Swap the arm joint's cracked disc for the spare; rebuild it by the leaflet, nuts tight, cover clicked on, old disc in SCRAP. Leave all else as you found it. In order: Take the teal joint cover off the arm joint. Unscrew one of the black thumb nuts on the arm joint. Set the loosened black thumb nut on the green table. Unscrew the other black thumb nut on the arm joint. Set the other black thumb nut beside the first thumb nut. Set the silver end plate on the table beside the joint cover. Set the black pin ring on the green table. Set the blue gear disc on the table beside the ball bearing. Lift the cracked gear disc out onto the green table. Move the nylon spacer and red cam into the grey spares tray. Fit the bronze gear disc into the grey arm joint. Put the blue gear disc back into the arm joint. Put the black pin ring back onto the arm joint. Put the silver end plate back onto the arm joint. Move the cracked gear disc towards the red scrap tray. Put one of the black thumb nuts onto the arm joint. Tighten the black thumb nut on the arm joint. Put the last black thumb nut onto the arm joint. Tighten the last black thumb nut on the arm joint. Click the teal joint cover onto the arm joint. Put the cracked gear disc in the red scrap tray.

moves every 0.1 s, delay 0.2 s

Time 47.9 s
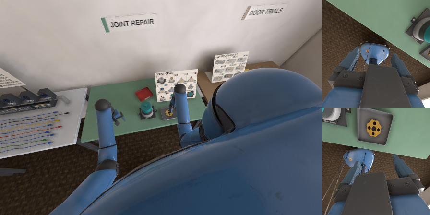C557 R528687366500600500584500555094e536651290 L420679330500600500583500555094e438642255

hold
R500500499 L497501493
R500500497500501500500 L493502483
R499499495500502500500 L490503477
R499499495500502500500 L489503475
R499500495 L488504473
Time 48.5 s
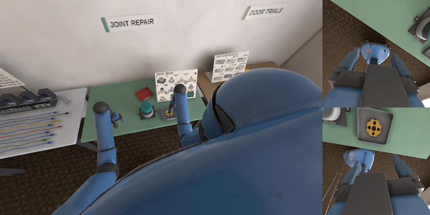C557 R528687365500600500584500554094e536651289 L417680324500600500583500555094e437645249

R499500494500501500500 L488504471
R498500492500502500500 L487505469
R498501489500502500500 L486506467
R498501487500502500500 L485507465
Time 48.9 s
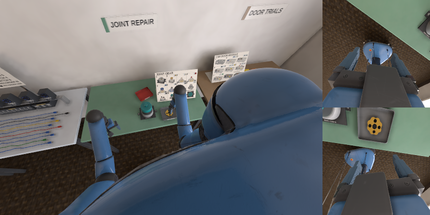C557 R527687362500600500586500552094e536652286 L412682311500600500584500555094e438648239

R498500487500502500500 L484507463
R498501486 L483506460
R498501485500502500500 L482504459
R497501484 L482503458
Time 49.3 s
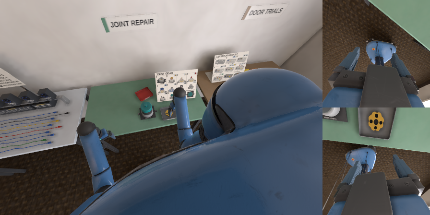C557 R526687357500600500587500550094e536652281 L405685294500600500584500555094e440651227

R497500484500501500500 L482503457
R497500483500502500500 L482503458
R497501483 L481503458
R498501485500502500500 L482503459
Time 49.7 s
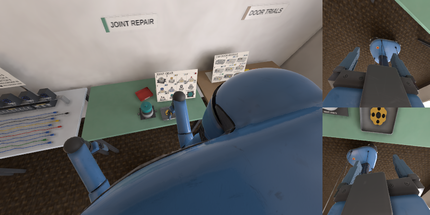C557 R525687349500600500588500547094e537653274 L397687276500600501584499555094e445653216

R498500487 L483503461
R498499488500501500500 L483502463
R498500488499502500500 L484502465
R498500490 L485502467
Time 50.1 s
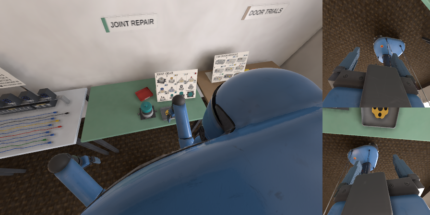C557 R524688343500600500590500544094e538653268 L388688256500600501584499555094e450653211

R498500491500502500500 L486501469
R499500493 L487501471
R499500495500501500500 L488501473
R499500496500502500500 L488500475
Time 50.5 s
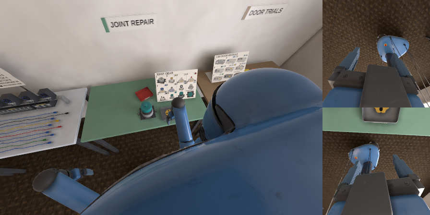C557 R523688339500600500591500542094e539652264 L383688244500600501584499555094e452653211

R500500496 L489500477
R500500498500501500500 L492500483
hold
R500500500
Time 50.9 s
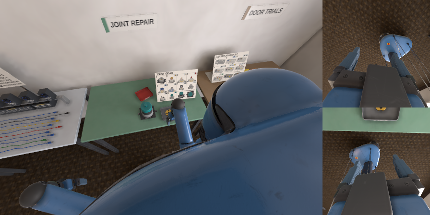C557 R523688338500600500592500540094e539652263 L379689234500600500584500555094e452653212

hold
hold
B501501500
B505503499
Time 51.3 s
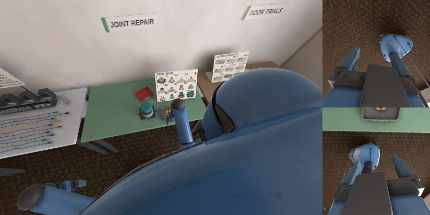C557 R523688338500600500592500540094e539652263 L378689234500600500584500555094e452653212

B509505497
B514507495
L498501501 B518510494
B523512493
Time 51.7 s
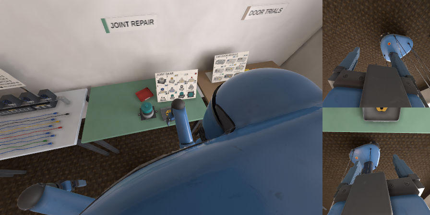C557 R523688338500600500592500540094e540652263 L378688234500600500584500555094e452653212

B526514492
B529516491
B532518490
B535519489
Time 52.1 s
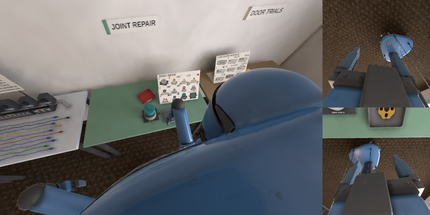C557 R523688338500600500592500540094e539652263 L378689234500600500583500555094e452653212

B538520488
B540521487
B541522487
B541522487
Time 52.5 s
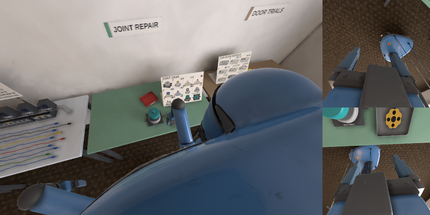C557 R523688338500600500592500540094e539652263 L378689234500600500583500555094e452653212

B542522487
B541522487
B541522487
B540522487
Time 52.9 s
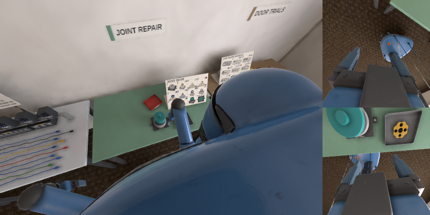C557 R523688338500600500592500540094e539652263 L379689234500600500583500555094e452653212

B538521488
B535519489
B533518490
B530516490
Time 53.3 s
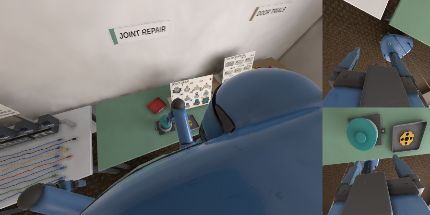C557 R524688337501600500592499540094e540652263 L379689234500600500583500555094e453653212

B526514491
B522512493
B519511494
B515508495
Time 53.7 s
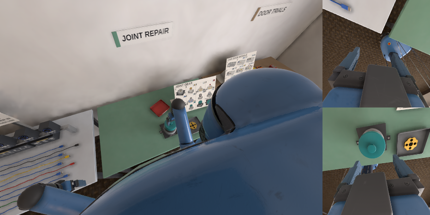C557 R523688337501600500592500540094e540652262 L379689234500600500583500555094e452653211

B510505497
B505503499
hold
hold
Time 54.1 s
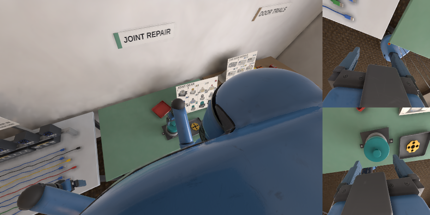C557 R524688337501600500592499540094e540652262 L379689234500600500583500555094e453653211

hold
hold
hold
hold
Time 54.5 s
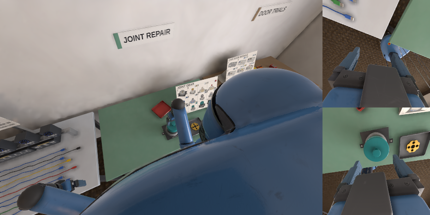C557 R523688338500600500592500540094e539652263 L378689234500600500583500555094e451653212

R500504501500500500460
R500509501500501500460
R500517501500508500460
R501521503500514500500
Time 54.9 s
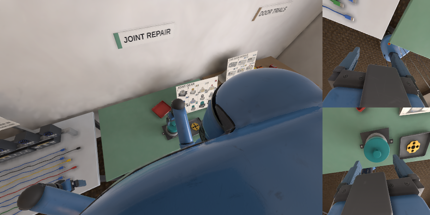C557 R523690338500600500592500540094e540652262 L379689234500600500583500555094e452653212

R500518503500510500462
R500512502
R500506500
hold
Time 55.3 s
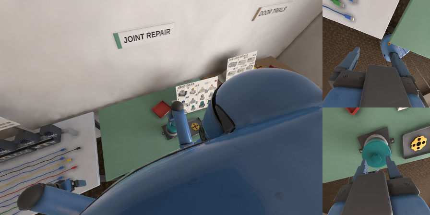C557 R523698339501600500596500527046e539652262 L379689234500600500583500555094e452653212

hold
hold
hold
R500503500500500501500
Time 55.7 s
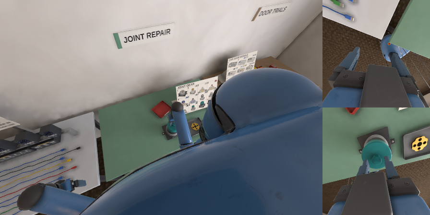C557 R523698339501600500596500527046e539652262 L379689234500600500583500555094e452653212

R500506500
R501509499
R501511499
R500510500
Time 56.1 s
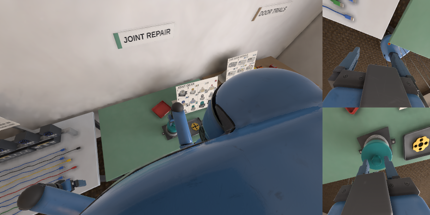C557 R523701339500600500596500527046e540652261 L379689234500600500583500555094e452653212

R500508500500500500460
R500504500500500500460
R500502500500500500460
R500501500500500500461
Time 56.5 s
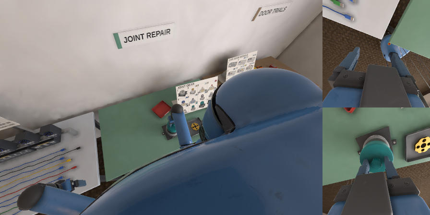C557 R523704339500600500596500527039e540652261 L379689234500600500583500555094e452653212

hold
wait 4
R500494500
R500486500500501500500
R499478500501508500500
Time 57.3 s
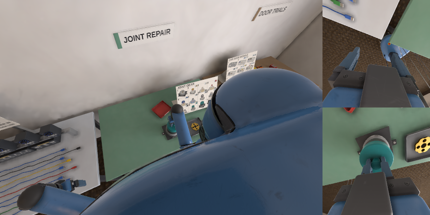C557 R523704339500600500596500527028e540652261 L379689234500600500583500555094e452653212

R497475499501515500500
R488479494500518500500
R477488490499519500500
R465497485499519500500
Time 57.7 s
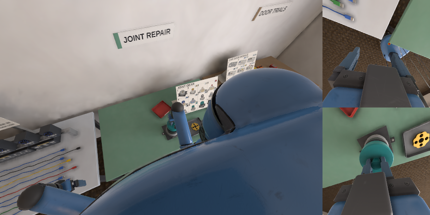C557 R522695338500600501599500512028e540652261 L379689234500600500583500555094e452653212

R455505481500518501500
R451510478500518501500
R451513478500518501500
R452514479500518501500
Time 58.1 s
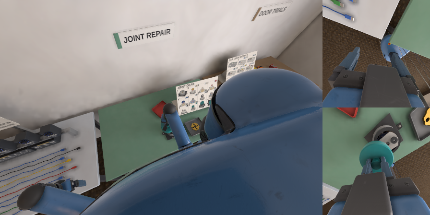C557 R503696330500600500598500479028e543652262 L379689234500600500583500555094e452653212

R452516479499519501500
R452518479499519501500
R452518479500518501500
R452519479500518501500
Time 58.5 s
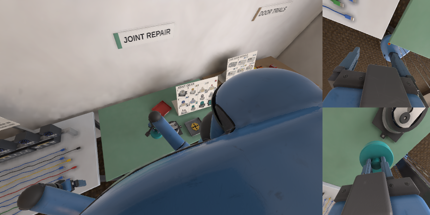C557 R482703320501600500588500452028e542653269 L379689234500600500583500555094e452653212

R452520480499518501500
R453521480499519501500
R454521480500519501500
R455522480500518501500
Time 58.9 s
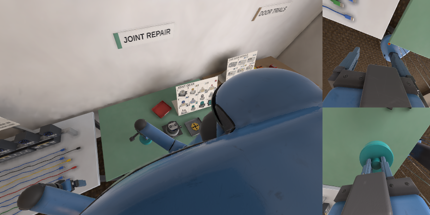C557 R461712311501600500571500430028e532653275 L379689234500600500583500555094e452653212

R457523482500518501500
R467521486500518501500
R478518491500517501500
R489514496500511501500
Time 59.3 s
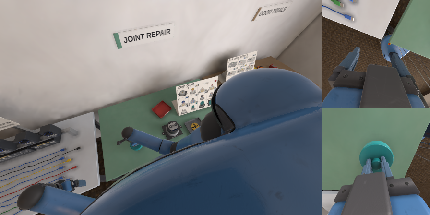C557 R444720304500600500552500414028e518650279 L379689234500600500583500555094e452653212

R497510499500504501518
R500505500
hold
R500500500
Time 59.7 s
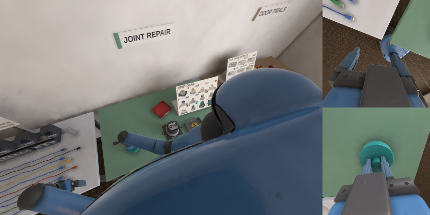C557 R440726302500600500539500408028e515650279 L379689234500600500583500555094e452653212

hold
hold
hold
hold
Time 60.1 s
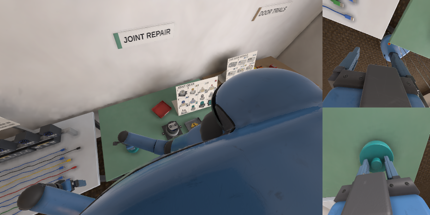C557 R440726302500600500540501408046e515650279 L379689234500600500583500555094e452653212

R501493500
R501486500499501500487
R503480501499508500500
R508477503500515499500
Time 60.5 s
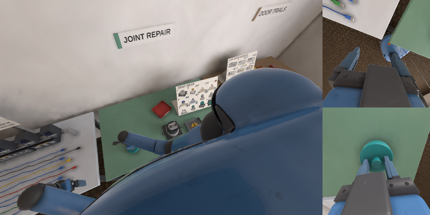C557 R440723302499600500539500408046e516650279 L379689234500600500583500555094e452653212

R520477509500518499500
R533479515500518500500
R543483518500518500500
R548486520500519499500
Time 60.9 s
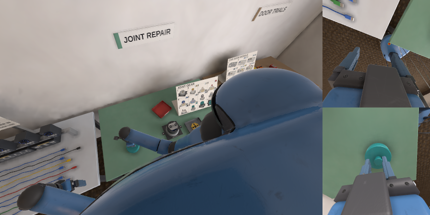C557 R449713306499600500515500401033e524652278 L379689234500600500583500555094e452653212

R550489522500519499500
R550491522501518500500
R551493522501518499500
R551494522500519499500
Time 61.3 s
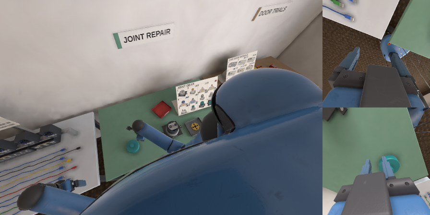C557 R470708315499600500486500401033e538653272 L378689234500600500583500555094e452653212

R551495522500519499500
R551496522500518499500
R551497522500518499500
R551498522501519499500
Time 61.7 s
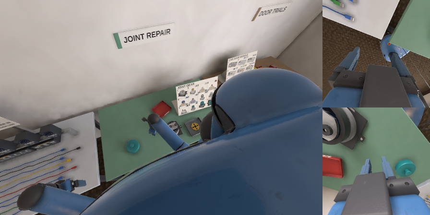C557 R492705325499600499459499409033e544652264 L379689234500600500583500555094e452653212

R551498522501519499500
R550499522501518499500
R547500521500518499500
R543501519500517499500
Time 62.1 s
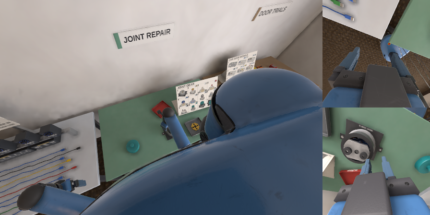C557 R514704335499600500435499424033e542652260 L379689234500600500583500555094e452653212

R531503514501511499500
R519503509
R509502504
R503501501
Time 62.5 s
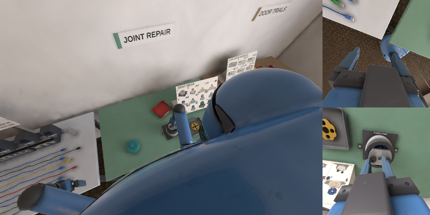C557 R528705341499600500423499436033e539652261 L379689234500600500583500555094e452653212

hold
hold
R500503500
R501507499
R501509499
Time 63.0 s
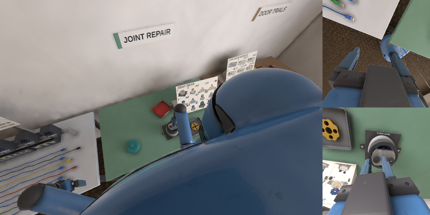C557 R529706341500600500423500436033e539652262 L379689234500600500584500555094e452653212

R500508500500500500467
R500505500
R500503500
hold
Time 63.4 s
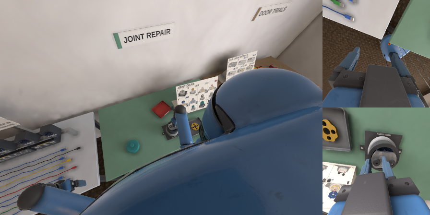C557 R529709341500600500423500436033e539652261 L379689234500600500583500555094e452653212

hold
hold
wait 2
R500500500500478500500
R500500500500457500500
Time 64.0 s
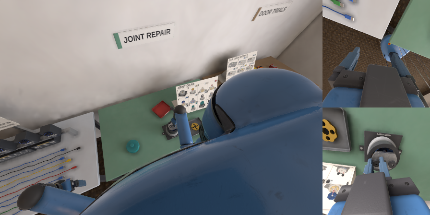C557 R529710341500600500423500436020e539652261 L379689234500600500583500555094e452653212

R500500500500450500500
R500500500500449500500
R500500500500449500500
R500500500500450500500
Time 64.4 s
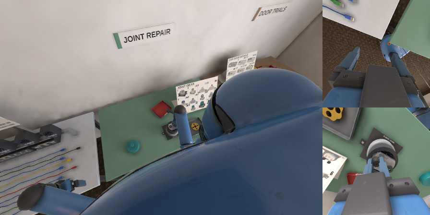C557 R529710341500600500474500403020e538652261 L379689234500600500583500555094e452653212

R500500500500450500500
R500500500500449500500
R500500500500449500500
R500500500500449500500
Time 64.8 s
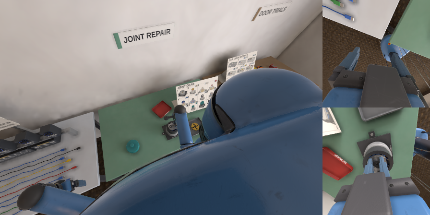C557 R529710341500600500550500413020e539652262 L379689234500600500583500555094e452653212

R500500500500449500500
R500500500500449500500
R500500499500450500500
R500500499500450500500
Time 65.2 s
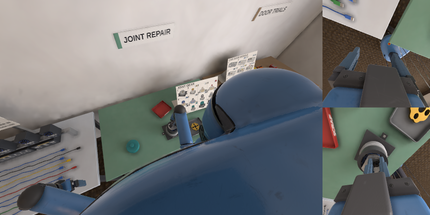C557 R529710341500600500596500474020e539652262 L379689234500600500583500555094e452653212

R500500499500450500500
R500500499500449500500
R500500499500449500500
R501500499500449500500
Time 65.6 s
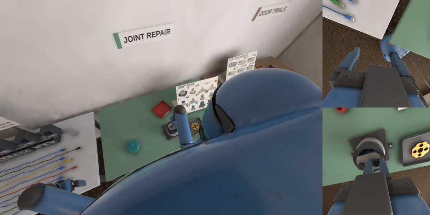C557 R529709341500600500582500557020e539652261 L379689234500600500583500555094e452653212

R501500500500449500500
R501500500500450500500
R501500500500450500500
R501500500500449500500
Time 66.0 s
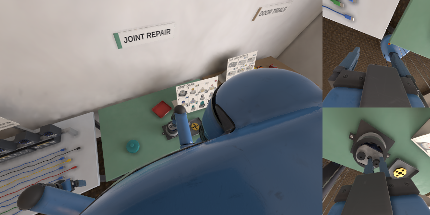C557 R529709341500600500528500596020e539652261 L379689234500600500583500555094e452653212

R501500500500449500500
R501500500500450500500
R501500500500450500500
R501500500500449500500
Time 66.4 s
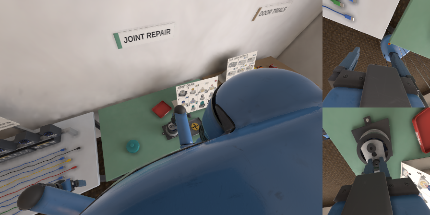C557 R529709341500600500452500588020e539652261 L379689234500600500583500555094e452653212

R501500500500449500500
R501500500500453500510
R501500500500470500507
R501500500500492500500
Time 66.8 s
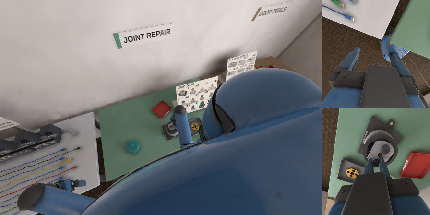C557 R529709341500600500405500530020e539652261 L379689234500600500583500555094e452653212

R500500500500520500500
R500500501500543500500
R500500501500553500500
R500500500500554500500
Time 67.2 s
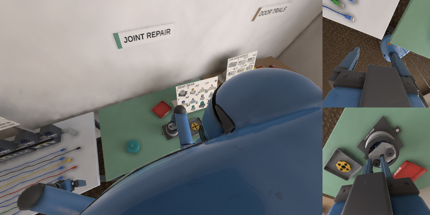C557 R529709341500600500406500534027e539652261 L379689234500600500583500555094e452653212

R500500500500554500500
R500499500500554500500
R500499500500554500500
R500500500500554500500
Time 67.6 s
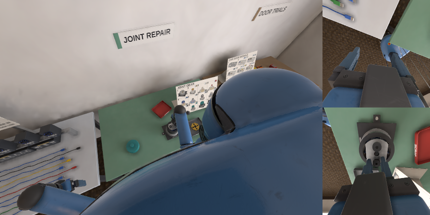C557 R529710341500600500462500593027e539652261 L379689234500600500583500555094e452653212

R500500500500554500500
R500500500500553500500
R500500500500553500500
R500500500500554500500
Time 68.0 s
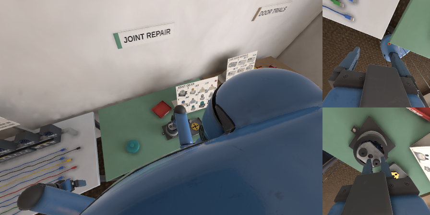C557 R529709341500600500543500590027e539652261 L379689234500600500583500555094e452653212

R500500500500554500500
R500500500500554500500
R500499500500554500500
R500499500500554500500
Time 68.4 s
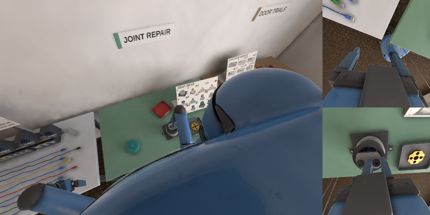C557 R529710341500600500595500530027e539652261 L379689234500600500583500555094e452653212

R500500500500553500500
R500500500500553500500
R500500500500554500500
R500500500500554500500
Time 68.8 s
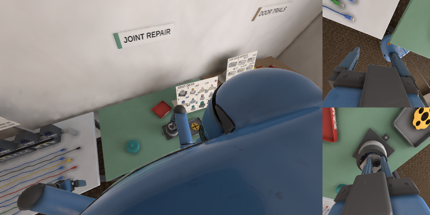C557 R529709341500600500587500450027e539652262 L379689234500600500583500555094e452653212

R500500500500554500500
R500499500500554500500
R500499499500553500500
R500500500501553500500
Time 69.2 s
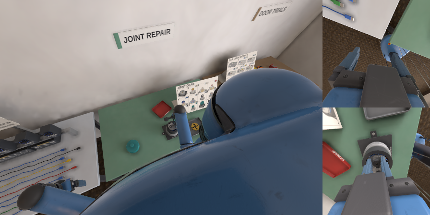C557 R529710341500600499521499402027e539652262 L379689234500600500583500555094e452653212

R501500500500554500500
R500500500500554500500
R500500500500554500500
R500500499500550500473
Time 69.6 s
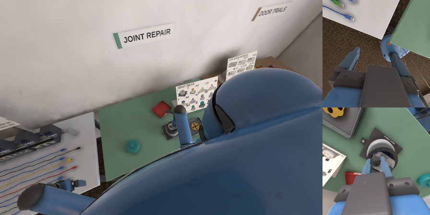C557 R529709341500600500434500425027e539652262 L379689234500600500583500555094e452653212

R500500500500531500500
R500500500500512500500
hold
hold
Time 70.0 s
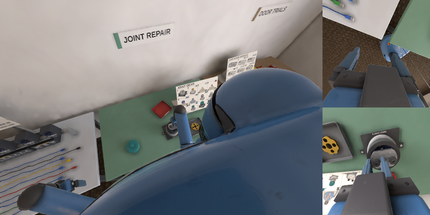C557 R529710341500600500406500465022e539652262 L379689234500600500583500555094e452653212

hold
hold
R500499500500477500500
R500499500500454500500
R500499500500447500500
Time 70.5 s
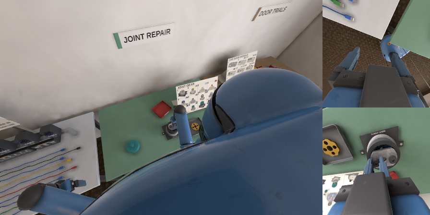C557 R529710341500600500408500460020e539652262 L379689234500600500583500555094e452653212

R500499500500447500500
R501499500500446500500
R501499500500446500500
R500499500500446500500
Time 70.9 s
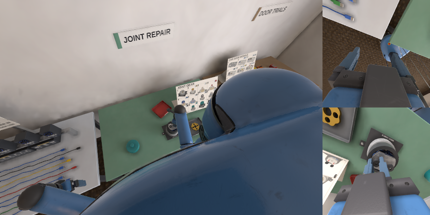C557 R529710341500600500465500406020e539652262 L379689234500600500583500555094e452653212

R500499500500446500500
R500499500500446500500
R501499500500446500500
R500499500500447501500
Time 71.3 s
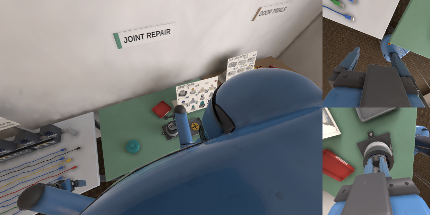C557 R529709341500600500546500411020e539652262 L379689234500600500583500555094e452653212

R500499500500447501500
R500499500500446500500
R500499500500446500500
R500499500500446500500
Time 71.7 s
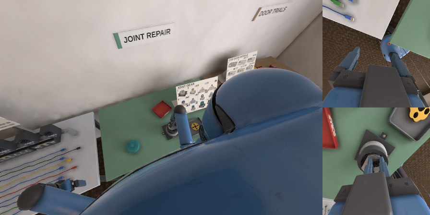C557 R529709341500600500596500473020e539652261 L379689234500600500583500555094e452653212

R500499500500446500500
R500499500500446500500
R500499500500447500500
R500499500500446500500
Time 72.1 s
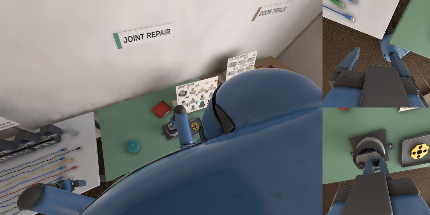C557 R529709341500600500585500553020e539652261 L379689234500600500583500555094e452653212

R500499500499446500500
R500499500499446500500
R500499500500446500500
R500499500500446500500
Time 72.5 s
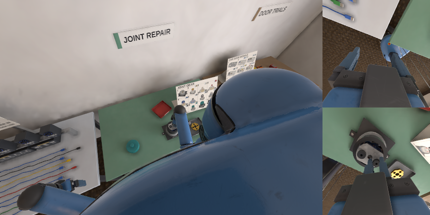C557 R529709341500600500518500598020e539652261 L379689234500600500583500555094e452653212

R500499500500447500500
R500499500500447500500
R500499500499446500500
R500499500499446500500
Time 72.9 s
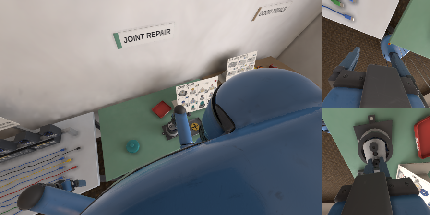C557 R529709341500600500440500580020e539652261 L379689234500600500583500555094e452653212

R500499500500450500510
R500499500500468500507
R500499500500492500500
R500499500500520500500
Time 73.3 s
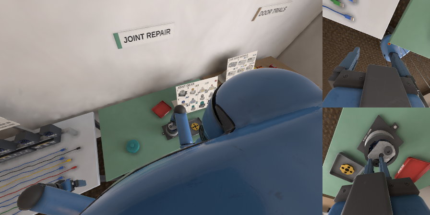C557 R529709341500600500401500516020e539652261 L379689234500600500583500555094e452653212

R500500500500543500500
R500500500500553500500
R500500499500554500500
R500500499500553500500
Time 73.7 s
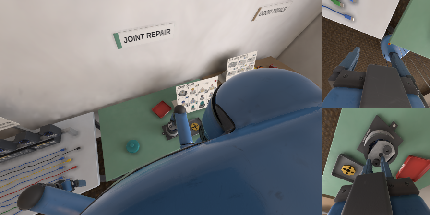C557 R529709341500600500415500553027e539652262 L379689234500600500583500555094e452653212

R501500500500553500500
R501500500500554500500
R500500500500554500500
R500500500500554500500
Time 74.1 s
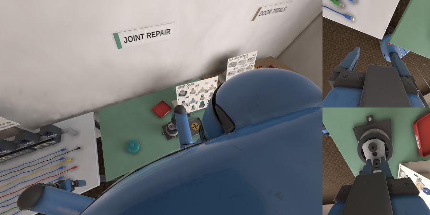C557 R529709341500600500492500600027e539652261 L379689234500600500583500555094e452653212

R500500500500554500500
R500499500500554500500
R500499500500553500500
R500500500500553500500
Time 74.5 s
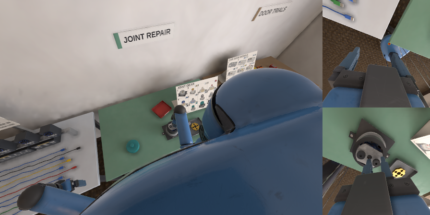C557 R529709341500600500560500580027e539652261 L379689234500600500583500555094e452653212

R500500500500554500500
R500500500500554500500
R500500500500554500500
R500500500500554501500
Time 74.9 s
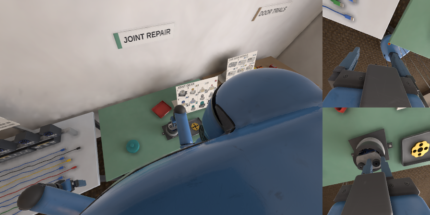C557 R529709341501600500600499510027e539652262 L379689234500600500583500555094e452653212

R500499500500553500500
R500499499500553500500
R500500500500554500500
R500500500500554500500
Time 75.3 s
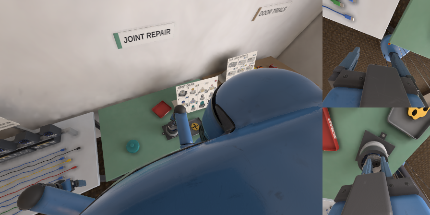C557 R529709341500600500575500434027e539652262 L379689234500600500583500555094e452653212

R500500500500554500500
R500500500500554500500
R500500500500554500500
R500499500500554500500
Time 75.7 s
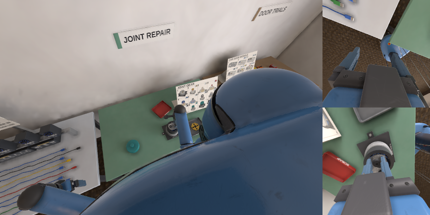C557 R529709341500600500491500400027e539652262 L379689234500600500583500555094e452653212

R500499499500553500500
R500500499500553499500
R500500500500550499473
R500500500500532500500
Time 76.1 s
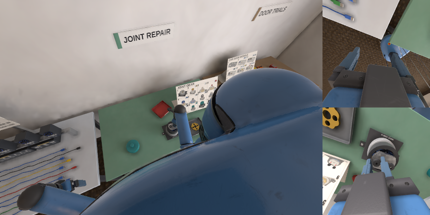C557 R529709341500600500421500439027e539652262 L379689234500600500583500555094e452653212

R500500500500512500500
hold
hold
hold
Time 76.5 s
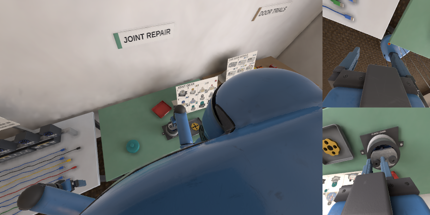C557 R529709341500600499406500465021e539652262 L379689234500600500583500555094e452653212

hold
R500500500500477500500
R500500500500454500500
R500500500500447500500
R500500500500447501500
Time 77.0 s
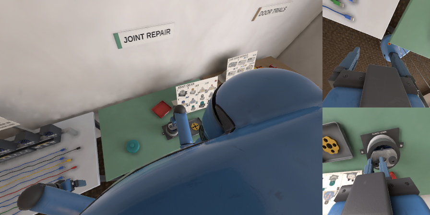C557 R529709341500600499424500435020e539652262 L379689234500600500583500555094e452653212

R500500500500447501500
R500500500500446500500
R500500500500446500500
R500500500500446501500
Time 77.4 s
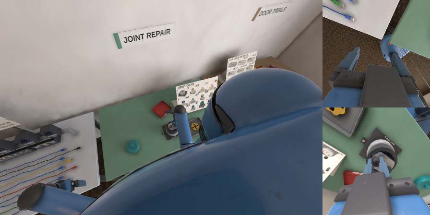C557 R529709341500600500485500401020e539652262 L379689234500600500583500555094e452653212

R500500500500446501500
R500500500500446500500
R500500500500446500500
R500500500500446500500
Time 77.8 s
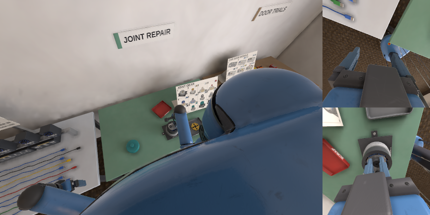C557 R529709341500600500563500423020e539652262 L379689234500600500583500555094e452653212

R500500500500446500500
R500500500500446500500
R500500500500447500500
R500500500500446500500
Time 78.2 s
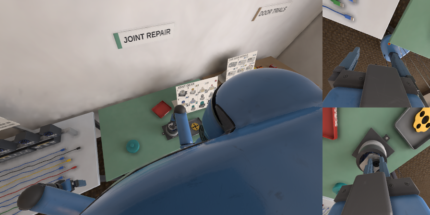C557 R529709341500600500600500494020e539652262 L379689234500600500583500555094e452653212

R500500500500446500500
R500500500500446500500
R500500500500446500500
R500500500500446500500
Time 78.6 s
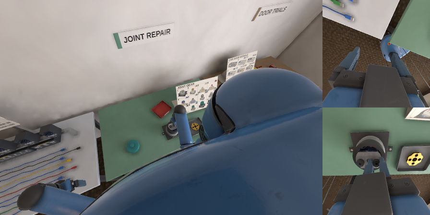C557 R529709341500600500572500569020e539652262 L379689234500600500583500555094e452653212

R500500500500447500500
R501500500500446500500
R501500500500446500500
R500500500500446500500
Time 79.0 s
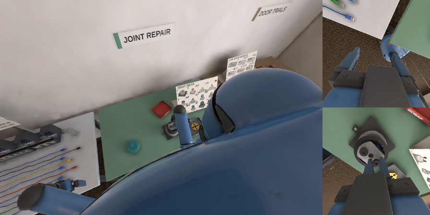C557 R529709341500600500487500599020e539652261 L379689234500600500583500555094e452653212

R500500500500446500500
R500500500500446500500
R500500500500446500500
R500500500500450500510
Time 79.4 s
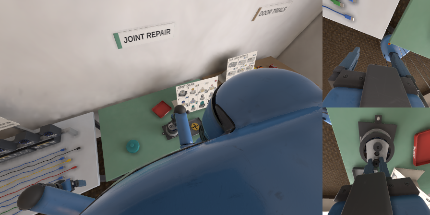C557 R529709341500600500424500566020e539652261 L379689234500600500583500555094e452653212

R500500500500469500507
R500500500500491500500
R500500500500518500500
R500500500500539500500
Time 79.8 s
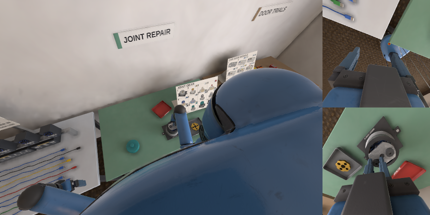C557 R529709341500600500401500513020e539652261 L379689234500600500583500555094e452653212

R500500500500547500500
R500499500500549500500
R500499500500548500500
R501500500500548500500
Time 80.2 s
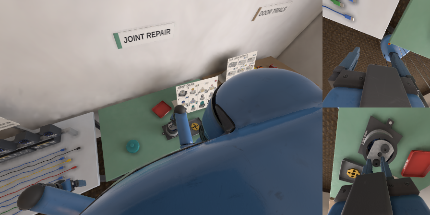C557 R529709341500600500424500565027e539652261 L379689234500600500583500555094e452653212

R501500500500549500500
R500500500500549500500
R500500500500548500500
R500500500499548500500
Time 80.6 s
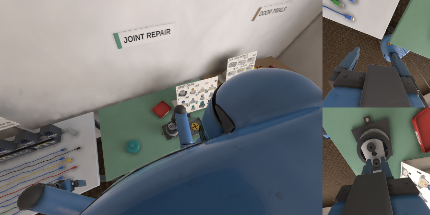C557 R529709341500600500498500600027e539652261 L379689234500600500583500555094e452653212

R500500500499549500500
R500500500500548500500
R500500500500548500500
R500499500500548500500
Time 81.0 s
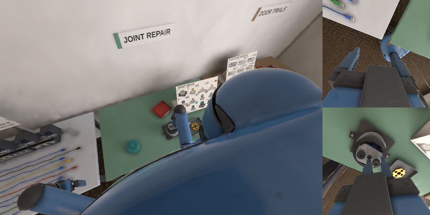C557 R529709341500600500566500575027e539652262 L379689234500600500583500555094e452653212

R500499500500549500500
R500500499500546500473
R500500500500529500500
R500500500500510500500
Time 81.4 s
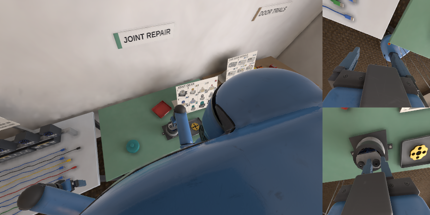C557 R529709341500600500599500512027e539652261 L379689234500600500583500555094e452653212

R500500500500502500500
hold
hold
hold
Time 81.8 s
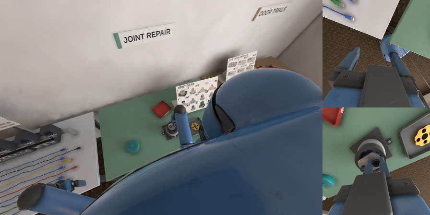C557 R529709341500600500600500502021e539652262 L379689234500600500583500555094e452653212

hold
R500500500500480500500
R500500500500460500500
R500500500500454500500
R500500500500453500500
R500500500500453500500
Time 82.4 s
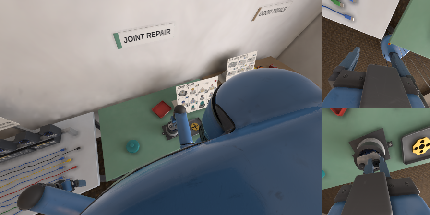C557 R529709341500600500592500540021e539652262 L379689234500600500583500555094e452653212

R501500500500453500500
R501500500500454500500
R501500500500454500500
R501500500500453500500
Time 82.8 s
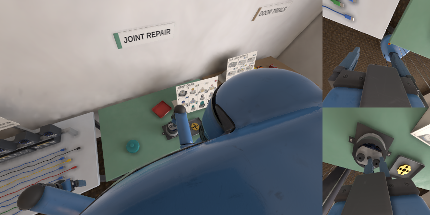C557 R529709341500600500542500591021e539652262 L379689234500600500583500555094e452653212

R501500500500453500500
R500500500500453500500
R500500500500454500500
R501500500500454500500
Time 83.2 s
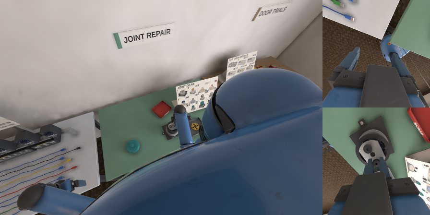C557 R529709341500600500472500596021e539652262 L379689234500600500583500555094e452653212

R500499500500457500500
R500497500500473500500
R500495500
R500496500500499500500
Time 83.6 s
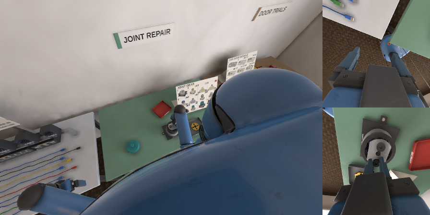C557 R529709341500600500420500559021e539652262 L379689234500600500583500555094e452653212

hold
hold
hold
R500493500
R499487500500501500500
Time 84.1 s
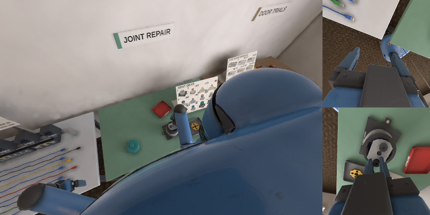C557 R529707341500600500418500557021e539652262 L379689234500600500583500555094e452653212

R494485501500508500500
R486487502500515500500
R472495504500518500500
R460503507500518500500
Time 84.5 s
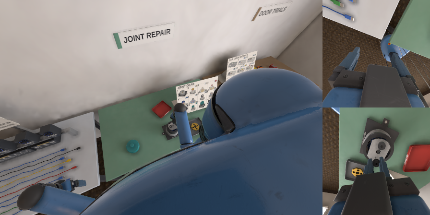C557 R527702341500600500423500564021e539652263 L379689234500600500583500555094e452653212

R454510507500518501500
R451515508500519501500
R451519508500519501500
R451521507500518501500
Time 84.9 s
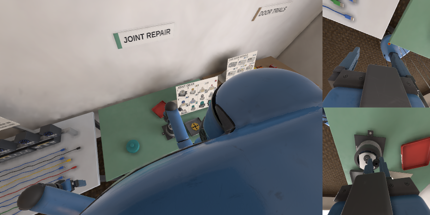C557 R509705344501600500444500583021e538653271 L379689234500600500583500555094e452653212

R452522507500518501500
R452523507500519501500
R453525507500519501500
R454526507500518501500
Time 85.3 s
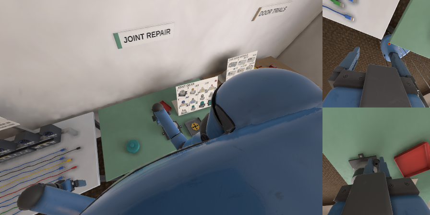C557 R488714347501600500469500595021e530652282 L379689234500600500584500555094e452653212

R455527507500518501500
R459527506500519500500
R469524505500519500500
R480519503501517501500
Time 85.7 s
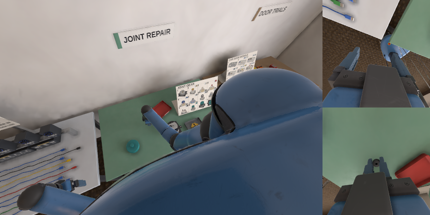C557 R465728350501600499501501600021e517648294 L379689234500600500583500555094e452653212

R490514501501510501500
R498510500500503501512
hold
R501501500500500500500
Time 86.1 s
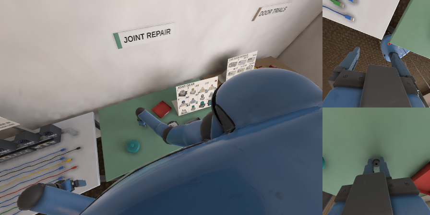C557 R460734351500600500517500599021e512645298 L379689234500600500583500555094e452653212

hold
hold
hold
hold
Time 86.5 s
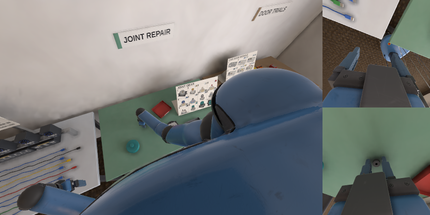C557 R460735351500600500517500598033e512645299 L379689234500600500583500555094e452653212

hold
R500493500
R501485500500502500500
R506475499500508500500
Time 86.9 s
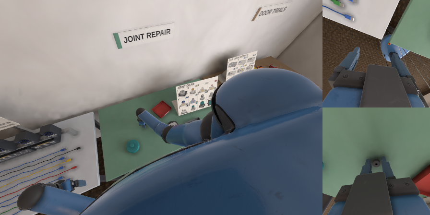C557 R460734351500600500517500598033e512645298 L379689234500600500583500555094e452653212

R512468497500515500500
R524466493500518500500
R537466490500519500500
R545470489500519500500
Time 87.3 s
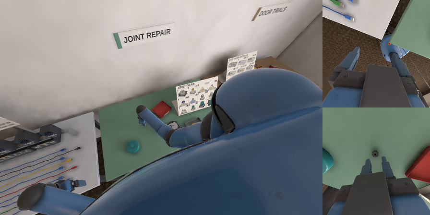C557 R466721349500600500536500593033e520649291 L379689234500600500583500555094e452653212

R548476488499519499500
R549480487499518499500
R550483487500518499500
R552486487500519499500
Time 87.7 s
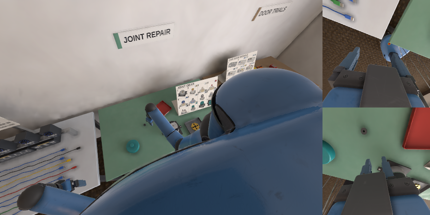C557 R486709345499600500561500580033e532652279 L378689234500600500583500555094e452653212

R552489487499519499500
R550493487499519500500
R545497489500519499500
R532503492500519499500
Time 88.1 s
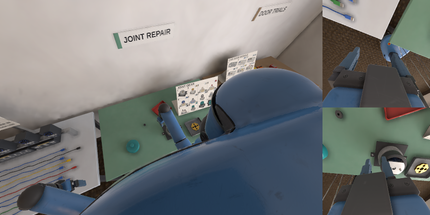C557 R508704339499600500581501559033e540652266 L379689234500600500583500555094e452653212

R519509496500517499500
R508514498500510499500
R502514500500504499467
R500509500
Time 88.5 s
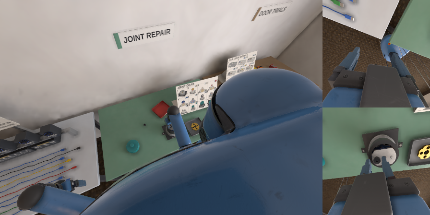C557 R518707337500600500592500539033e541652260 L379689234500600500583500555094e452653212

R500503500500500500500
hold
hold
hold
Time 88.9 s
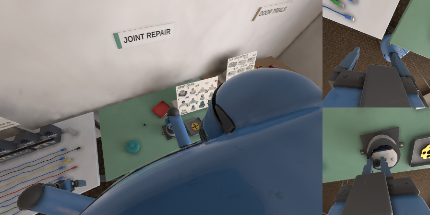C557 R518710337500600500592500538021e541652260 L379689234500600500583500555094e452653212

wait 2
R500500500500478500500
R500500499500456500500
R500500499500448500500
R500500499500448500500
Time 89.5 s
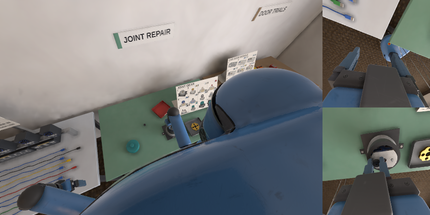C557 R518710337500600500581500559021e541652260 L379689234500600500583500555094e452653212

R500500499500449500500
R500500500500448500500
R501500500500448500500
R501500500500449500500
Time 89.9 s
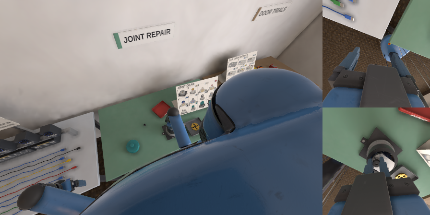C557 R518710336500600500505500600021e541652260 L379689234500600500583500555094e452653212

R501500500500448500500
R501500500500448500500
R501500500499449500500
R501500500499449500500
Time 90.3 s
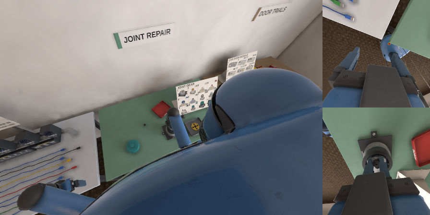C557 R518710336500600500439500580021e541652260 L379689234500600500583500555094e452653212

R501500500500448500500
R501500500500451500510
R500500500500469500506
R500500500500492500500
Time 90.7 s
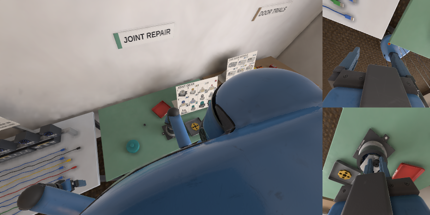C557 R518709336500600500400500505021e541652260 L379689234500600500583500555094e452653212

R500500501500521500500
R500500501500543500500
R500500500500552500500
R500500500500554500500
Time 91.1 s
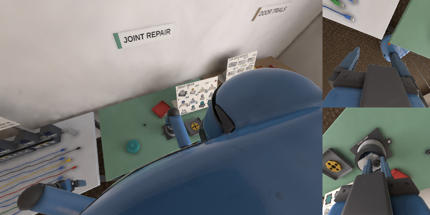C557 R518710336500600500404500529027e541652260 L379689234500600500583500555094e452653212

R500500500500554500500
R500499500500553500500
R500499500500553500500
R500500500500554500500
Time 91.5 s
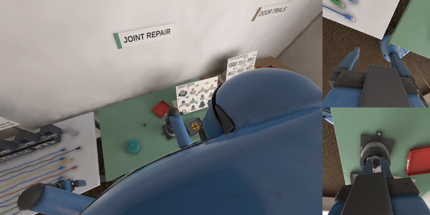C557 R518710336500600500447500585027e541652260 L379689234500600500583500555094e452653212

R500500500500554500500
R500500499500554500500
R500500500500554500500
R500500500499554500500
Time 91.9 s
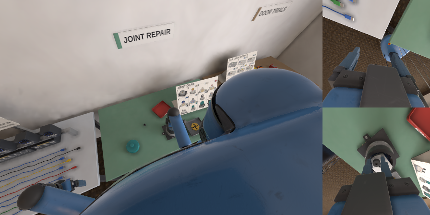C557 R518710336500600500527500596027e541652259 L379689234500600500583500555094e452653212

R500500500499553500500
R500500500500554500500
R500499500500554500500
R500499500500553500500
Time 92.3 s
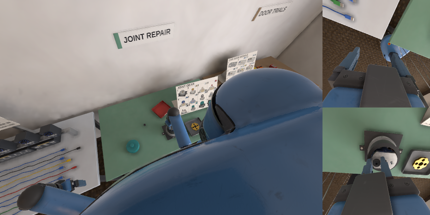C557 R518710336500600500589500545027e541652260 L379689234500600500583500555094e452653212

R500500500500553500500
R500500500500554500500
R500500500500554500500
R500500500500553500500
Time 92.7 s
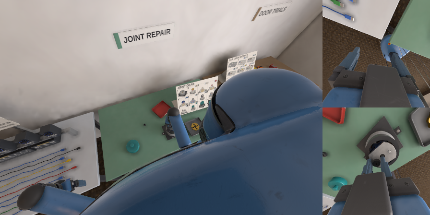C557 R518710336500600500594500465027e541652260 L379689234500600500583500555094e452653212

R500500500500554500500
R500500500500554500500
R500499500500554500500
R500499500500554500500
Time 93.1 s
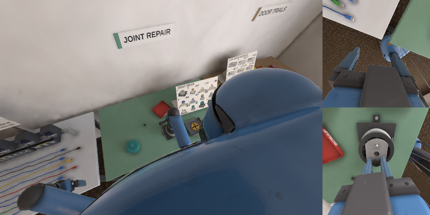C557 R518710336500600500538500407027e541652260 L379689234500600500583500555094e452653212

R500500500500553500500
R500500500500553500500
R500500500500554500500
R500500500500551500473
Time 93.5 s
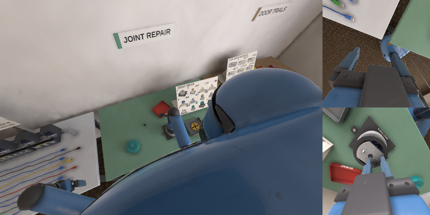C557 R518710336500600500449500414027e541652260 L379689234500600500583500555094e452653212

R500500500500532500500
R501500500500512500500
hold
hold
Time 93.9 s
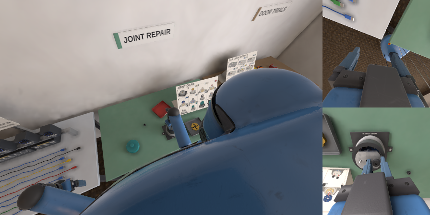C557 R518710336500600500413500450021e541652260 L379689234500600500583500555094e452653212

hold
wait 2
R500499500500477500500
R500499500500454500500
R500499500500447500500
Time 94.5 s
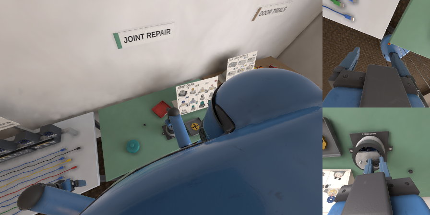C557 R518710336500600500416500446021e541652260 L379689234500600500583500555094e452653212

R500499500500446500500
R500499500500446500500
R501499500500447500500
R501499500500446500500
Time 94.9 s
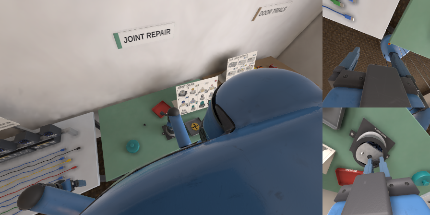C557 R518710336500600500482500402021e541652260 L379689234500600500583500555094e452653212

R501499500500446500500
R500499500500446500500
R500499501500446500500
R500499501500446500500
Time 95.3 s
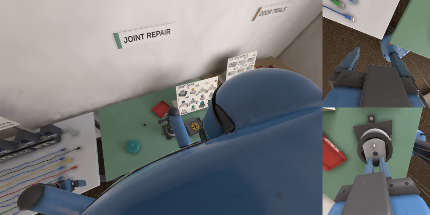C557 R518710336500600500560500420021e541652260 L379689234500600500583500555094e452653212

R500499501500446500500
R500499501500446500500
R500499501500447500500
R500499501500447501500
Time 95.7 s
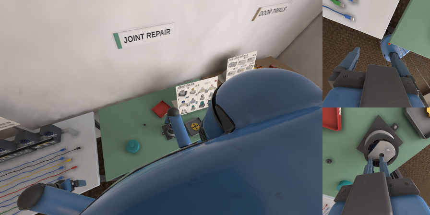C557 R518710336500600500600500501021e541652260 L379689234500600500583500555094e452653212

R500499501500446501500
R500499501500446500500
R500499501500446500500
R500499501500446500500
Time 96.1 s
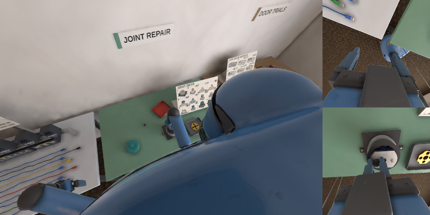C557 R518709336500600500575500567021e541652260 L379689234500600500583500555094e452653212

R500499500500446500500
R500499500500446500500
R500499500500446500500
R500499500500447500500
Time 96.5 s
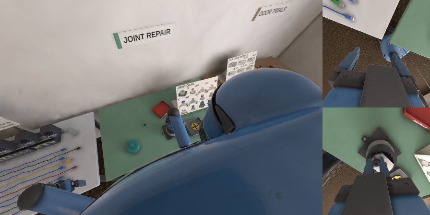C557 R518709336500600500501500600021e541652260 L379689234500600500583500555094e452653212

R500499500500447500500
R500499500500446500500
R500499500500446500500
R500499500500446500500
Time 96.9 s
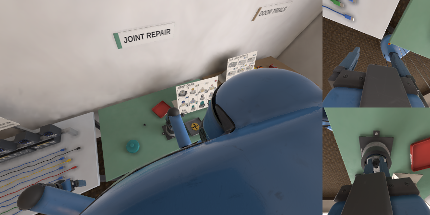C557 R518709336500600500421500561021e541652260 L379689234500600500583500555094e452653212

R500499500500450500510
R500499500500468500506
R500500500500491500500
R500500500500520500500
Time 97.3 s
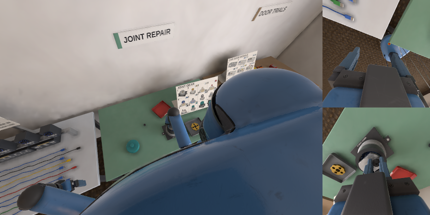C557 R518709336500600500400500500021e541652260 L379689234500600500583500555094e452653212

R500500500500543500500
R500499500500553500500
R500499500499554500500
R500500499499554500500
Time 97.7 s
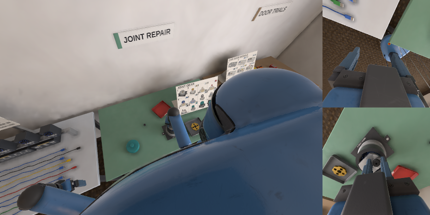C557 R518709337500600500412500548027e541652260 L379689234500600500583500555094e452653212

R500500500500554500500
R500500500500553500500
R500500500500553500500
R500500500500554499500
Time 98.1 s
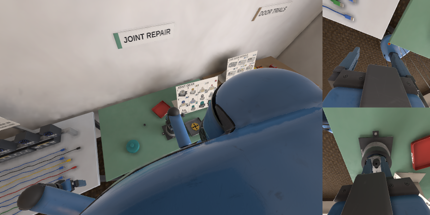C557 R518709337500600500466500594027e541652260 L379689234500600500583500555094e452653212

R500500500500554499500
R500500500500554500500
R500500499500554500500
R500499499500553500500
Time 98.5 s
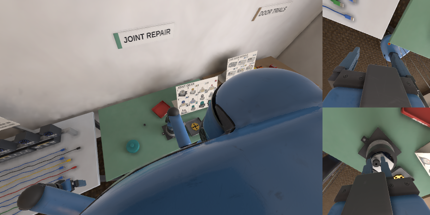C557 R518709337500600500555500583027e541652260 L379689234500600500583500555094e452653212

R500499500500554500500
R500500500500554500500
R500500500500554500500
R500500500500554500500
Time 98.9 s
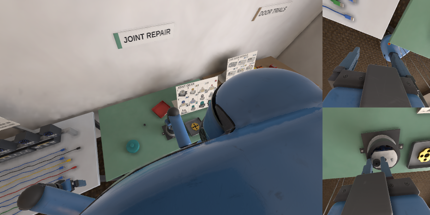C557 R518709336500600500599500516027e541652260 L379689234500600500583500555094e452653212

R500500500500553500500
R500500500500553500500
R500499500500554500500
R500499500500554500500
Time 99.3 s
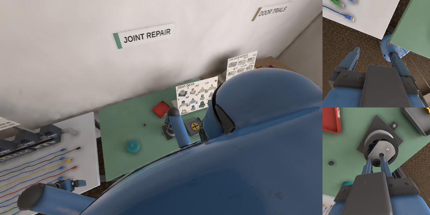C557 R518709336500600500585500447027e541652260 L379689234500600500583500555094e452653212

R500500500501554500500
R501500500501554500500
R501500500500554500500
R500500500500553500500
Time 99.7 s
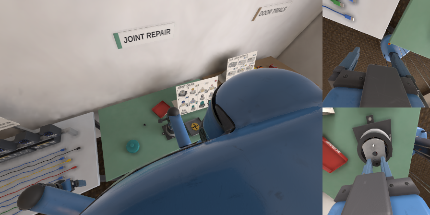C557 R518709336500600500507500400027e541652260 L379689234500600500583500555094e452653212

R500500500500553500500
R500500500500554500500
R500499500500550500473
R500499500500532500500
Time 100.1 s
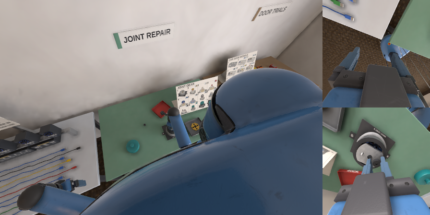C557 R518709336500600500440500420027e541652260 L379689234500600500583500555094e452653212

R500500500500512500500
hold
R500500500
hold
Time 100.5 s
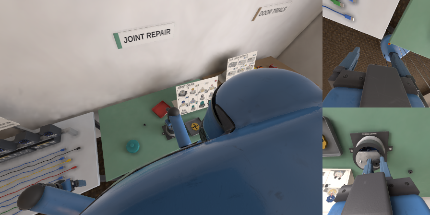C557 R518709337500600500414500450021e541652260 L379689234500600500583500555094e452653212

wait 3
R500500500500478500500
R500500500500455500500
R500500500500447500500
R500500500500446500500
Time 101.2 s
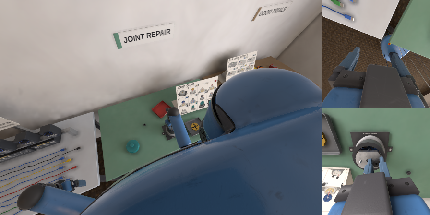C557 R518709336500600500428500430021e541652260 L379689234500600500583500555094e452653212

R500500500500446500500
R500500500500446500500
R500500500500446500500
R500500500500446500500
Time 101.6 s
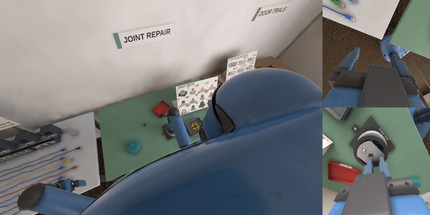C557 R518709336500600500503500400021e541652260 L379689234500600500583500555094e452653212

R500500500500447500500
R500500500500447500500
R500500500500446500500
R500500500500446500500
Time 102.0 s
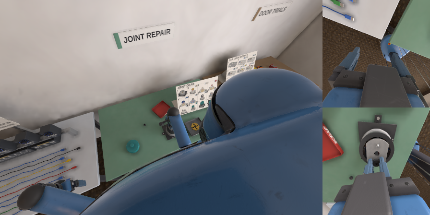C557 R518709336500600500575500434021e541652260 L379689234500600500583500555094e452653212

R500500500500446500500
R500500500500446500500
R500500500499446500500
R500500500499447500500
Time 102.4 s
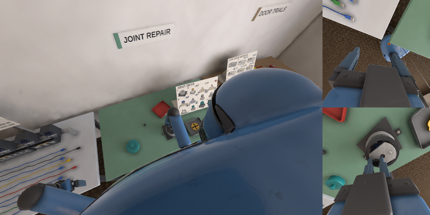C557 R518709336500600500599500511021e541652260 L379689234500600500583500555094e452653212

R500500500500446500500
R500500500500446501500
R500500500500446501500
R500500500500446500500
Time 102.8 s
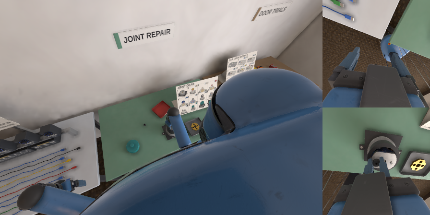C557 R518709336500600500559500581021e541652260 L379689234500600500583500555094e452653212

R500500500500446500500
R500500500500447500500
R500500500500446500500
R500500500500446500500
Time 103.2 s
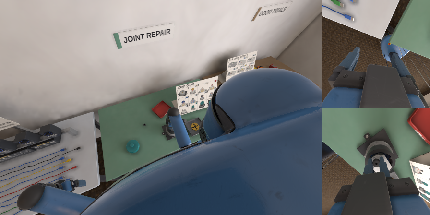C557 R518709336500600500480500598021e541652260 L379689234500600500583500555094e452653212

R500500500500447500500
R500500500500447500500
R500500500500446500500
R500500500500449500510
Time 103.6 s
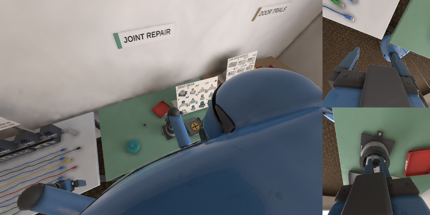C557 R518709336500600500415500553021e541652260 L379689234500600500583500555094e452653212

R500500500500468500506
R500500500500492500500
R500500500500519500500
R500500500500541500500
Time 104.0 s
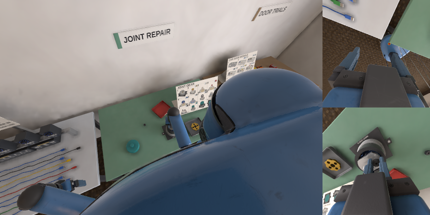C557 R518709336500600500400500497021e541652260 L379689234500600500583500555094e452653212

R500500500500550500500
R500500500500552500500
R500500500500552500500
R500500500500552500500
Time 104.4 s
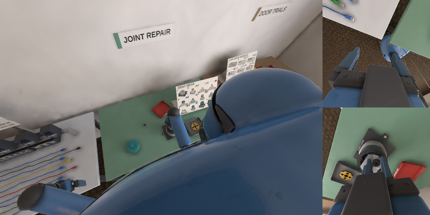C557 R518709336500600500416500554027e541652260 L379689234500600500583500555094e452653212

R500499500500552500500
R500499500500552500500
R500500500500551500500
R500500500499551500500
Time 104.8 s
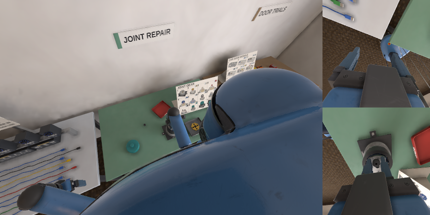C557 R518709337500600500480500598027e541652260 L379689234500600500583500555094e452653212

R500500500499552500500
R500500500500552500500
R500500500500552500500
R500499500500551500500
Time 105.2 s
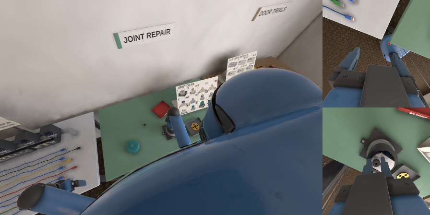C557 R518709337500600500556500583027e541652260 L379689234500600500583500555094e452653212

R500499500500552500500
R500500499500552500500
R500500500500552500500
R500500500500551500500
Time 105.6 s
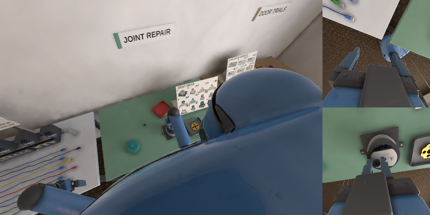C557 R518709336500600500600500508027e541652260 L379689234500600500583500555094e452653212

R500500500500551500500
R500500500500552500500
R500500500500552500500
R500500500500551500500
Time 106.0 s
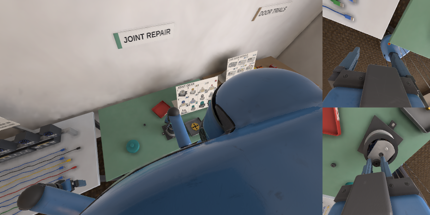C557 R518709336500600500582500442027e541652260 L379689234500600500583500555094e452653212

R500499500500551500500
R500499500500552500500
R500500500500552500500
R500500500500548500473
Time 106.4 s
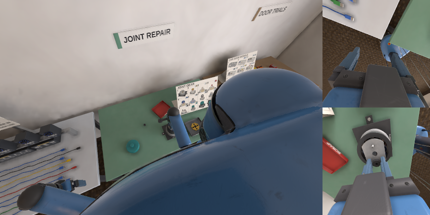C557 R518709337500600500516500401027e541652260 L379689234500600500583500555094e452653212

R500500500500531500500
R501500500500512500500
hold
hold
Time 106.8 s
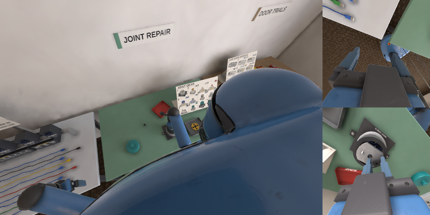C557 R518709336500600500459500409021e541652260 L379689234500600500583500555094e452653212

hold
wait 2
R500500500500478500500
R500500500500455500500
R501500500500448500500
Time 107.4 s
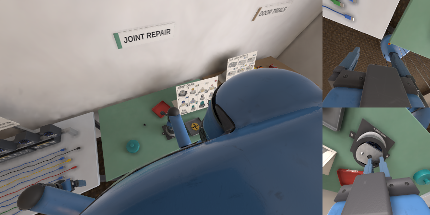C557 R518709337500600500463500407021e541652260 L379689234500600500583500555094e452653212

R501500500500449500500
R501500500500449500500
R501500500500448500500
R501500500500448500500
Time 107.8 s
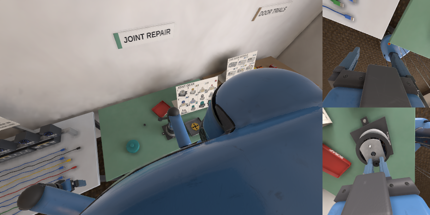C557 R518709336500600500549500413021e541652260 L379689234500600500583500555094e452653212

R500500501500448500500
R500500501500448500500
R500500501500448500500
R500500501500448500500
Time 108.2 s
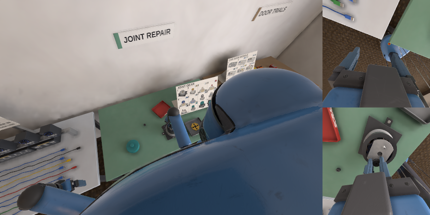C557 R518709336500600500593500464021e541652260 L379689234500600500583500555094e452653212

R500500501500448500500
R500500501500448500500
R500500501500449500500
R500500501500449500500
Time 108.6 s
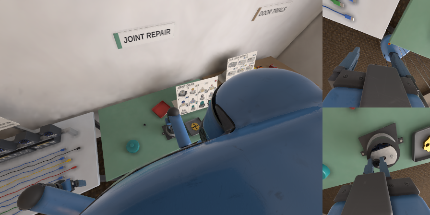C557 R518709336500600500591500542021e541652260 L379689234500600500583500555094e452653212

R500500501499448500500
R500500500499448500500
R500500500500448500500
R500500500500448501500
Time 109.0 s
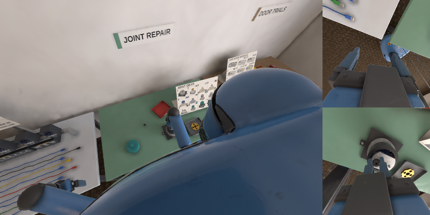C557 R518709337500600500524500597021e541652260 L379689234500600500583500555094e452653212

R500500500500448500500
R500500500500448500500
R500500500500448500500
R500500500500449500500
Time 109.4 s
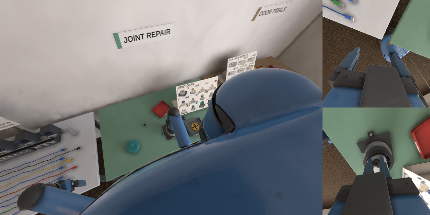C557 R518709336500600500446500584021e541652260 L379689234500600500583500555094e452653212

R500500500499448500500
R500500500500448500500
R500499500500452500500
R500497499500470500500
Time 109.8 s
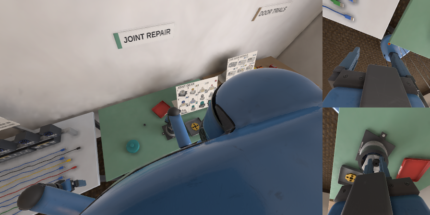C557 R518709337500600500405500531021e541652260 L379689234500600500583500555094e452653212

R500495500
R500496500
R500498500500500500500
hold
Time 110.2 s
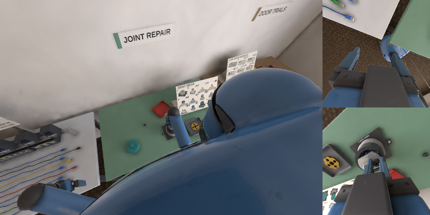C557 R518708336500600500400500495021e541652260 L379689234500600500583500555094e452653212

hold
R500494500
R499488500500501500500
R493488501500508500500
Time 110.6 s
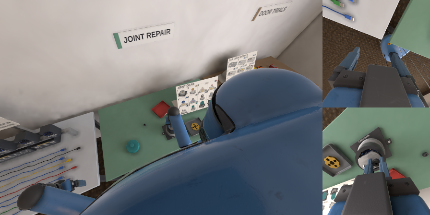C557 R518706336500600500400500495021e541652260 L379689234500600500583500555094e452653212

R484492502500515500500
R471499503500518500500
R459506504499518500500
R453512506500518501500
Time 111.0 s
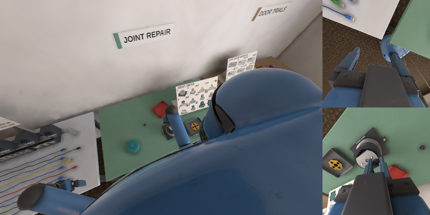C557 R511703337501600500401501514021e541652264 L378689234500600500583500555094e452653212

R450516506500519501500
R450518505500519501500
R450519505500518501500
R450520506500518501500
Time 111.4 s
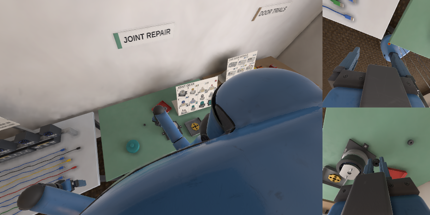C557 R489710339501600500409501541021e536653275 L379689234500600500583500555094e452653212

R451521506500519501500
R451522505500519500500
R452523506500518500500
R454524506500518501500
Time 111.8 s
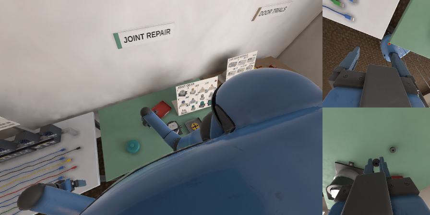C557 R467720342501600500424501565021e523651286 L379689234500600500584500555094e452653212

R457524505500519501500
R467522504501519501500
R479518503501517501500
R490514501500510501500
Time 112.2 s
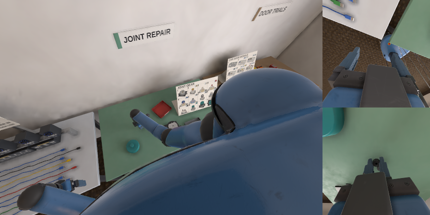C557 R449730344501600500446501584021e508644297 L379689234500600500583500555094e452653212

R497509500500503501512
R501505500
R501501501500500500500
hold
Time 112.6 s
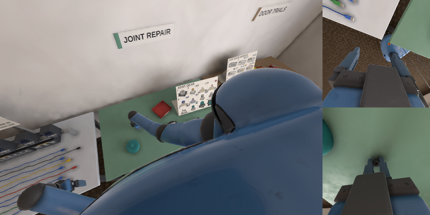C557 R446735344500600500453500589029e503642299 L379689234500600500583500555094e452653212

hold
hold
R500494500
R501486500500500500539
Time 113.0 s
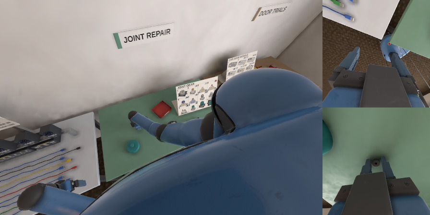C557 R447735344500600500454500589033e503642300 L379689234500600500583500555094e452653212

R506479499500501500500
R513475498
R525473498500501500500
R537472497500501500500
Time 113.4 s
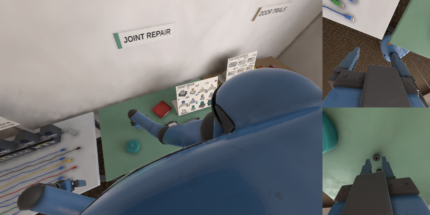C557 R449726344500600500454500589033e509645296 L379689234500600500583500555094e452653212

R546475496500502500500
R549478496
R550481496500501499500
R550483496500501499500
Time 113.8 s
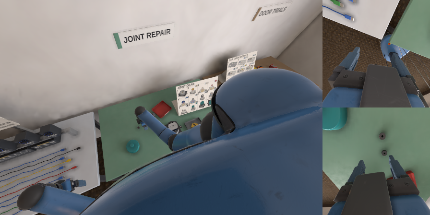C557 R470714342499600500456500590072e524651286 L378689234500600500583500555094e452653212

R551485496500502499500
R551487496
R552488496
R553489496499501499500
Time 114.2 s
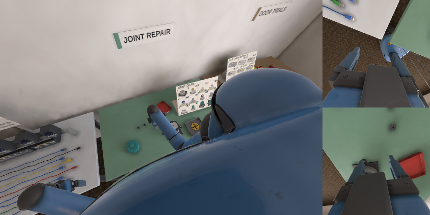C557 R490708341500600500458500591072e536653275 L379689234500600500583500555094e452653212

R553492496499502499500
R551495496
R545499496500501499500
R536504497501502499500
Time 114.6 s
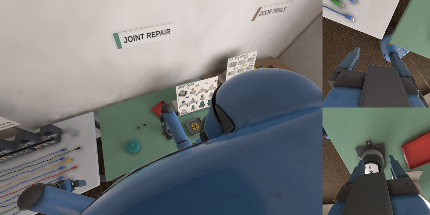C557 R513704339500600499460500591072e540652265 L378689234500600500583500555094e452653212

R522511499
R510517500500501500500
R503517500
R501515500500500499460
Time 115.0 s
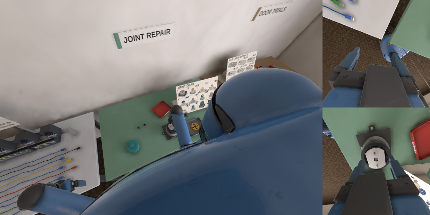C557 R523709339499600500462500592072e540652261 L379689234500600500583500555094e452653212

R500509500500500499460
R500503500500500500460
hold
R500500500500500500460
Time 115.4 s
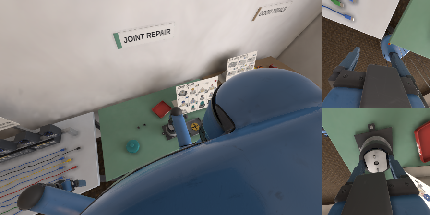C557 R523713339500600500462500592058e540652260 L379689234500600500583500555094e452653212

R500500500500500500490
R500500500500500500490
R500500500500500500490
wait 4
R500493500
R500486500
R500479500
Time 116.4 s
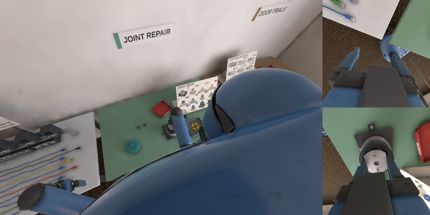C557 R523712339500600500462500592057e540652260 L379689234500600500583500555094e452653212

R499475498
R493478494
R486484489
R476494481
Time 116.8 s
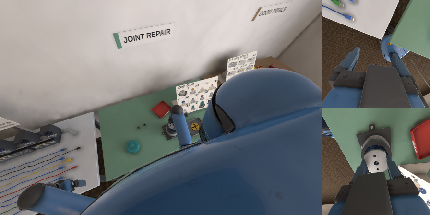C557 R523703338500600500462500592057e540652260 L379689234500600500583500555094e452653212

R468504473
R464512470
R463517469
R463521469
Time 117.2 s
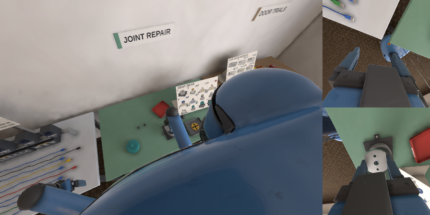C557 R511702329501600500462500592057e546651256 L379689234500600500583500555094e452653212

R463524469
R463525470
R464525471
R464526471
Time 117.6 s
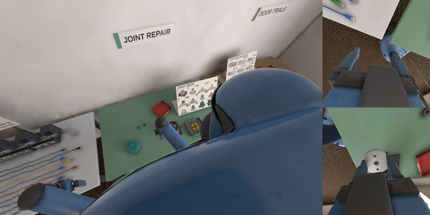C557 R495712315501600500462500592057e551651260 L379689234500600500584500555094e452653212

R464527471
R466528472
R468528474
R475524479
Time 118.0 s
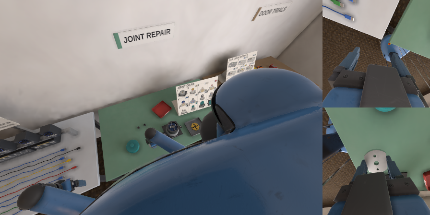C557 R479723302501600500462500592057e548652267 L379689234500600500583500555094e452653212

R482518486
R491513493
R497509498500500501515
R500505500
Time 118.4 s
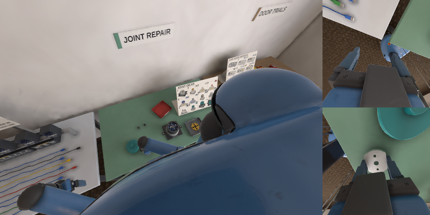C557 R470733294500600500462500592057e543653271 L379689234500600500583500555094e452653212

R500502500500500500500
R500500500
hold
hold
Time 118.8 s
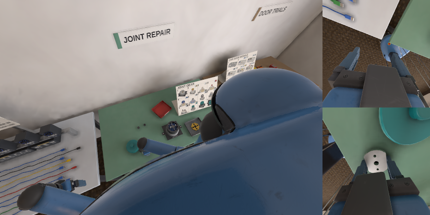C557 R469735294500600500462500592067e542653271 L378689234500600500583500555094e452653212

hold
hold
R500494500
R501487501500501500460
R505480504500504500460
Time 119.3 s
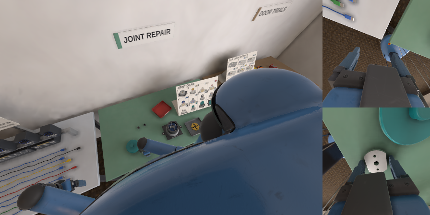C557 R469735294500600500462500592072e542653271 L379689234500600500583500555094e452653212

R510475509500508500460
R519472518500510500460
R527472525500510500469
R531475529500509500500
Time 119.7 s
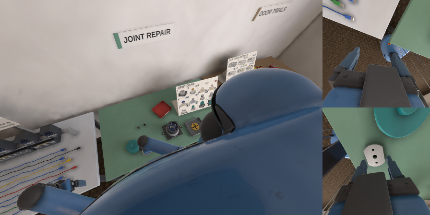C557 R473725297500600500469500595045e547652268 L379689234500600500583500555094e452653212

R533477532500509499500
R534479533500510499500
R534481533501510499500
R535483533501510499500
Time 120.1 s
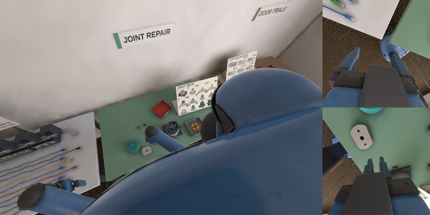C557 R488713312499600499486501599021e550651262 L378689234500600500583500555094e452653212

R535484534501510499500
R535486534500509499500
R536487535500509499500
R537489536501510499500
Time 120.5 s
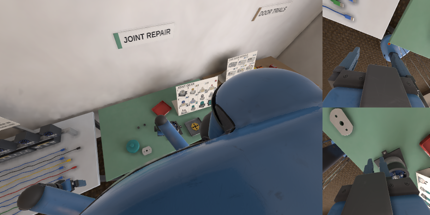C557 R501706325499600500499500600021e546651259 L379689234500600500583500555094e452653212

R537492536501510499500
R536496534500510499500
R533501531500510499500
R525507524500509499500
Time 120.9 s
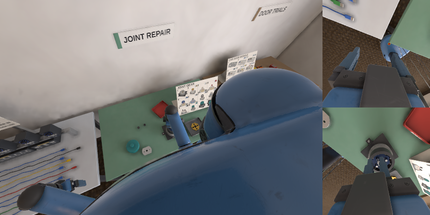C557 R517702340499600500514500599021e539652265 L379689234500600500583500555094e452653212

R516513516501509499500
R508519508
R503523502
R501520500
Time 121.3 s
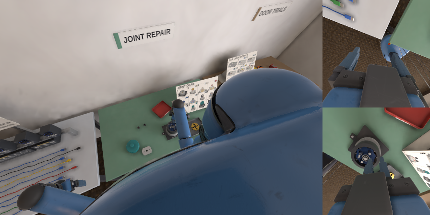C557 R527706349500600500527500596021e537653270 L379689234500600500583500555094e452653212

R500515500500500500479
R500509500
hold
R500500500
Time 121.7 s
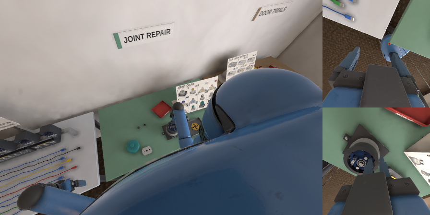C557 R527715349500600500527500596021e538653270 L379689234500600500583500555094e452653212

hold
hold
hold
hold
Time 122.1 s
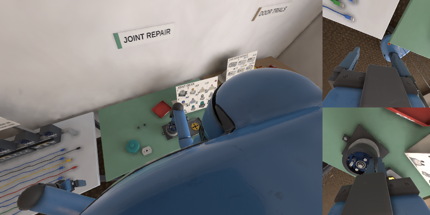C557 R527715349500600500527500596011e538653270 L379689234500600500583500555094e452653212

R500494500
R500487500
R500478500
R500473500
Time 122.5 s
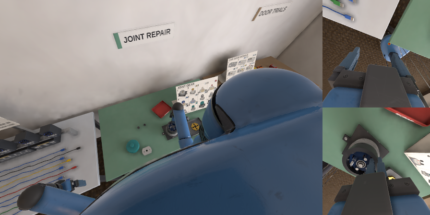C557 R527711349500600500527500596011e538653270 L379689234500600500583500555094e452653212

R500470500
R500470500
R498472499
R495474498
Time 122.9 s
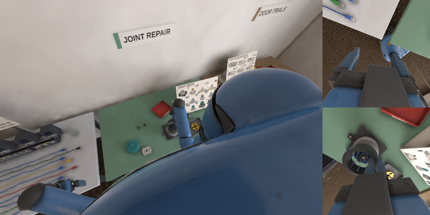C557 R527699349500600500527500596011e537653271 L379689234500600500583500555094e452653212

R486480497
R476488495
R465499493
R456508491
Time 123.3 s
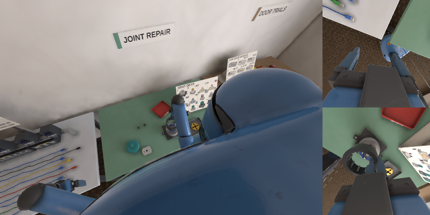C557 R521692348500600500527500596011e537653272 L378689234500600500583500555094e452653212

R453515489
R454519489
R455523490
R456525490
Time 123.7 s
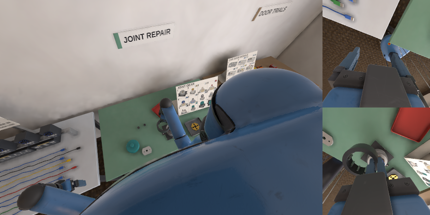C557 R499700343501600501527499596011e537653273 L379689234500600500583500555094e452653212

R457527490
R458529491
R460530492
R463531492
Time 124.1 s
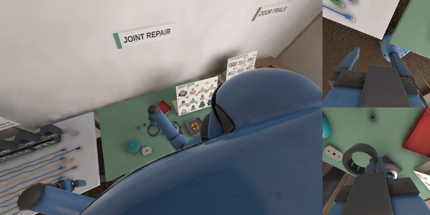C557 R482711340501600501527499596011e533652278 L379689234500600500583500555094e452653212

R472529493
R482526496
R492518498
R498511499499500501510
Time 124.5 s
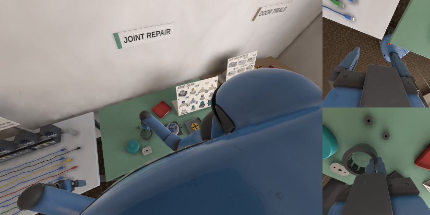C557 R469724337500600501527499596011e527652282 L379689234500600500583500555094e452653212

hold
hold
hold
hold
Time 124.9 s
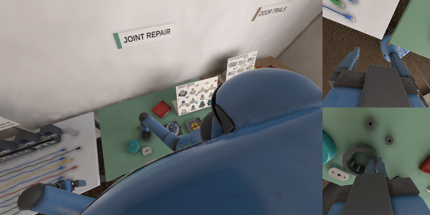C557 R468727337500600500527500596017e526651283 L379689234500600500583500555094e452653212

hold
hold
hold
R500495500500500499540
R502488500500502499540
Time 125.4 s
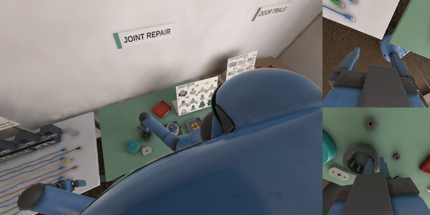C557 R469727337500600500527500596021e526651283 L379689234500600500583500555094e452653212

R508481500500508500540
R517476500500513500540
R529473501500516500540
R539473501500517500540
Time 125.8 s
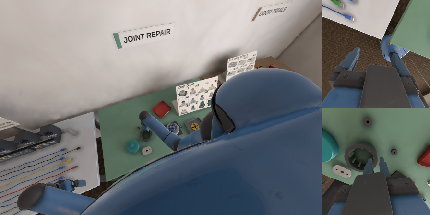C557 R473719337500600500538500593032e529652281 L379689234500600500583500555094e452653212

R545475501500517500540
R547477501500516500527
R548480501500516499500
R549483501500517499500
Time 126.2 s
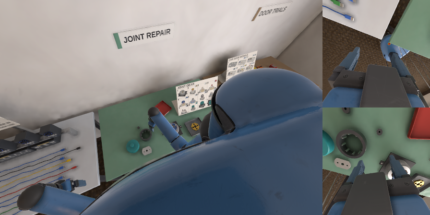C557 R491708338499600500560501580088e537653272 L378689234500600500583500555094e452653212

R550487501500517499500
R549491501500517499500
R543499501500516499500
R534507501500516499500
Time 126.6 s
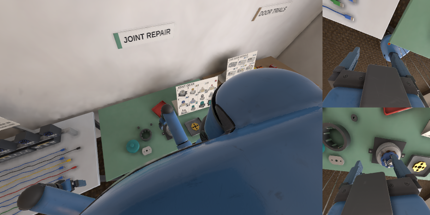C557 R513702338499600500579501562088e541652264 L379689234500600500583500555094e452653212

R522515501500517499500
R510521501500516499500
R503525500500510499500
R501525500
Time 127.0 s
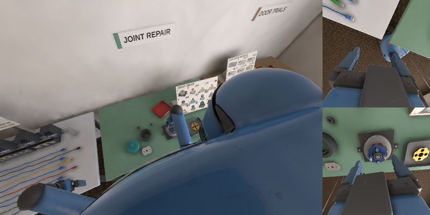C557 R523708338500600500591500541088e540652261 L379689234500600500583500555094e452653212

R500521500
R500515500501500500460
R500508500501500500460
R500503500500499500460
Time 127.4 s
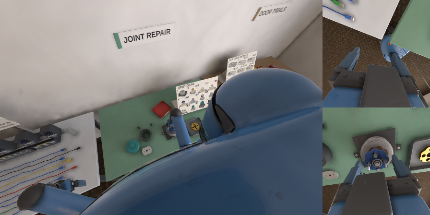C557 R523717338500600500593500538088e540652261 L379689234500600500583500555094e452653212

hold
R500499500500500500460
R500499500500500500490
R500499500500500500490
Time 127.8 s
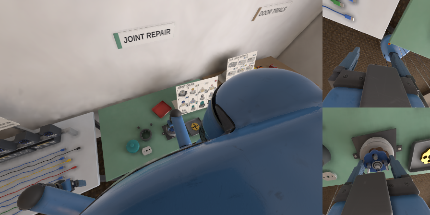C557 R523718338500600500592500538074e540652261 L379689234500600500583500555094e452653212

R500499500500500500490
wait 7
R501498500
hold
hold
hold
R500497499
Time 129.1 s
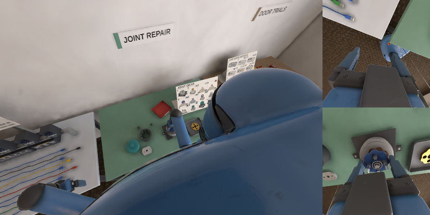C557 R523718338500600500592500538074e540652261 L379689234500600500583500555094e452653212

R500495500
R500493500
R500492500
R500492500
R501492500
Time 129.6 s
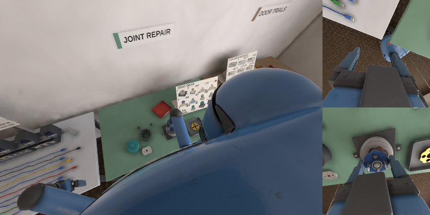C557 R523716338500600500592500538074e540652260 L379689234500600500583500555094e452653212

R501492500
R501491500
R500486500
R500481500
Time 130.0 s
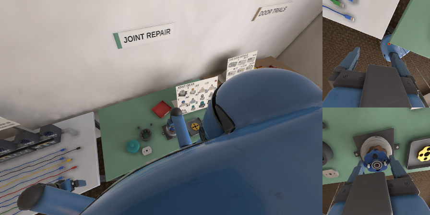C557 R523713338500600500592500538074e540652260 L379689234500600500583500555094e452653212

R500480500
R499481499
R495484496
R491487491
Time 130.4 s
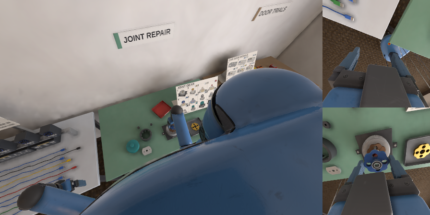C557 R524705338500600500592500538074e540652260 L379689234500600500583500555094e452653212

R486491485
R480495480
R475501475
R471506472
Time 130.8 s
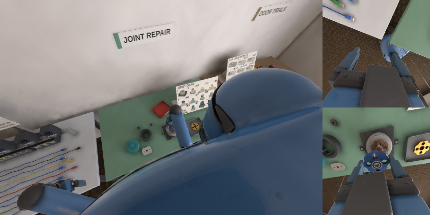C557 R517700332501600500592499538074e542651257 L379689234500600500583500555094e452653212

R470513470
R470520471
R473526474
R477530477
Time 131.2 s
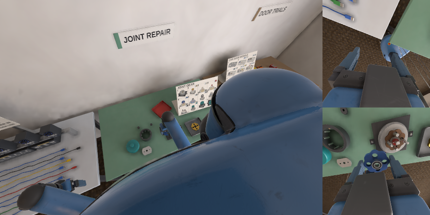C557 R506705321501600500592499538074e550650255 L379689234500600500583500555094e452653212

R481534481
R485536486
R490534491
R495531494
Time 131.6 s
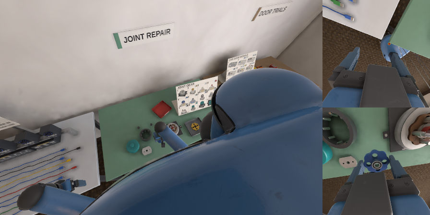C557 R496719312501600500592499538074e553650258 L379689234500600500583500555094e452653212

R497526497
R499519499
R500512500
R500507499500500500514
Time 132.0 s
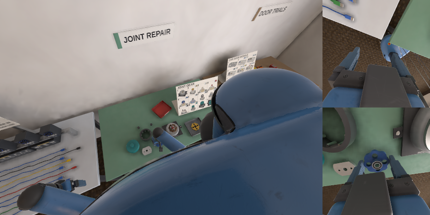C557 R494732310501600500592500538074e552651260 L379689234500600500583500555094e452653212

R500503500
hold
hold
hold
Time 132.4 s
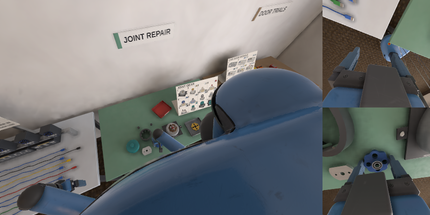C557 R494735310500600500592500538075e551651260 L379689234500600500583500555094e452653212

hold
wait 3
R500493499
R500485499500500501496
R501476500
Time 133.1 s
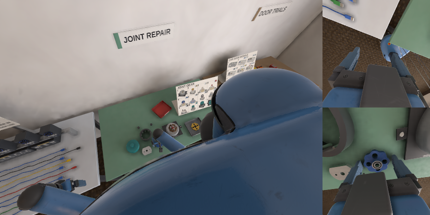C557 R494735310500600500592500538088e552651260 L379689234500600500583500555094e452653212

R502468502
R507460507
R514456513
R522459521
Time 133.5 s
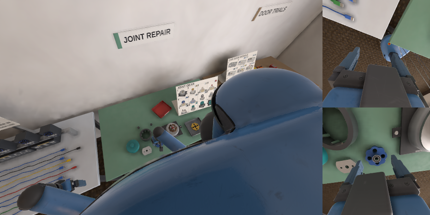C557 R494722310499600500592501538084e554650257 L379689234500600500583500555094e452653212

R529467528
R534477533
R537486537
R538495537
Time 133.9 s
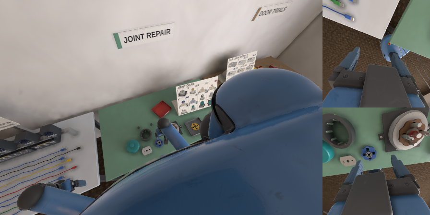C557 R505706320499600500592501538084e548650254 L379689234500600500583500555094e452653212

R536502535
R528507527
R519511518
R510517509
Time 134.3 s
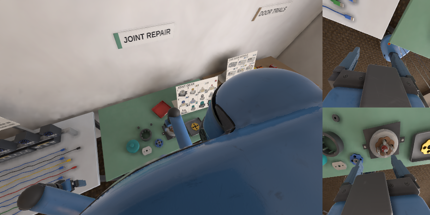C557 R521704335499600499592501538084e540652259 L379689234500600500583500555094e452653212

R503523502
R500526500
R500527500
R500522501
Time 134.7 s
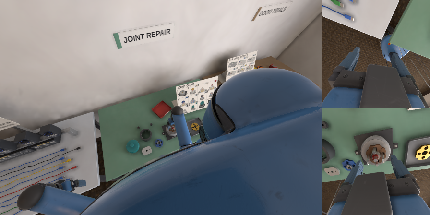C557 R524713339499600500592501538084e540652260 L379689234500600500583500555094e452653212

R500516501500500500460
R500509500500500500460
R500503499500500500460
R500500499500500500460
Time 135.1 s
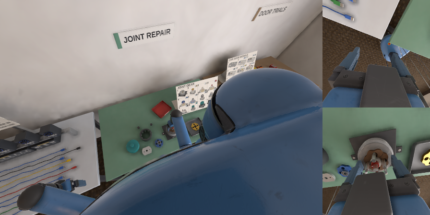C557 R524722339500600499592501538084e539652261 L379689234500600500583500555094e452653212

R500500500501500500490
R500500500501500500490
R500500500500500500490
hold
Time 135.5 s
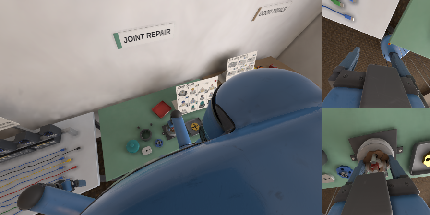C557 R524722339500600500592500538071e539652261 L379689234500600500583500555094e452653212

hold
hold
hold
hold
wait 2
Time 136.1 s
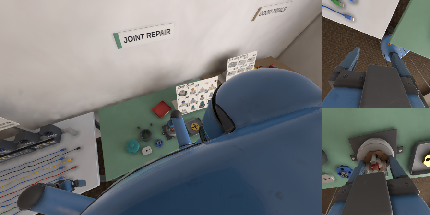C557 R524722339500600500592501538071e539652261 L379689234500600500583500555094e452653212

R500501500
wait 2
R500499500
R500496500
R500493500
R500492500
R499492499
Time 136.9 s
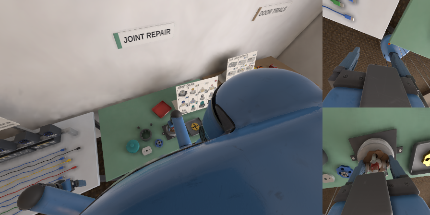C557 R524721339500600500592500538071e539652261 L379689234500600500583500555094e452653212

R499491499
R499491500
R500491500
R500486500
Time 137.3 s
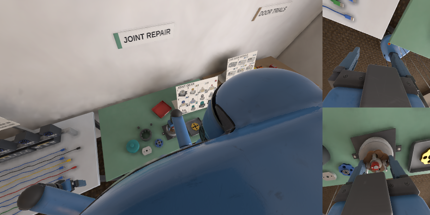C557 R524717339500600500592500538071e540652260 L379689234500600500583500555094e452653212

R500481500
R500477500
R500476500
R499476500
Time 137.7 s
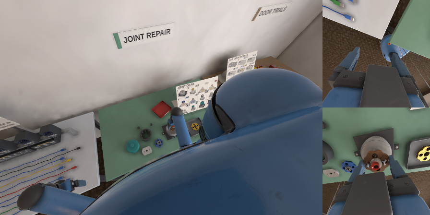C557 R524709339500600500592500538071e540652260 L379689234500600500583500555094e452653212

R497477501
R494480502
R490485504
R484491505
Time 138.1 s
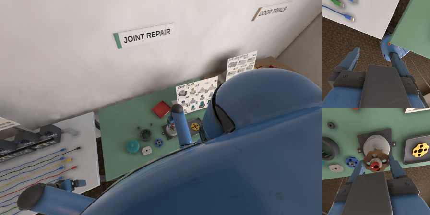C557 R522700339500600500592500538071e540652262 L379689234500600500583500555094e452653212

R479496507
R473503510
R468509512
R463516513
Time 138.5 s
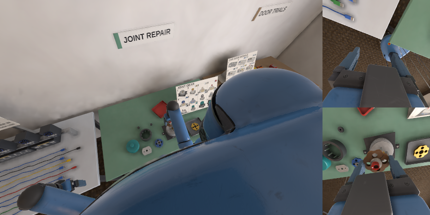C557 R513699342500600500592500538071e539653268 L379689234500600500583500555094e452653212

R461523514
R461529514
R462533514
R467535512
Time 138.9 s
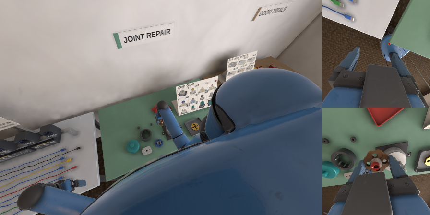C557 R496709348500600499592500538071e534653278 L379689234500600500583500555094e452653212

R473535509
R481533507
R487529505
R493524502
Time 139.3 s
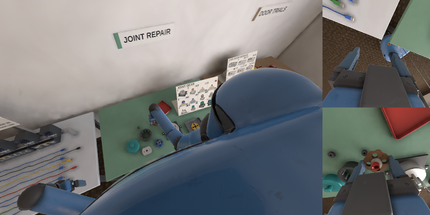C557 R484725353500600499592500538071e527651287 L379689234500600500583500555094e452653212

R498518501
R500512500
R502514499500501499514
hold
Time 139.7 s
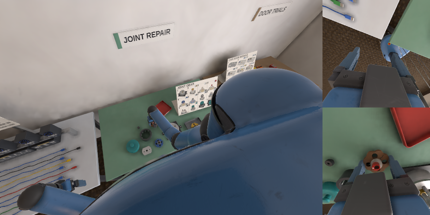C557 R481732355498600500592502539071e524650292 L378689234500600500583500555094e451653213

hold
hold
hold
R502508500
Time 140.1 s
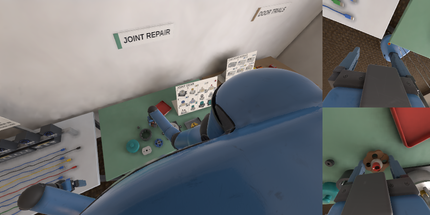C557 R482734354498600499593502538085e525650291 L379689234500600500583500555094e452653212

hold
hold
hold
hold
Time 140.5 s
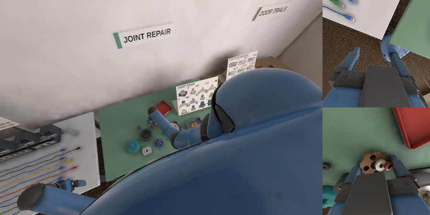C557 R482735353500600499593501538085e525650291 L379689234500600500583500555094e452653212

hold
hold
hold
hold
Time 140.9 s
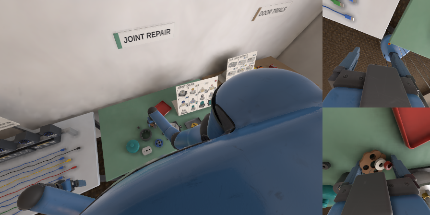C557 R482735353500600499593500538085e525650291 L379689234500600500583500555094e452653212

R500498500500500502500
R499496500499500505500
R499495499497500508500
R499495499496500509500
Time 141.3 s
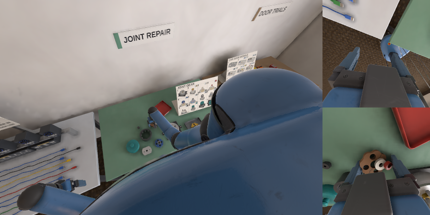C557 R482734354496600499592504538084e525650291 L379689234500600500583500555094e452653212

R499494500496500510500
R499494499496500511500
R499494499496500510500
R499494499496500509500
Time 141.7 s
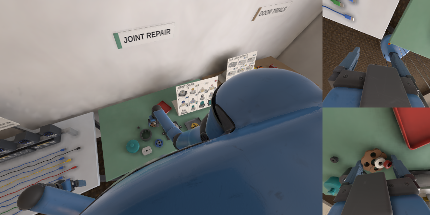C557 R481732353479597492590523537084e528651290 L379689234500600500583500555094e452653212

R500495500496500508500
R500497500497499506500
R499498500499500503500
R500499500500500501500
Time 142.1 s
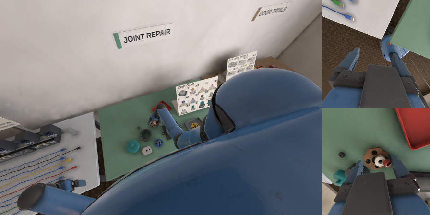C557 R481730353469594487587533536084e529651291 L379689234500600500583500555094e452653212

hold
hold
R499500499
R499499499
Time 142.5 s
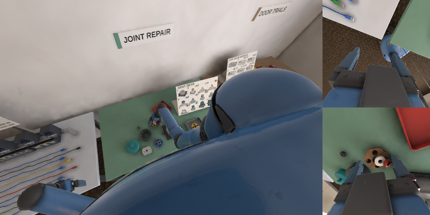C557 R481730353468594487587534536084e530651290 L379689234500600500583500555094e452653212

R499498499
R498497500
R498496500
R498495500
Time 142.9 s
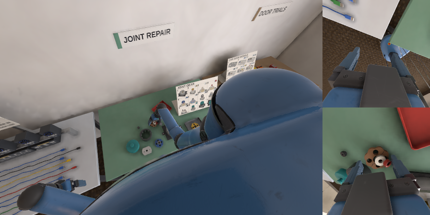C557 R480729353469594487587534536084e530651290 L379689234500600500583500555094e452653212

R498496499
R498496499
hold
R498498500
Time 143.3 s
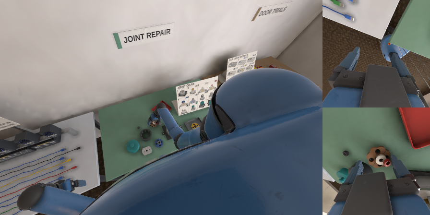C557 R480727353469594487587534536084e530651290 L379689234500600500583500555094e452653212

R497498500
R497498500
hold
hold
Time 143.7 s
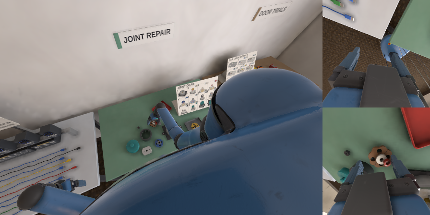C557 R478726352469594487587534536084e529651290 L379689234500600500583500555094e452653212

R500499500
hold
hold
R500499499
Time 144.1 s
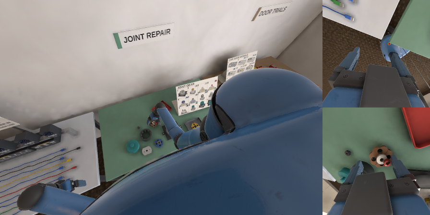C557 R478726353469594487587534536084e529651290 L379689234500600500583500555094e452653212

R500499498500500500474
R500499498
hold
hold
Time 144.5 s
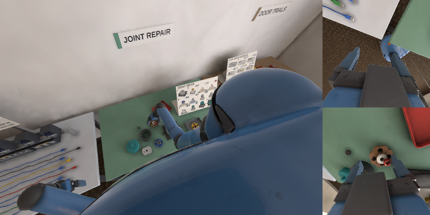C557 R478726352469594487587534536084e529651289 L379689234500600500583500555094e452653212

hold
hold
R501500499500500500460
R501500498500500500460
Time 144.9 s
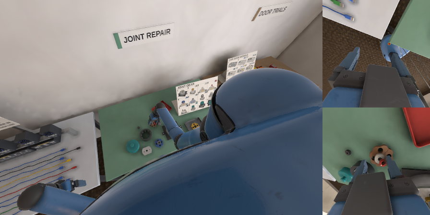C557 R478726352469594487587534536051e530651289 L379689234500600500583500555094e452653212

R501500498500500500460
R500500498500500500470
R501500499
hold
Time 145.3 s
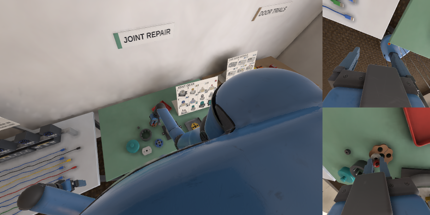C557 R479726351469594487587534536021e530651288 L379689234500600500583500555094e452653212

R501500500
R501500500
hold
hold
R501499500
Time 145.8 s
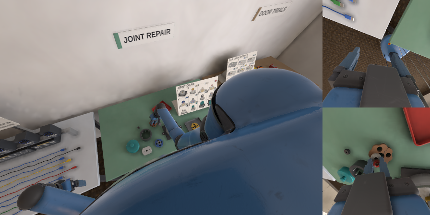C557 R479726351469594487587534536021e530651288 L379689234500600500583500555094e452653212

R501497500500501500500
R500497501498505499500
R499499502496510499500
R499500503496513498500
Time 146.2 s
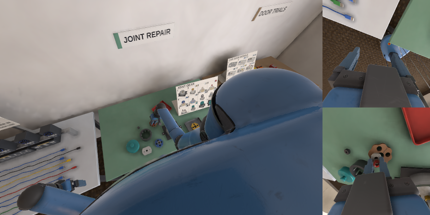C557 R479725351469594487588534533021e530651288 L379689234500600500583500555094e452653212

R500500503495515498500
R499499503494516498500
R499499503494517498500
R499500503495517498500
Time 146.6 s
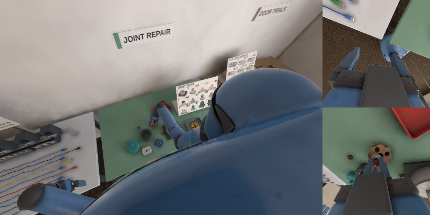C557 R479725353468594487594533506021e529651290 L379689234500600500583500555094e452653212

R499500503495516498500
R500500502495514498500
R500500502496511498500
hold
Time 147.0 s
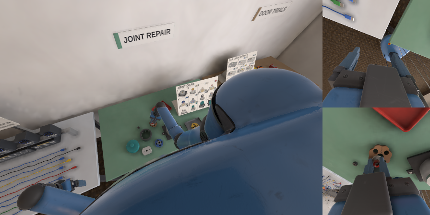C557 R479725354468594487594529483021e529651291 L379689234500600500583500555094e452653212

R500499500500501500500
hold
hold
R500501499
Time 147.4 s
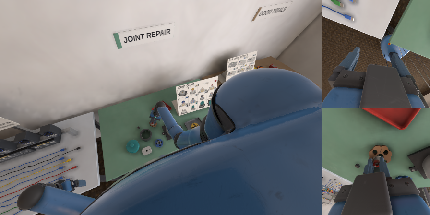C557 R479725354468594487593528478021e529650291 L379689234500600500583500555094e452653212

R500502499
R500502499
R500501500500500500523
R500501500
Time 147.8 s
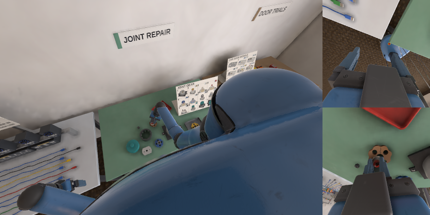C557 R479726354468594487593528479021e529650291 L379689234500600500583500555094e452653212

hold
hold
hold
hold
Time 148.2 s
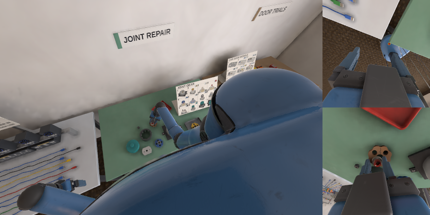C557 R479726354468594487593528479044e529650291 L379689234500600500583500555094e452653212

hold
R500500499502494501500
R500500499504489502500
R500500499505489502500
R500500500505491502500
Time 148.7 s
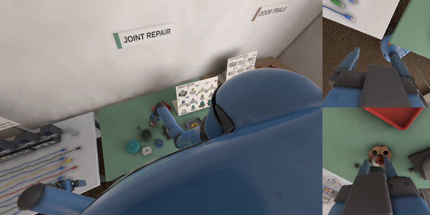C557 R479726354468594487594530487044e529651291 L379689234500600500583500555094e452653212

R500501499503491501500
R500501499502491500500
R499501499503492501500
R499501499504492502500
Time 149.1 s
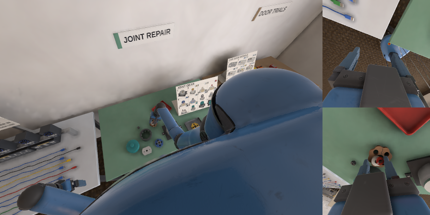C557 R479727353468594488595532501044e529651290 L379689234500600500583500555094e452653212

R500501499503491501500
R500501499502490500500
R499502499502488501500
R499503498504487502500
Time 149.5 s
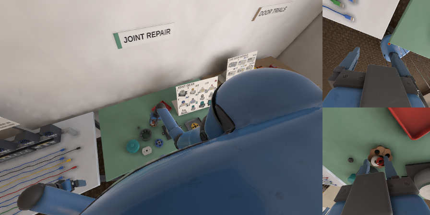C557 R478727353468594488593533515044e529651290 L379689234500600500583500555094e452653212

R500503499504489502500
R500502499503492501500
R500500500502495500500
R500500499
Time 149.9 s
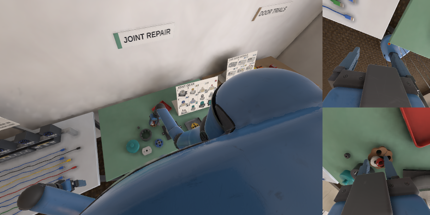C557 R478729352468594487588534533044e529651290 L379689234500600500583500555094e452653212

hold
R500500500500501500460
R500500500500501500460
R500500500500500500460
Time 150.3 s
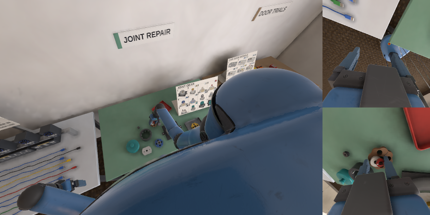C557 R478729352469594487587534536044e529651290 L379689234500600500583500555094e452653212

hold
R500499500
hold
hold
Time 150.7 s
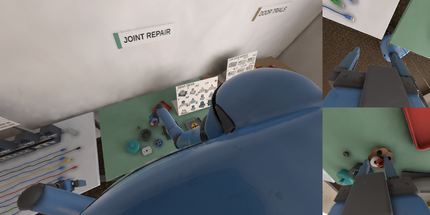C557 R478729352469594487587534536044e529651290 L379689234500600500583500555094e452653212

hold
R500500500500500500466
hold
hold
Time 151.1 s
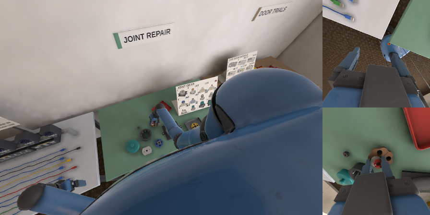C557 R478729352469594487587534536030e529651290 L379689234500600500583500555094e452653212

hold
R501497500500500499500
R501494500501500496500
R502488501503500493500
R503482501504500491500
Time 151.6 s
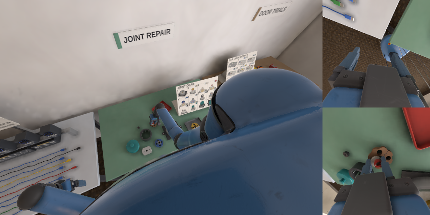C557 R478727352473596489588529536030e529651290 L379689234500600500583500555094e452653212

R506477500504500489500
R510475500504501488500
R517475500504501489500
R523475499504501490500
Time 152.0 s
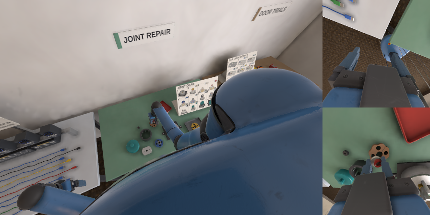C557 R481718353487599495592514537030e529651287 L379689234500600500583500555094e452653212

R531477499503501492500
R538480498502501494500
R544484497501501496500
R549487496
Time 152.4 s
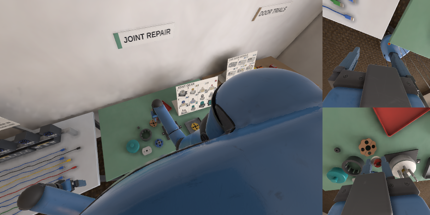C557 R497707352499600500593501536030e533652282 L379689234500600500583500555094e452653212

R551491496
R552495496500501500500
R552499496
R552501496500501499500
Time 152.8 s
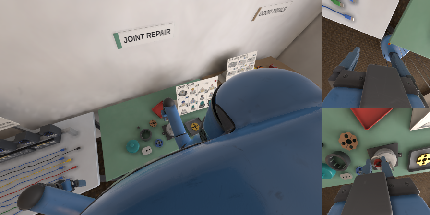C557 R516703351499600500594500535030e537653274 L379689234500600500583500555094e452653212

R552504496500501499500
R551507497
R551509497500501499500
R551512496
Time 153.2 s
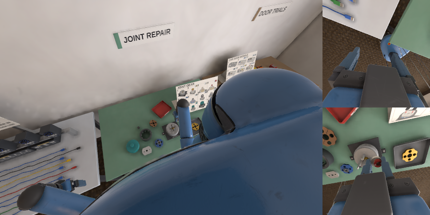C557 R539705349499600500594500533030e537653269 L379689234500600500583500555094e452653212

R551515496500501500500
R549518497500501500500
R544521497500501499500
R539523498500501499500
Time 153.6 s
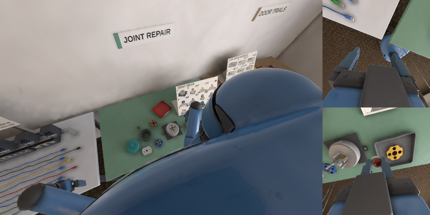C557 R564712347499600500595501531030e537653271 L379689234500600500583500555094e452653212

R531525499500501499500
R523525499
R514522499
R507519499500501500500
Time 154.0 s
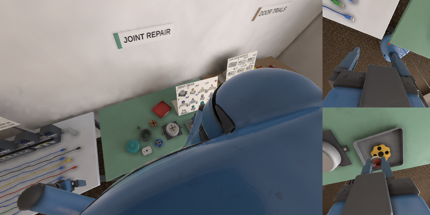C557 R575722347500600500595500530030e539653276 L379689234500600500583500555094e452653212

R503514500
R501508500
R500503500
R500501500
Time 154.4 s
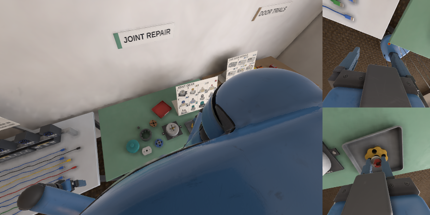C557 R577728346500600499596500529030e540653278 L379689234500600500583500555094e452653212

hold
hold
R500501500
R500503500
R500506499
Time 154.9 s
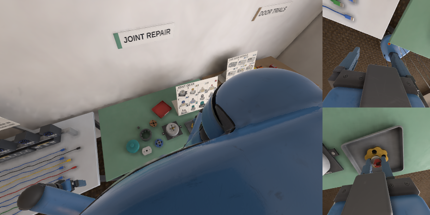C557 R577729346500600500596500529030e540653278 L379689234500600500583500555094e452653212

R499507499
R500505500
R500503500501499500516
R500502500
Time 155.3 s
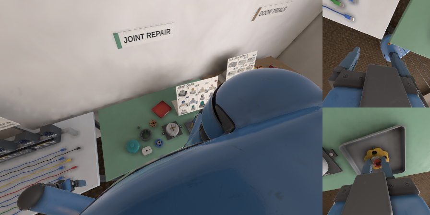C557 R577731346500600500596500529030e540653278 L379689234500600500583500555094e452653212

R500501500500500500500
hold
R500500500
hold
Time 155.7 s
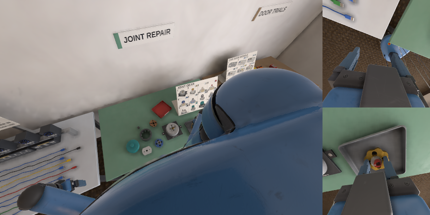C557 R577732346500600500595500530046e540653278 L379689234500600500583500555094e452653212

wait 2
R501498501
R503496502
R503494502
R501494501500500500460
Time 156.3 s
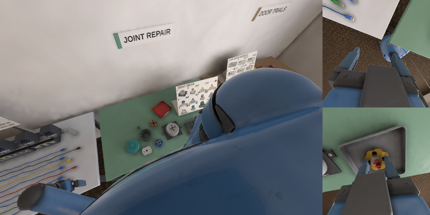C557 R577731347500600500595500530046e541652279 L379689234500600500583500555094e452653212

R500497500500500500460
R500500499500500500460
R500500500
hold
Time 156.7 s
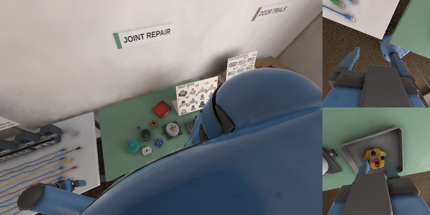C557 R578730347500600500595500530046e541652279 L379689234500600500583500555094e452653212

R500500500500500500464
hold
hold
hold
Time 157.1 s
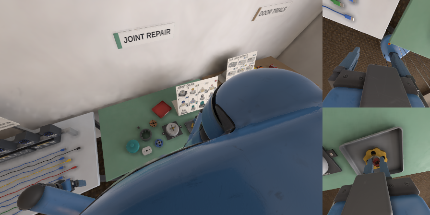C557 R578730347500600500595500530021e541652279 L379689234500600500583500555094e452653212

R500496500
R499492500
R497491499
R496493498
R497496498
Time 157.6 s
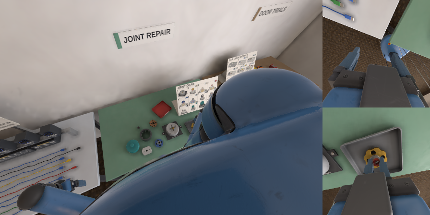C557 R578727347500600500595500530021e540653278 L379689234500600500583500555094e452653212

hold
hold
hold
R500502501
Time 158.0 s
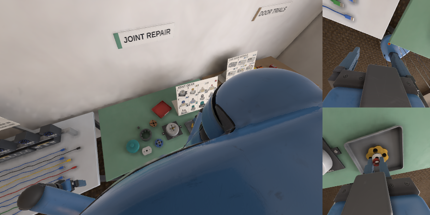C557 R577726346500600500595500530021e540653277 L379689234500600500583500555094e452653212

R500504501
R500506500
R500507500
R500506500
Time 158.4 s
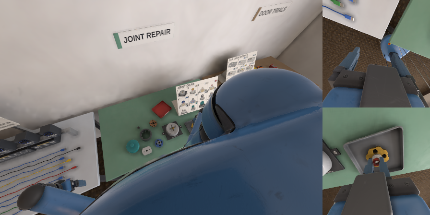C557 R577728346500600500595500530021e540653277 L379689234500600500583500555094e452653212

R500503500500500500513
hold
hold
hold
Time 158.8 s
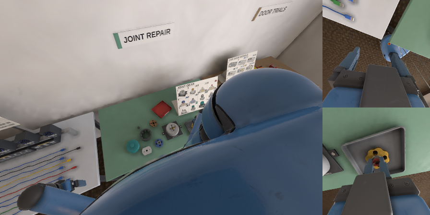C557 R577730347500600500595500530026e540653278 L379689234500600500583500555094e452653212

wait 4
R500500500500500500540
R500500500500500500540
R500500500500500500540
R500500500500500500540
R500500500500500500540
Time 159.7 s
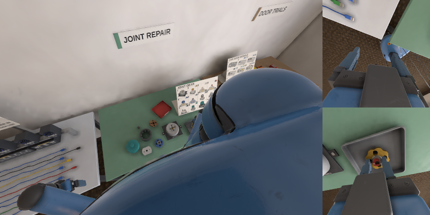C557 R577730347500600500595500530047e540653278 L379689234500600500583500555094e452653212

R500500500500500500530
hold
hold
hold
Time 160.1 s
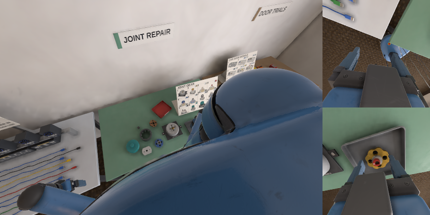C557 R577730347500600500595500530075e540653278 L379689234500600500583500555094e452653212

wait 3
R501501500500498500500
R501502500500496500500
R502503501500494500500
R502505501500493500500
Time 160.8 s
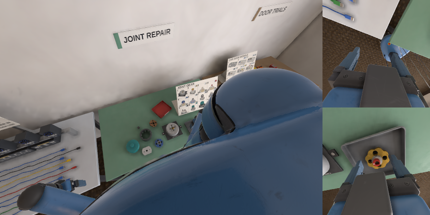C557 R577730347500600500595500532084e540653278 L379689234500600500583500555094e452653212

R501508500500495500500
R500509500500498500460
R500506501500499500460
R500502500500500500460
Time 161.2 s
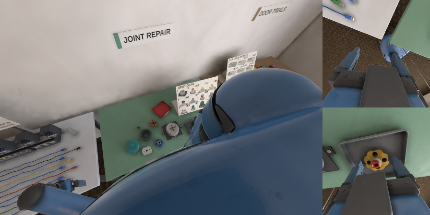C557 R577733347500600500592500539084e541652279 L379689234500600500583500555094e452653212

hold
R500500500500500500460
R500500500500500500490
R500500500500500500490
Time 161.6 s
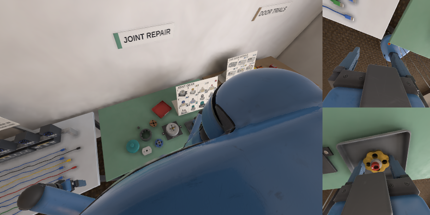C557 R577734347500600500592500540071e541652280 L379689234500600500583500555094e452653212

R500500500500500500490
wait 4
R500497500
R500494500
R501487500
R500481500
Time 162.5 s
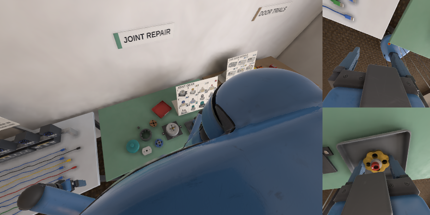C557 R577733347500600500592500540071e541652279 L379689234500600500583500555094e452653212

R498477500
R496475499
R490474498
R484474498
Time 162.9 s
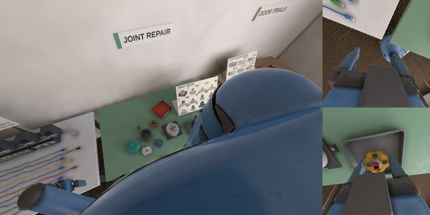C557 R577725347500600500592500540071e539653277 L379689234500600500583500555094e452653212

R475473496500501500500
R467473495
R461475494
R456478493
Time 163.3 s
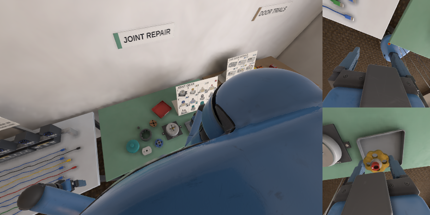C557 R566712345500600500592500539071e536653270 L378689234500600500583500555094e452653212

R453481493
R453484493
R455488493
R457492493
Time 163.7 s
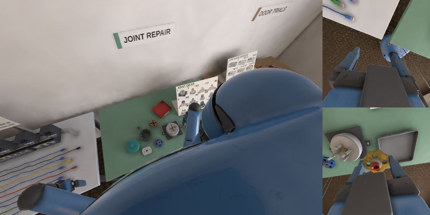C557 R548704342501600500592499539071e536652263 L379689234500600500583500555094e452653212

R462497494
R468500495500501501500
R476503497
R483506498
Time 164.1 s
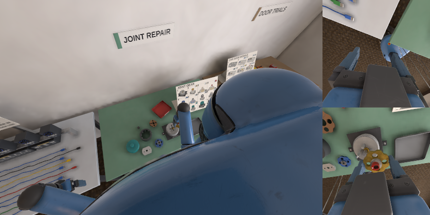C557 R529702339500600500592500538071e539652260 L379689234500600500583500555094e452653212

R490509499
R495512499
R498514500
R499515500
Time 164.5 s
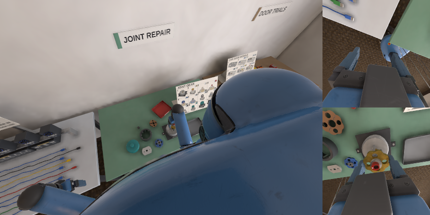C557 R524705339500600500592500538071e540652260 L379689234500600500583500555094e452653212

R500512500
R500507500
hold
hold
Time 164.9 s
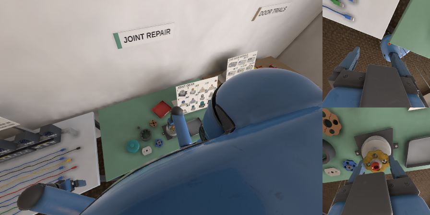C557 R524711339500600500592500538071e540652260 L379689234500600500583500555094e452653212

hold
R501501500
R501502500
R500503500
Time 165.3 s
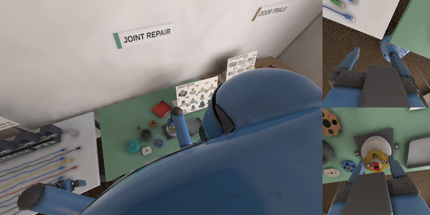C557 R524712339500600500592500538071e540652260 L379689234500600500583500555094e452653212

R500503500
R500504499
R500504499
R500504500
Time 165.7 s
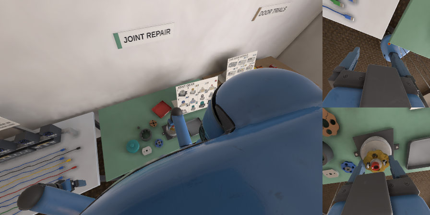C557 R524714339500600500592500538071e540652260 L379689234500600500583500555094e452653212

R500504500
R500504500
R500503500
R500501500
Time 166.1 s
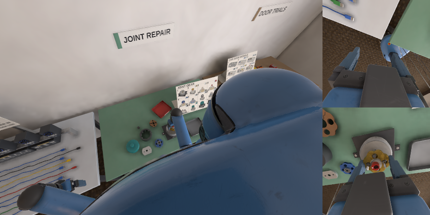C557 R524716339500600500592500538071e540652260 L379689234500600500583500555094e452653212

hold
hold
R500502500
R501505500
R501506500
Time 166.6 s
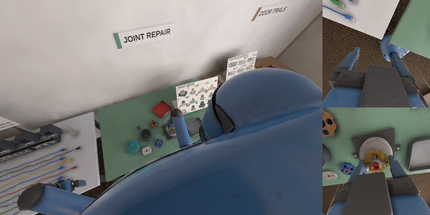C557 R524717339500600500592500538071e540652260 L379689234500600500583500555094e452653212

R500506500
R500505500
R500504500
hold
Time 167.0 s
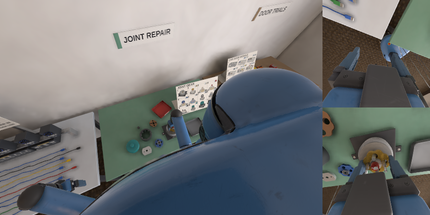C557 R524720339500600500592500538071e540652261 L379689234500600500583500555094e452653212

hold
hold
R500501499
R500502500
R500503500
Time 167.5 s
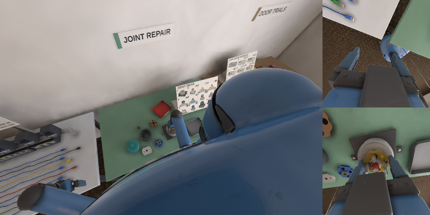C557 R524721339500600500592500538071e540652261 L379689234500600500583500555094e452653212

R500503500500500500513
hold
R500500500
hold
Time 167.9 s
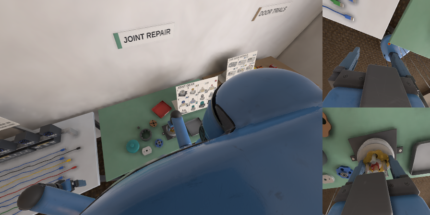C557 R524723339500600500592500538071e539652261 L379689234500600500583500555094e452653212

hold
hold
R500494500
R500487499
R500481499
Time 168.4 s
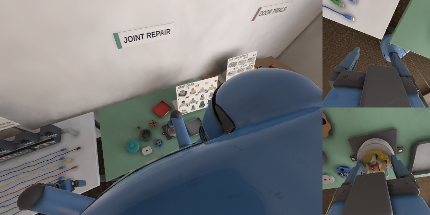C557 R524722339500600500592500538084e539652261 L379689234500600500583500555094e452653212

R500476500
R500474500
R500474500500500500504
R498477498
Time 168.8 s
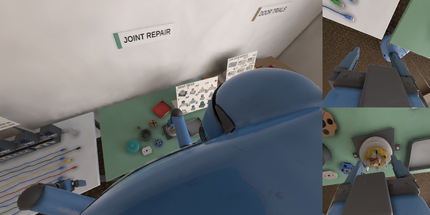C557 R524713339500600500592500538084e540652260 L379689234500600500583500555094e452653212

R494480494
R485486485
R476492477
R470500471
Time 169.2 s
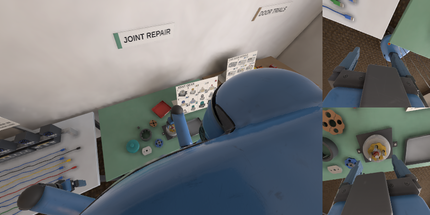C557 R522703337500600501593500538088e541652258 L379689234500600500583500555094e452653212

R466508467
R466516467
R468522469
R471529472
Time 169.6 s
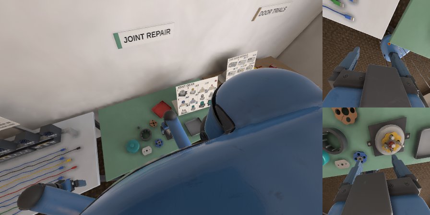C557 R508705324501600501592499538088e549650254 L379689234500600500583500555094e452653212

R475535476
R482538482
R488536489
R494527495
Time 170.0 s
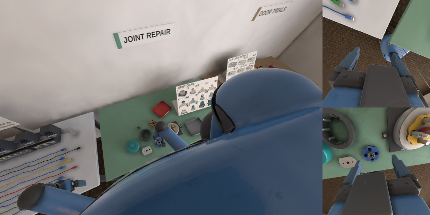C557 R496718312501600500592499538088e554650257 L379689234500600500583500555094e452653212

R498517498
R499508499
hold
hold
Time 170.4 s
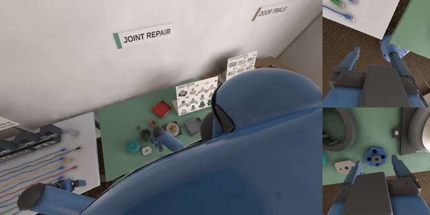C557 R494729310500600500593500538088e553650259 L379689234500600500583500555094e452653212

R500505500
R500511500
R500513500
R500512500500499500460
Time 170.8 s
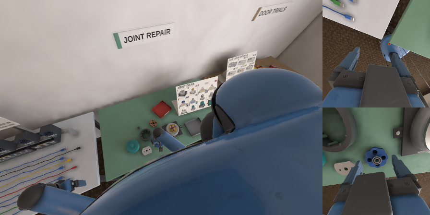C557 R494731310500600500592500538088e552651260 L379689234500600500583500555094e452653212

R500508500500499500460
R500503500500500500460
hold
R500500500500500500460
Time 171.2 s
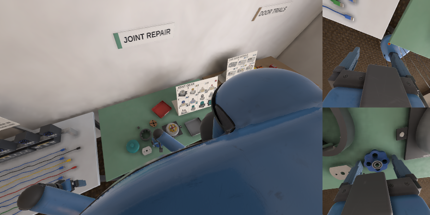C557 R494735310500600500592500539081e552651260 L379689234500600500583500555094e452653212

R500500500500500500490
R500500500500500500490
R500500500500500500490
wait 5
R500497500
R501492500
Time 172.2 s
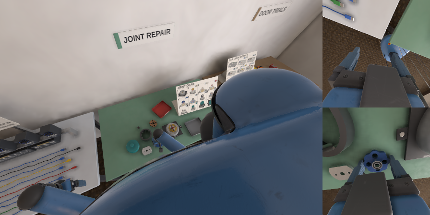C557 R494735310500600500592500539074e551651260 L379689234500600500583500555094e452653212

R501485501
R502479501
R504472504
R508467508
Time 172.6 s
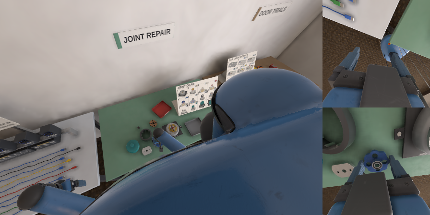C557 R494729310500600500592500539074e553650259 L379689234500600500583500555094e452653212

R514463514
R519462519
R525463524
R529466528
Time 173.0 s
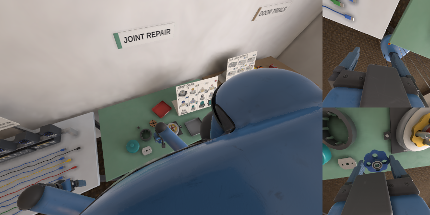C557 R500713316499600500592501539074e552650255 L379689234500600500583500555094e452653212

R530472531
R531478531
R528486528
R524494524
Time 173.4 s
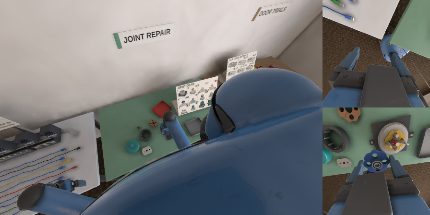C557 R513701329499600500592501539074e544651255 L379689234500600500583500555094e452653212

R520501519
R515507514
R509512509
R505516505
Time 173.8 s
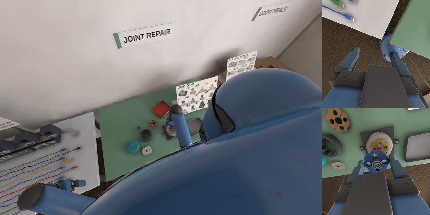C557 R522701337500600500592500539074e540652260 L379689234500600500583500555094e452653212

R502518502
R500518501
R500513500
R500507500
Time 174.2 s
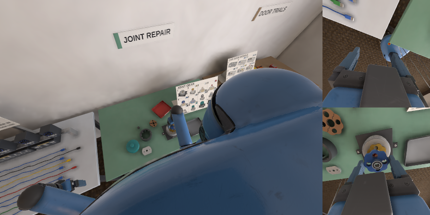C557 R523709338500600500592500539074e540652260 L379689234500600500583500555094e452653212

R500503499
hold
R500499500
hold
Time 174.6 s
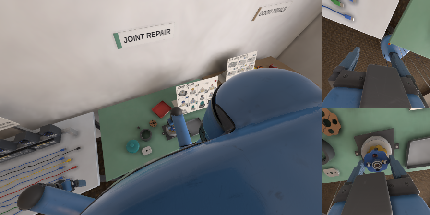C557 R523712338500600500592500539074e540652260 L379689234500600500583500555094e452653212

hold
R500500500
R499502500
R499503500
R500502500
R500502499
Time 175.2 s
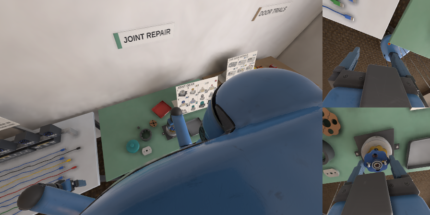C557 R523713339500600500592500539074e540652260 L379689234500600500583500555094e452653212

R500503499
R500503500
R500502500
R500501500
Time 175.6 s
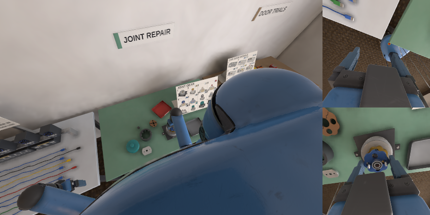C557 R523714338500600500592500539074e540652260 L379689234500600500583500555094e452653212

hold
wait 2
R500500500
R500502499
R500503499
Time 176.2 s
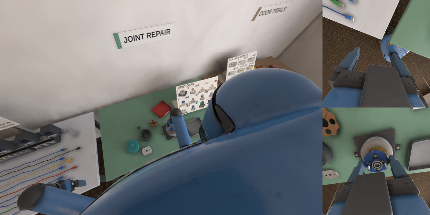C557 R523715338500600500592500539074e540652260 L379689234500600500583500555094e452653212

R500502500
R500501500
hold
hold
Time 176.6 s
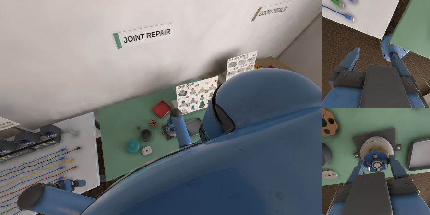C557 R523716338500600500592500539074e540652260 L379689234500600500583500555094e452653212

hold
R500500500
R500502500
R500503500
R500504500500500500514
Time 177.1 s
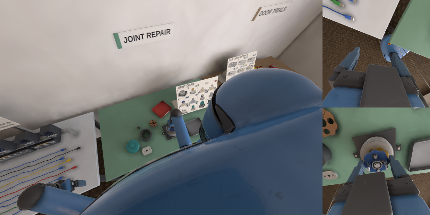C557 R523717338500600500592500539074e540652260 L379689234500600500583500555094e452653212

hold
hold
hold
hold
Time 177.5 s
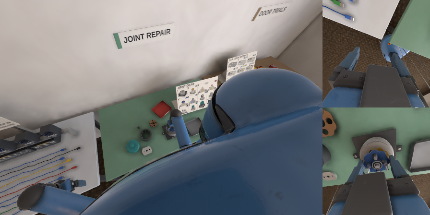C557 R523718339500600500592500539077e540652261 L379689234500600500583500555094e452653212

hold
hold
hold
R500494500
R500487500
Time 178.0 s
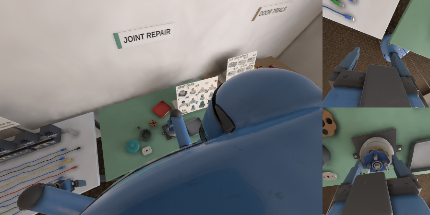C557 R523718338500600500592500539088e540652261 L379689234500600500583500555094e452653212

R500481500
R500476500500499500460
R499474500500494500460
R497474499500488500460
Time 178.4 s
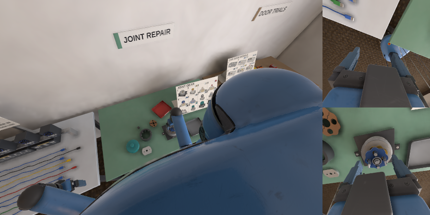C557 R523710338500600500592500539088e540652260 L379689234500600500583500555094e452653212

R490479499499486500500
R481485500499486500500
R468495500500485500500
R459504499500485500500
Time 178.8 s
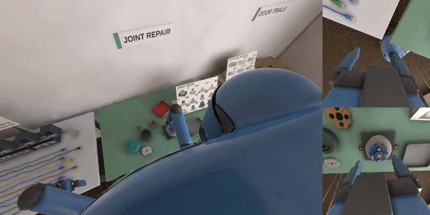C557 R518701338500600500582500557088e540652262 L379689234500600500583500555094e452653212

R455511499500486500460
R453516499500486501460
R453520499500485501469
R455522499500486501500
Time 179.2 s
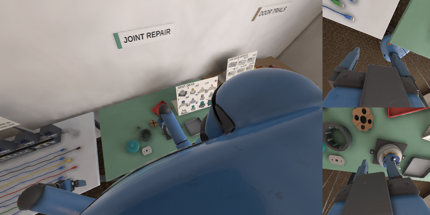C557 R496706338501600500565499576048e539653269 L379689234500600500583500555094e452653212

R456523499500486501500
R457524499500485501500
R461524499500485501500
R468522499500486501500
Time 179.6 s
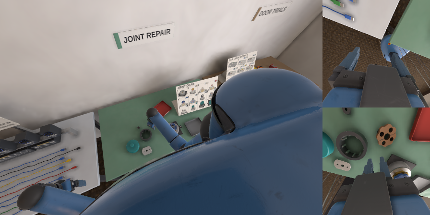C557 R479715337501600500549500587021e532652278 L379689234500600500584500555094e452653212

R478517499500486501500
R488511500500487501500
R495505500500492500500
R499502500500497500500
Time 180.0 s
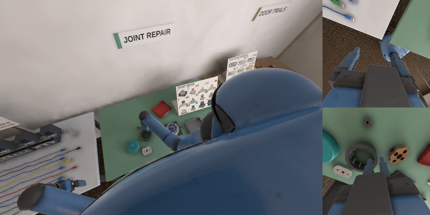C557 R469723337500600500528500596021e527652283 L379689234500600500583500555094e452653212

hold
hold
R501503500
R501506500
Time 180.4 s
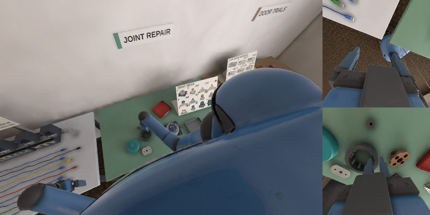C557 R468723337500600500527500596021e526651283 L379689234500600500583500555094e452653212

R500508500
R500508500500500500479
R500505500
R500502500
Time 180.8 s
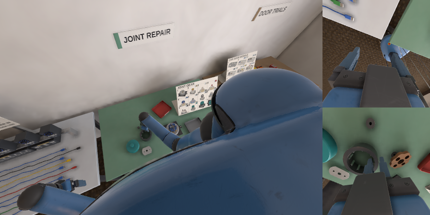C557 R469727337500600500527500596021e526651283 L379689234500600500583500555094e452653212

hold
hold
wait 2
R501494500
R504486500
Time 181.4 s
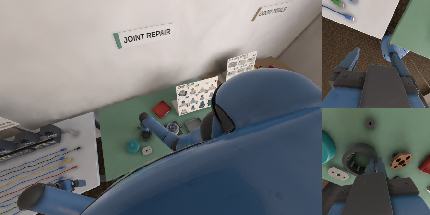C557 R469727337500600500527500596011e526651283 L379689234500600500583500555094e452653212

R512476503
R523468505499501501500
R532465506
R539465507500501500500
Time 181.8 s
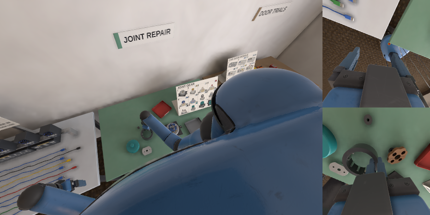C557 R474718338500600500527500596011e530652280 L379689234500600500583500555094e452653212

R542467508
R543469509500501499500
R544472510
R546474510499501500500
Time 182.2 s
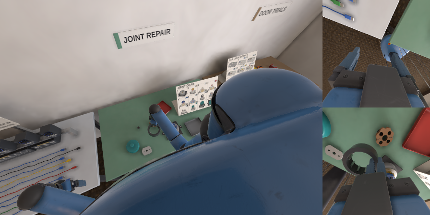C557 R492704342500600501528500596011e536653275 L378689234500600500583500555094e452653212

R547476510499502500500
R548479510
R546486509500501499500
R542494508
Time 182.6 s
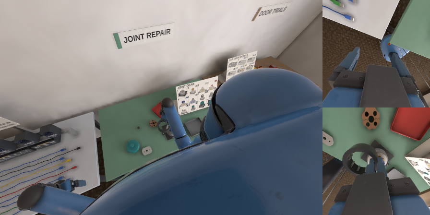C557 R513693346499600500530500595011e537653272 L379689234500600500583500555094e452653212

R530506506
R518515504500501500500
R509522502
R503525501
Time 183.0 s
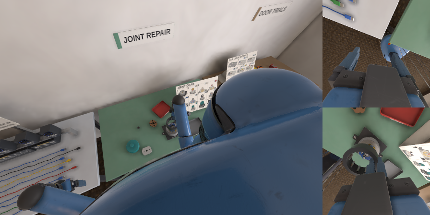C557 R527697349500600501531499595011e537653271 L378689234500600500583500555094e452653212

R500521500
R499515499
R500507499
hold
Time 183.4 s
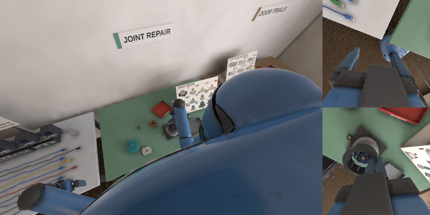C557 R527706349500600501531499595011e538653270 L379689234500600500583500555094e452653212

hold
R500498499499500500500
hold
R499499500
R499500500
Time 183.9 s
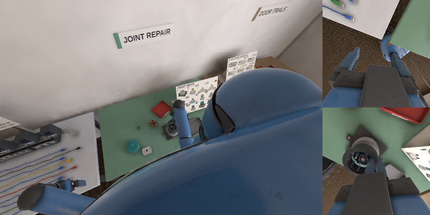C557 R527706349500600500531500595011e538653270 L379689234500600500583500555094e452653212

R500502499
R500504499
R500504499
R500503500
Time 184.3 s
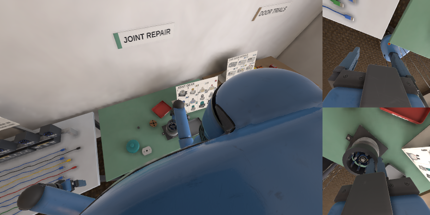C557 R527708349500600500531500595011e538653270 L379689234500600500583500555094e452653212

R500503500
hold
hold
hold
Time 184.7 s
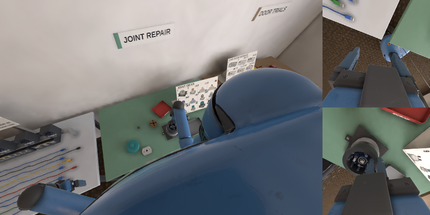C557 R527709349500600500531500595011e538653270 L379689234500600500583500555094e452653212

R500501499
R500505499
R500508499
R500508500
R500507500
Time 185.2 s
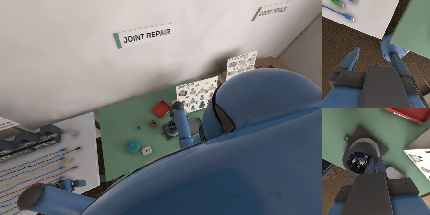C557 R527712349500600500531500595011e538653270 L379689234500600500583500555094e452653212

R500505500
R500502499
hold
hold
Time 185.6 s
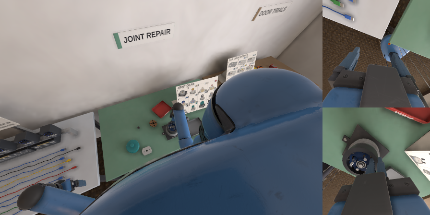C557 R527715349500600500531500595011e538653270 L379689234500600500583500555094e452653212

R500501499500500500510
hold
R500500500
hold
hold
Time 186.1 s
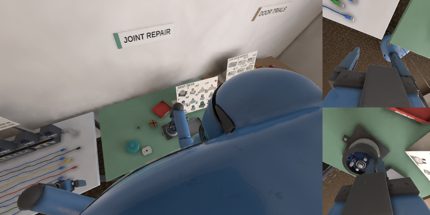C557 R527715349500600500531500595021e538653270 L379689234500600500583500555094e452653212

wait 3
R500493500
R500486500500500500540
R500479499500500500540
R499473498500499500540
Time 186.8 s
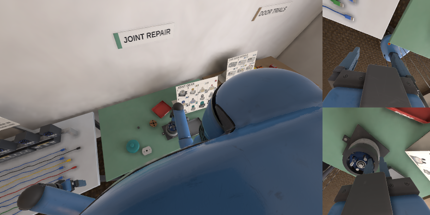C557 R527713349500600500531500595021e538653270 L379689234500600500583500555094e452653212

R494473495500496500540
R488477489500492500540
R479487480500490500537
R471496472500490500500
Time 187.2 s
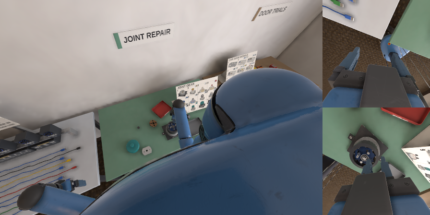C557 R525701347500600500525500597050e538653268 L379689234500600500583500555094e452653212

R466505467499490500500
R463512465499490500500
R463518465500490501500
R463521465500490501500
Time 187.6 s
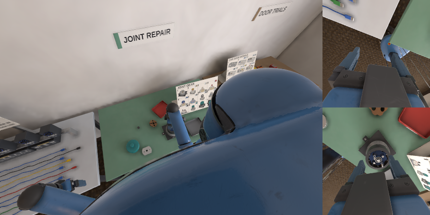C557 R512701335501600500511500599072e543652261 L379689234500600500583500555094e452653212

R464522466499490501500
R464523467499490501500
R465525467500490501500
R465526466500489501500
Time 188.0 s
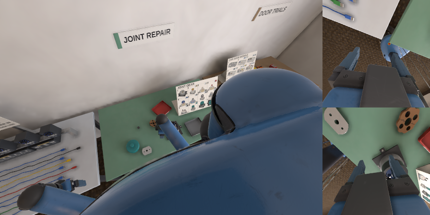C557 R496710320501600500496500600072e549651260 L379689234500600500583500555094e452653212

R465526467499490501500
R465526468499490501500
R467526470500490501500
R471523473500490501500
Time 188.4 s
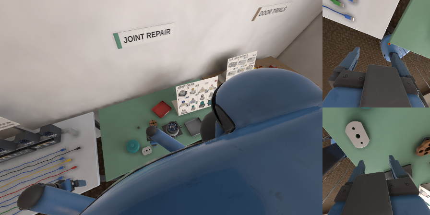C557 R481722305501600500480500598072e549652267 L379689234500600500583500555094e452653212

R479516481499490501500
R487510489499491501500
R494505494499494501500
hold
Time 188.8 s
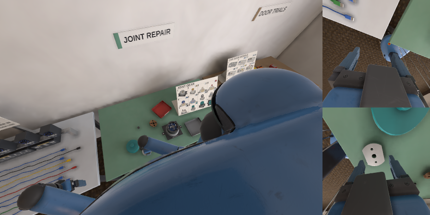C557 R470730295501600500465500594072e544653271 L379689234500600500583500555094e452653212

R500500500500500500500
hold
R500501500
R500503500
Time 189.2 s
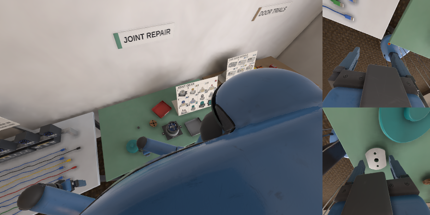C557 R469731294500600500462500593072e543653271 L379689234500600500583500555094e452653212

R500506500
R500508500500499500500
R500508500500499500460
R500505500500500500460
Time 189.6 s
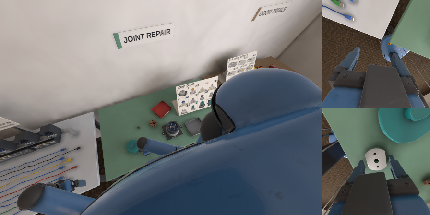C557 R469733294500600500462500592072e542653271 L379689234500600500583500555094e452653212

R501503500500500500460
hold
R500500500500500500460
R500499500500500500490
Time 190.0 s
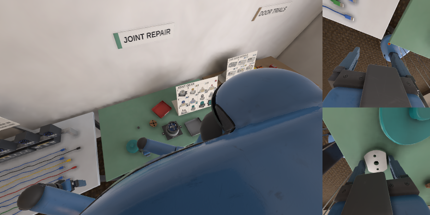C557 R469735294500600500461500592058e542653271 L379689234500600500583500555094e452653212

R500499500500500500490
R500500500500500500490
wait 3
R500494500
R501487501
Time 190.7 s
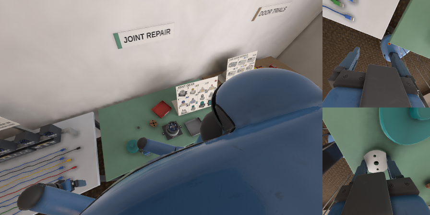C557 R469735294500600500461500592057e542653271 L379689234500600500583500555094e452653212

R507478505
R513470510
R521468517
R528470523
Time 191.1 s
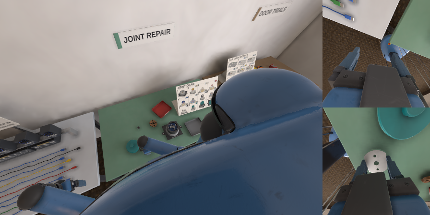C557 R472726296500600500461500592057e546652269 L379689234500600500583500555094e452653212

R532473526
R533476527
R534479528
R535481529501501499500
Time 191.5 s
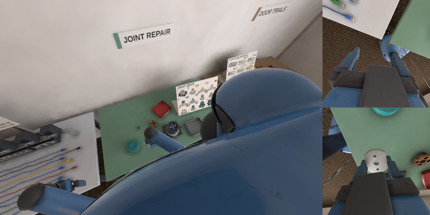C557 R485714307500600499461500592057e552651263 L378689234500600500583500555094e452653212

R536483530
R537486530
R538487531
R538489532
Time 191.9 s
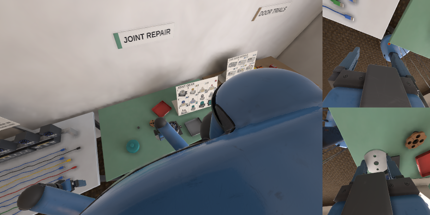C557 R501706320500600500462500593057e549650256 L379689234500600500583500555094e452653212

R537492531
R535495529
R530501524
R522506518
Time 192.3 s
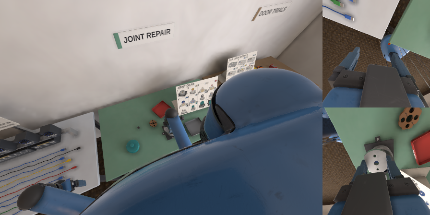C557 R517702334500600500462500593057e542651258 L379689234500600500583500555094e452653212

R512508511
R504509504500500500500
hold
R500501500
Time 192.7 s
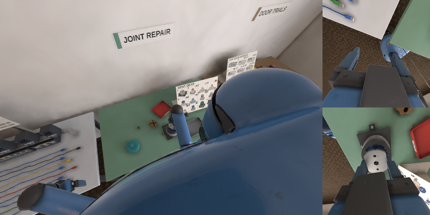C557 R524706339500600500462500593057e540652260 L379689234500600500583500555094e452653212

hold
hold
R500501500
R500503500
R500504500
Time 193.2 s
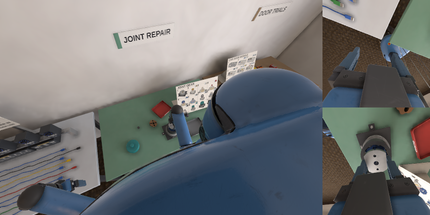C557 R524707339500600500462500593057e540652260 L379689234500600500583500555094e452653212

R500504500
R500505500
R500506499
hold
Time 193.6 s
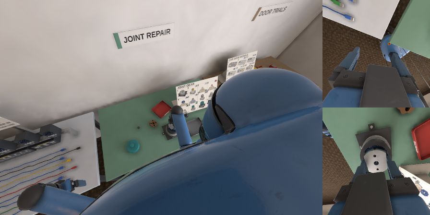C557 R524709339500600500462500593057e540652261 L379689234500600500583500555094e452653212

R500501500
hold
hold
R500502500
R500504500
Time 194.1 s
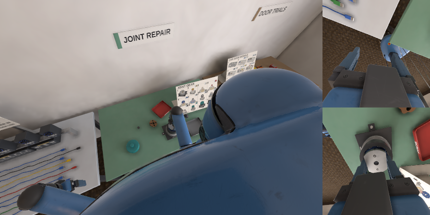C557 R524710339500600500462500593057e540652260 L379689234500600500583500555094e452653212

R500506500
R500506500
R500504500
hold
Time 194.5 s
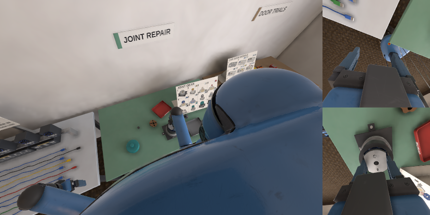C557 R524712339500600500462500593057e540652260 L379689234500600500583500555094e452653212

hold
R500500500500500500515
hold
hold
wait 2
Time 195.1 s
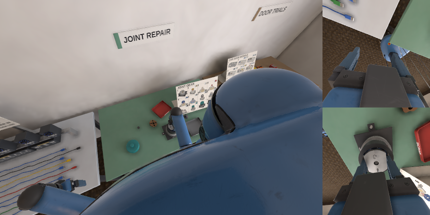C557 R524713339500600500462500593066e540652260 L379689234500600500583500555094e452653212

hold
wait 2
R500493500
R500487500500500500512
R499483500
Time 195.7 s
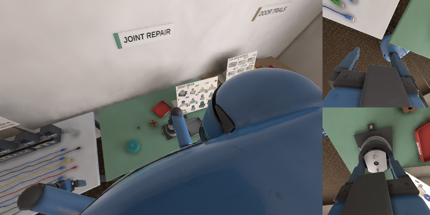C557 R524712339500600500462500593072e540652260 L379689234500600500583500555094e452653212

R495482501
R483485506498500504500
R470490512497500507500
R459496517497500508500
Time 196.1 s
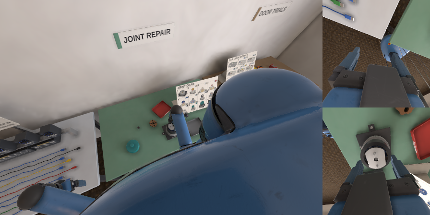C557 R521705339499600500462500593084e539652263 L379689234500600500583500555094e452653212

R452502519496500509500
R450509520496500509500
R451516519497500509500
R456524517497500509500
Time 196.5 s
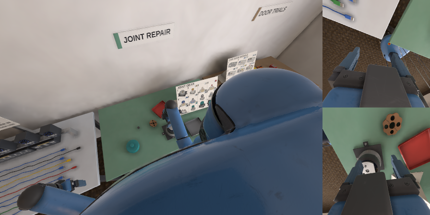C557 R503704347487599494462500592084e536653276 L379689234500600500583500555094e452653212

R462532514497500509500
R473537509497500509500
R484537506497501508500
R493529503498501505500
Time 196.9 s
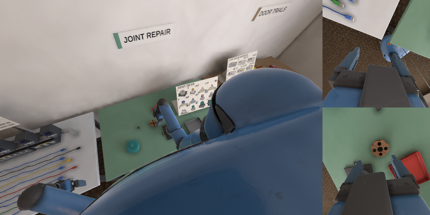C557 R484716353475596489461500592084e531651288 L379689234500600500583500555094e452653212

R499519501500500502500
R501509500501500501500
hold
hold
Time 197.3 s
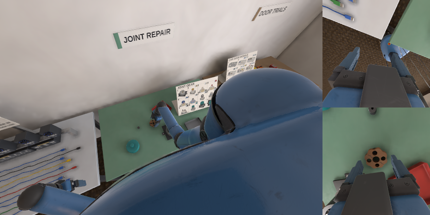C557 R481728355468594487462500592084e529650291 L379689234500600500583500555094e452653212

R500500499
R500501499
R499503499
R498506499500501500500
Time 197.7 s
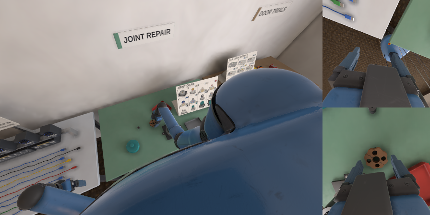C557 R481728354468594487462500593084e529650291 L379689234500600500583500555094e452653212

R497508498
R497509498500501500460
R498506499500500500460
R499503500500500500460
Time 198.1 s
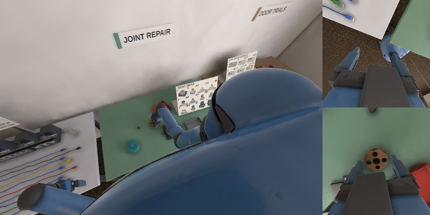C557 R480731354468594487463500593084e529650292 L379689234500600500583500555094e452653212

hold
R500500500500500500460
R500500500500500500490
R500500500500500500490
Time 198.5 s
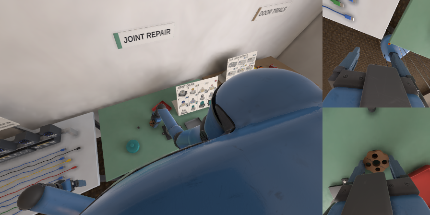C557 R480732354468594487463500593071e529650292 L379689234500600500583500555094e452653212

R500500500500500500490
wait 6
R500494500
R500488500500500499500
R499486503502500495500
R497487507504500491500
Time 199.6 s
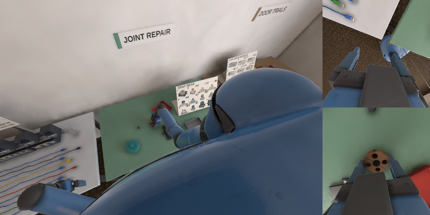C557 R480730354469594488463500593071e529650291 L379689234500600500583500555094e452653212

R490489517505500488500
R483493526505500486500
R479498532505500487500
R478501532505500489500
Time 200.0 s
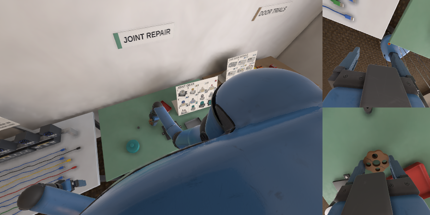C557 R477726359483598493463500593071e522648298 L378689234500600500583500555094e452653212

R483503524504500491500
R490507514503500495500
R497514505501500498500
R500518500
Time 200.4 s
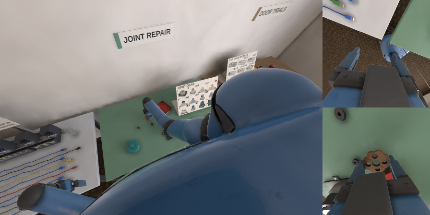C557 R469728371499600499464500593071e512640310 L379689234500600500583500555094e452653211

R500515499
R500510500501500500513
hold
hold
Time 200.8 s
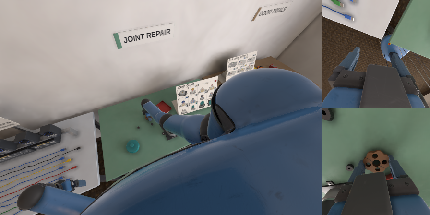C557 R468735372500600500464500593071e508637315 L378689234500600500583500555094e452653212

hold
hold
hold
R500494500
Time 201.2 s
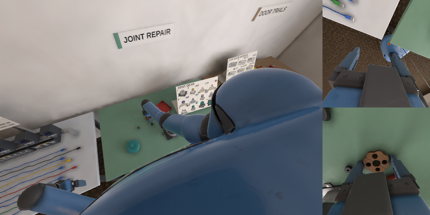C557 R468735372500600500464500593084e508637314 L379689234500600500583500555094e452653212

R500487500499498500460
R498484497499492500460
R495484493500485500460
R488489484500482500500
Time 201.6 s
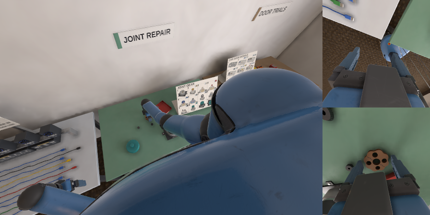C557 R468731372500600500461500592084e510639312 L379689234500600500583500555094e452653212

R479495473500481500460
R471499464500481500468
R468501460500482500500
R469503461500482500500
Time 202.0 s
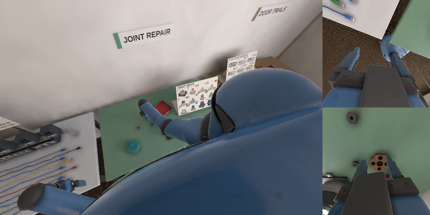C557 R461728363500600500437500578044e509642304 L378689234500600500583500555094e452653212

R473505465499483500500
R481505475499490501500
R488505486500497501500
R495504494
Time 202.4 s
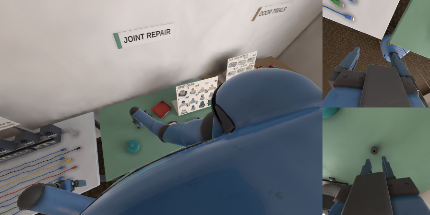C557 R448729346501600500419501559033e506643298 L379689234500600500583500555094e452653212

hold
hold
hold
R501503500
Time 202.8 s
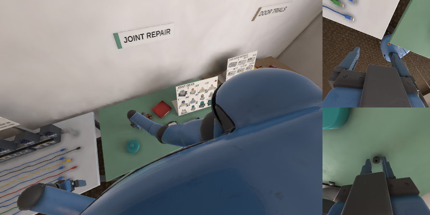C557 R446731344500600500419500558033e505643298 L379689234500600500583500555094e452653212

R501507500
R500508500
R500508500500500500467
R500505500
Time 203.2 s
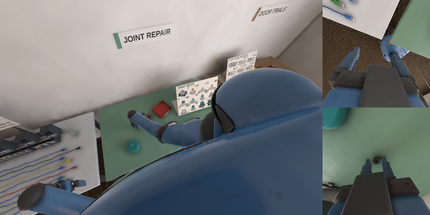C557 R446733344500600500419500558033e504642299 L379689234500600500583500555094e452653212

R500502500
hold
hold
hold
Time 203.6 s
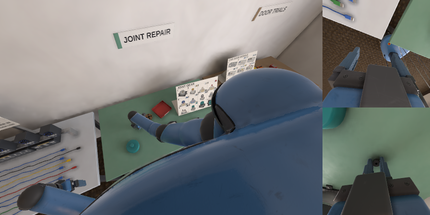C557 R446735344500600500419500558021e503642299 L379689234500600500583500555094e452653212

hold
R506497499
R513493498500499500500
R524487497500495500500
R535481496500491500500
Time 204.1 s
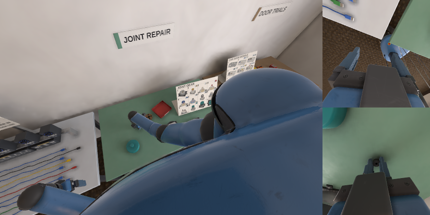C557 R448734344500600500419500558021e507644297 L379689234500600500583500555094e452653212

R543477495500489500500
R547476495500488500500
R548476495500488499500
R548476495499488499500
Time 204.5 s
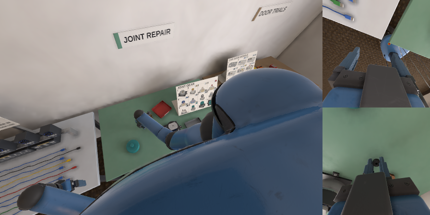C557 R464725342499600500411499546021e523651286 L379689234500600500583500555094e452653212

R548476495499488499500
R549477495500489499500
R550478494500489499500
R549479494500488500500
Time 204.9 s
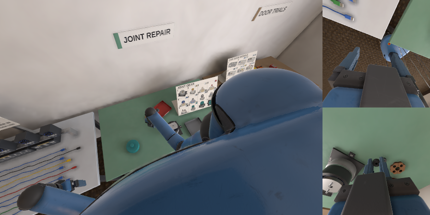C557 R488713340500600500404500528021e536653275 L379689234500600500583500555094e452653212

R549480495500488500500
R548483495500488499500
R540490496500488499500
R530498497500489499500
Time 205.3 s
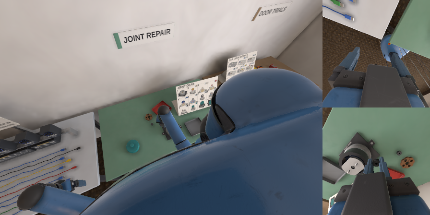C557 R509704337499600500401499510021e541652264 L378689234500600500583500555094e452653212

R517505498
R507508500500498499500
hold
hold
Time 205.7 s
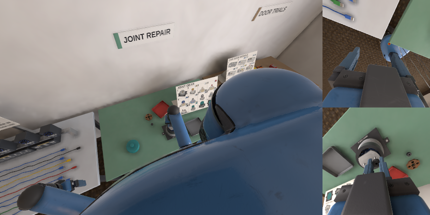C557 R518705336500600500400500500021e541652260 L379689234500600500583500555094e452653212

R500500500
hold
hold
R500501500
R500503500
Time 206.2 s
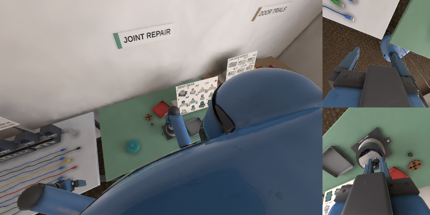C557 R518705336500600500400500500021e541652260 L379689234500600500583500555094e452653212

R500504500
R500505500
R500505500
R500506500
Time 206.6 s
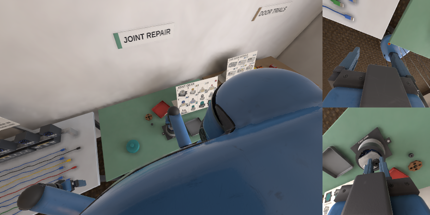C557 R518707336500600500400500500021e541652260 L379689234500600500583500555094e452653212

hold
hold
R500501500500523500500
R500501500500546500500
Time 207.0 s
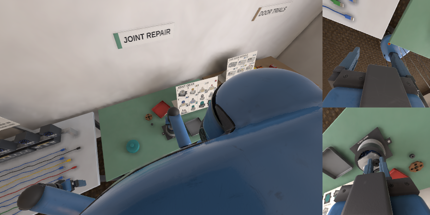C557 R518709337500600500400500500021e541652260 L379689234500600500583500555094e452653212

R500501500500553500500
R500501500500553500500
R500501500500554500500
R500501500500554500500
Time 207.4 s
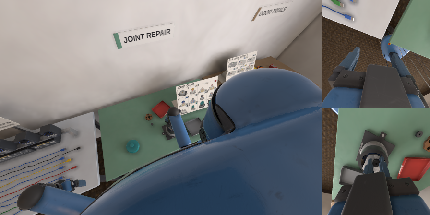C557 R518709337500600500426500568021e541652260 L379689234500600500583500555094e452653212

R500501500500554500500
R500501500500554500500
R500501500500554500500
R500501500500554500500
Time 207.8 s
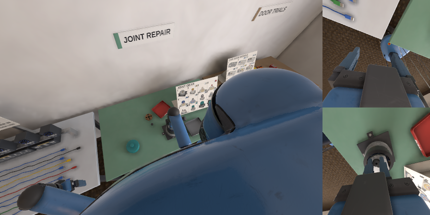C557 R518709337500600500500500600021e541652260 L379689234500600500583500555094e452653212

R500501500500554500500
R500501500500554500500
R500501500500554500500
R500501500500554500500
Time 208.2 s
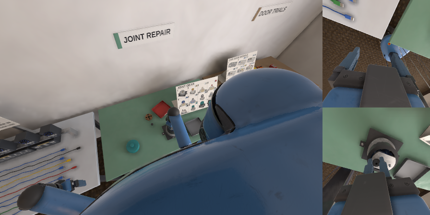C557 R518709336500600500573500569021e541652260 L379689234500600500583500555094e452653212

R500501500500554500500
R500501500500554500500
R500501500500554500500
R500501500500554500500
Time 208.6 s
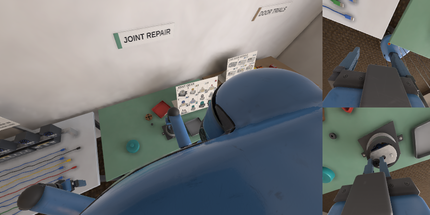C557 R518709336500600500600500494021e541652260 L379689234500600500583500555094e452653212

R500501500500554500500
R500501500500554500500
R500501500500554500500
R500501500500554500500
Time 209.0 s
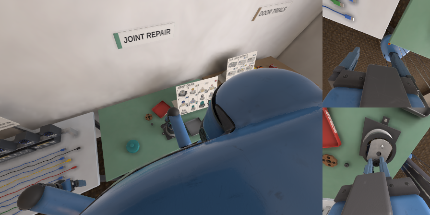C557 R518709336500600500563500422021e541652260 L379689234500600500583500555094e452653212

R500501500500554500500
R500501500500554500500
R500501500500554500500
R500501500500553500500
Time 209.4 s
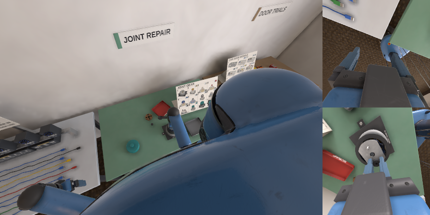C557 R518709337500600500486500401021e541652260 L379689234500600500583500555094e452653212

R500501500500554500500
R500501500500551500510
R500501500500532500506
R500501500500509500500
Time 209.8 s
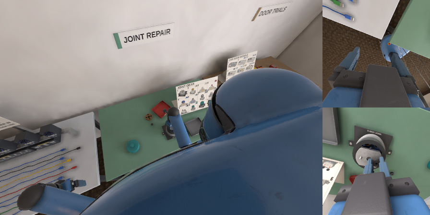C557 R518709337500600500420500440021e541652260 L379689234500600500583500555094e452653212

R500501500500481500500
R500500500500458500500
R500499500500448500500
R500499500500446500500
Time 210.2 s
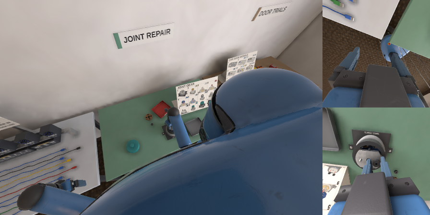C557 R518709336500600500435500424027e541652260 L379689234500600500583500555094e452653212

R500500500500446500500
R500500500500446501500
R500500500500446501500
R500500500500446500500
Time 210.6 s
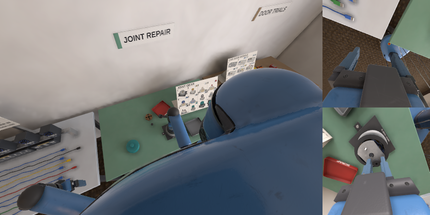C557 R518709336500600500523500403027e541652260 L379689234500600500583500555094e452653212

R500500500500446500500
R500499500500446500500
R501499500500447500500
R500500500500447500500
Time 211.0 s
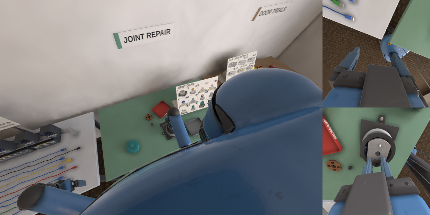C557 R518709336500600500582500443027e541652260 L379689234500600500583500555094e452653212

R500500500500446500500
R500500500500446500500
R500500500500447500500
R500500500500447500500
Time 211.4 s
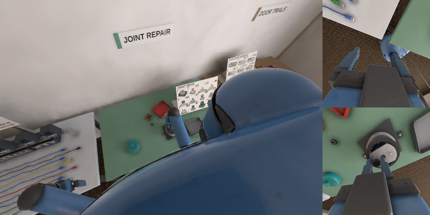C557 R518709336500600500598500522027e541652260 L379689234500600500583500555094e452653212

R500499500500446500500
R500499500500446500500
R500500500500446500500
R500500500500446500500
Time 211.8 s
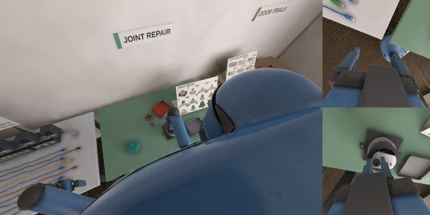C557 R518709336500600500551500586027e541652260 L379689234500600500583500555094e452653212

R500500500500446500500
R500500500500446500500
R500500500500447500500
R500499499500447500500
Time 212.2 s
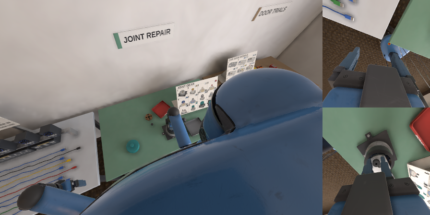C557 R518709336500600499470501596027e541652260 L379689234500600500583500555094e452653212

R501499499500446501500
R501500500500446501500
R500500500501446500500
R500500500501450500473
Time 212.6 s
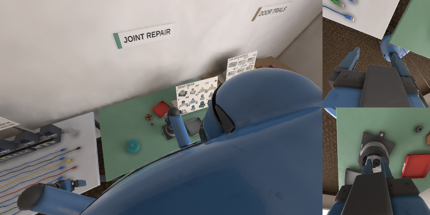C557 R518709336500600500406500534027e541652260 L379689234500600500583500555094e452653212

R500500500500469500500
R500500500500488500500
hold
hold
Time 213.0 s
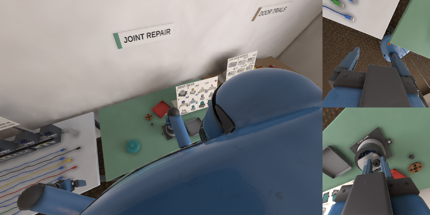C557 R518709336500600500400500495027e541652260 L379689234500600500583500555094e452653212

hold
hold
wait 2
R500500500500523500500
R500500500500546500500
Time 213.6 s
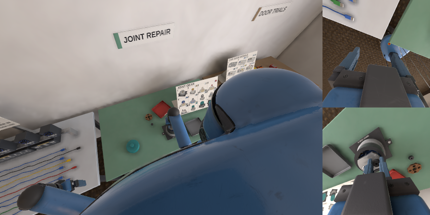C557 R518709336500600500400500495021e541652260 L379689234500600500583500555094e452653212

R500500500500553500500
R500500500500553500500
R500500500500553500500
R500500500500554500500
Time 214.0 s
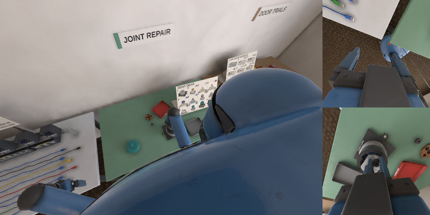C557 R518709336500600500418500557021e541652260 L379689234500600500583500555094e452653212

R500500500500554500500
R500500500500554500500
R500500500500554500500
R500500500500554500500
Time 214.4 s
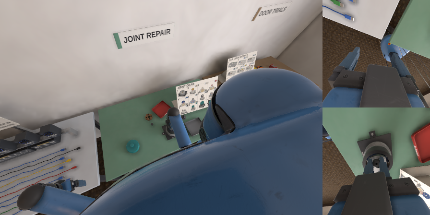C557 R518709336500600500486500599021e541652260 L379689234500600500583500555094e452653212

R500500500500554500500
R500500500500553500500
R500500500500553500500
R500500500500554500500
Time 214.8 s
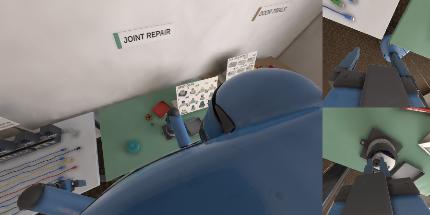C557 R518709336500600500571500570021e541652260 L379689234500600500583500555094e452653212

R500500500500554500500
R500500500500554500500
R500500500500554500500
R500500500500553500500
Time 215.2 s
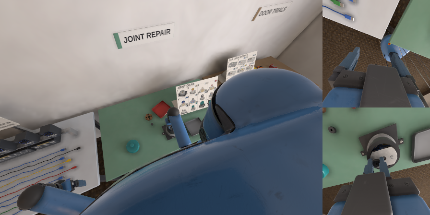C557 R518709336500600500600500506021e541652260 L379689234500600500583500555094e452653212

R500500500500553500500
R500500500500554500500
R500500500500554500500
R500500500500554500500
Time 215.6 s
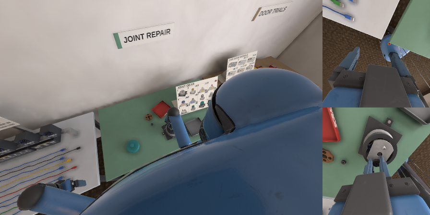C557 R518709336500600500564500423021e541652260 L379689234500600500583500555094e452653212

R500500500500554500500
R500500500500554500500
R500500500500554500500
R500500500500553500500
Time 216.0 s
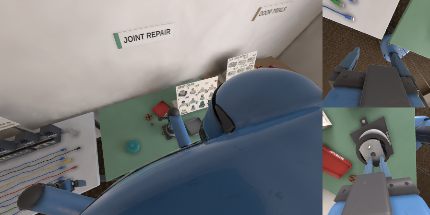C557 R518709336500600500497500400021e541652260 L379689234500600500583500555094e452653212

R500500500500553500500
R500500500500550500510
R500500500500532500506
R500500500500509500500
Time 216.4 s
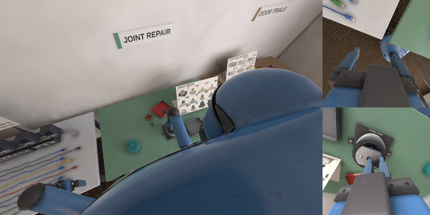C557 R518709336500600500425500434021e541652260 L379689234500600500583500555094e452653212

R500500500500480500500
R500500500500457500500
R500499500500448500500
R500499500500446500500
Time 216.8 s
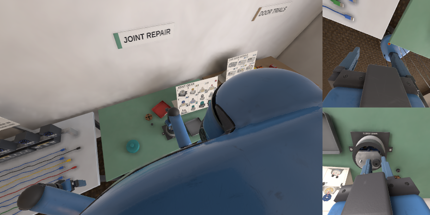C557 R518709336500600500428500431027e541652260 L379689234500600500583500555094e452653212

R500500500500446500500
R500500500500446500500
R500500500500446500500
R500500500500446500500
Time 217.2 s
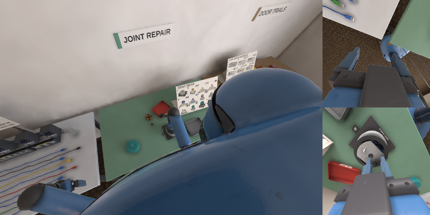C557 R518709336500600500502500400027e541652260 L379689234500600500583500555094e452653212

R500500500500446500500
R500499500500446500500
R500499500500446500500
R501500499500447500500
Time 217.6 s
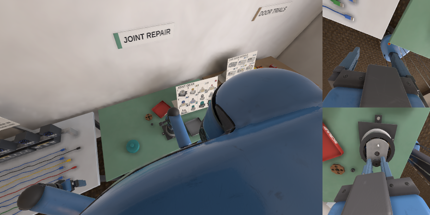C557 R518709336500600500575500434027e541652260 L379689234500600500583500555094e452653212

R501500499500447500500
R500500500500446500500
R500500500500446500500
R500500500500446500500
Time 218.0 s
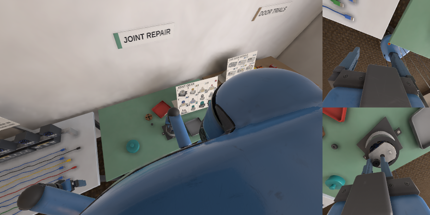C557 R518709336500600500598500521027e541652260 L379689234500600500583500555094e452653212

R500500500500447500500
R500500500500446500500
R500499500500446500500
R500499500500447500500
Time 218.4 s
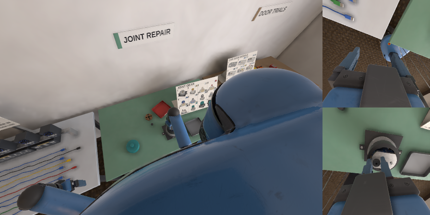C557 R518709336500600500559500580027e541652260 L379689234500600500583500555094e452653212

R500500500500446500500
R500500500500446500500
R500500500500446500500
R500500500501446500500
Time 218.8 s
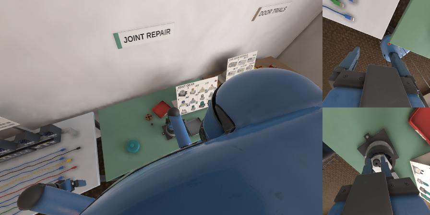C557 R518709336500600499471500596027e541652260 L379689234500600500583500555094e452653212

R500500500501446500500
R500499500500447500500
R500499500500447500500
R500500500500450500473
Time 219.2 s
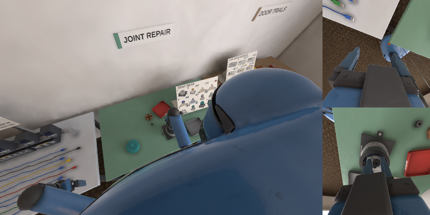C557 R518709336500600500415500552027e541652260 L379689234500600500583500555094e452653212

R500500500500468500500
R500500500500488500500
hold
hold
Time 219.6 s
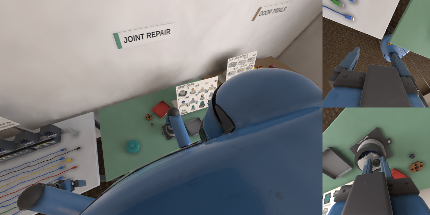C557 R518709336500600500400500495022e541652260 L379689234500600500583500555094e452653212

R500500500500500500500
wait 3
R500500500500523500500
R500500500500546500500
R500500500500553500500
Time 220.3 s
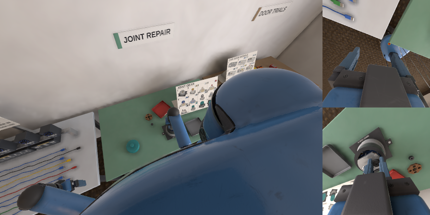C557 R518709336500600500400500509021e541652260 L379689234500600500583500555094e452653212

R500500500500554500500
R500500500500554500500
R500500500500553500500
R500500500500553500500
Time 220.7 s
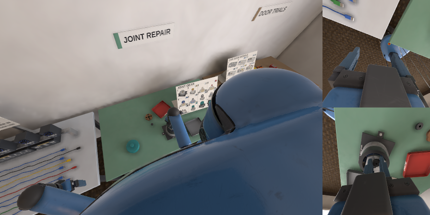C557 R518709336500600500447500585021e541652260 L379689234500600500583500555094e452653212

R500500500500554500500
R500500500500554500500
R500500500500554500500
R500500500500554500500
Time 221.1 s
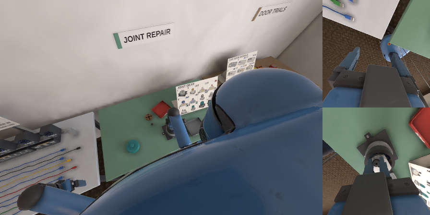C557 R518709336500600500517500599021e541652260 L379689234500600500583500555094e452653212

R500500500500554500500
R500500500500554500500
R500500500500553500500
R500500500500553500500
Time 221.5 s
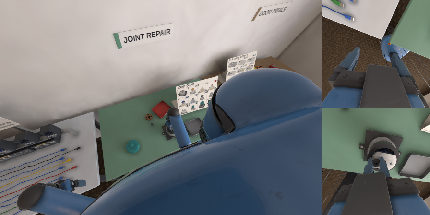C557 R518709336500600500584500554021e541652260 L379689234500600500583500555094e452653212

R500500500500554500500
R500500500500554500500
R500500500500554500500
R500500500500554500500
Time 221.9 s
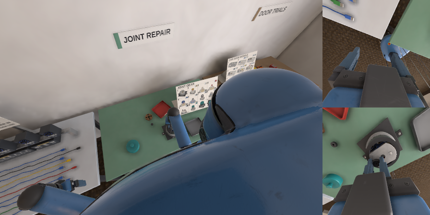C557 R518709336500600500594500465021e541652260 L379689234500600500583500555094e452653212

R500500500500554500500
R500500500500554500500
R500500500500554500500
R500500500500553500500
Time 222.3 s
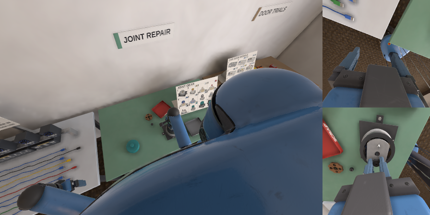C557 R518709336500600500537500407021e541652260 L379689234500600500583500555094e452653212

R500500500500554500500
R500500500500554500500
R500500500500554500500
R500500500500553500500
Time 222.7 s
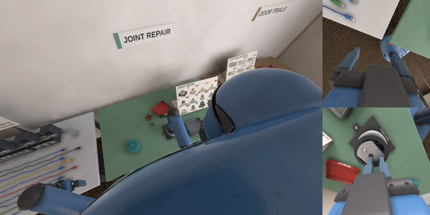C557 R518710336500600500466500406021e541652260 L379689234500600500583500555094e452653212

R500500500500550500510
R500500500500532500506
R500500500500508500500
R500500500500480500500
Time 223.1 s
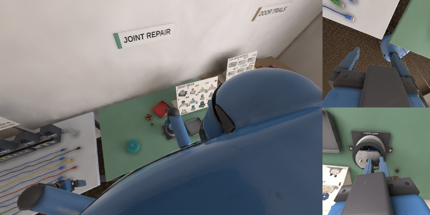C557 R518710336500600500415500448021e541652260 L379689234500600500583500555094e452653212

R500500500500458500500
R500500500500448500500
R500500500500447500500
R500499500500447500500
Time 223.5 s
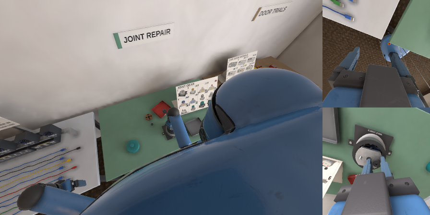C557 R518710336500600500452500412027e541652260 L379689234500600500583500555094e452653212

R500499499500447500500
R500500499500447500500
R500500500500447500500
R500500500499447500500
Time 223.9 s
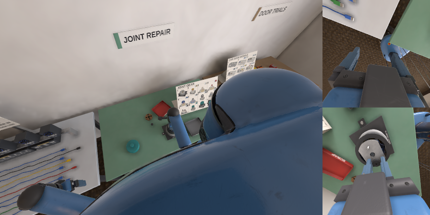C557 R518710336500600500531500405027e541652259 L379689234500600500583500555094e452653212

R500500500499447500500
R501500500500447500500
R501500500500447500500
R500499500500447500500
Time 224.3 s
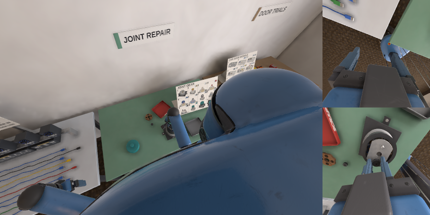C557 R518710336500600500591500458027e541652260 L379689234500600500583500555094e452653212

R500499500500447500500
R500500500500447500500
R500500500500447500500
R500500500500447500500
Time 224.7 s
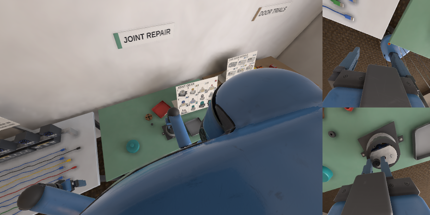C557 R518710336500600500593500537027e541652260 L379689234500600500583500555094e452653212

R500500500500447500500
R500500500500448500500
R500500500500451500473
R500500500500468500500
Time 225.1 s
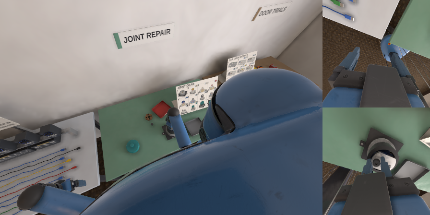C557 R518710336500600500537500593027e541652260 L379689234500600500583500555094e452653212

R500499500500488500500
hold
hold
R500499500500500500500
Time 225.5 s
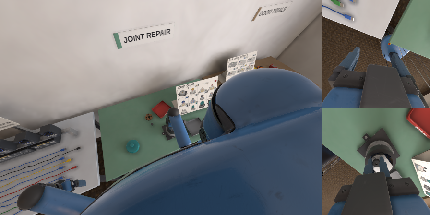C557 R518710336500600500509500600021e541652260 L379689234500600500583500555094e452653212

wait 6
R500499500500522500500
R500499500500544500500
R500499500500551500500
R500499500500551500500
R500499500500551500500
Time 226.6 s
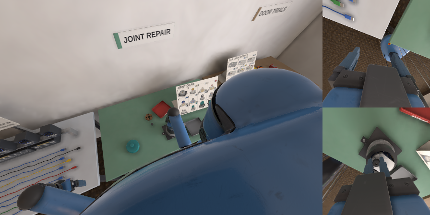C557 R518710336500600500558500582021e541652260 L379689234500600500583500555094e452653212

R500499500500551500500
R500499500500552500500
R500499500500552500500
R500499500500551500500
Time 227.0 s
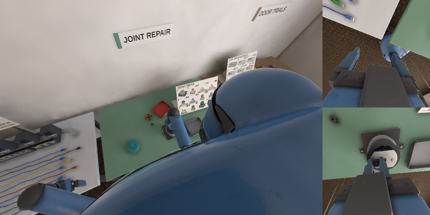C557 R518710336500600500599500516021e541652260 L379689234500600500583500555094e452653212

R500499500500551500500
R500499500500552500500
R500499500500549500500
R500499500500530500500
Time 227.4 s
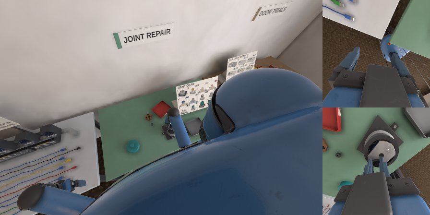C557 R518710336500600500587500450021e541652260 L379689234500600500583500555094e452653212

R500499500500511500500
hold
hold
R500499500500524500500
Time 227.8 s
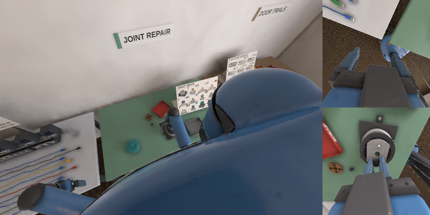C557 R518710336500600500564500423020e541652260 L379689234500600500583500555094e452653212

R500499500500543500510
R500499500500531500500
R500499500500512500500
hold
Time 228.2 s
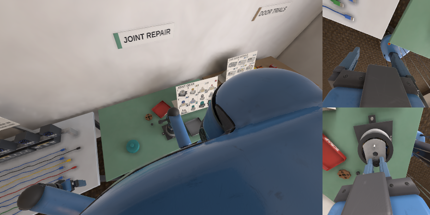C557 R518710336500600500531500405021e541652260 L379689234500600500583500555094e452653212

hold
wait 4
R500501499
hold
hold
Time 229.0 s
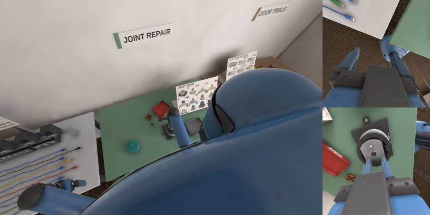C557 R518710336500600500526500404030e541652260 L379689234500600500583500555094e452653212

hold
R501494500
R500488500500498500503
R497485501500492500500
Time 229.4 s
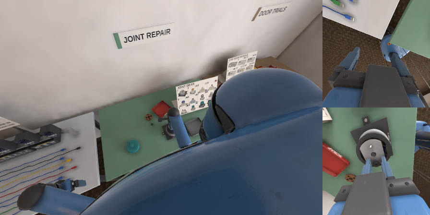C557 R518708336500600500527500404030e541652260 L379689234500600500583500555094e452653212

R492486503500485500500
R481492508500482500500
R471500512500482500500
R463509514500482500500
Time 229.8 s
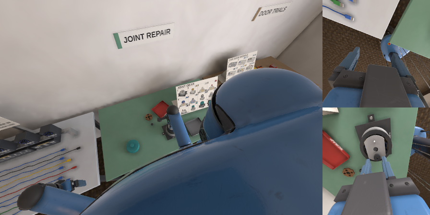C557 R514703338500600500545500410033e540652263 L378689234500600500583500555094e452653212

R459515517500481500500
R457520517500481501500
R459523516500482501500
R461527515500482500500
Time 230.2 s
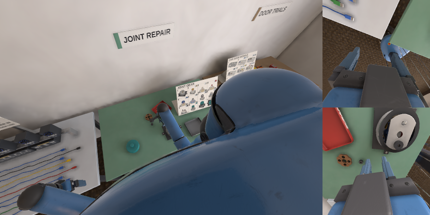C557 R494711346500600500571500429033e536653275 L379689234500600500583500555094e452653212

R464530514500482501500
R471531512500482501500
R478530509500483501500
R487524505500489501500
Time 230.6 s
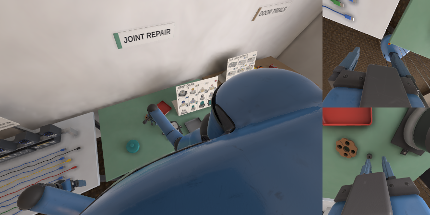C557 R481723351501600499586499449033e527651287 L379689234500600500583500555094e452653212

R495515502
R499507501
hold
hold
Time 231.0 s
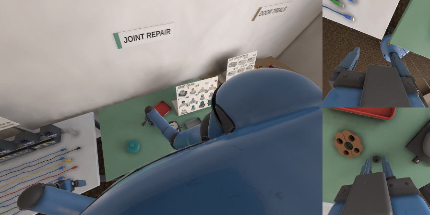C557 R477730352500600499590500457033e523650291 L379689234500600500583500555094e452653212

hold
R500504500
R500507500
R501508500
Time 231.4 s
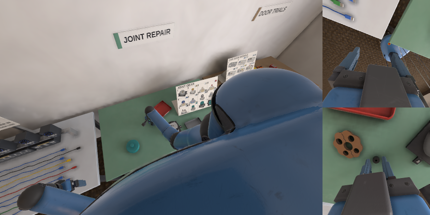C557 R477732352500600499590500457033e523650291 L379689234500600500583500555094e452653212

R500508500501500500467
R500506500
hold
R500500500
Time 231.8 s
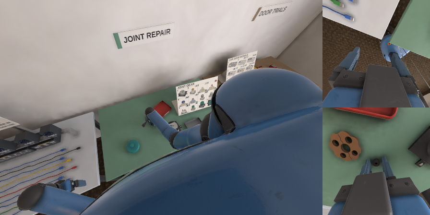C557 R477735352500600500590500457026e523649292 L379689234500600500583500555094e452653212

hold
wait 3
R502493499
R505485499500499500500
R513476497500492500500
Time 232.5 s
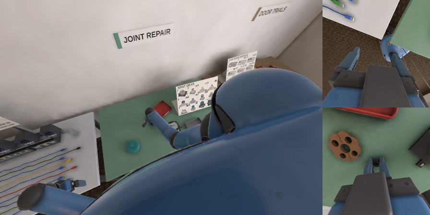C557 R477734352500600500590500457021e523650291 L379689234500600500583500555094e452653212

R522468495500485500500
R532464492500482500500
R538465491499481499500
R542468490499481499500
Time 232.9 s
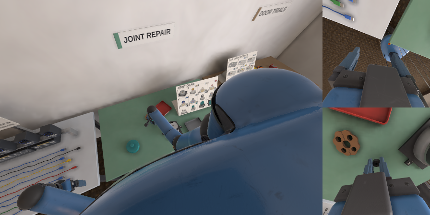C557 R485722351499600501596501471021e531652283 L379689234500600500583500555094e452653212

R544470490500481499500
R546473490500482499500
R548476490500482499500
R548481489500481499500
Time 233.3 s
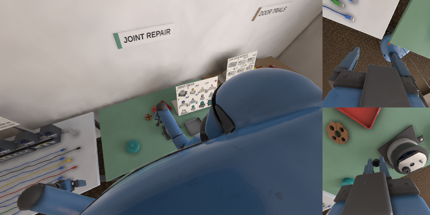C557 R503708346499600500600501500021e537653272 L379689234500600500583500555094e452653212

R546487489500481499500
R538496491500481499500
R527506494499483499500
R515512498500489499500
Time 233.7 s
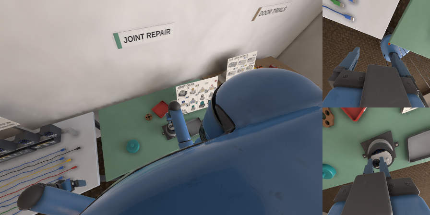C557 R525701341499600500595501532021e539652263 L378689234500600500583500555094e452653212

R505513499
R501508499
hold
hold
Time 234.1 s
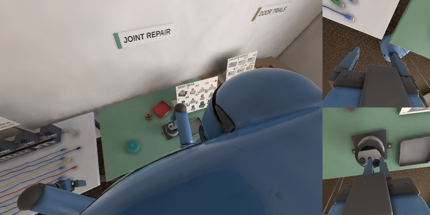C557 R529706341500600500591500541021e539652261 L379689234500600500583500555094e452653212

R500501500
R500502500
R500504500
R500505500
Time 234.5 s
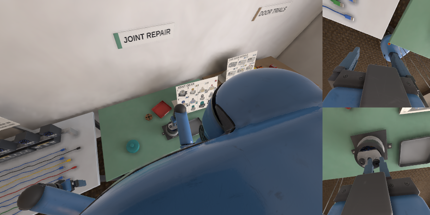C557 R529706341500600500591500540021e539652261 L379689234500600500583500555094e452653212

R500505500
R501505500
R501504500
hold
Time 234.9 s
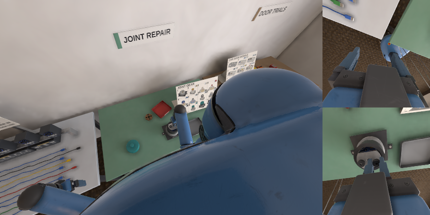C557 R529708341500600500591500540021e539652261 L379689234500600500583500555094e452653212

hold
R500500499500522500500
R500500499500544500500
R500500499499552500500
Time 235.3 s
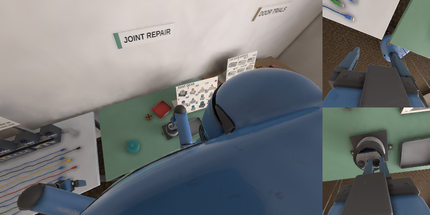C557 R529709341500600501596500528021e539652261 L379689234500600500583500555094e452653212

R501500499499552500500
R500500499500552500500
R500500500500552500500
R500501500500551500500
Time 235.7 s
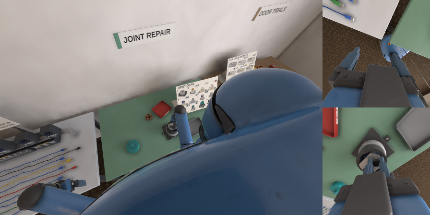C557 R529709341500600500591500460021e539652261 L379689234500600500583500555094e452653212

R500501500500552500500
R500500500500552500500
R500500500500552500500
R500500500500551500500
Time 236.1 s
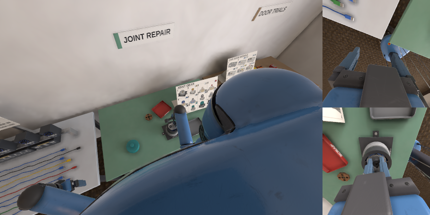C557 R529709341500600500535500406021e539652262 L379689234500600500583500555094e452653212

R500500500500551500500
R500500500500552500500
R500500500500552500500
R500500500500551500500
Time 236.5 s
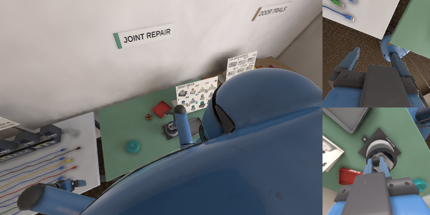C557 R529709341500600500449500414021e539652262 L379689234500600500583500555094e452653212

R500501500500548500510
R500501500500531500506
R501500500500508500500
R501500500500480500500
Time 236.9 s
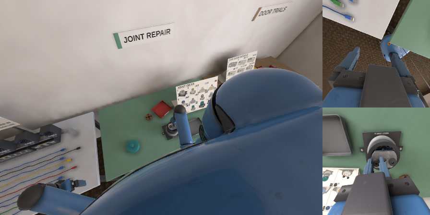C557 R529709341500600500408500461021e539652262 L379689234500600500583500555094e452653212

R500500500500457500500
R500500500500447500500
R500500500500446500500
R500500499500446500500
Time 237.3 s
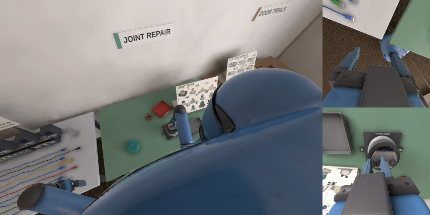C557 R529709341500600500430500428027e539652261 L379689234500600500583500555094e452653212

R500500500500446500500
R500500500500446500500
R500499500500446500500
R500499500500447500500
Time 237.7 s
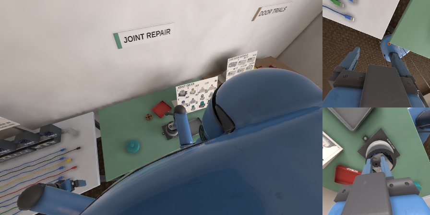C557 R529709341500600500517500401027e539652261 L379689234500600500583500555094e452653212

R500500500500446500500
R500500500500446500500
R500500500499447500500
R500500500499447500500
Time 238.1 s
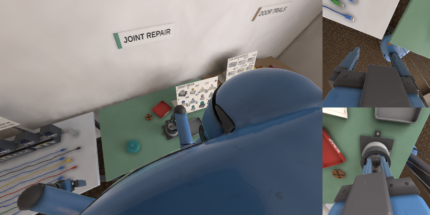C557 R529709341500600500578500437027e539652261 L379689234500600500583500555094e452653212

R500500500500446500500
R500499500500446500500
R500499500500446500500
R500500500500446500500
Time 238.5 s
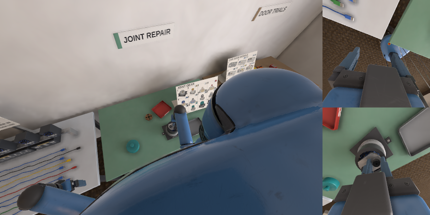C557 R529709341500600500599500514027e539652261 L379689234500600500583500555094e452653212

R501500500500446500500
R501500500500446500500
R500500500500447500500
R500500500500446500500
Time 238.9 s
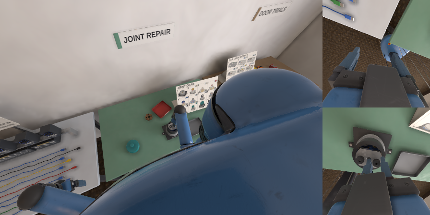C557 R529709341500600500556500583027e539652261 L379689234500600500583500555094e452653212

R500499500500446500500
R500499499500447500500
R500500500500447500500
R500500500500446500500
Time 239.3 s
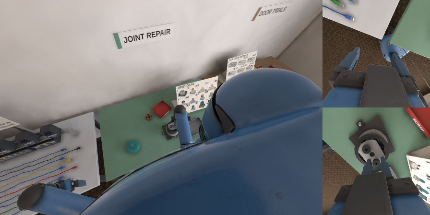C557 R529709341500600500477500597027e539652261 L379689234500600500583500555094e452653212

R500500500500446500500
R500500500500446500500
R500499500500450500473
R500499500500468500500
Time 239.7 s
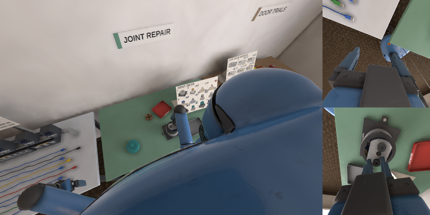C557 R529709341500600500413500549027e539652262 L379689234500600500583500555094e452653212

R500500499500488500500
hold
hold
R501500500500500500500
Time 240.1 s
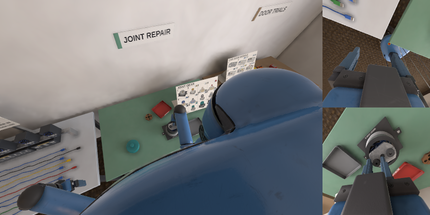C557 R529709341500600500401500512021e539652261 L379689234500600500583500555094e452653212

hold
hold
hold
R500500500500523500500
R500500500500546500500
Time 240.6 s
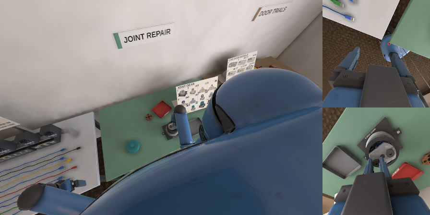C557 R529709341500600500401500511021e539652262 L379689234500600500583500555094e452653212

R501500500500553500500
R501500500500554500500
R501500500500554500500
R501500500500554500500
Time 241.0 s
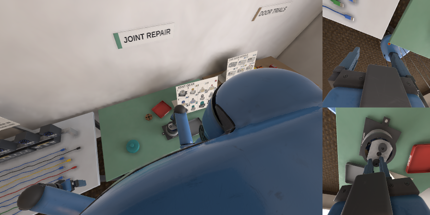C557 R529709341500600500436500577021e539652261 L379689234500600500583500555094e452653212

R501500500500554500500
R501500500500554500500
R501500500500553499500
R501500500500553499500
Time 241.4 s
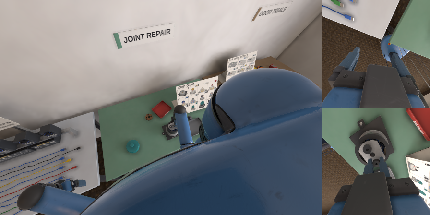C557 R529709341500600500513500599021e539652261 L379689234500600500583500555094e452653212

R501500499500554500500
R501500499500554500500
R501500499500554500500
R501500499500554500500
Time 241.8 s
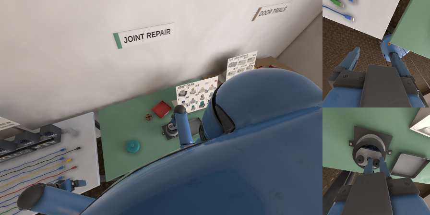C557 R529709341500600500582500558021e539652261 L379689234500600500583500555094e452653212

R501500499500553500500
R501500499500554500500
R501500499500554500500
R500500499500554500500
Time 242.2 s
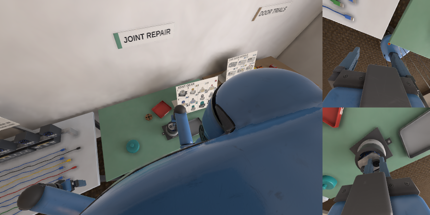C557 R529709341500600500598500479021e539652261 L379689234500600500583500555094e452653212

R500500499500554500500
R500500499500553500500
R500500499500553500500
R500500499500554500500
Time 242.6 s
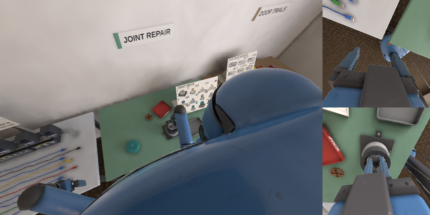C557 R529709341500600500541500409021e539652261 L379689234500600500583500555094e452653212

R500500499500554500500
R500500499500554500500
R500500500500554500500
R500500500500554500500
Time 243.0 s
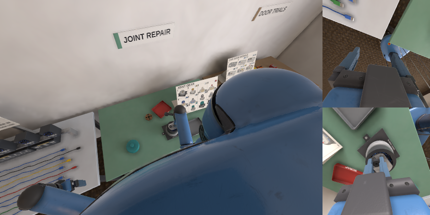C557 R529709341500600500470500405021e539652261 L379689234500600500583500555094e452653212

R500500500500554500500
R500500500500550500510
R500500500500532500506
R500500500500508500500
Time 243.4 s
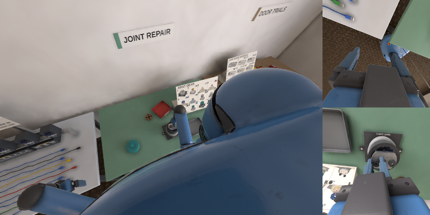C557 R529709341500600500411500455021e539652261 L379689234500600500583500555094e452653212

R500500500500480500500
R500499500500457500500
R500499500500447500500
R500500500500446500500
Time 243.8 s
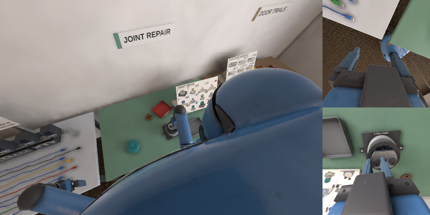C557 R529709341500600500423500436027e539652261 L379689234500600500583500555094e452653212

R500500500500446500500
R500500500500446500500
R500500500500446500500
R500500500499446500500
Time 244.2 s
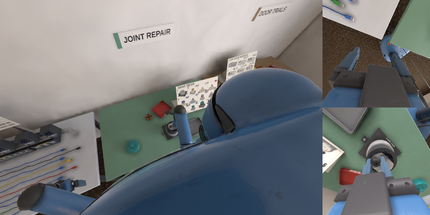C557 R529709341500600500507500400027e539652261 L379689234500600500583500555094e452653212

R500499500499447500500
R500499500500447500500
R501500500500446501500
R501500500500446500500
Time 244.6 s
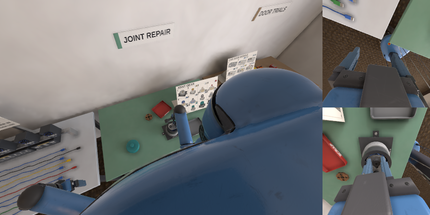C557 R529709341500600500571500429027e539652261 L379689234500600500583500555094e452653212

R500500500500446500500
R499500500500446500500
R500500500500447500500
R500500500500446500500
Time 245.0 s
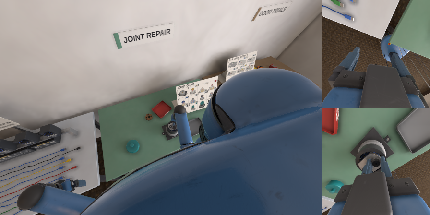C557 R529709341500600500600500504027e539652261 L379689234500600500583500555094e452653212

R500500500500446500500
R500499500500447500500
R500499500500447500500
R500500500500446500500
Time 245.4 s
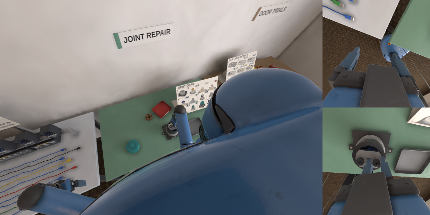C557 R529709341500600500556500583027e539652261 L379689234500600500583500555094e452653212

R500500500500446500500
R500500500500446500500
R500500500500446500500
R501500499500447500500
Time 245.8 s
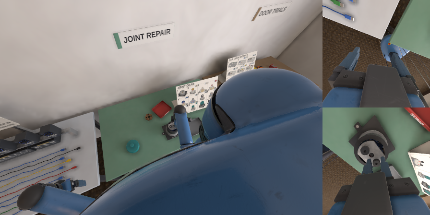C557 R529709341500600500487500599027e539652262 L379689234500600500583500555094e452653212

R501499499500447500500
R500499500500446500500
R500500500500446500500
R500500500500450500473
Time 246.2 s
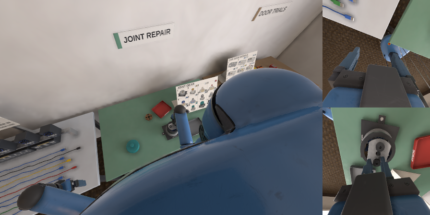C557 R529709341500600500418500558027e539652262 L379689234500600500583500555094e452653212

R500500500500469500500
R500500500500488500500
hold
hold
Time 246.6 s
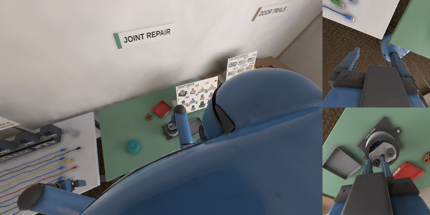C557 R529709341500600500401500512022e539652262 L379689234500600500583500555094e452653212

R500500500500500500500
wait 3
R501500500500523500500
R501500500500546500500
R501500500500553500500
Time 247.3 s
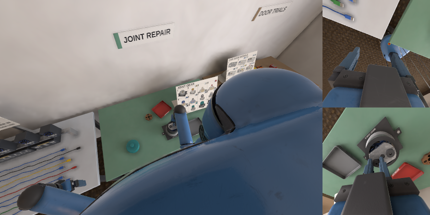C557 R529709341500600500403500526021e539652262 L379689234500600500583500555094e452653212

R501500500500554500500
R501500500500554500500
R501500500500554500500
R501500500500554500500
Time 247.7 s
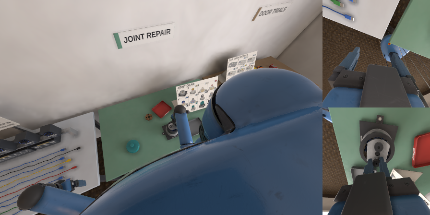C557 R529709341500600500453500588021e539652262 L379689234500600500583500555094e452653212

R501500500500554500500
R501500500500554500500
R501500500500553500500
R501500500500553500500
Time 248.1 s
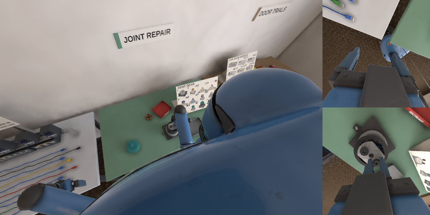C557 R529709341500600500533500594021e539652261 L379689234500600500583500555094e452653212

R501500499500554500500
R501500499500554500500
R501500499500554500500
R501500499499554500500
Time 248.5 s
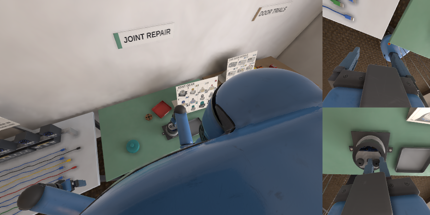C557 R529709341500600500592500540021e539652261 L379689234500600500583500555094e452653212

R501500499499554500500
R501500499500554500500
R501500499500554500500
R500500499500553500500
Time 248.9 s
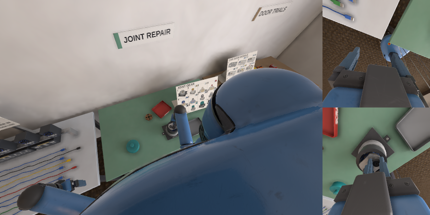C557 R529709341500600500591500459021e539652261 L379689234500600500583500555094e452653212

R500500499500554500500
R500500499500554500500
R501500499500554500500
R501500500500554500500
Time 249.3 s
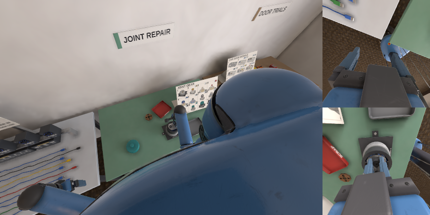C557 R529709341500600500531500405021e539652261 L379689234500600500583500555094e452653212

R500500500500553500500
R500500500500553500500
R500500500500554500500
R500500500500554500500
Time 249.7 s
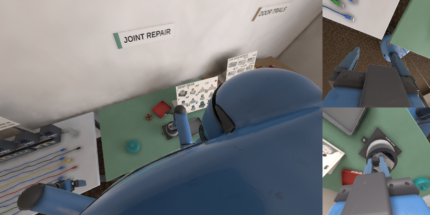C557 R529709341500600500452500412021e539652261 L379689234500600500583500555094e452653212

R500500500500550500510
R500500500500532500506
R501500500500509500500
R501500500500481500500
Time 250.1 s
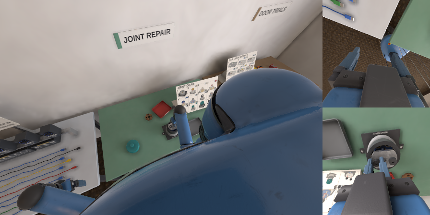C557 R529709341500600500407500463026e539652261 L379689234500600500583500555094e452653212

R500500500500459500500
R500500500500450500500
R500499500500448500500
R500499499500449500500
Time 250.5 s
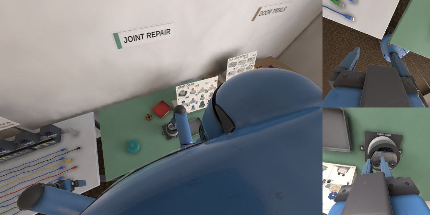C557 R529710341500600500436500423027e539652261 L379689234500600500583500555094e452653212

R500500499500449500500
R500500500499449500500
R500500500499449500500
R500500500500449500500
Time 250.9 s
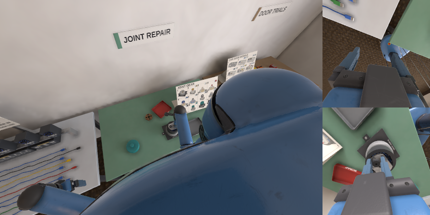C557 R529709341500600500510500400027e539652261 L379689234500600500583500555094e452653212

R500500500500449500500
R500499500500449500500
R500499500500448500500
R500500500500448500500
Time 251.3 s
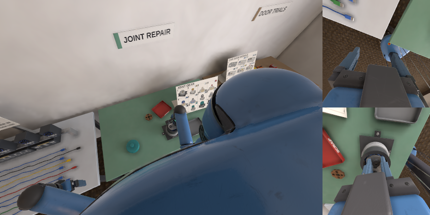C557 R529709341500600500578500437027e539652261 L379689234500600500583500555094e452653212

R500500500500449500500
R500500500500449500500
R500500500500449500500
R500500500499449500500
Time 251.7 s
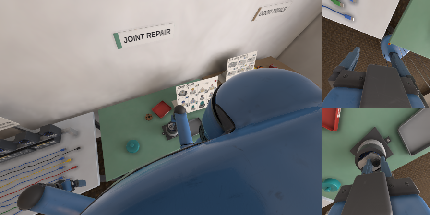C557 R529709341500600500599500511027e539652261 L379689234500600500583500555094e452653212

R500500500499449500500
R500500500500448500500
R500500500500449500500
R500499500500449500500
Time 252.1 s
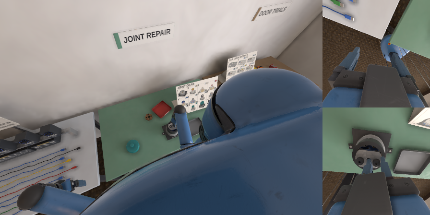C557 R529710341500600500562500578027e539652262 L379689234500600500583500555094e452653212

R500499500500449500500
R500500500500449500500
R500500500500449500500
R500500500500449500500
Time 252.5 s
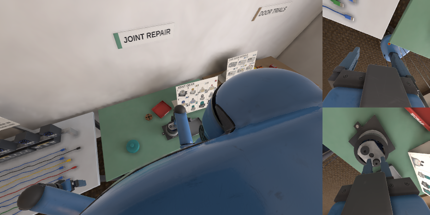C557 R529709341500600500488500599027e539652262 L379689234500600500583500555094e452653212

R500500500500449500500
R500500499500449501500
R501499499500452501473
R501499500500470500500
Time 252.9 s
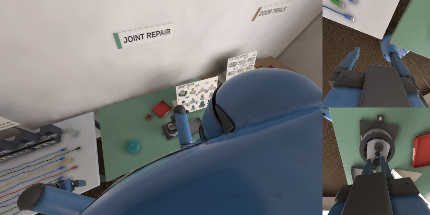C557 R529710341500600500421500562027e539652261 L379689234500600500583500555094e452653212

R500500500500489500500
R500500500500497500500
hold
hold
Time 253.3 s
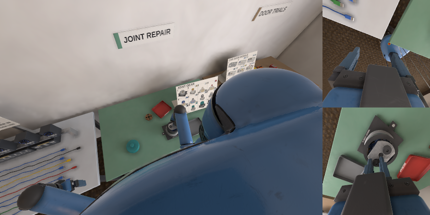C557 R529709341500600500407500537021e539652261 L379689234500600500583500555094e452653212

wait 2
R500500500500523500500
R500500500500546500500
R501500500500553500500
R501500500500553499500
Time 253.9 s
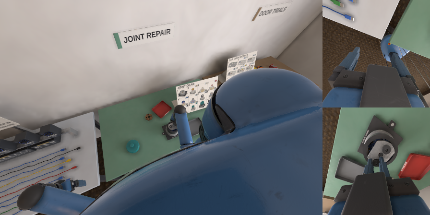C557 R529709341500600500419500559020e539652261 L379689234500600500583500555094e452653212

R501500500500553499500
R501500500500554500500
R501500500500554500500
R501500500500553500500
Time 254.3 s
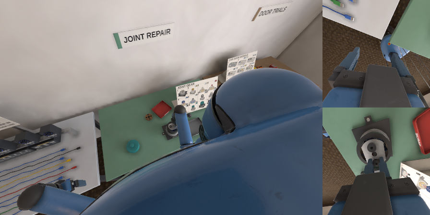C557 R529709341500600500487500599020e539652261 L379689234500600500583500555094e452653212

R501500500500553500500
R501500500500554500500
R501500499500554500500
R501500499500553500500
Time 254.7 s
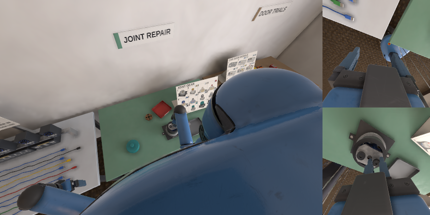C557 R529709341500600500572500570020e539652261 L379689234500600500583500555094e452653212

R501500499500553500500
R501500499500554500500
R501500499500553500500
R500500499500553500500
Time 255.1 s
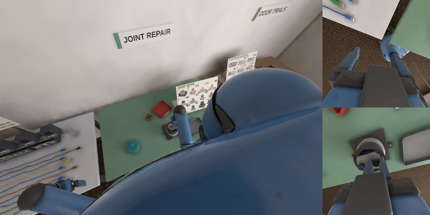C557 R529709341500600500600500495020e539652261 L379689234500600500583500555094e452653212

R500500499500554500500
R501500499500553500500
R501500499500553500500
R500500500500554500500
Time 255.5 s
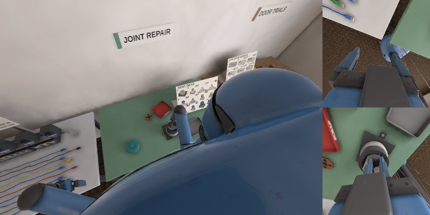C557 R529709341500600500572500430020e539652261 L379689234500600500583500555094e452653212

R500500500500554500500
R500500500500553500500
R500500500500553500500
R500500500500550500500
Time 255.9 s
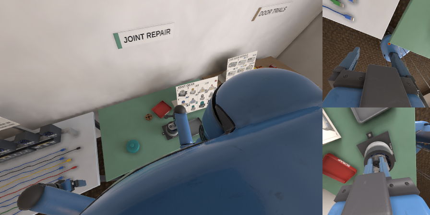C557 R529709341500600500498500400020e539652262 L379689234500600500583500555094e452653212

R500500500500532500500
R500500500500512500500
hold
hold
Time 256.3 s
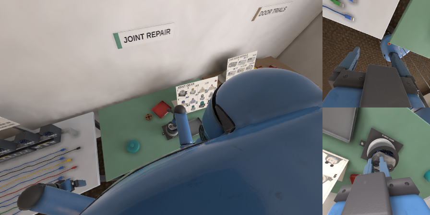C557 R529710341500600500445500417021e539652262 L379689234500600500583500555094e452653212

R501500500500524500500
R501500500500543500510
R500500500500531500500
hold
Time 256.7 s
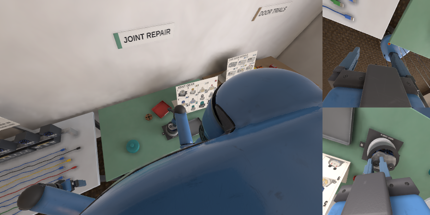C557 R529710341500600500421500439021e539652262 L379689234500600500583500555094e452653212

R500500500500503500500
hold
R500500500500500500500
hold
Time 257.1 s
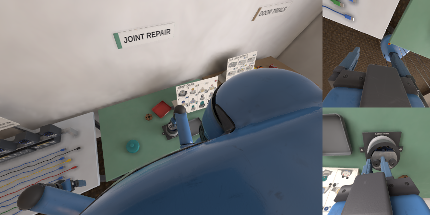C557 R529710341500600500415500447031e539652261 L379689234500600500583500555094e452653212

hold
R500493500
R499487500500499500516
R495487497500492500500
R488488495500485500500
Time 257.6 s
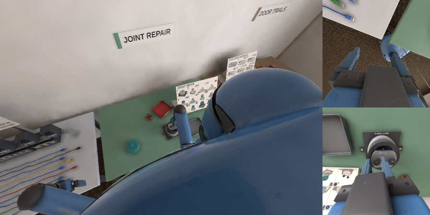C557 R529707341500600500415500447031e539652262 L379689234500600500583500555094e452653212

R475493489500482500500
R463498484500481500500
R456502481500481500500
R453505479500482501500
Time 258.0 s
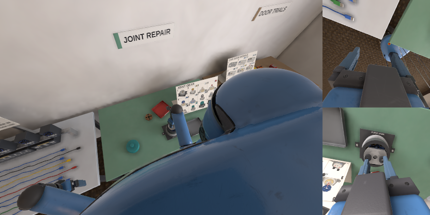C557 R518704336500600500432500427047e541652260 L379689234500600500583500555094e452653212

R451507478499482501500
R451509479499482501500
R451510479500482501500
R450510479500481501500
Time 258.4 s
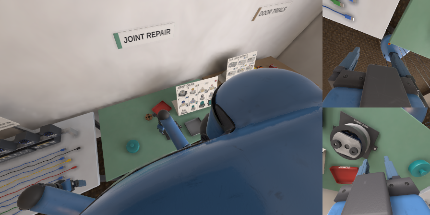C557 R497707327501600500455500411047e544652263 L379689234500600500583500555094e452653212

R450510479500481501500
R451510479499482501500
R451511479499482501500
R450511480500482501500
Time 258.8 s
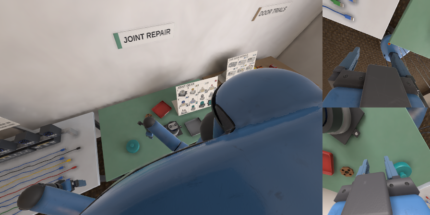C557 R473712316501600500486500401047e540653271 L379689234500600500583500555094e452653212

R450511479500482501500
R451512479499481501500
R455511481499481500500
R460510483500483500500
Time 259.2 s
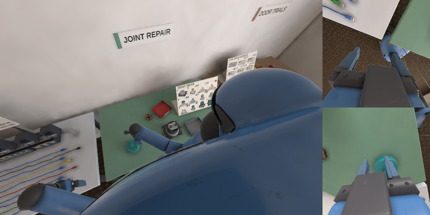C557 R451717307501600500515500401047e527652277 L379689234500600500583500555094e452653212

R470507488500490501500
R482504493
R492501497
R498500499
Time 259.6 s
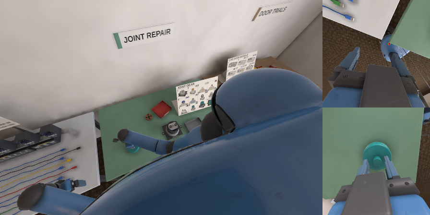C557 R440720302501600500527500404047e516650279 L379689234500600500583500555094e452653212

hold
hold
R499506500
R499512500
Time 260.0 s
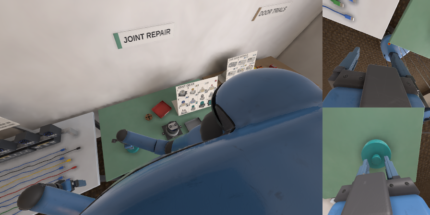C557 R440720302500600500527500404047e516650279 L378689234500600500583500555094e452653212

R500513500
R500512500500499500460
R501508500500499500460
R500503500500500501460
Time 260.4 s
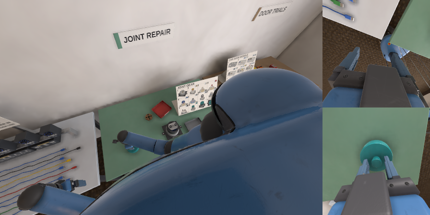C557 R440726302500600500527500404047e515650279 L379689234500600500583500555094e452653212

hold
R500500500500500500463
hold
hold
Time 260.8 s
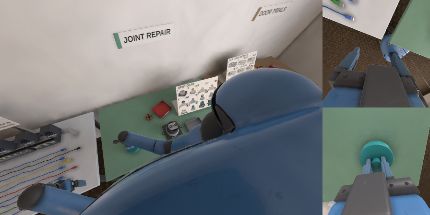C557 R440726302500600500527500404028e515650279 L379689234500600500583500555094e452653212

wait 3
R501495500
R504490501500499500500
R512485505500492500500
R522481509500485500500
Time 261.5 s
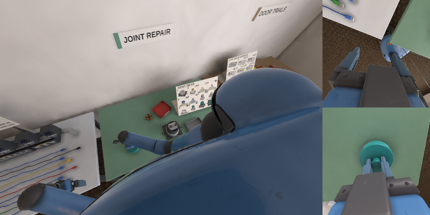C557 R441724302500600500528500404028e516650279 L379689234500600500583500555094e452653212

R532479514500482500500
R540478517500482499500
R543478519500482499500
R544479519500481499500
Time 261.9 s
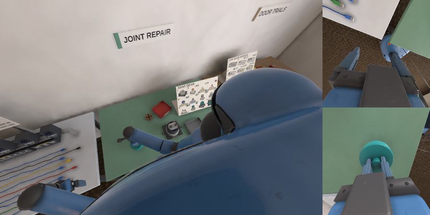C557 R456714309500600500554500416028e527652277 L379689234500600500583500555094e452653212

R545480519500481499500
R544481519500482500500
R545481520500482500500
R546482520501481499500
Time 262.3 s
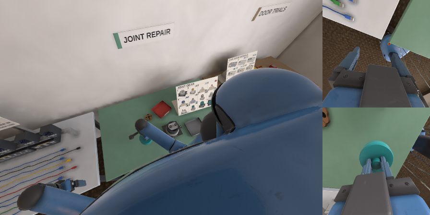C557 R476705318499600499576500435028e539653271 L379689234500600500583500555094e452653212

R546483520501481499500
R545484520501482499500
R546485520500482499500
R547487520500481499500
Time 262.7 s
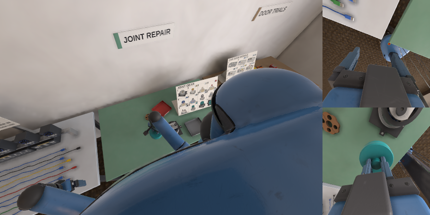C557 R496698326499600500591501459028e544652264 L379689234500600500583500555094e452653212

R547489521501481499500
R546492521501482499500
R541498518500482499500
R533504515500481499500
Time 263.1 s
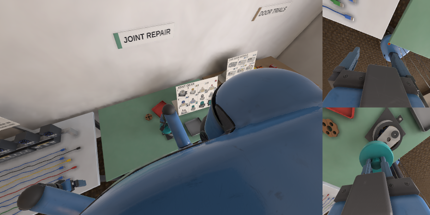C557 R516694335499600500599501486028e541652261 L379689234500600500583500555094e452653212

R520512510501481499500
R509517505501483499500
R503517501500490499500
R501514500
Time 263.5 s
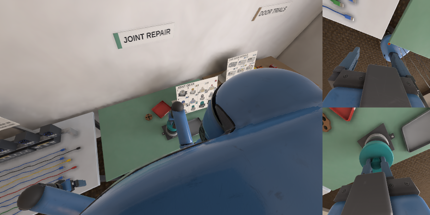C557 R523698338500600500599500510028e539652261 L379689234500600500583500555094e452653212

R500508500
hold
hold
hold
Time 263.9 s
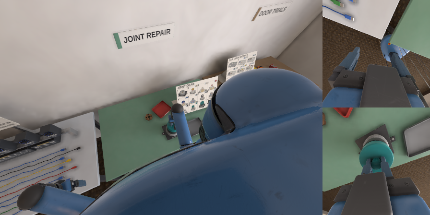C557 R524702338500600500599500513028e540652261 L379689234500600500583500555094e452653212

R500503500
R500506500
R500508500
R500509500
R500511500
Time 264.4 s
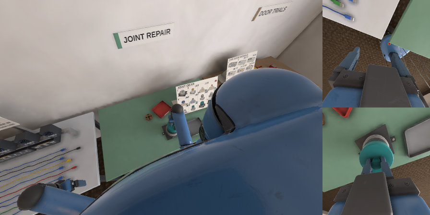C557 R524704339500600500599500513028e540652261 L379689234500600500583500555094e452653212

R500514500
hold
hold
R500511500
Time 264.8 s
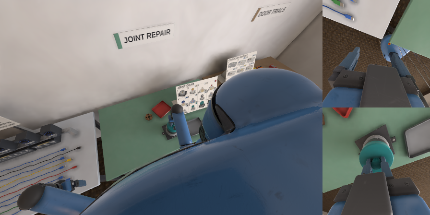C557 R524704340500600501599500513028e540652262 L379689234500600500583500555094e452653213

R500508500
R500503500
R500499500
R500495500
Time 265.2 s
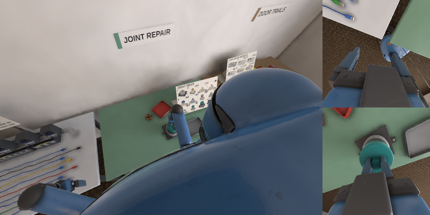C557 R524704339500600500599500513028e540652261 L379689234500600500583500555094e452653212

R500492500
R500491500
R500493500
hold
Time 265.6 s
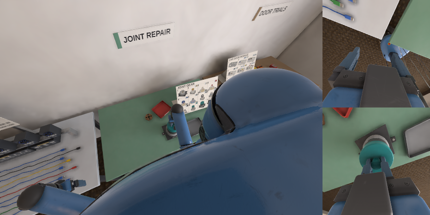C557 R524702338500600499599500513028e540652261 L379688234500600500583500555094e452653212

R500497500
hold
hold
R500500500
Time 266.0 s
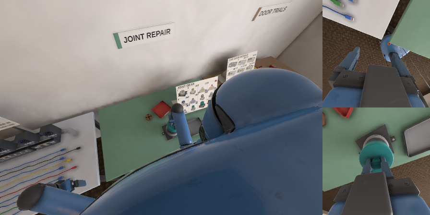C557 R524702338500600499599500513028e540652261 L379689234500600500583500555094e452653211

R500504500
R500505499
R500504499500500500518
R500502500
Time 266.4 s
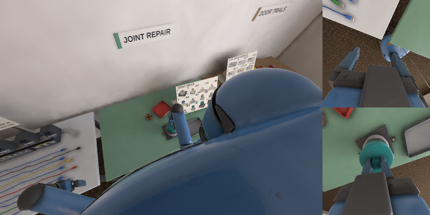C557 R524704339500600500599500513028e540652261 L379689234500600500583500555094e452653212

hold
hold
hold
hold
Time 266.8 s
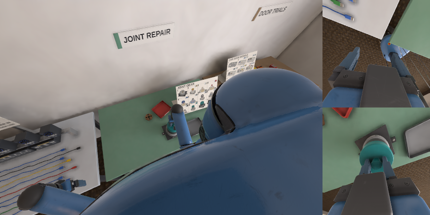C557 R524704339500600500599500513046e540652261 L379689234500600500583500555094e452653212

hold
hold
R500494499
R500486499501499500538
R499479501501498500500
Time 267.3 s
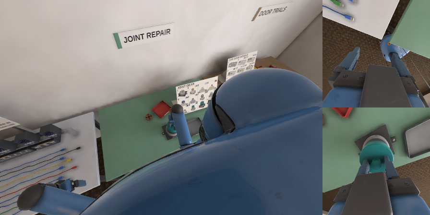C557 R524703339500600500599500513046e540652261 L379689234500600500583500555094e452653212

R496477503500497500500
R488481507499496500500
R479489512499496500500
R469500519500496500500
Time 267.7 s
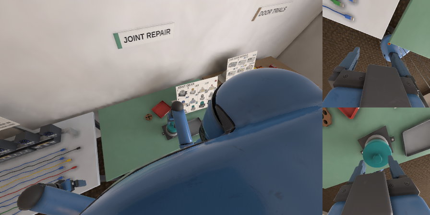C557 R521694340500600500598500517082e539652264 L379689234500600500583500555094e452653212

R461509524500496500500
R458515526500496500500
R458520526500497501500
R459524524500497501500
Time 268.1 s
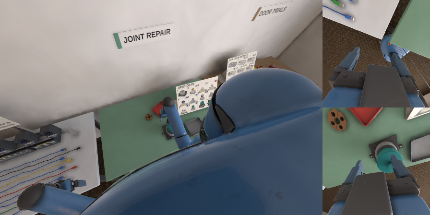C557 R505697350501600500597499524084e535653277 L379689234500600500583500555094e452653212

R460526524500496501500
R461527524501496501500
R462529523501496500500
R463531522500496500500
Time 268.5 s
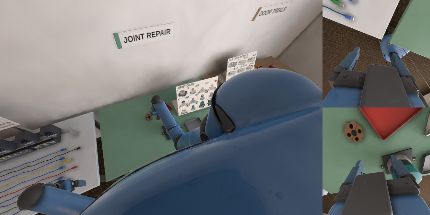C557 R485710362500600500596500530084e526650291 L379689234500600500583500555094e452653212

R465532522500496501500
R470532519501496501500
R477531514501497501500
R487524508501498501500
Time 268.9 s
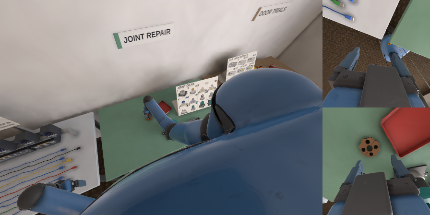C557 R470725370501600499593499535084e515643306 L379689234500600500583500555094e452653212

R496515503
R500508500
hold
hold
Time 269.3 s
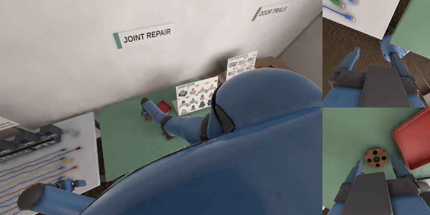C557 R468731372500600500593500537084e510639312 L379689234500600500583500555094e452653212

hold
R500504501
R500508501
R500509500
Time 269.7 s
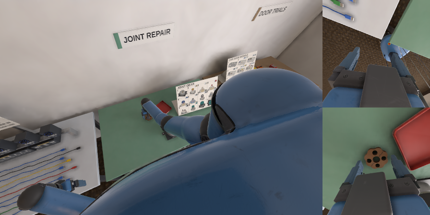C557 R468731372500600500593500537084e510639312 L379689234500600500583500555094e452653212

R501508500500500500460
R501505500500500500460
R500502500500500500460
hold
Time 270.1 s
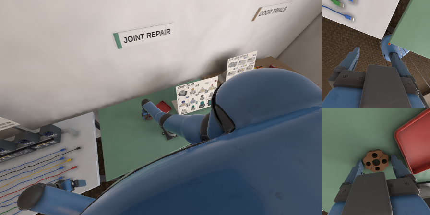C557 R468735372500600500593500537082e508637314 L379689234500600500583500555094e452653212

R500500500500500500460
R500500500500500500490
R500500500500500500490
R500500500500500500490
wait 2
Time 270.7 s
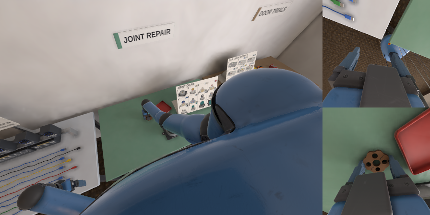C557 R468735372500600500593500537071e508637315 L379689234500600500583500555094e452653212

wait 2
R500494500
R500488500
R500482500
R502479500
R509483505
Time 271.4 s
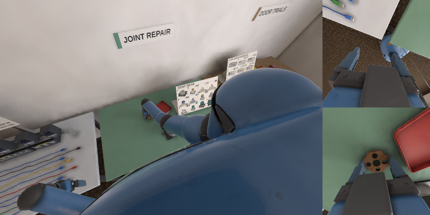C557 R468731372500600500593500537071e510639311 L379689234500600500583500555094e452653211

R517490510
R528494517
R537496522
R541498525
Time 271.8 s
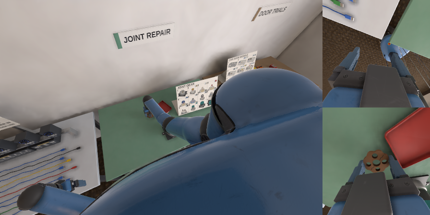C557 R478725378500600500593500537071e515641311 L379689234500600500583500555094e452653212

R541500525
R538501523
R533502519
R522504512
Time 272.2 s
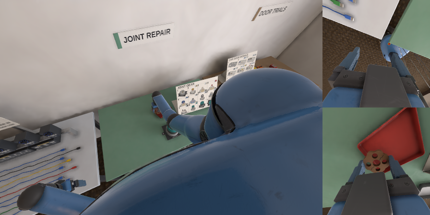C557 R493726387500600500593500537071e520639317 L378689234500600500583500555094e452653212

R511504507
R505502502
hold
hold
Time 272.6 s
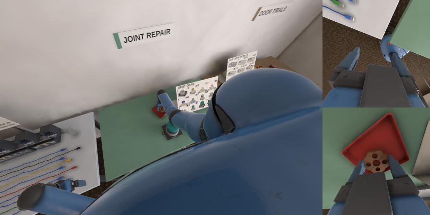C557 R500728391500600500593500537071e522637320 L379689234500600500583500555094e452653212

hold
R500503500
R500507500
R499511500
R499513500
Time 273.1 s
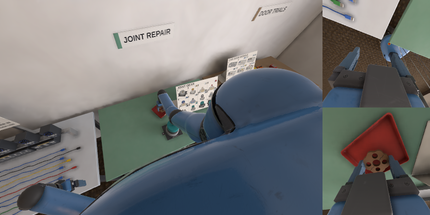C557 R500729391500600500593500537071e522637322 L379689234500600500583500555094e452653212

R500509500
R501505500500500500510
R500502500500500500508
hold
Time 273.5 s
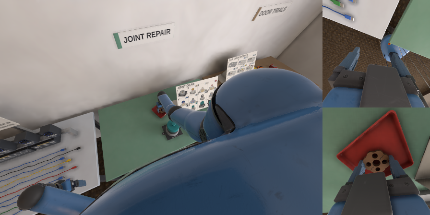C557 R500734391500600500593500537071e521634326 L379689234500600500583500555094e452653212

hold
hold
hold
hold
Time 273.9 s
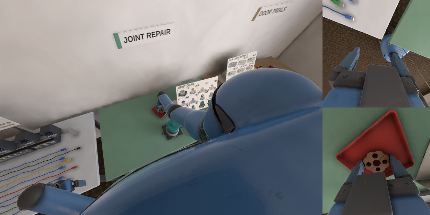C557 R500734391500600500593500537079e520633326 L379689234500600500583500555094e452653212

hold
R501493499
R501486499500500500515
R501478498
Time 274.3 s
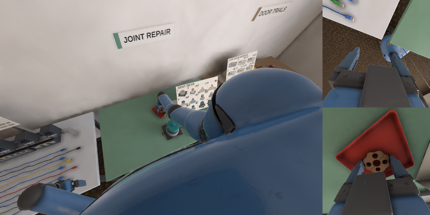C557 R500733391500600500593500537079e521634325 L379689234500600500583500555094e452653212

R501470495
R504464487
R507461478
R509461471
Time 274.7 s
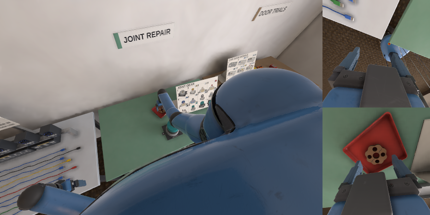C557 R501720388500600500593500537094e524642314 L379689234500600500583500555094e452653212

R510460467
R510463467
R510467469
R507476476
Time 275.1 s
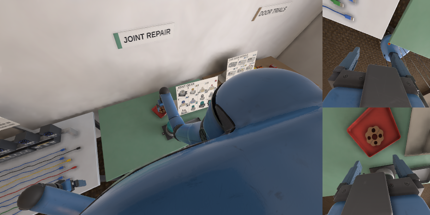C557 R505703375500600501593500537094e529649298 L379689234500600500583500555094e452653212

R504486485
R502494493
R501498498
hold
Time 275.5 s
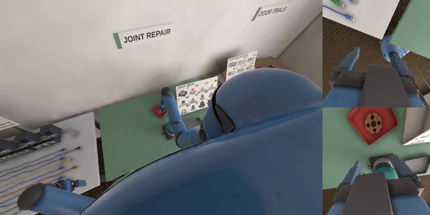C557 R507696368500600500593500537094e531650292 L379689234500600500583500555094e452653212

hold
hold
hold
hold
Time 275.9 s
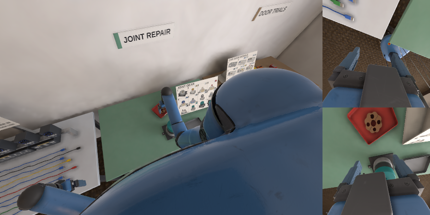C557 R507695367500600500593500537094e531650292 L379689234500600500583500555094e452653212

hold
hold
hold
hold
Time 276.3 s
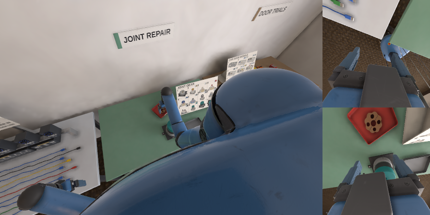C557 R507695367500600500593500537094e531650292 L379689234500600500583500555094e452653212

hold
hold
hold
hold
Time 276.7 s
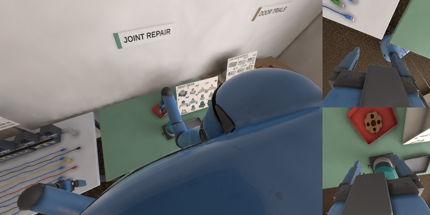C557 R507695367500600500593500537094e531650292 L379689234500600500583500555094e452653212

done
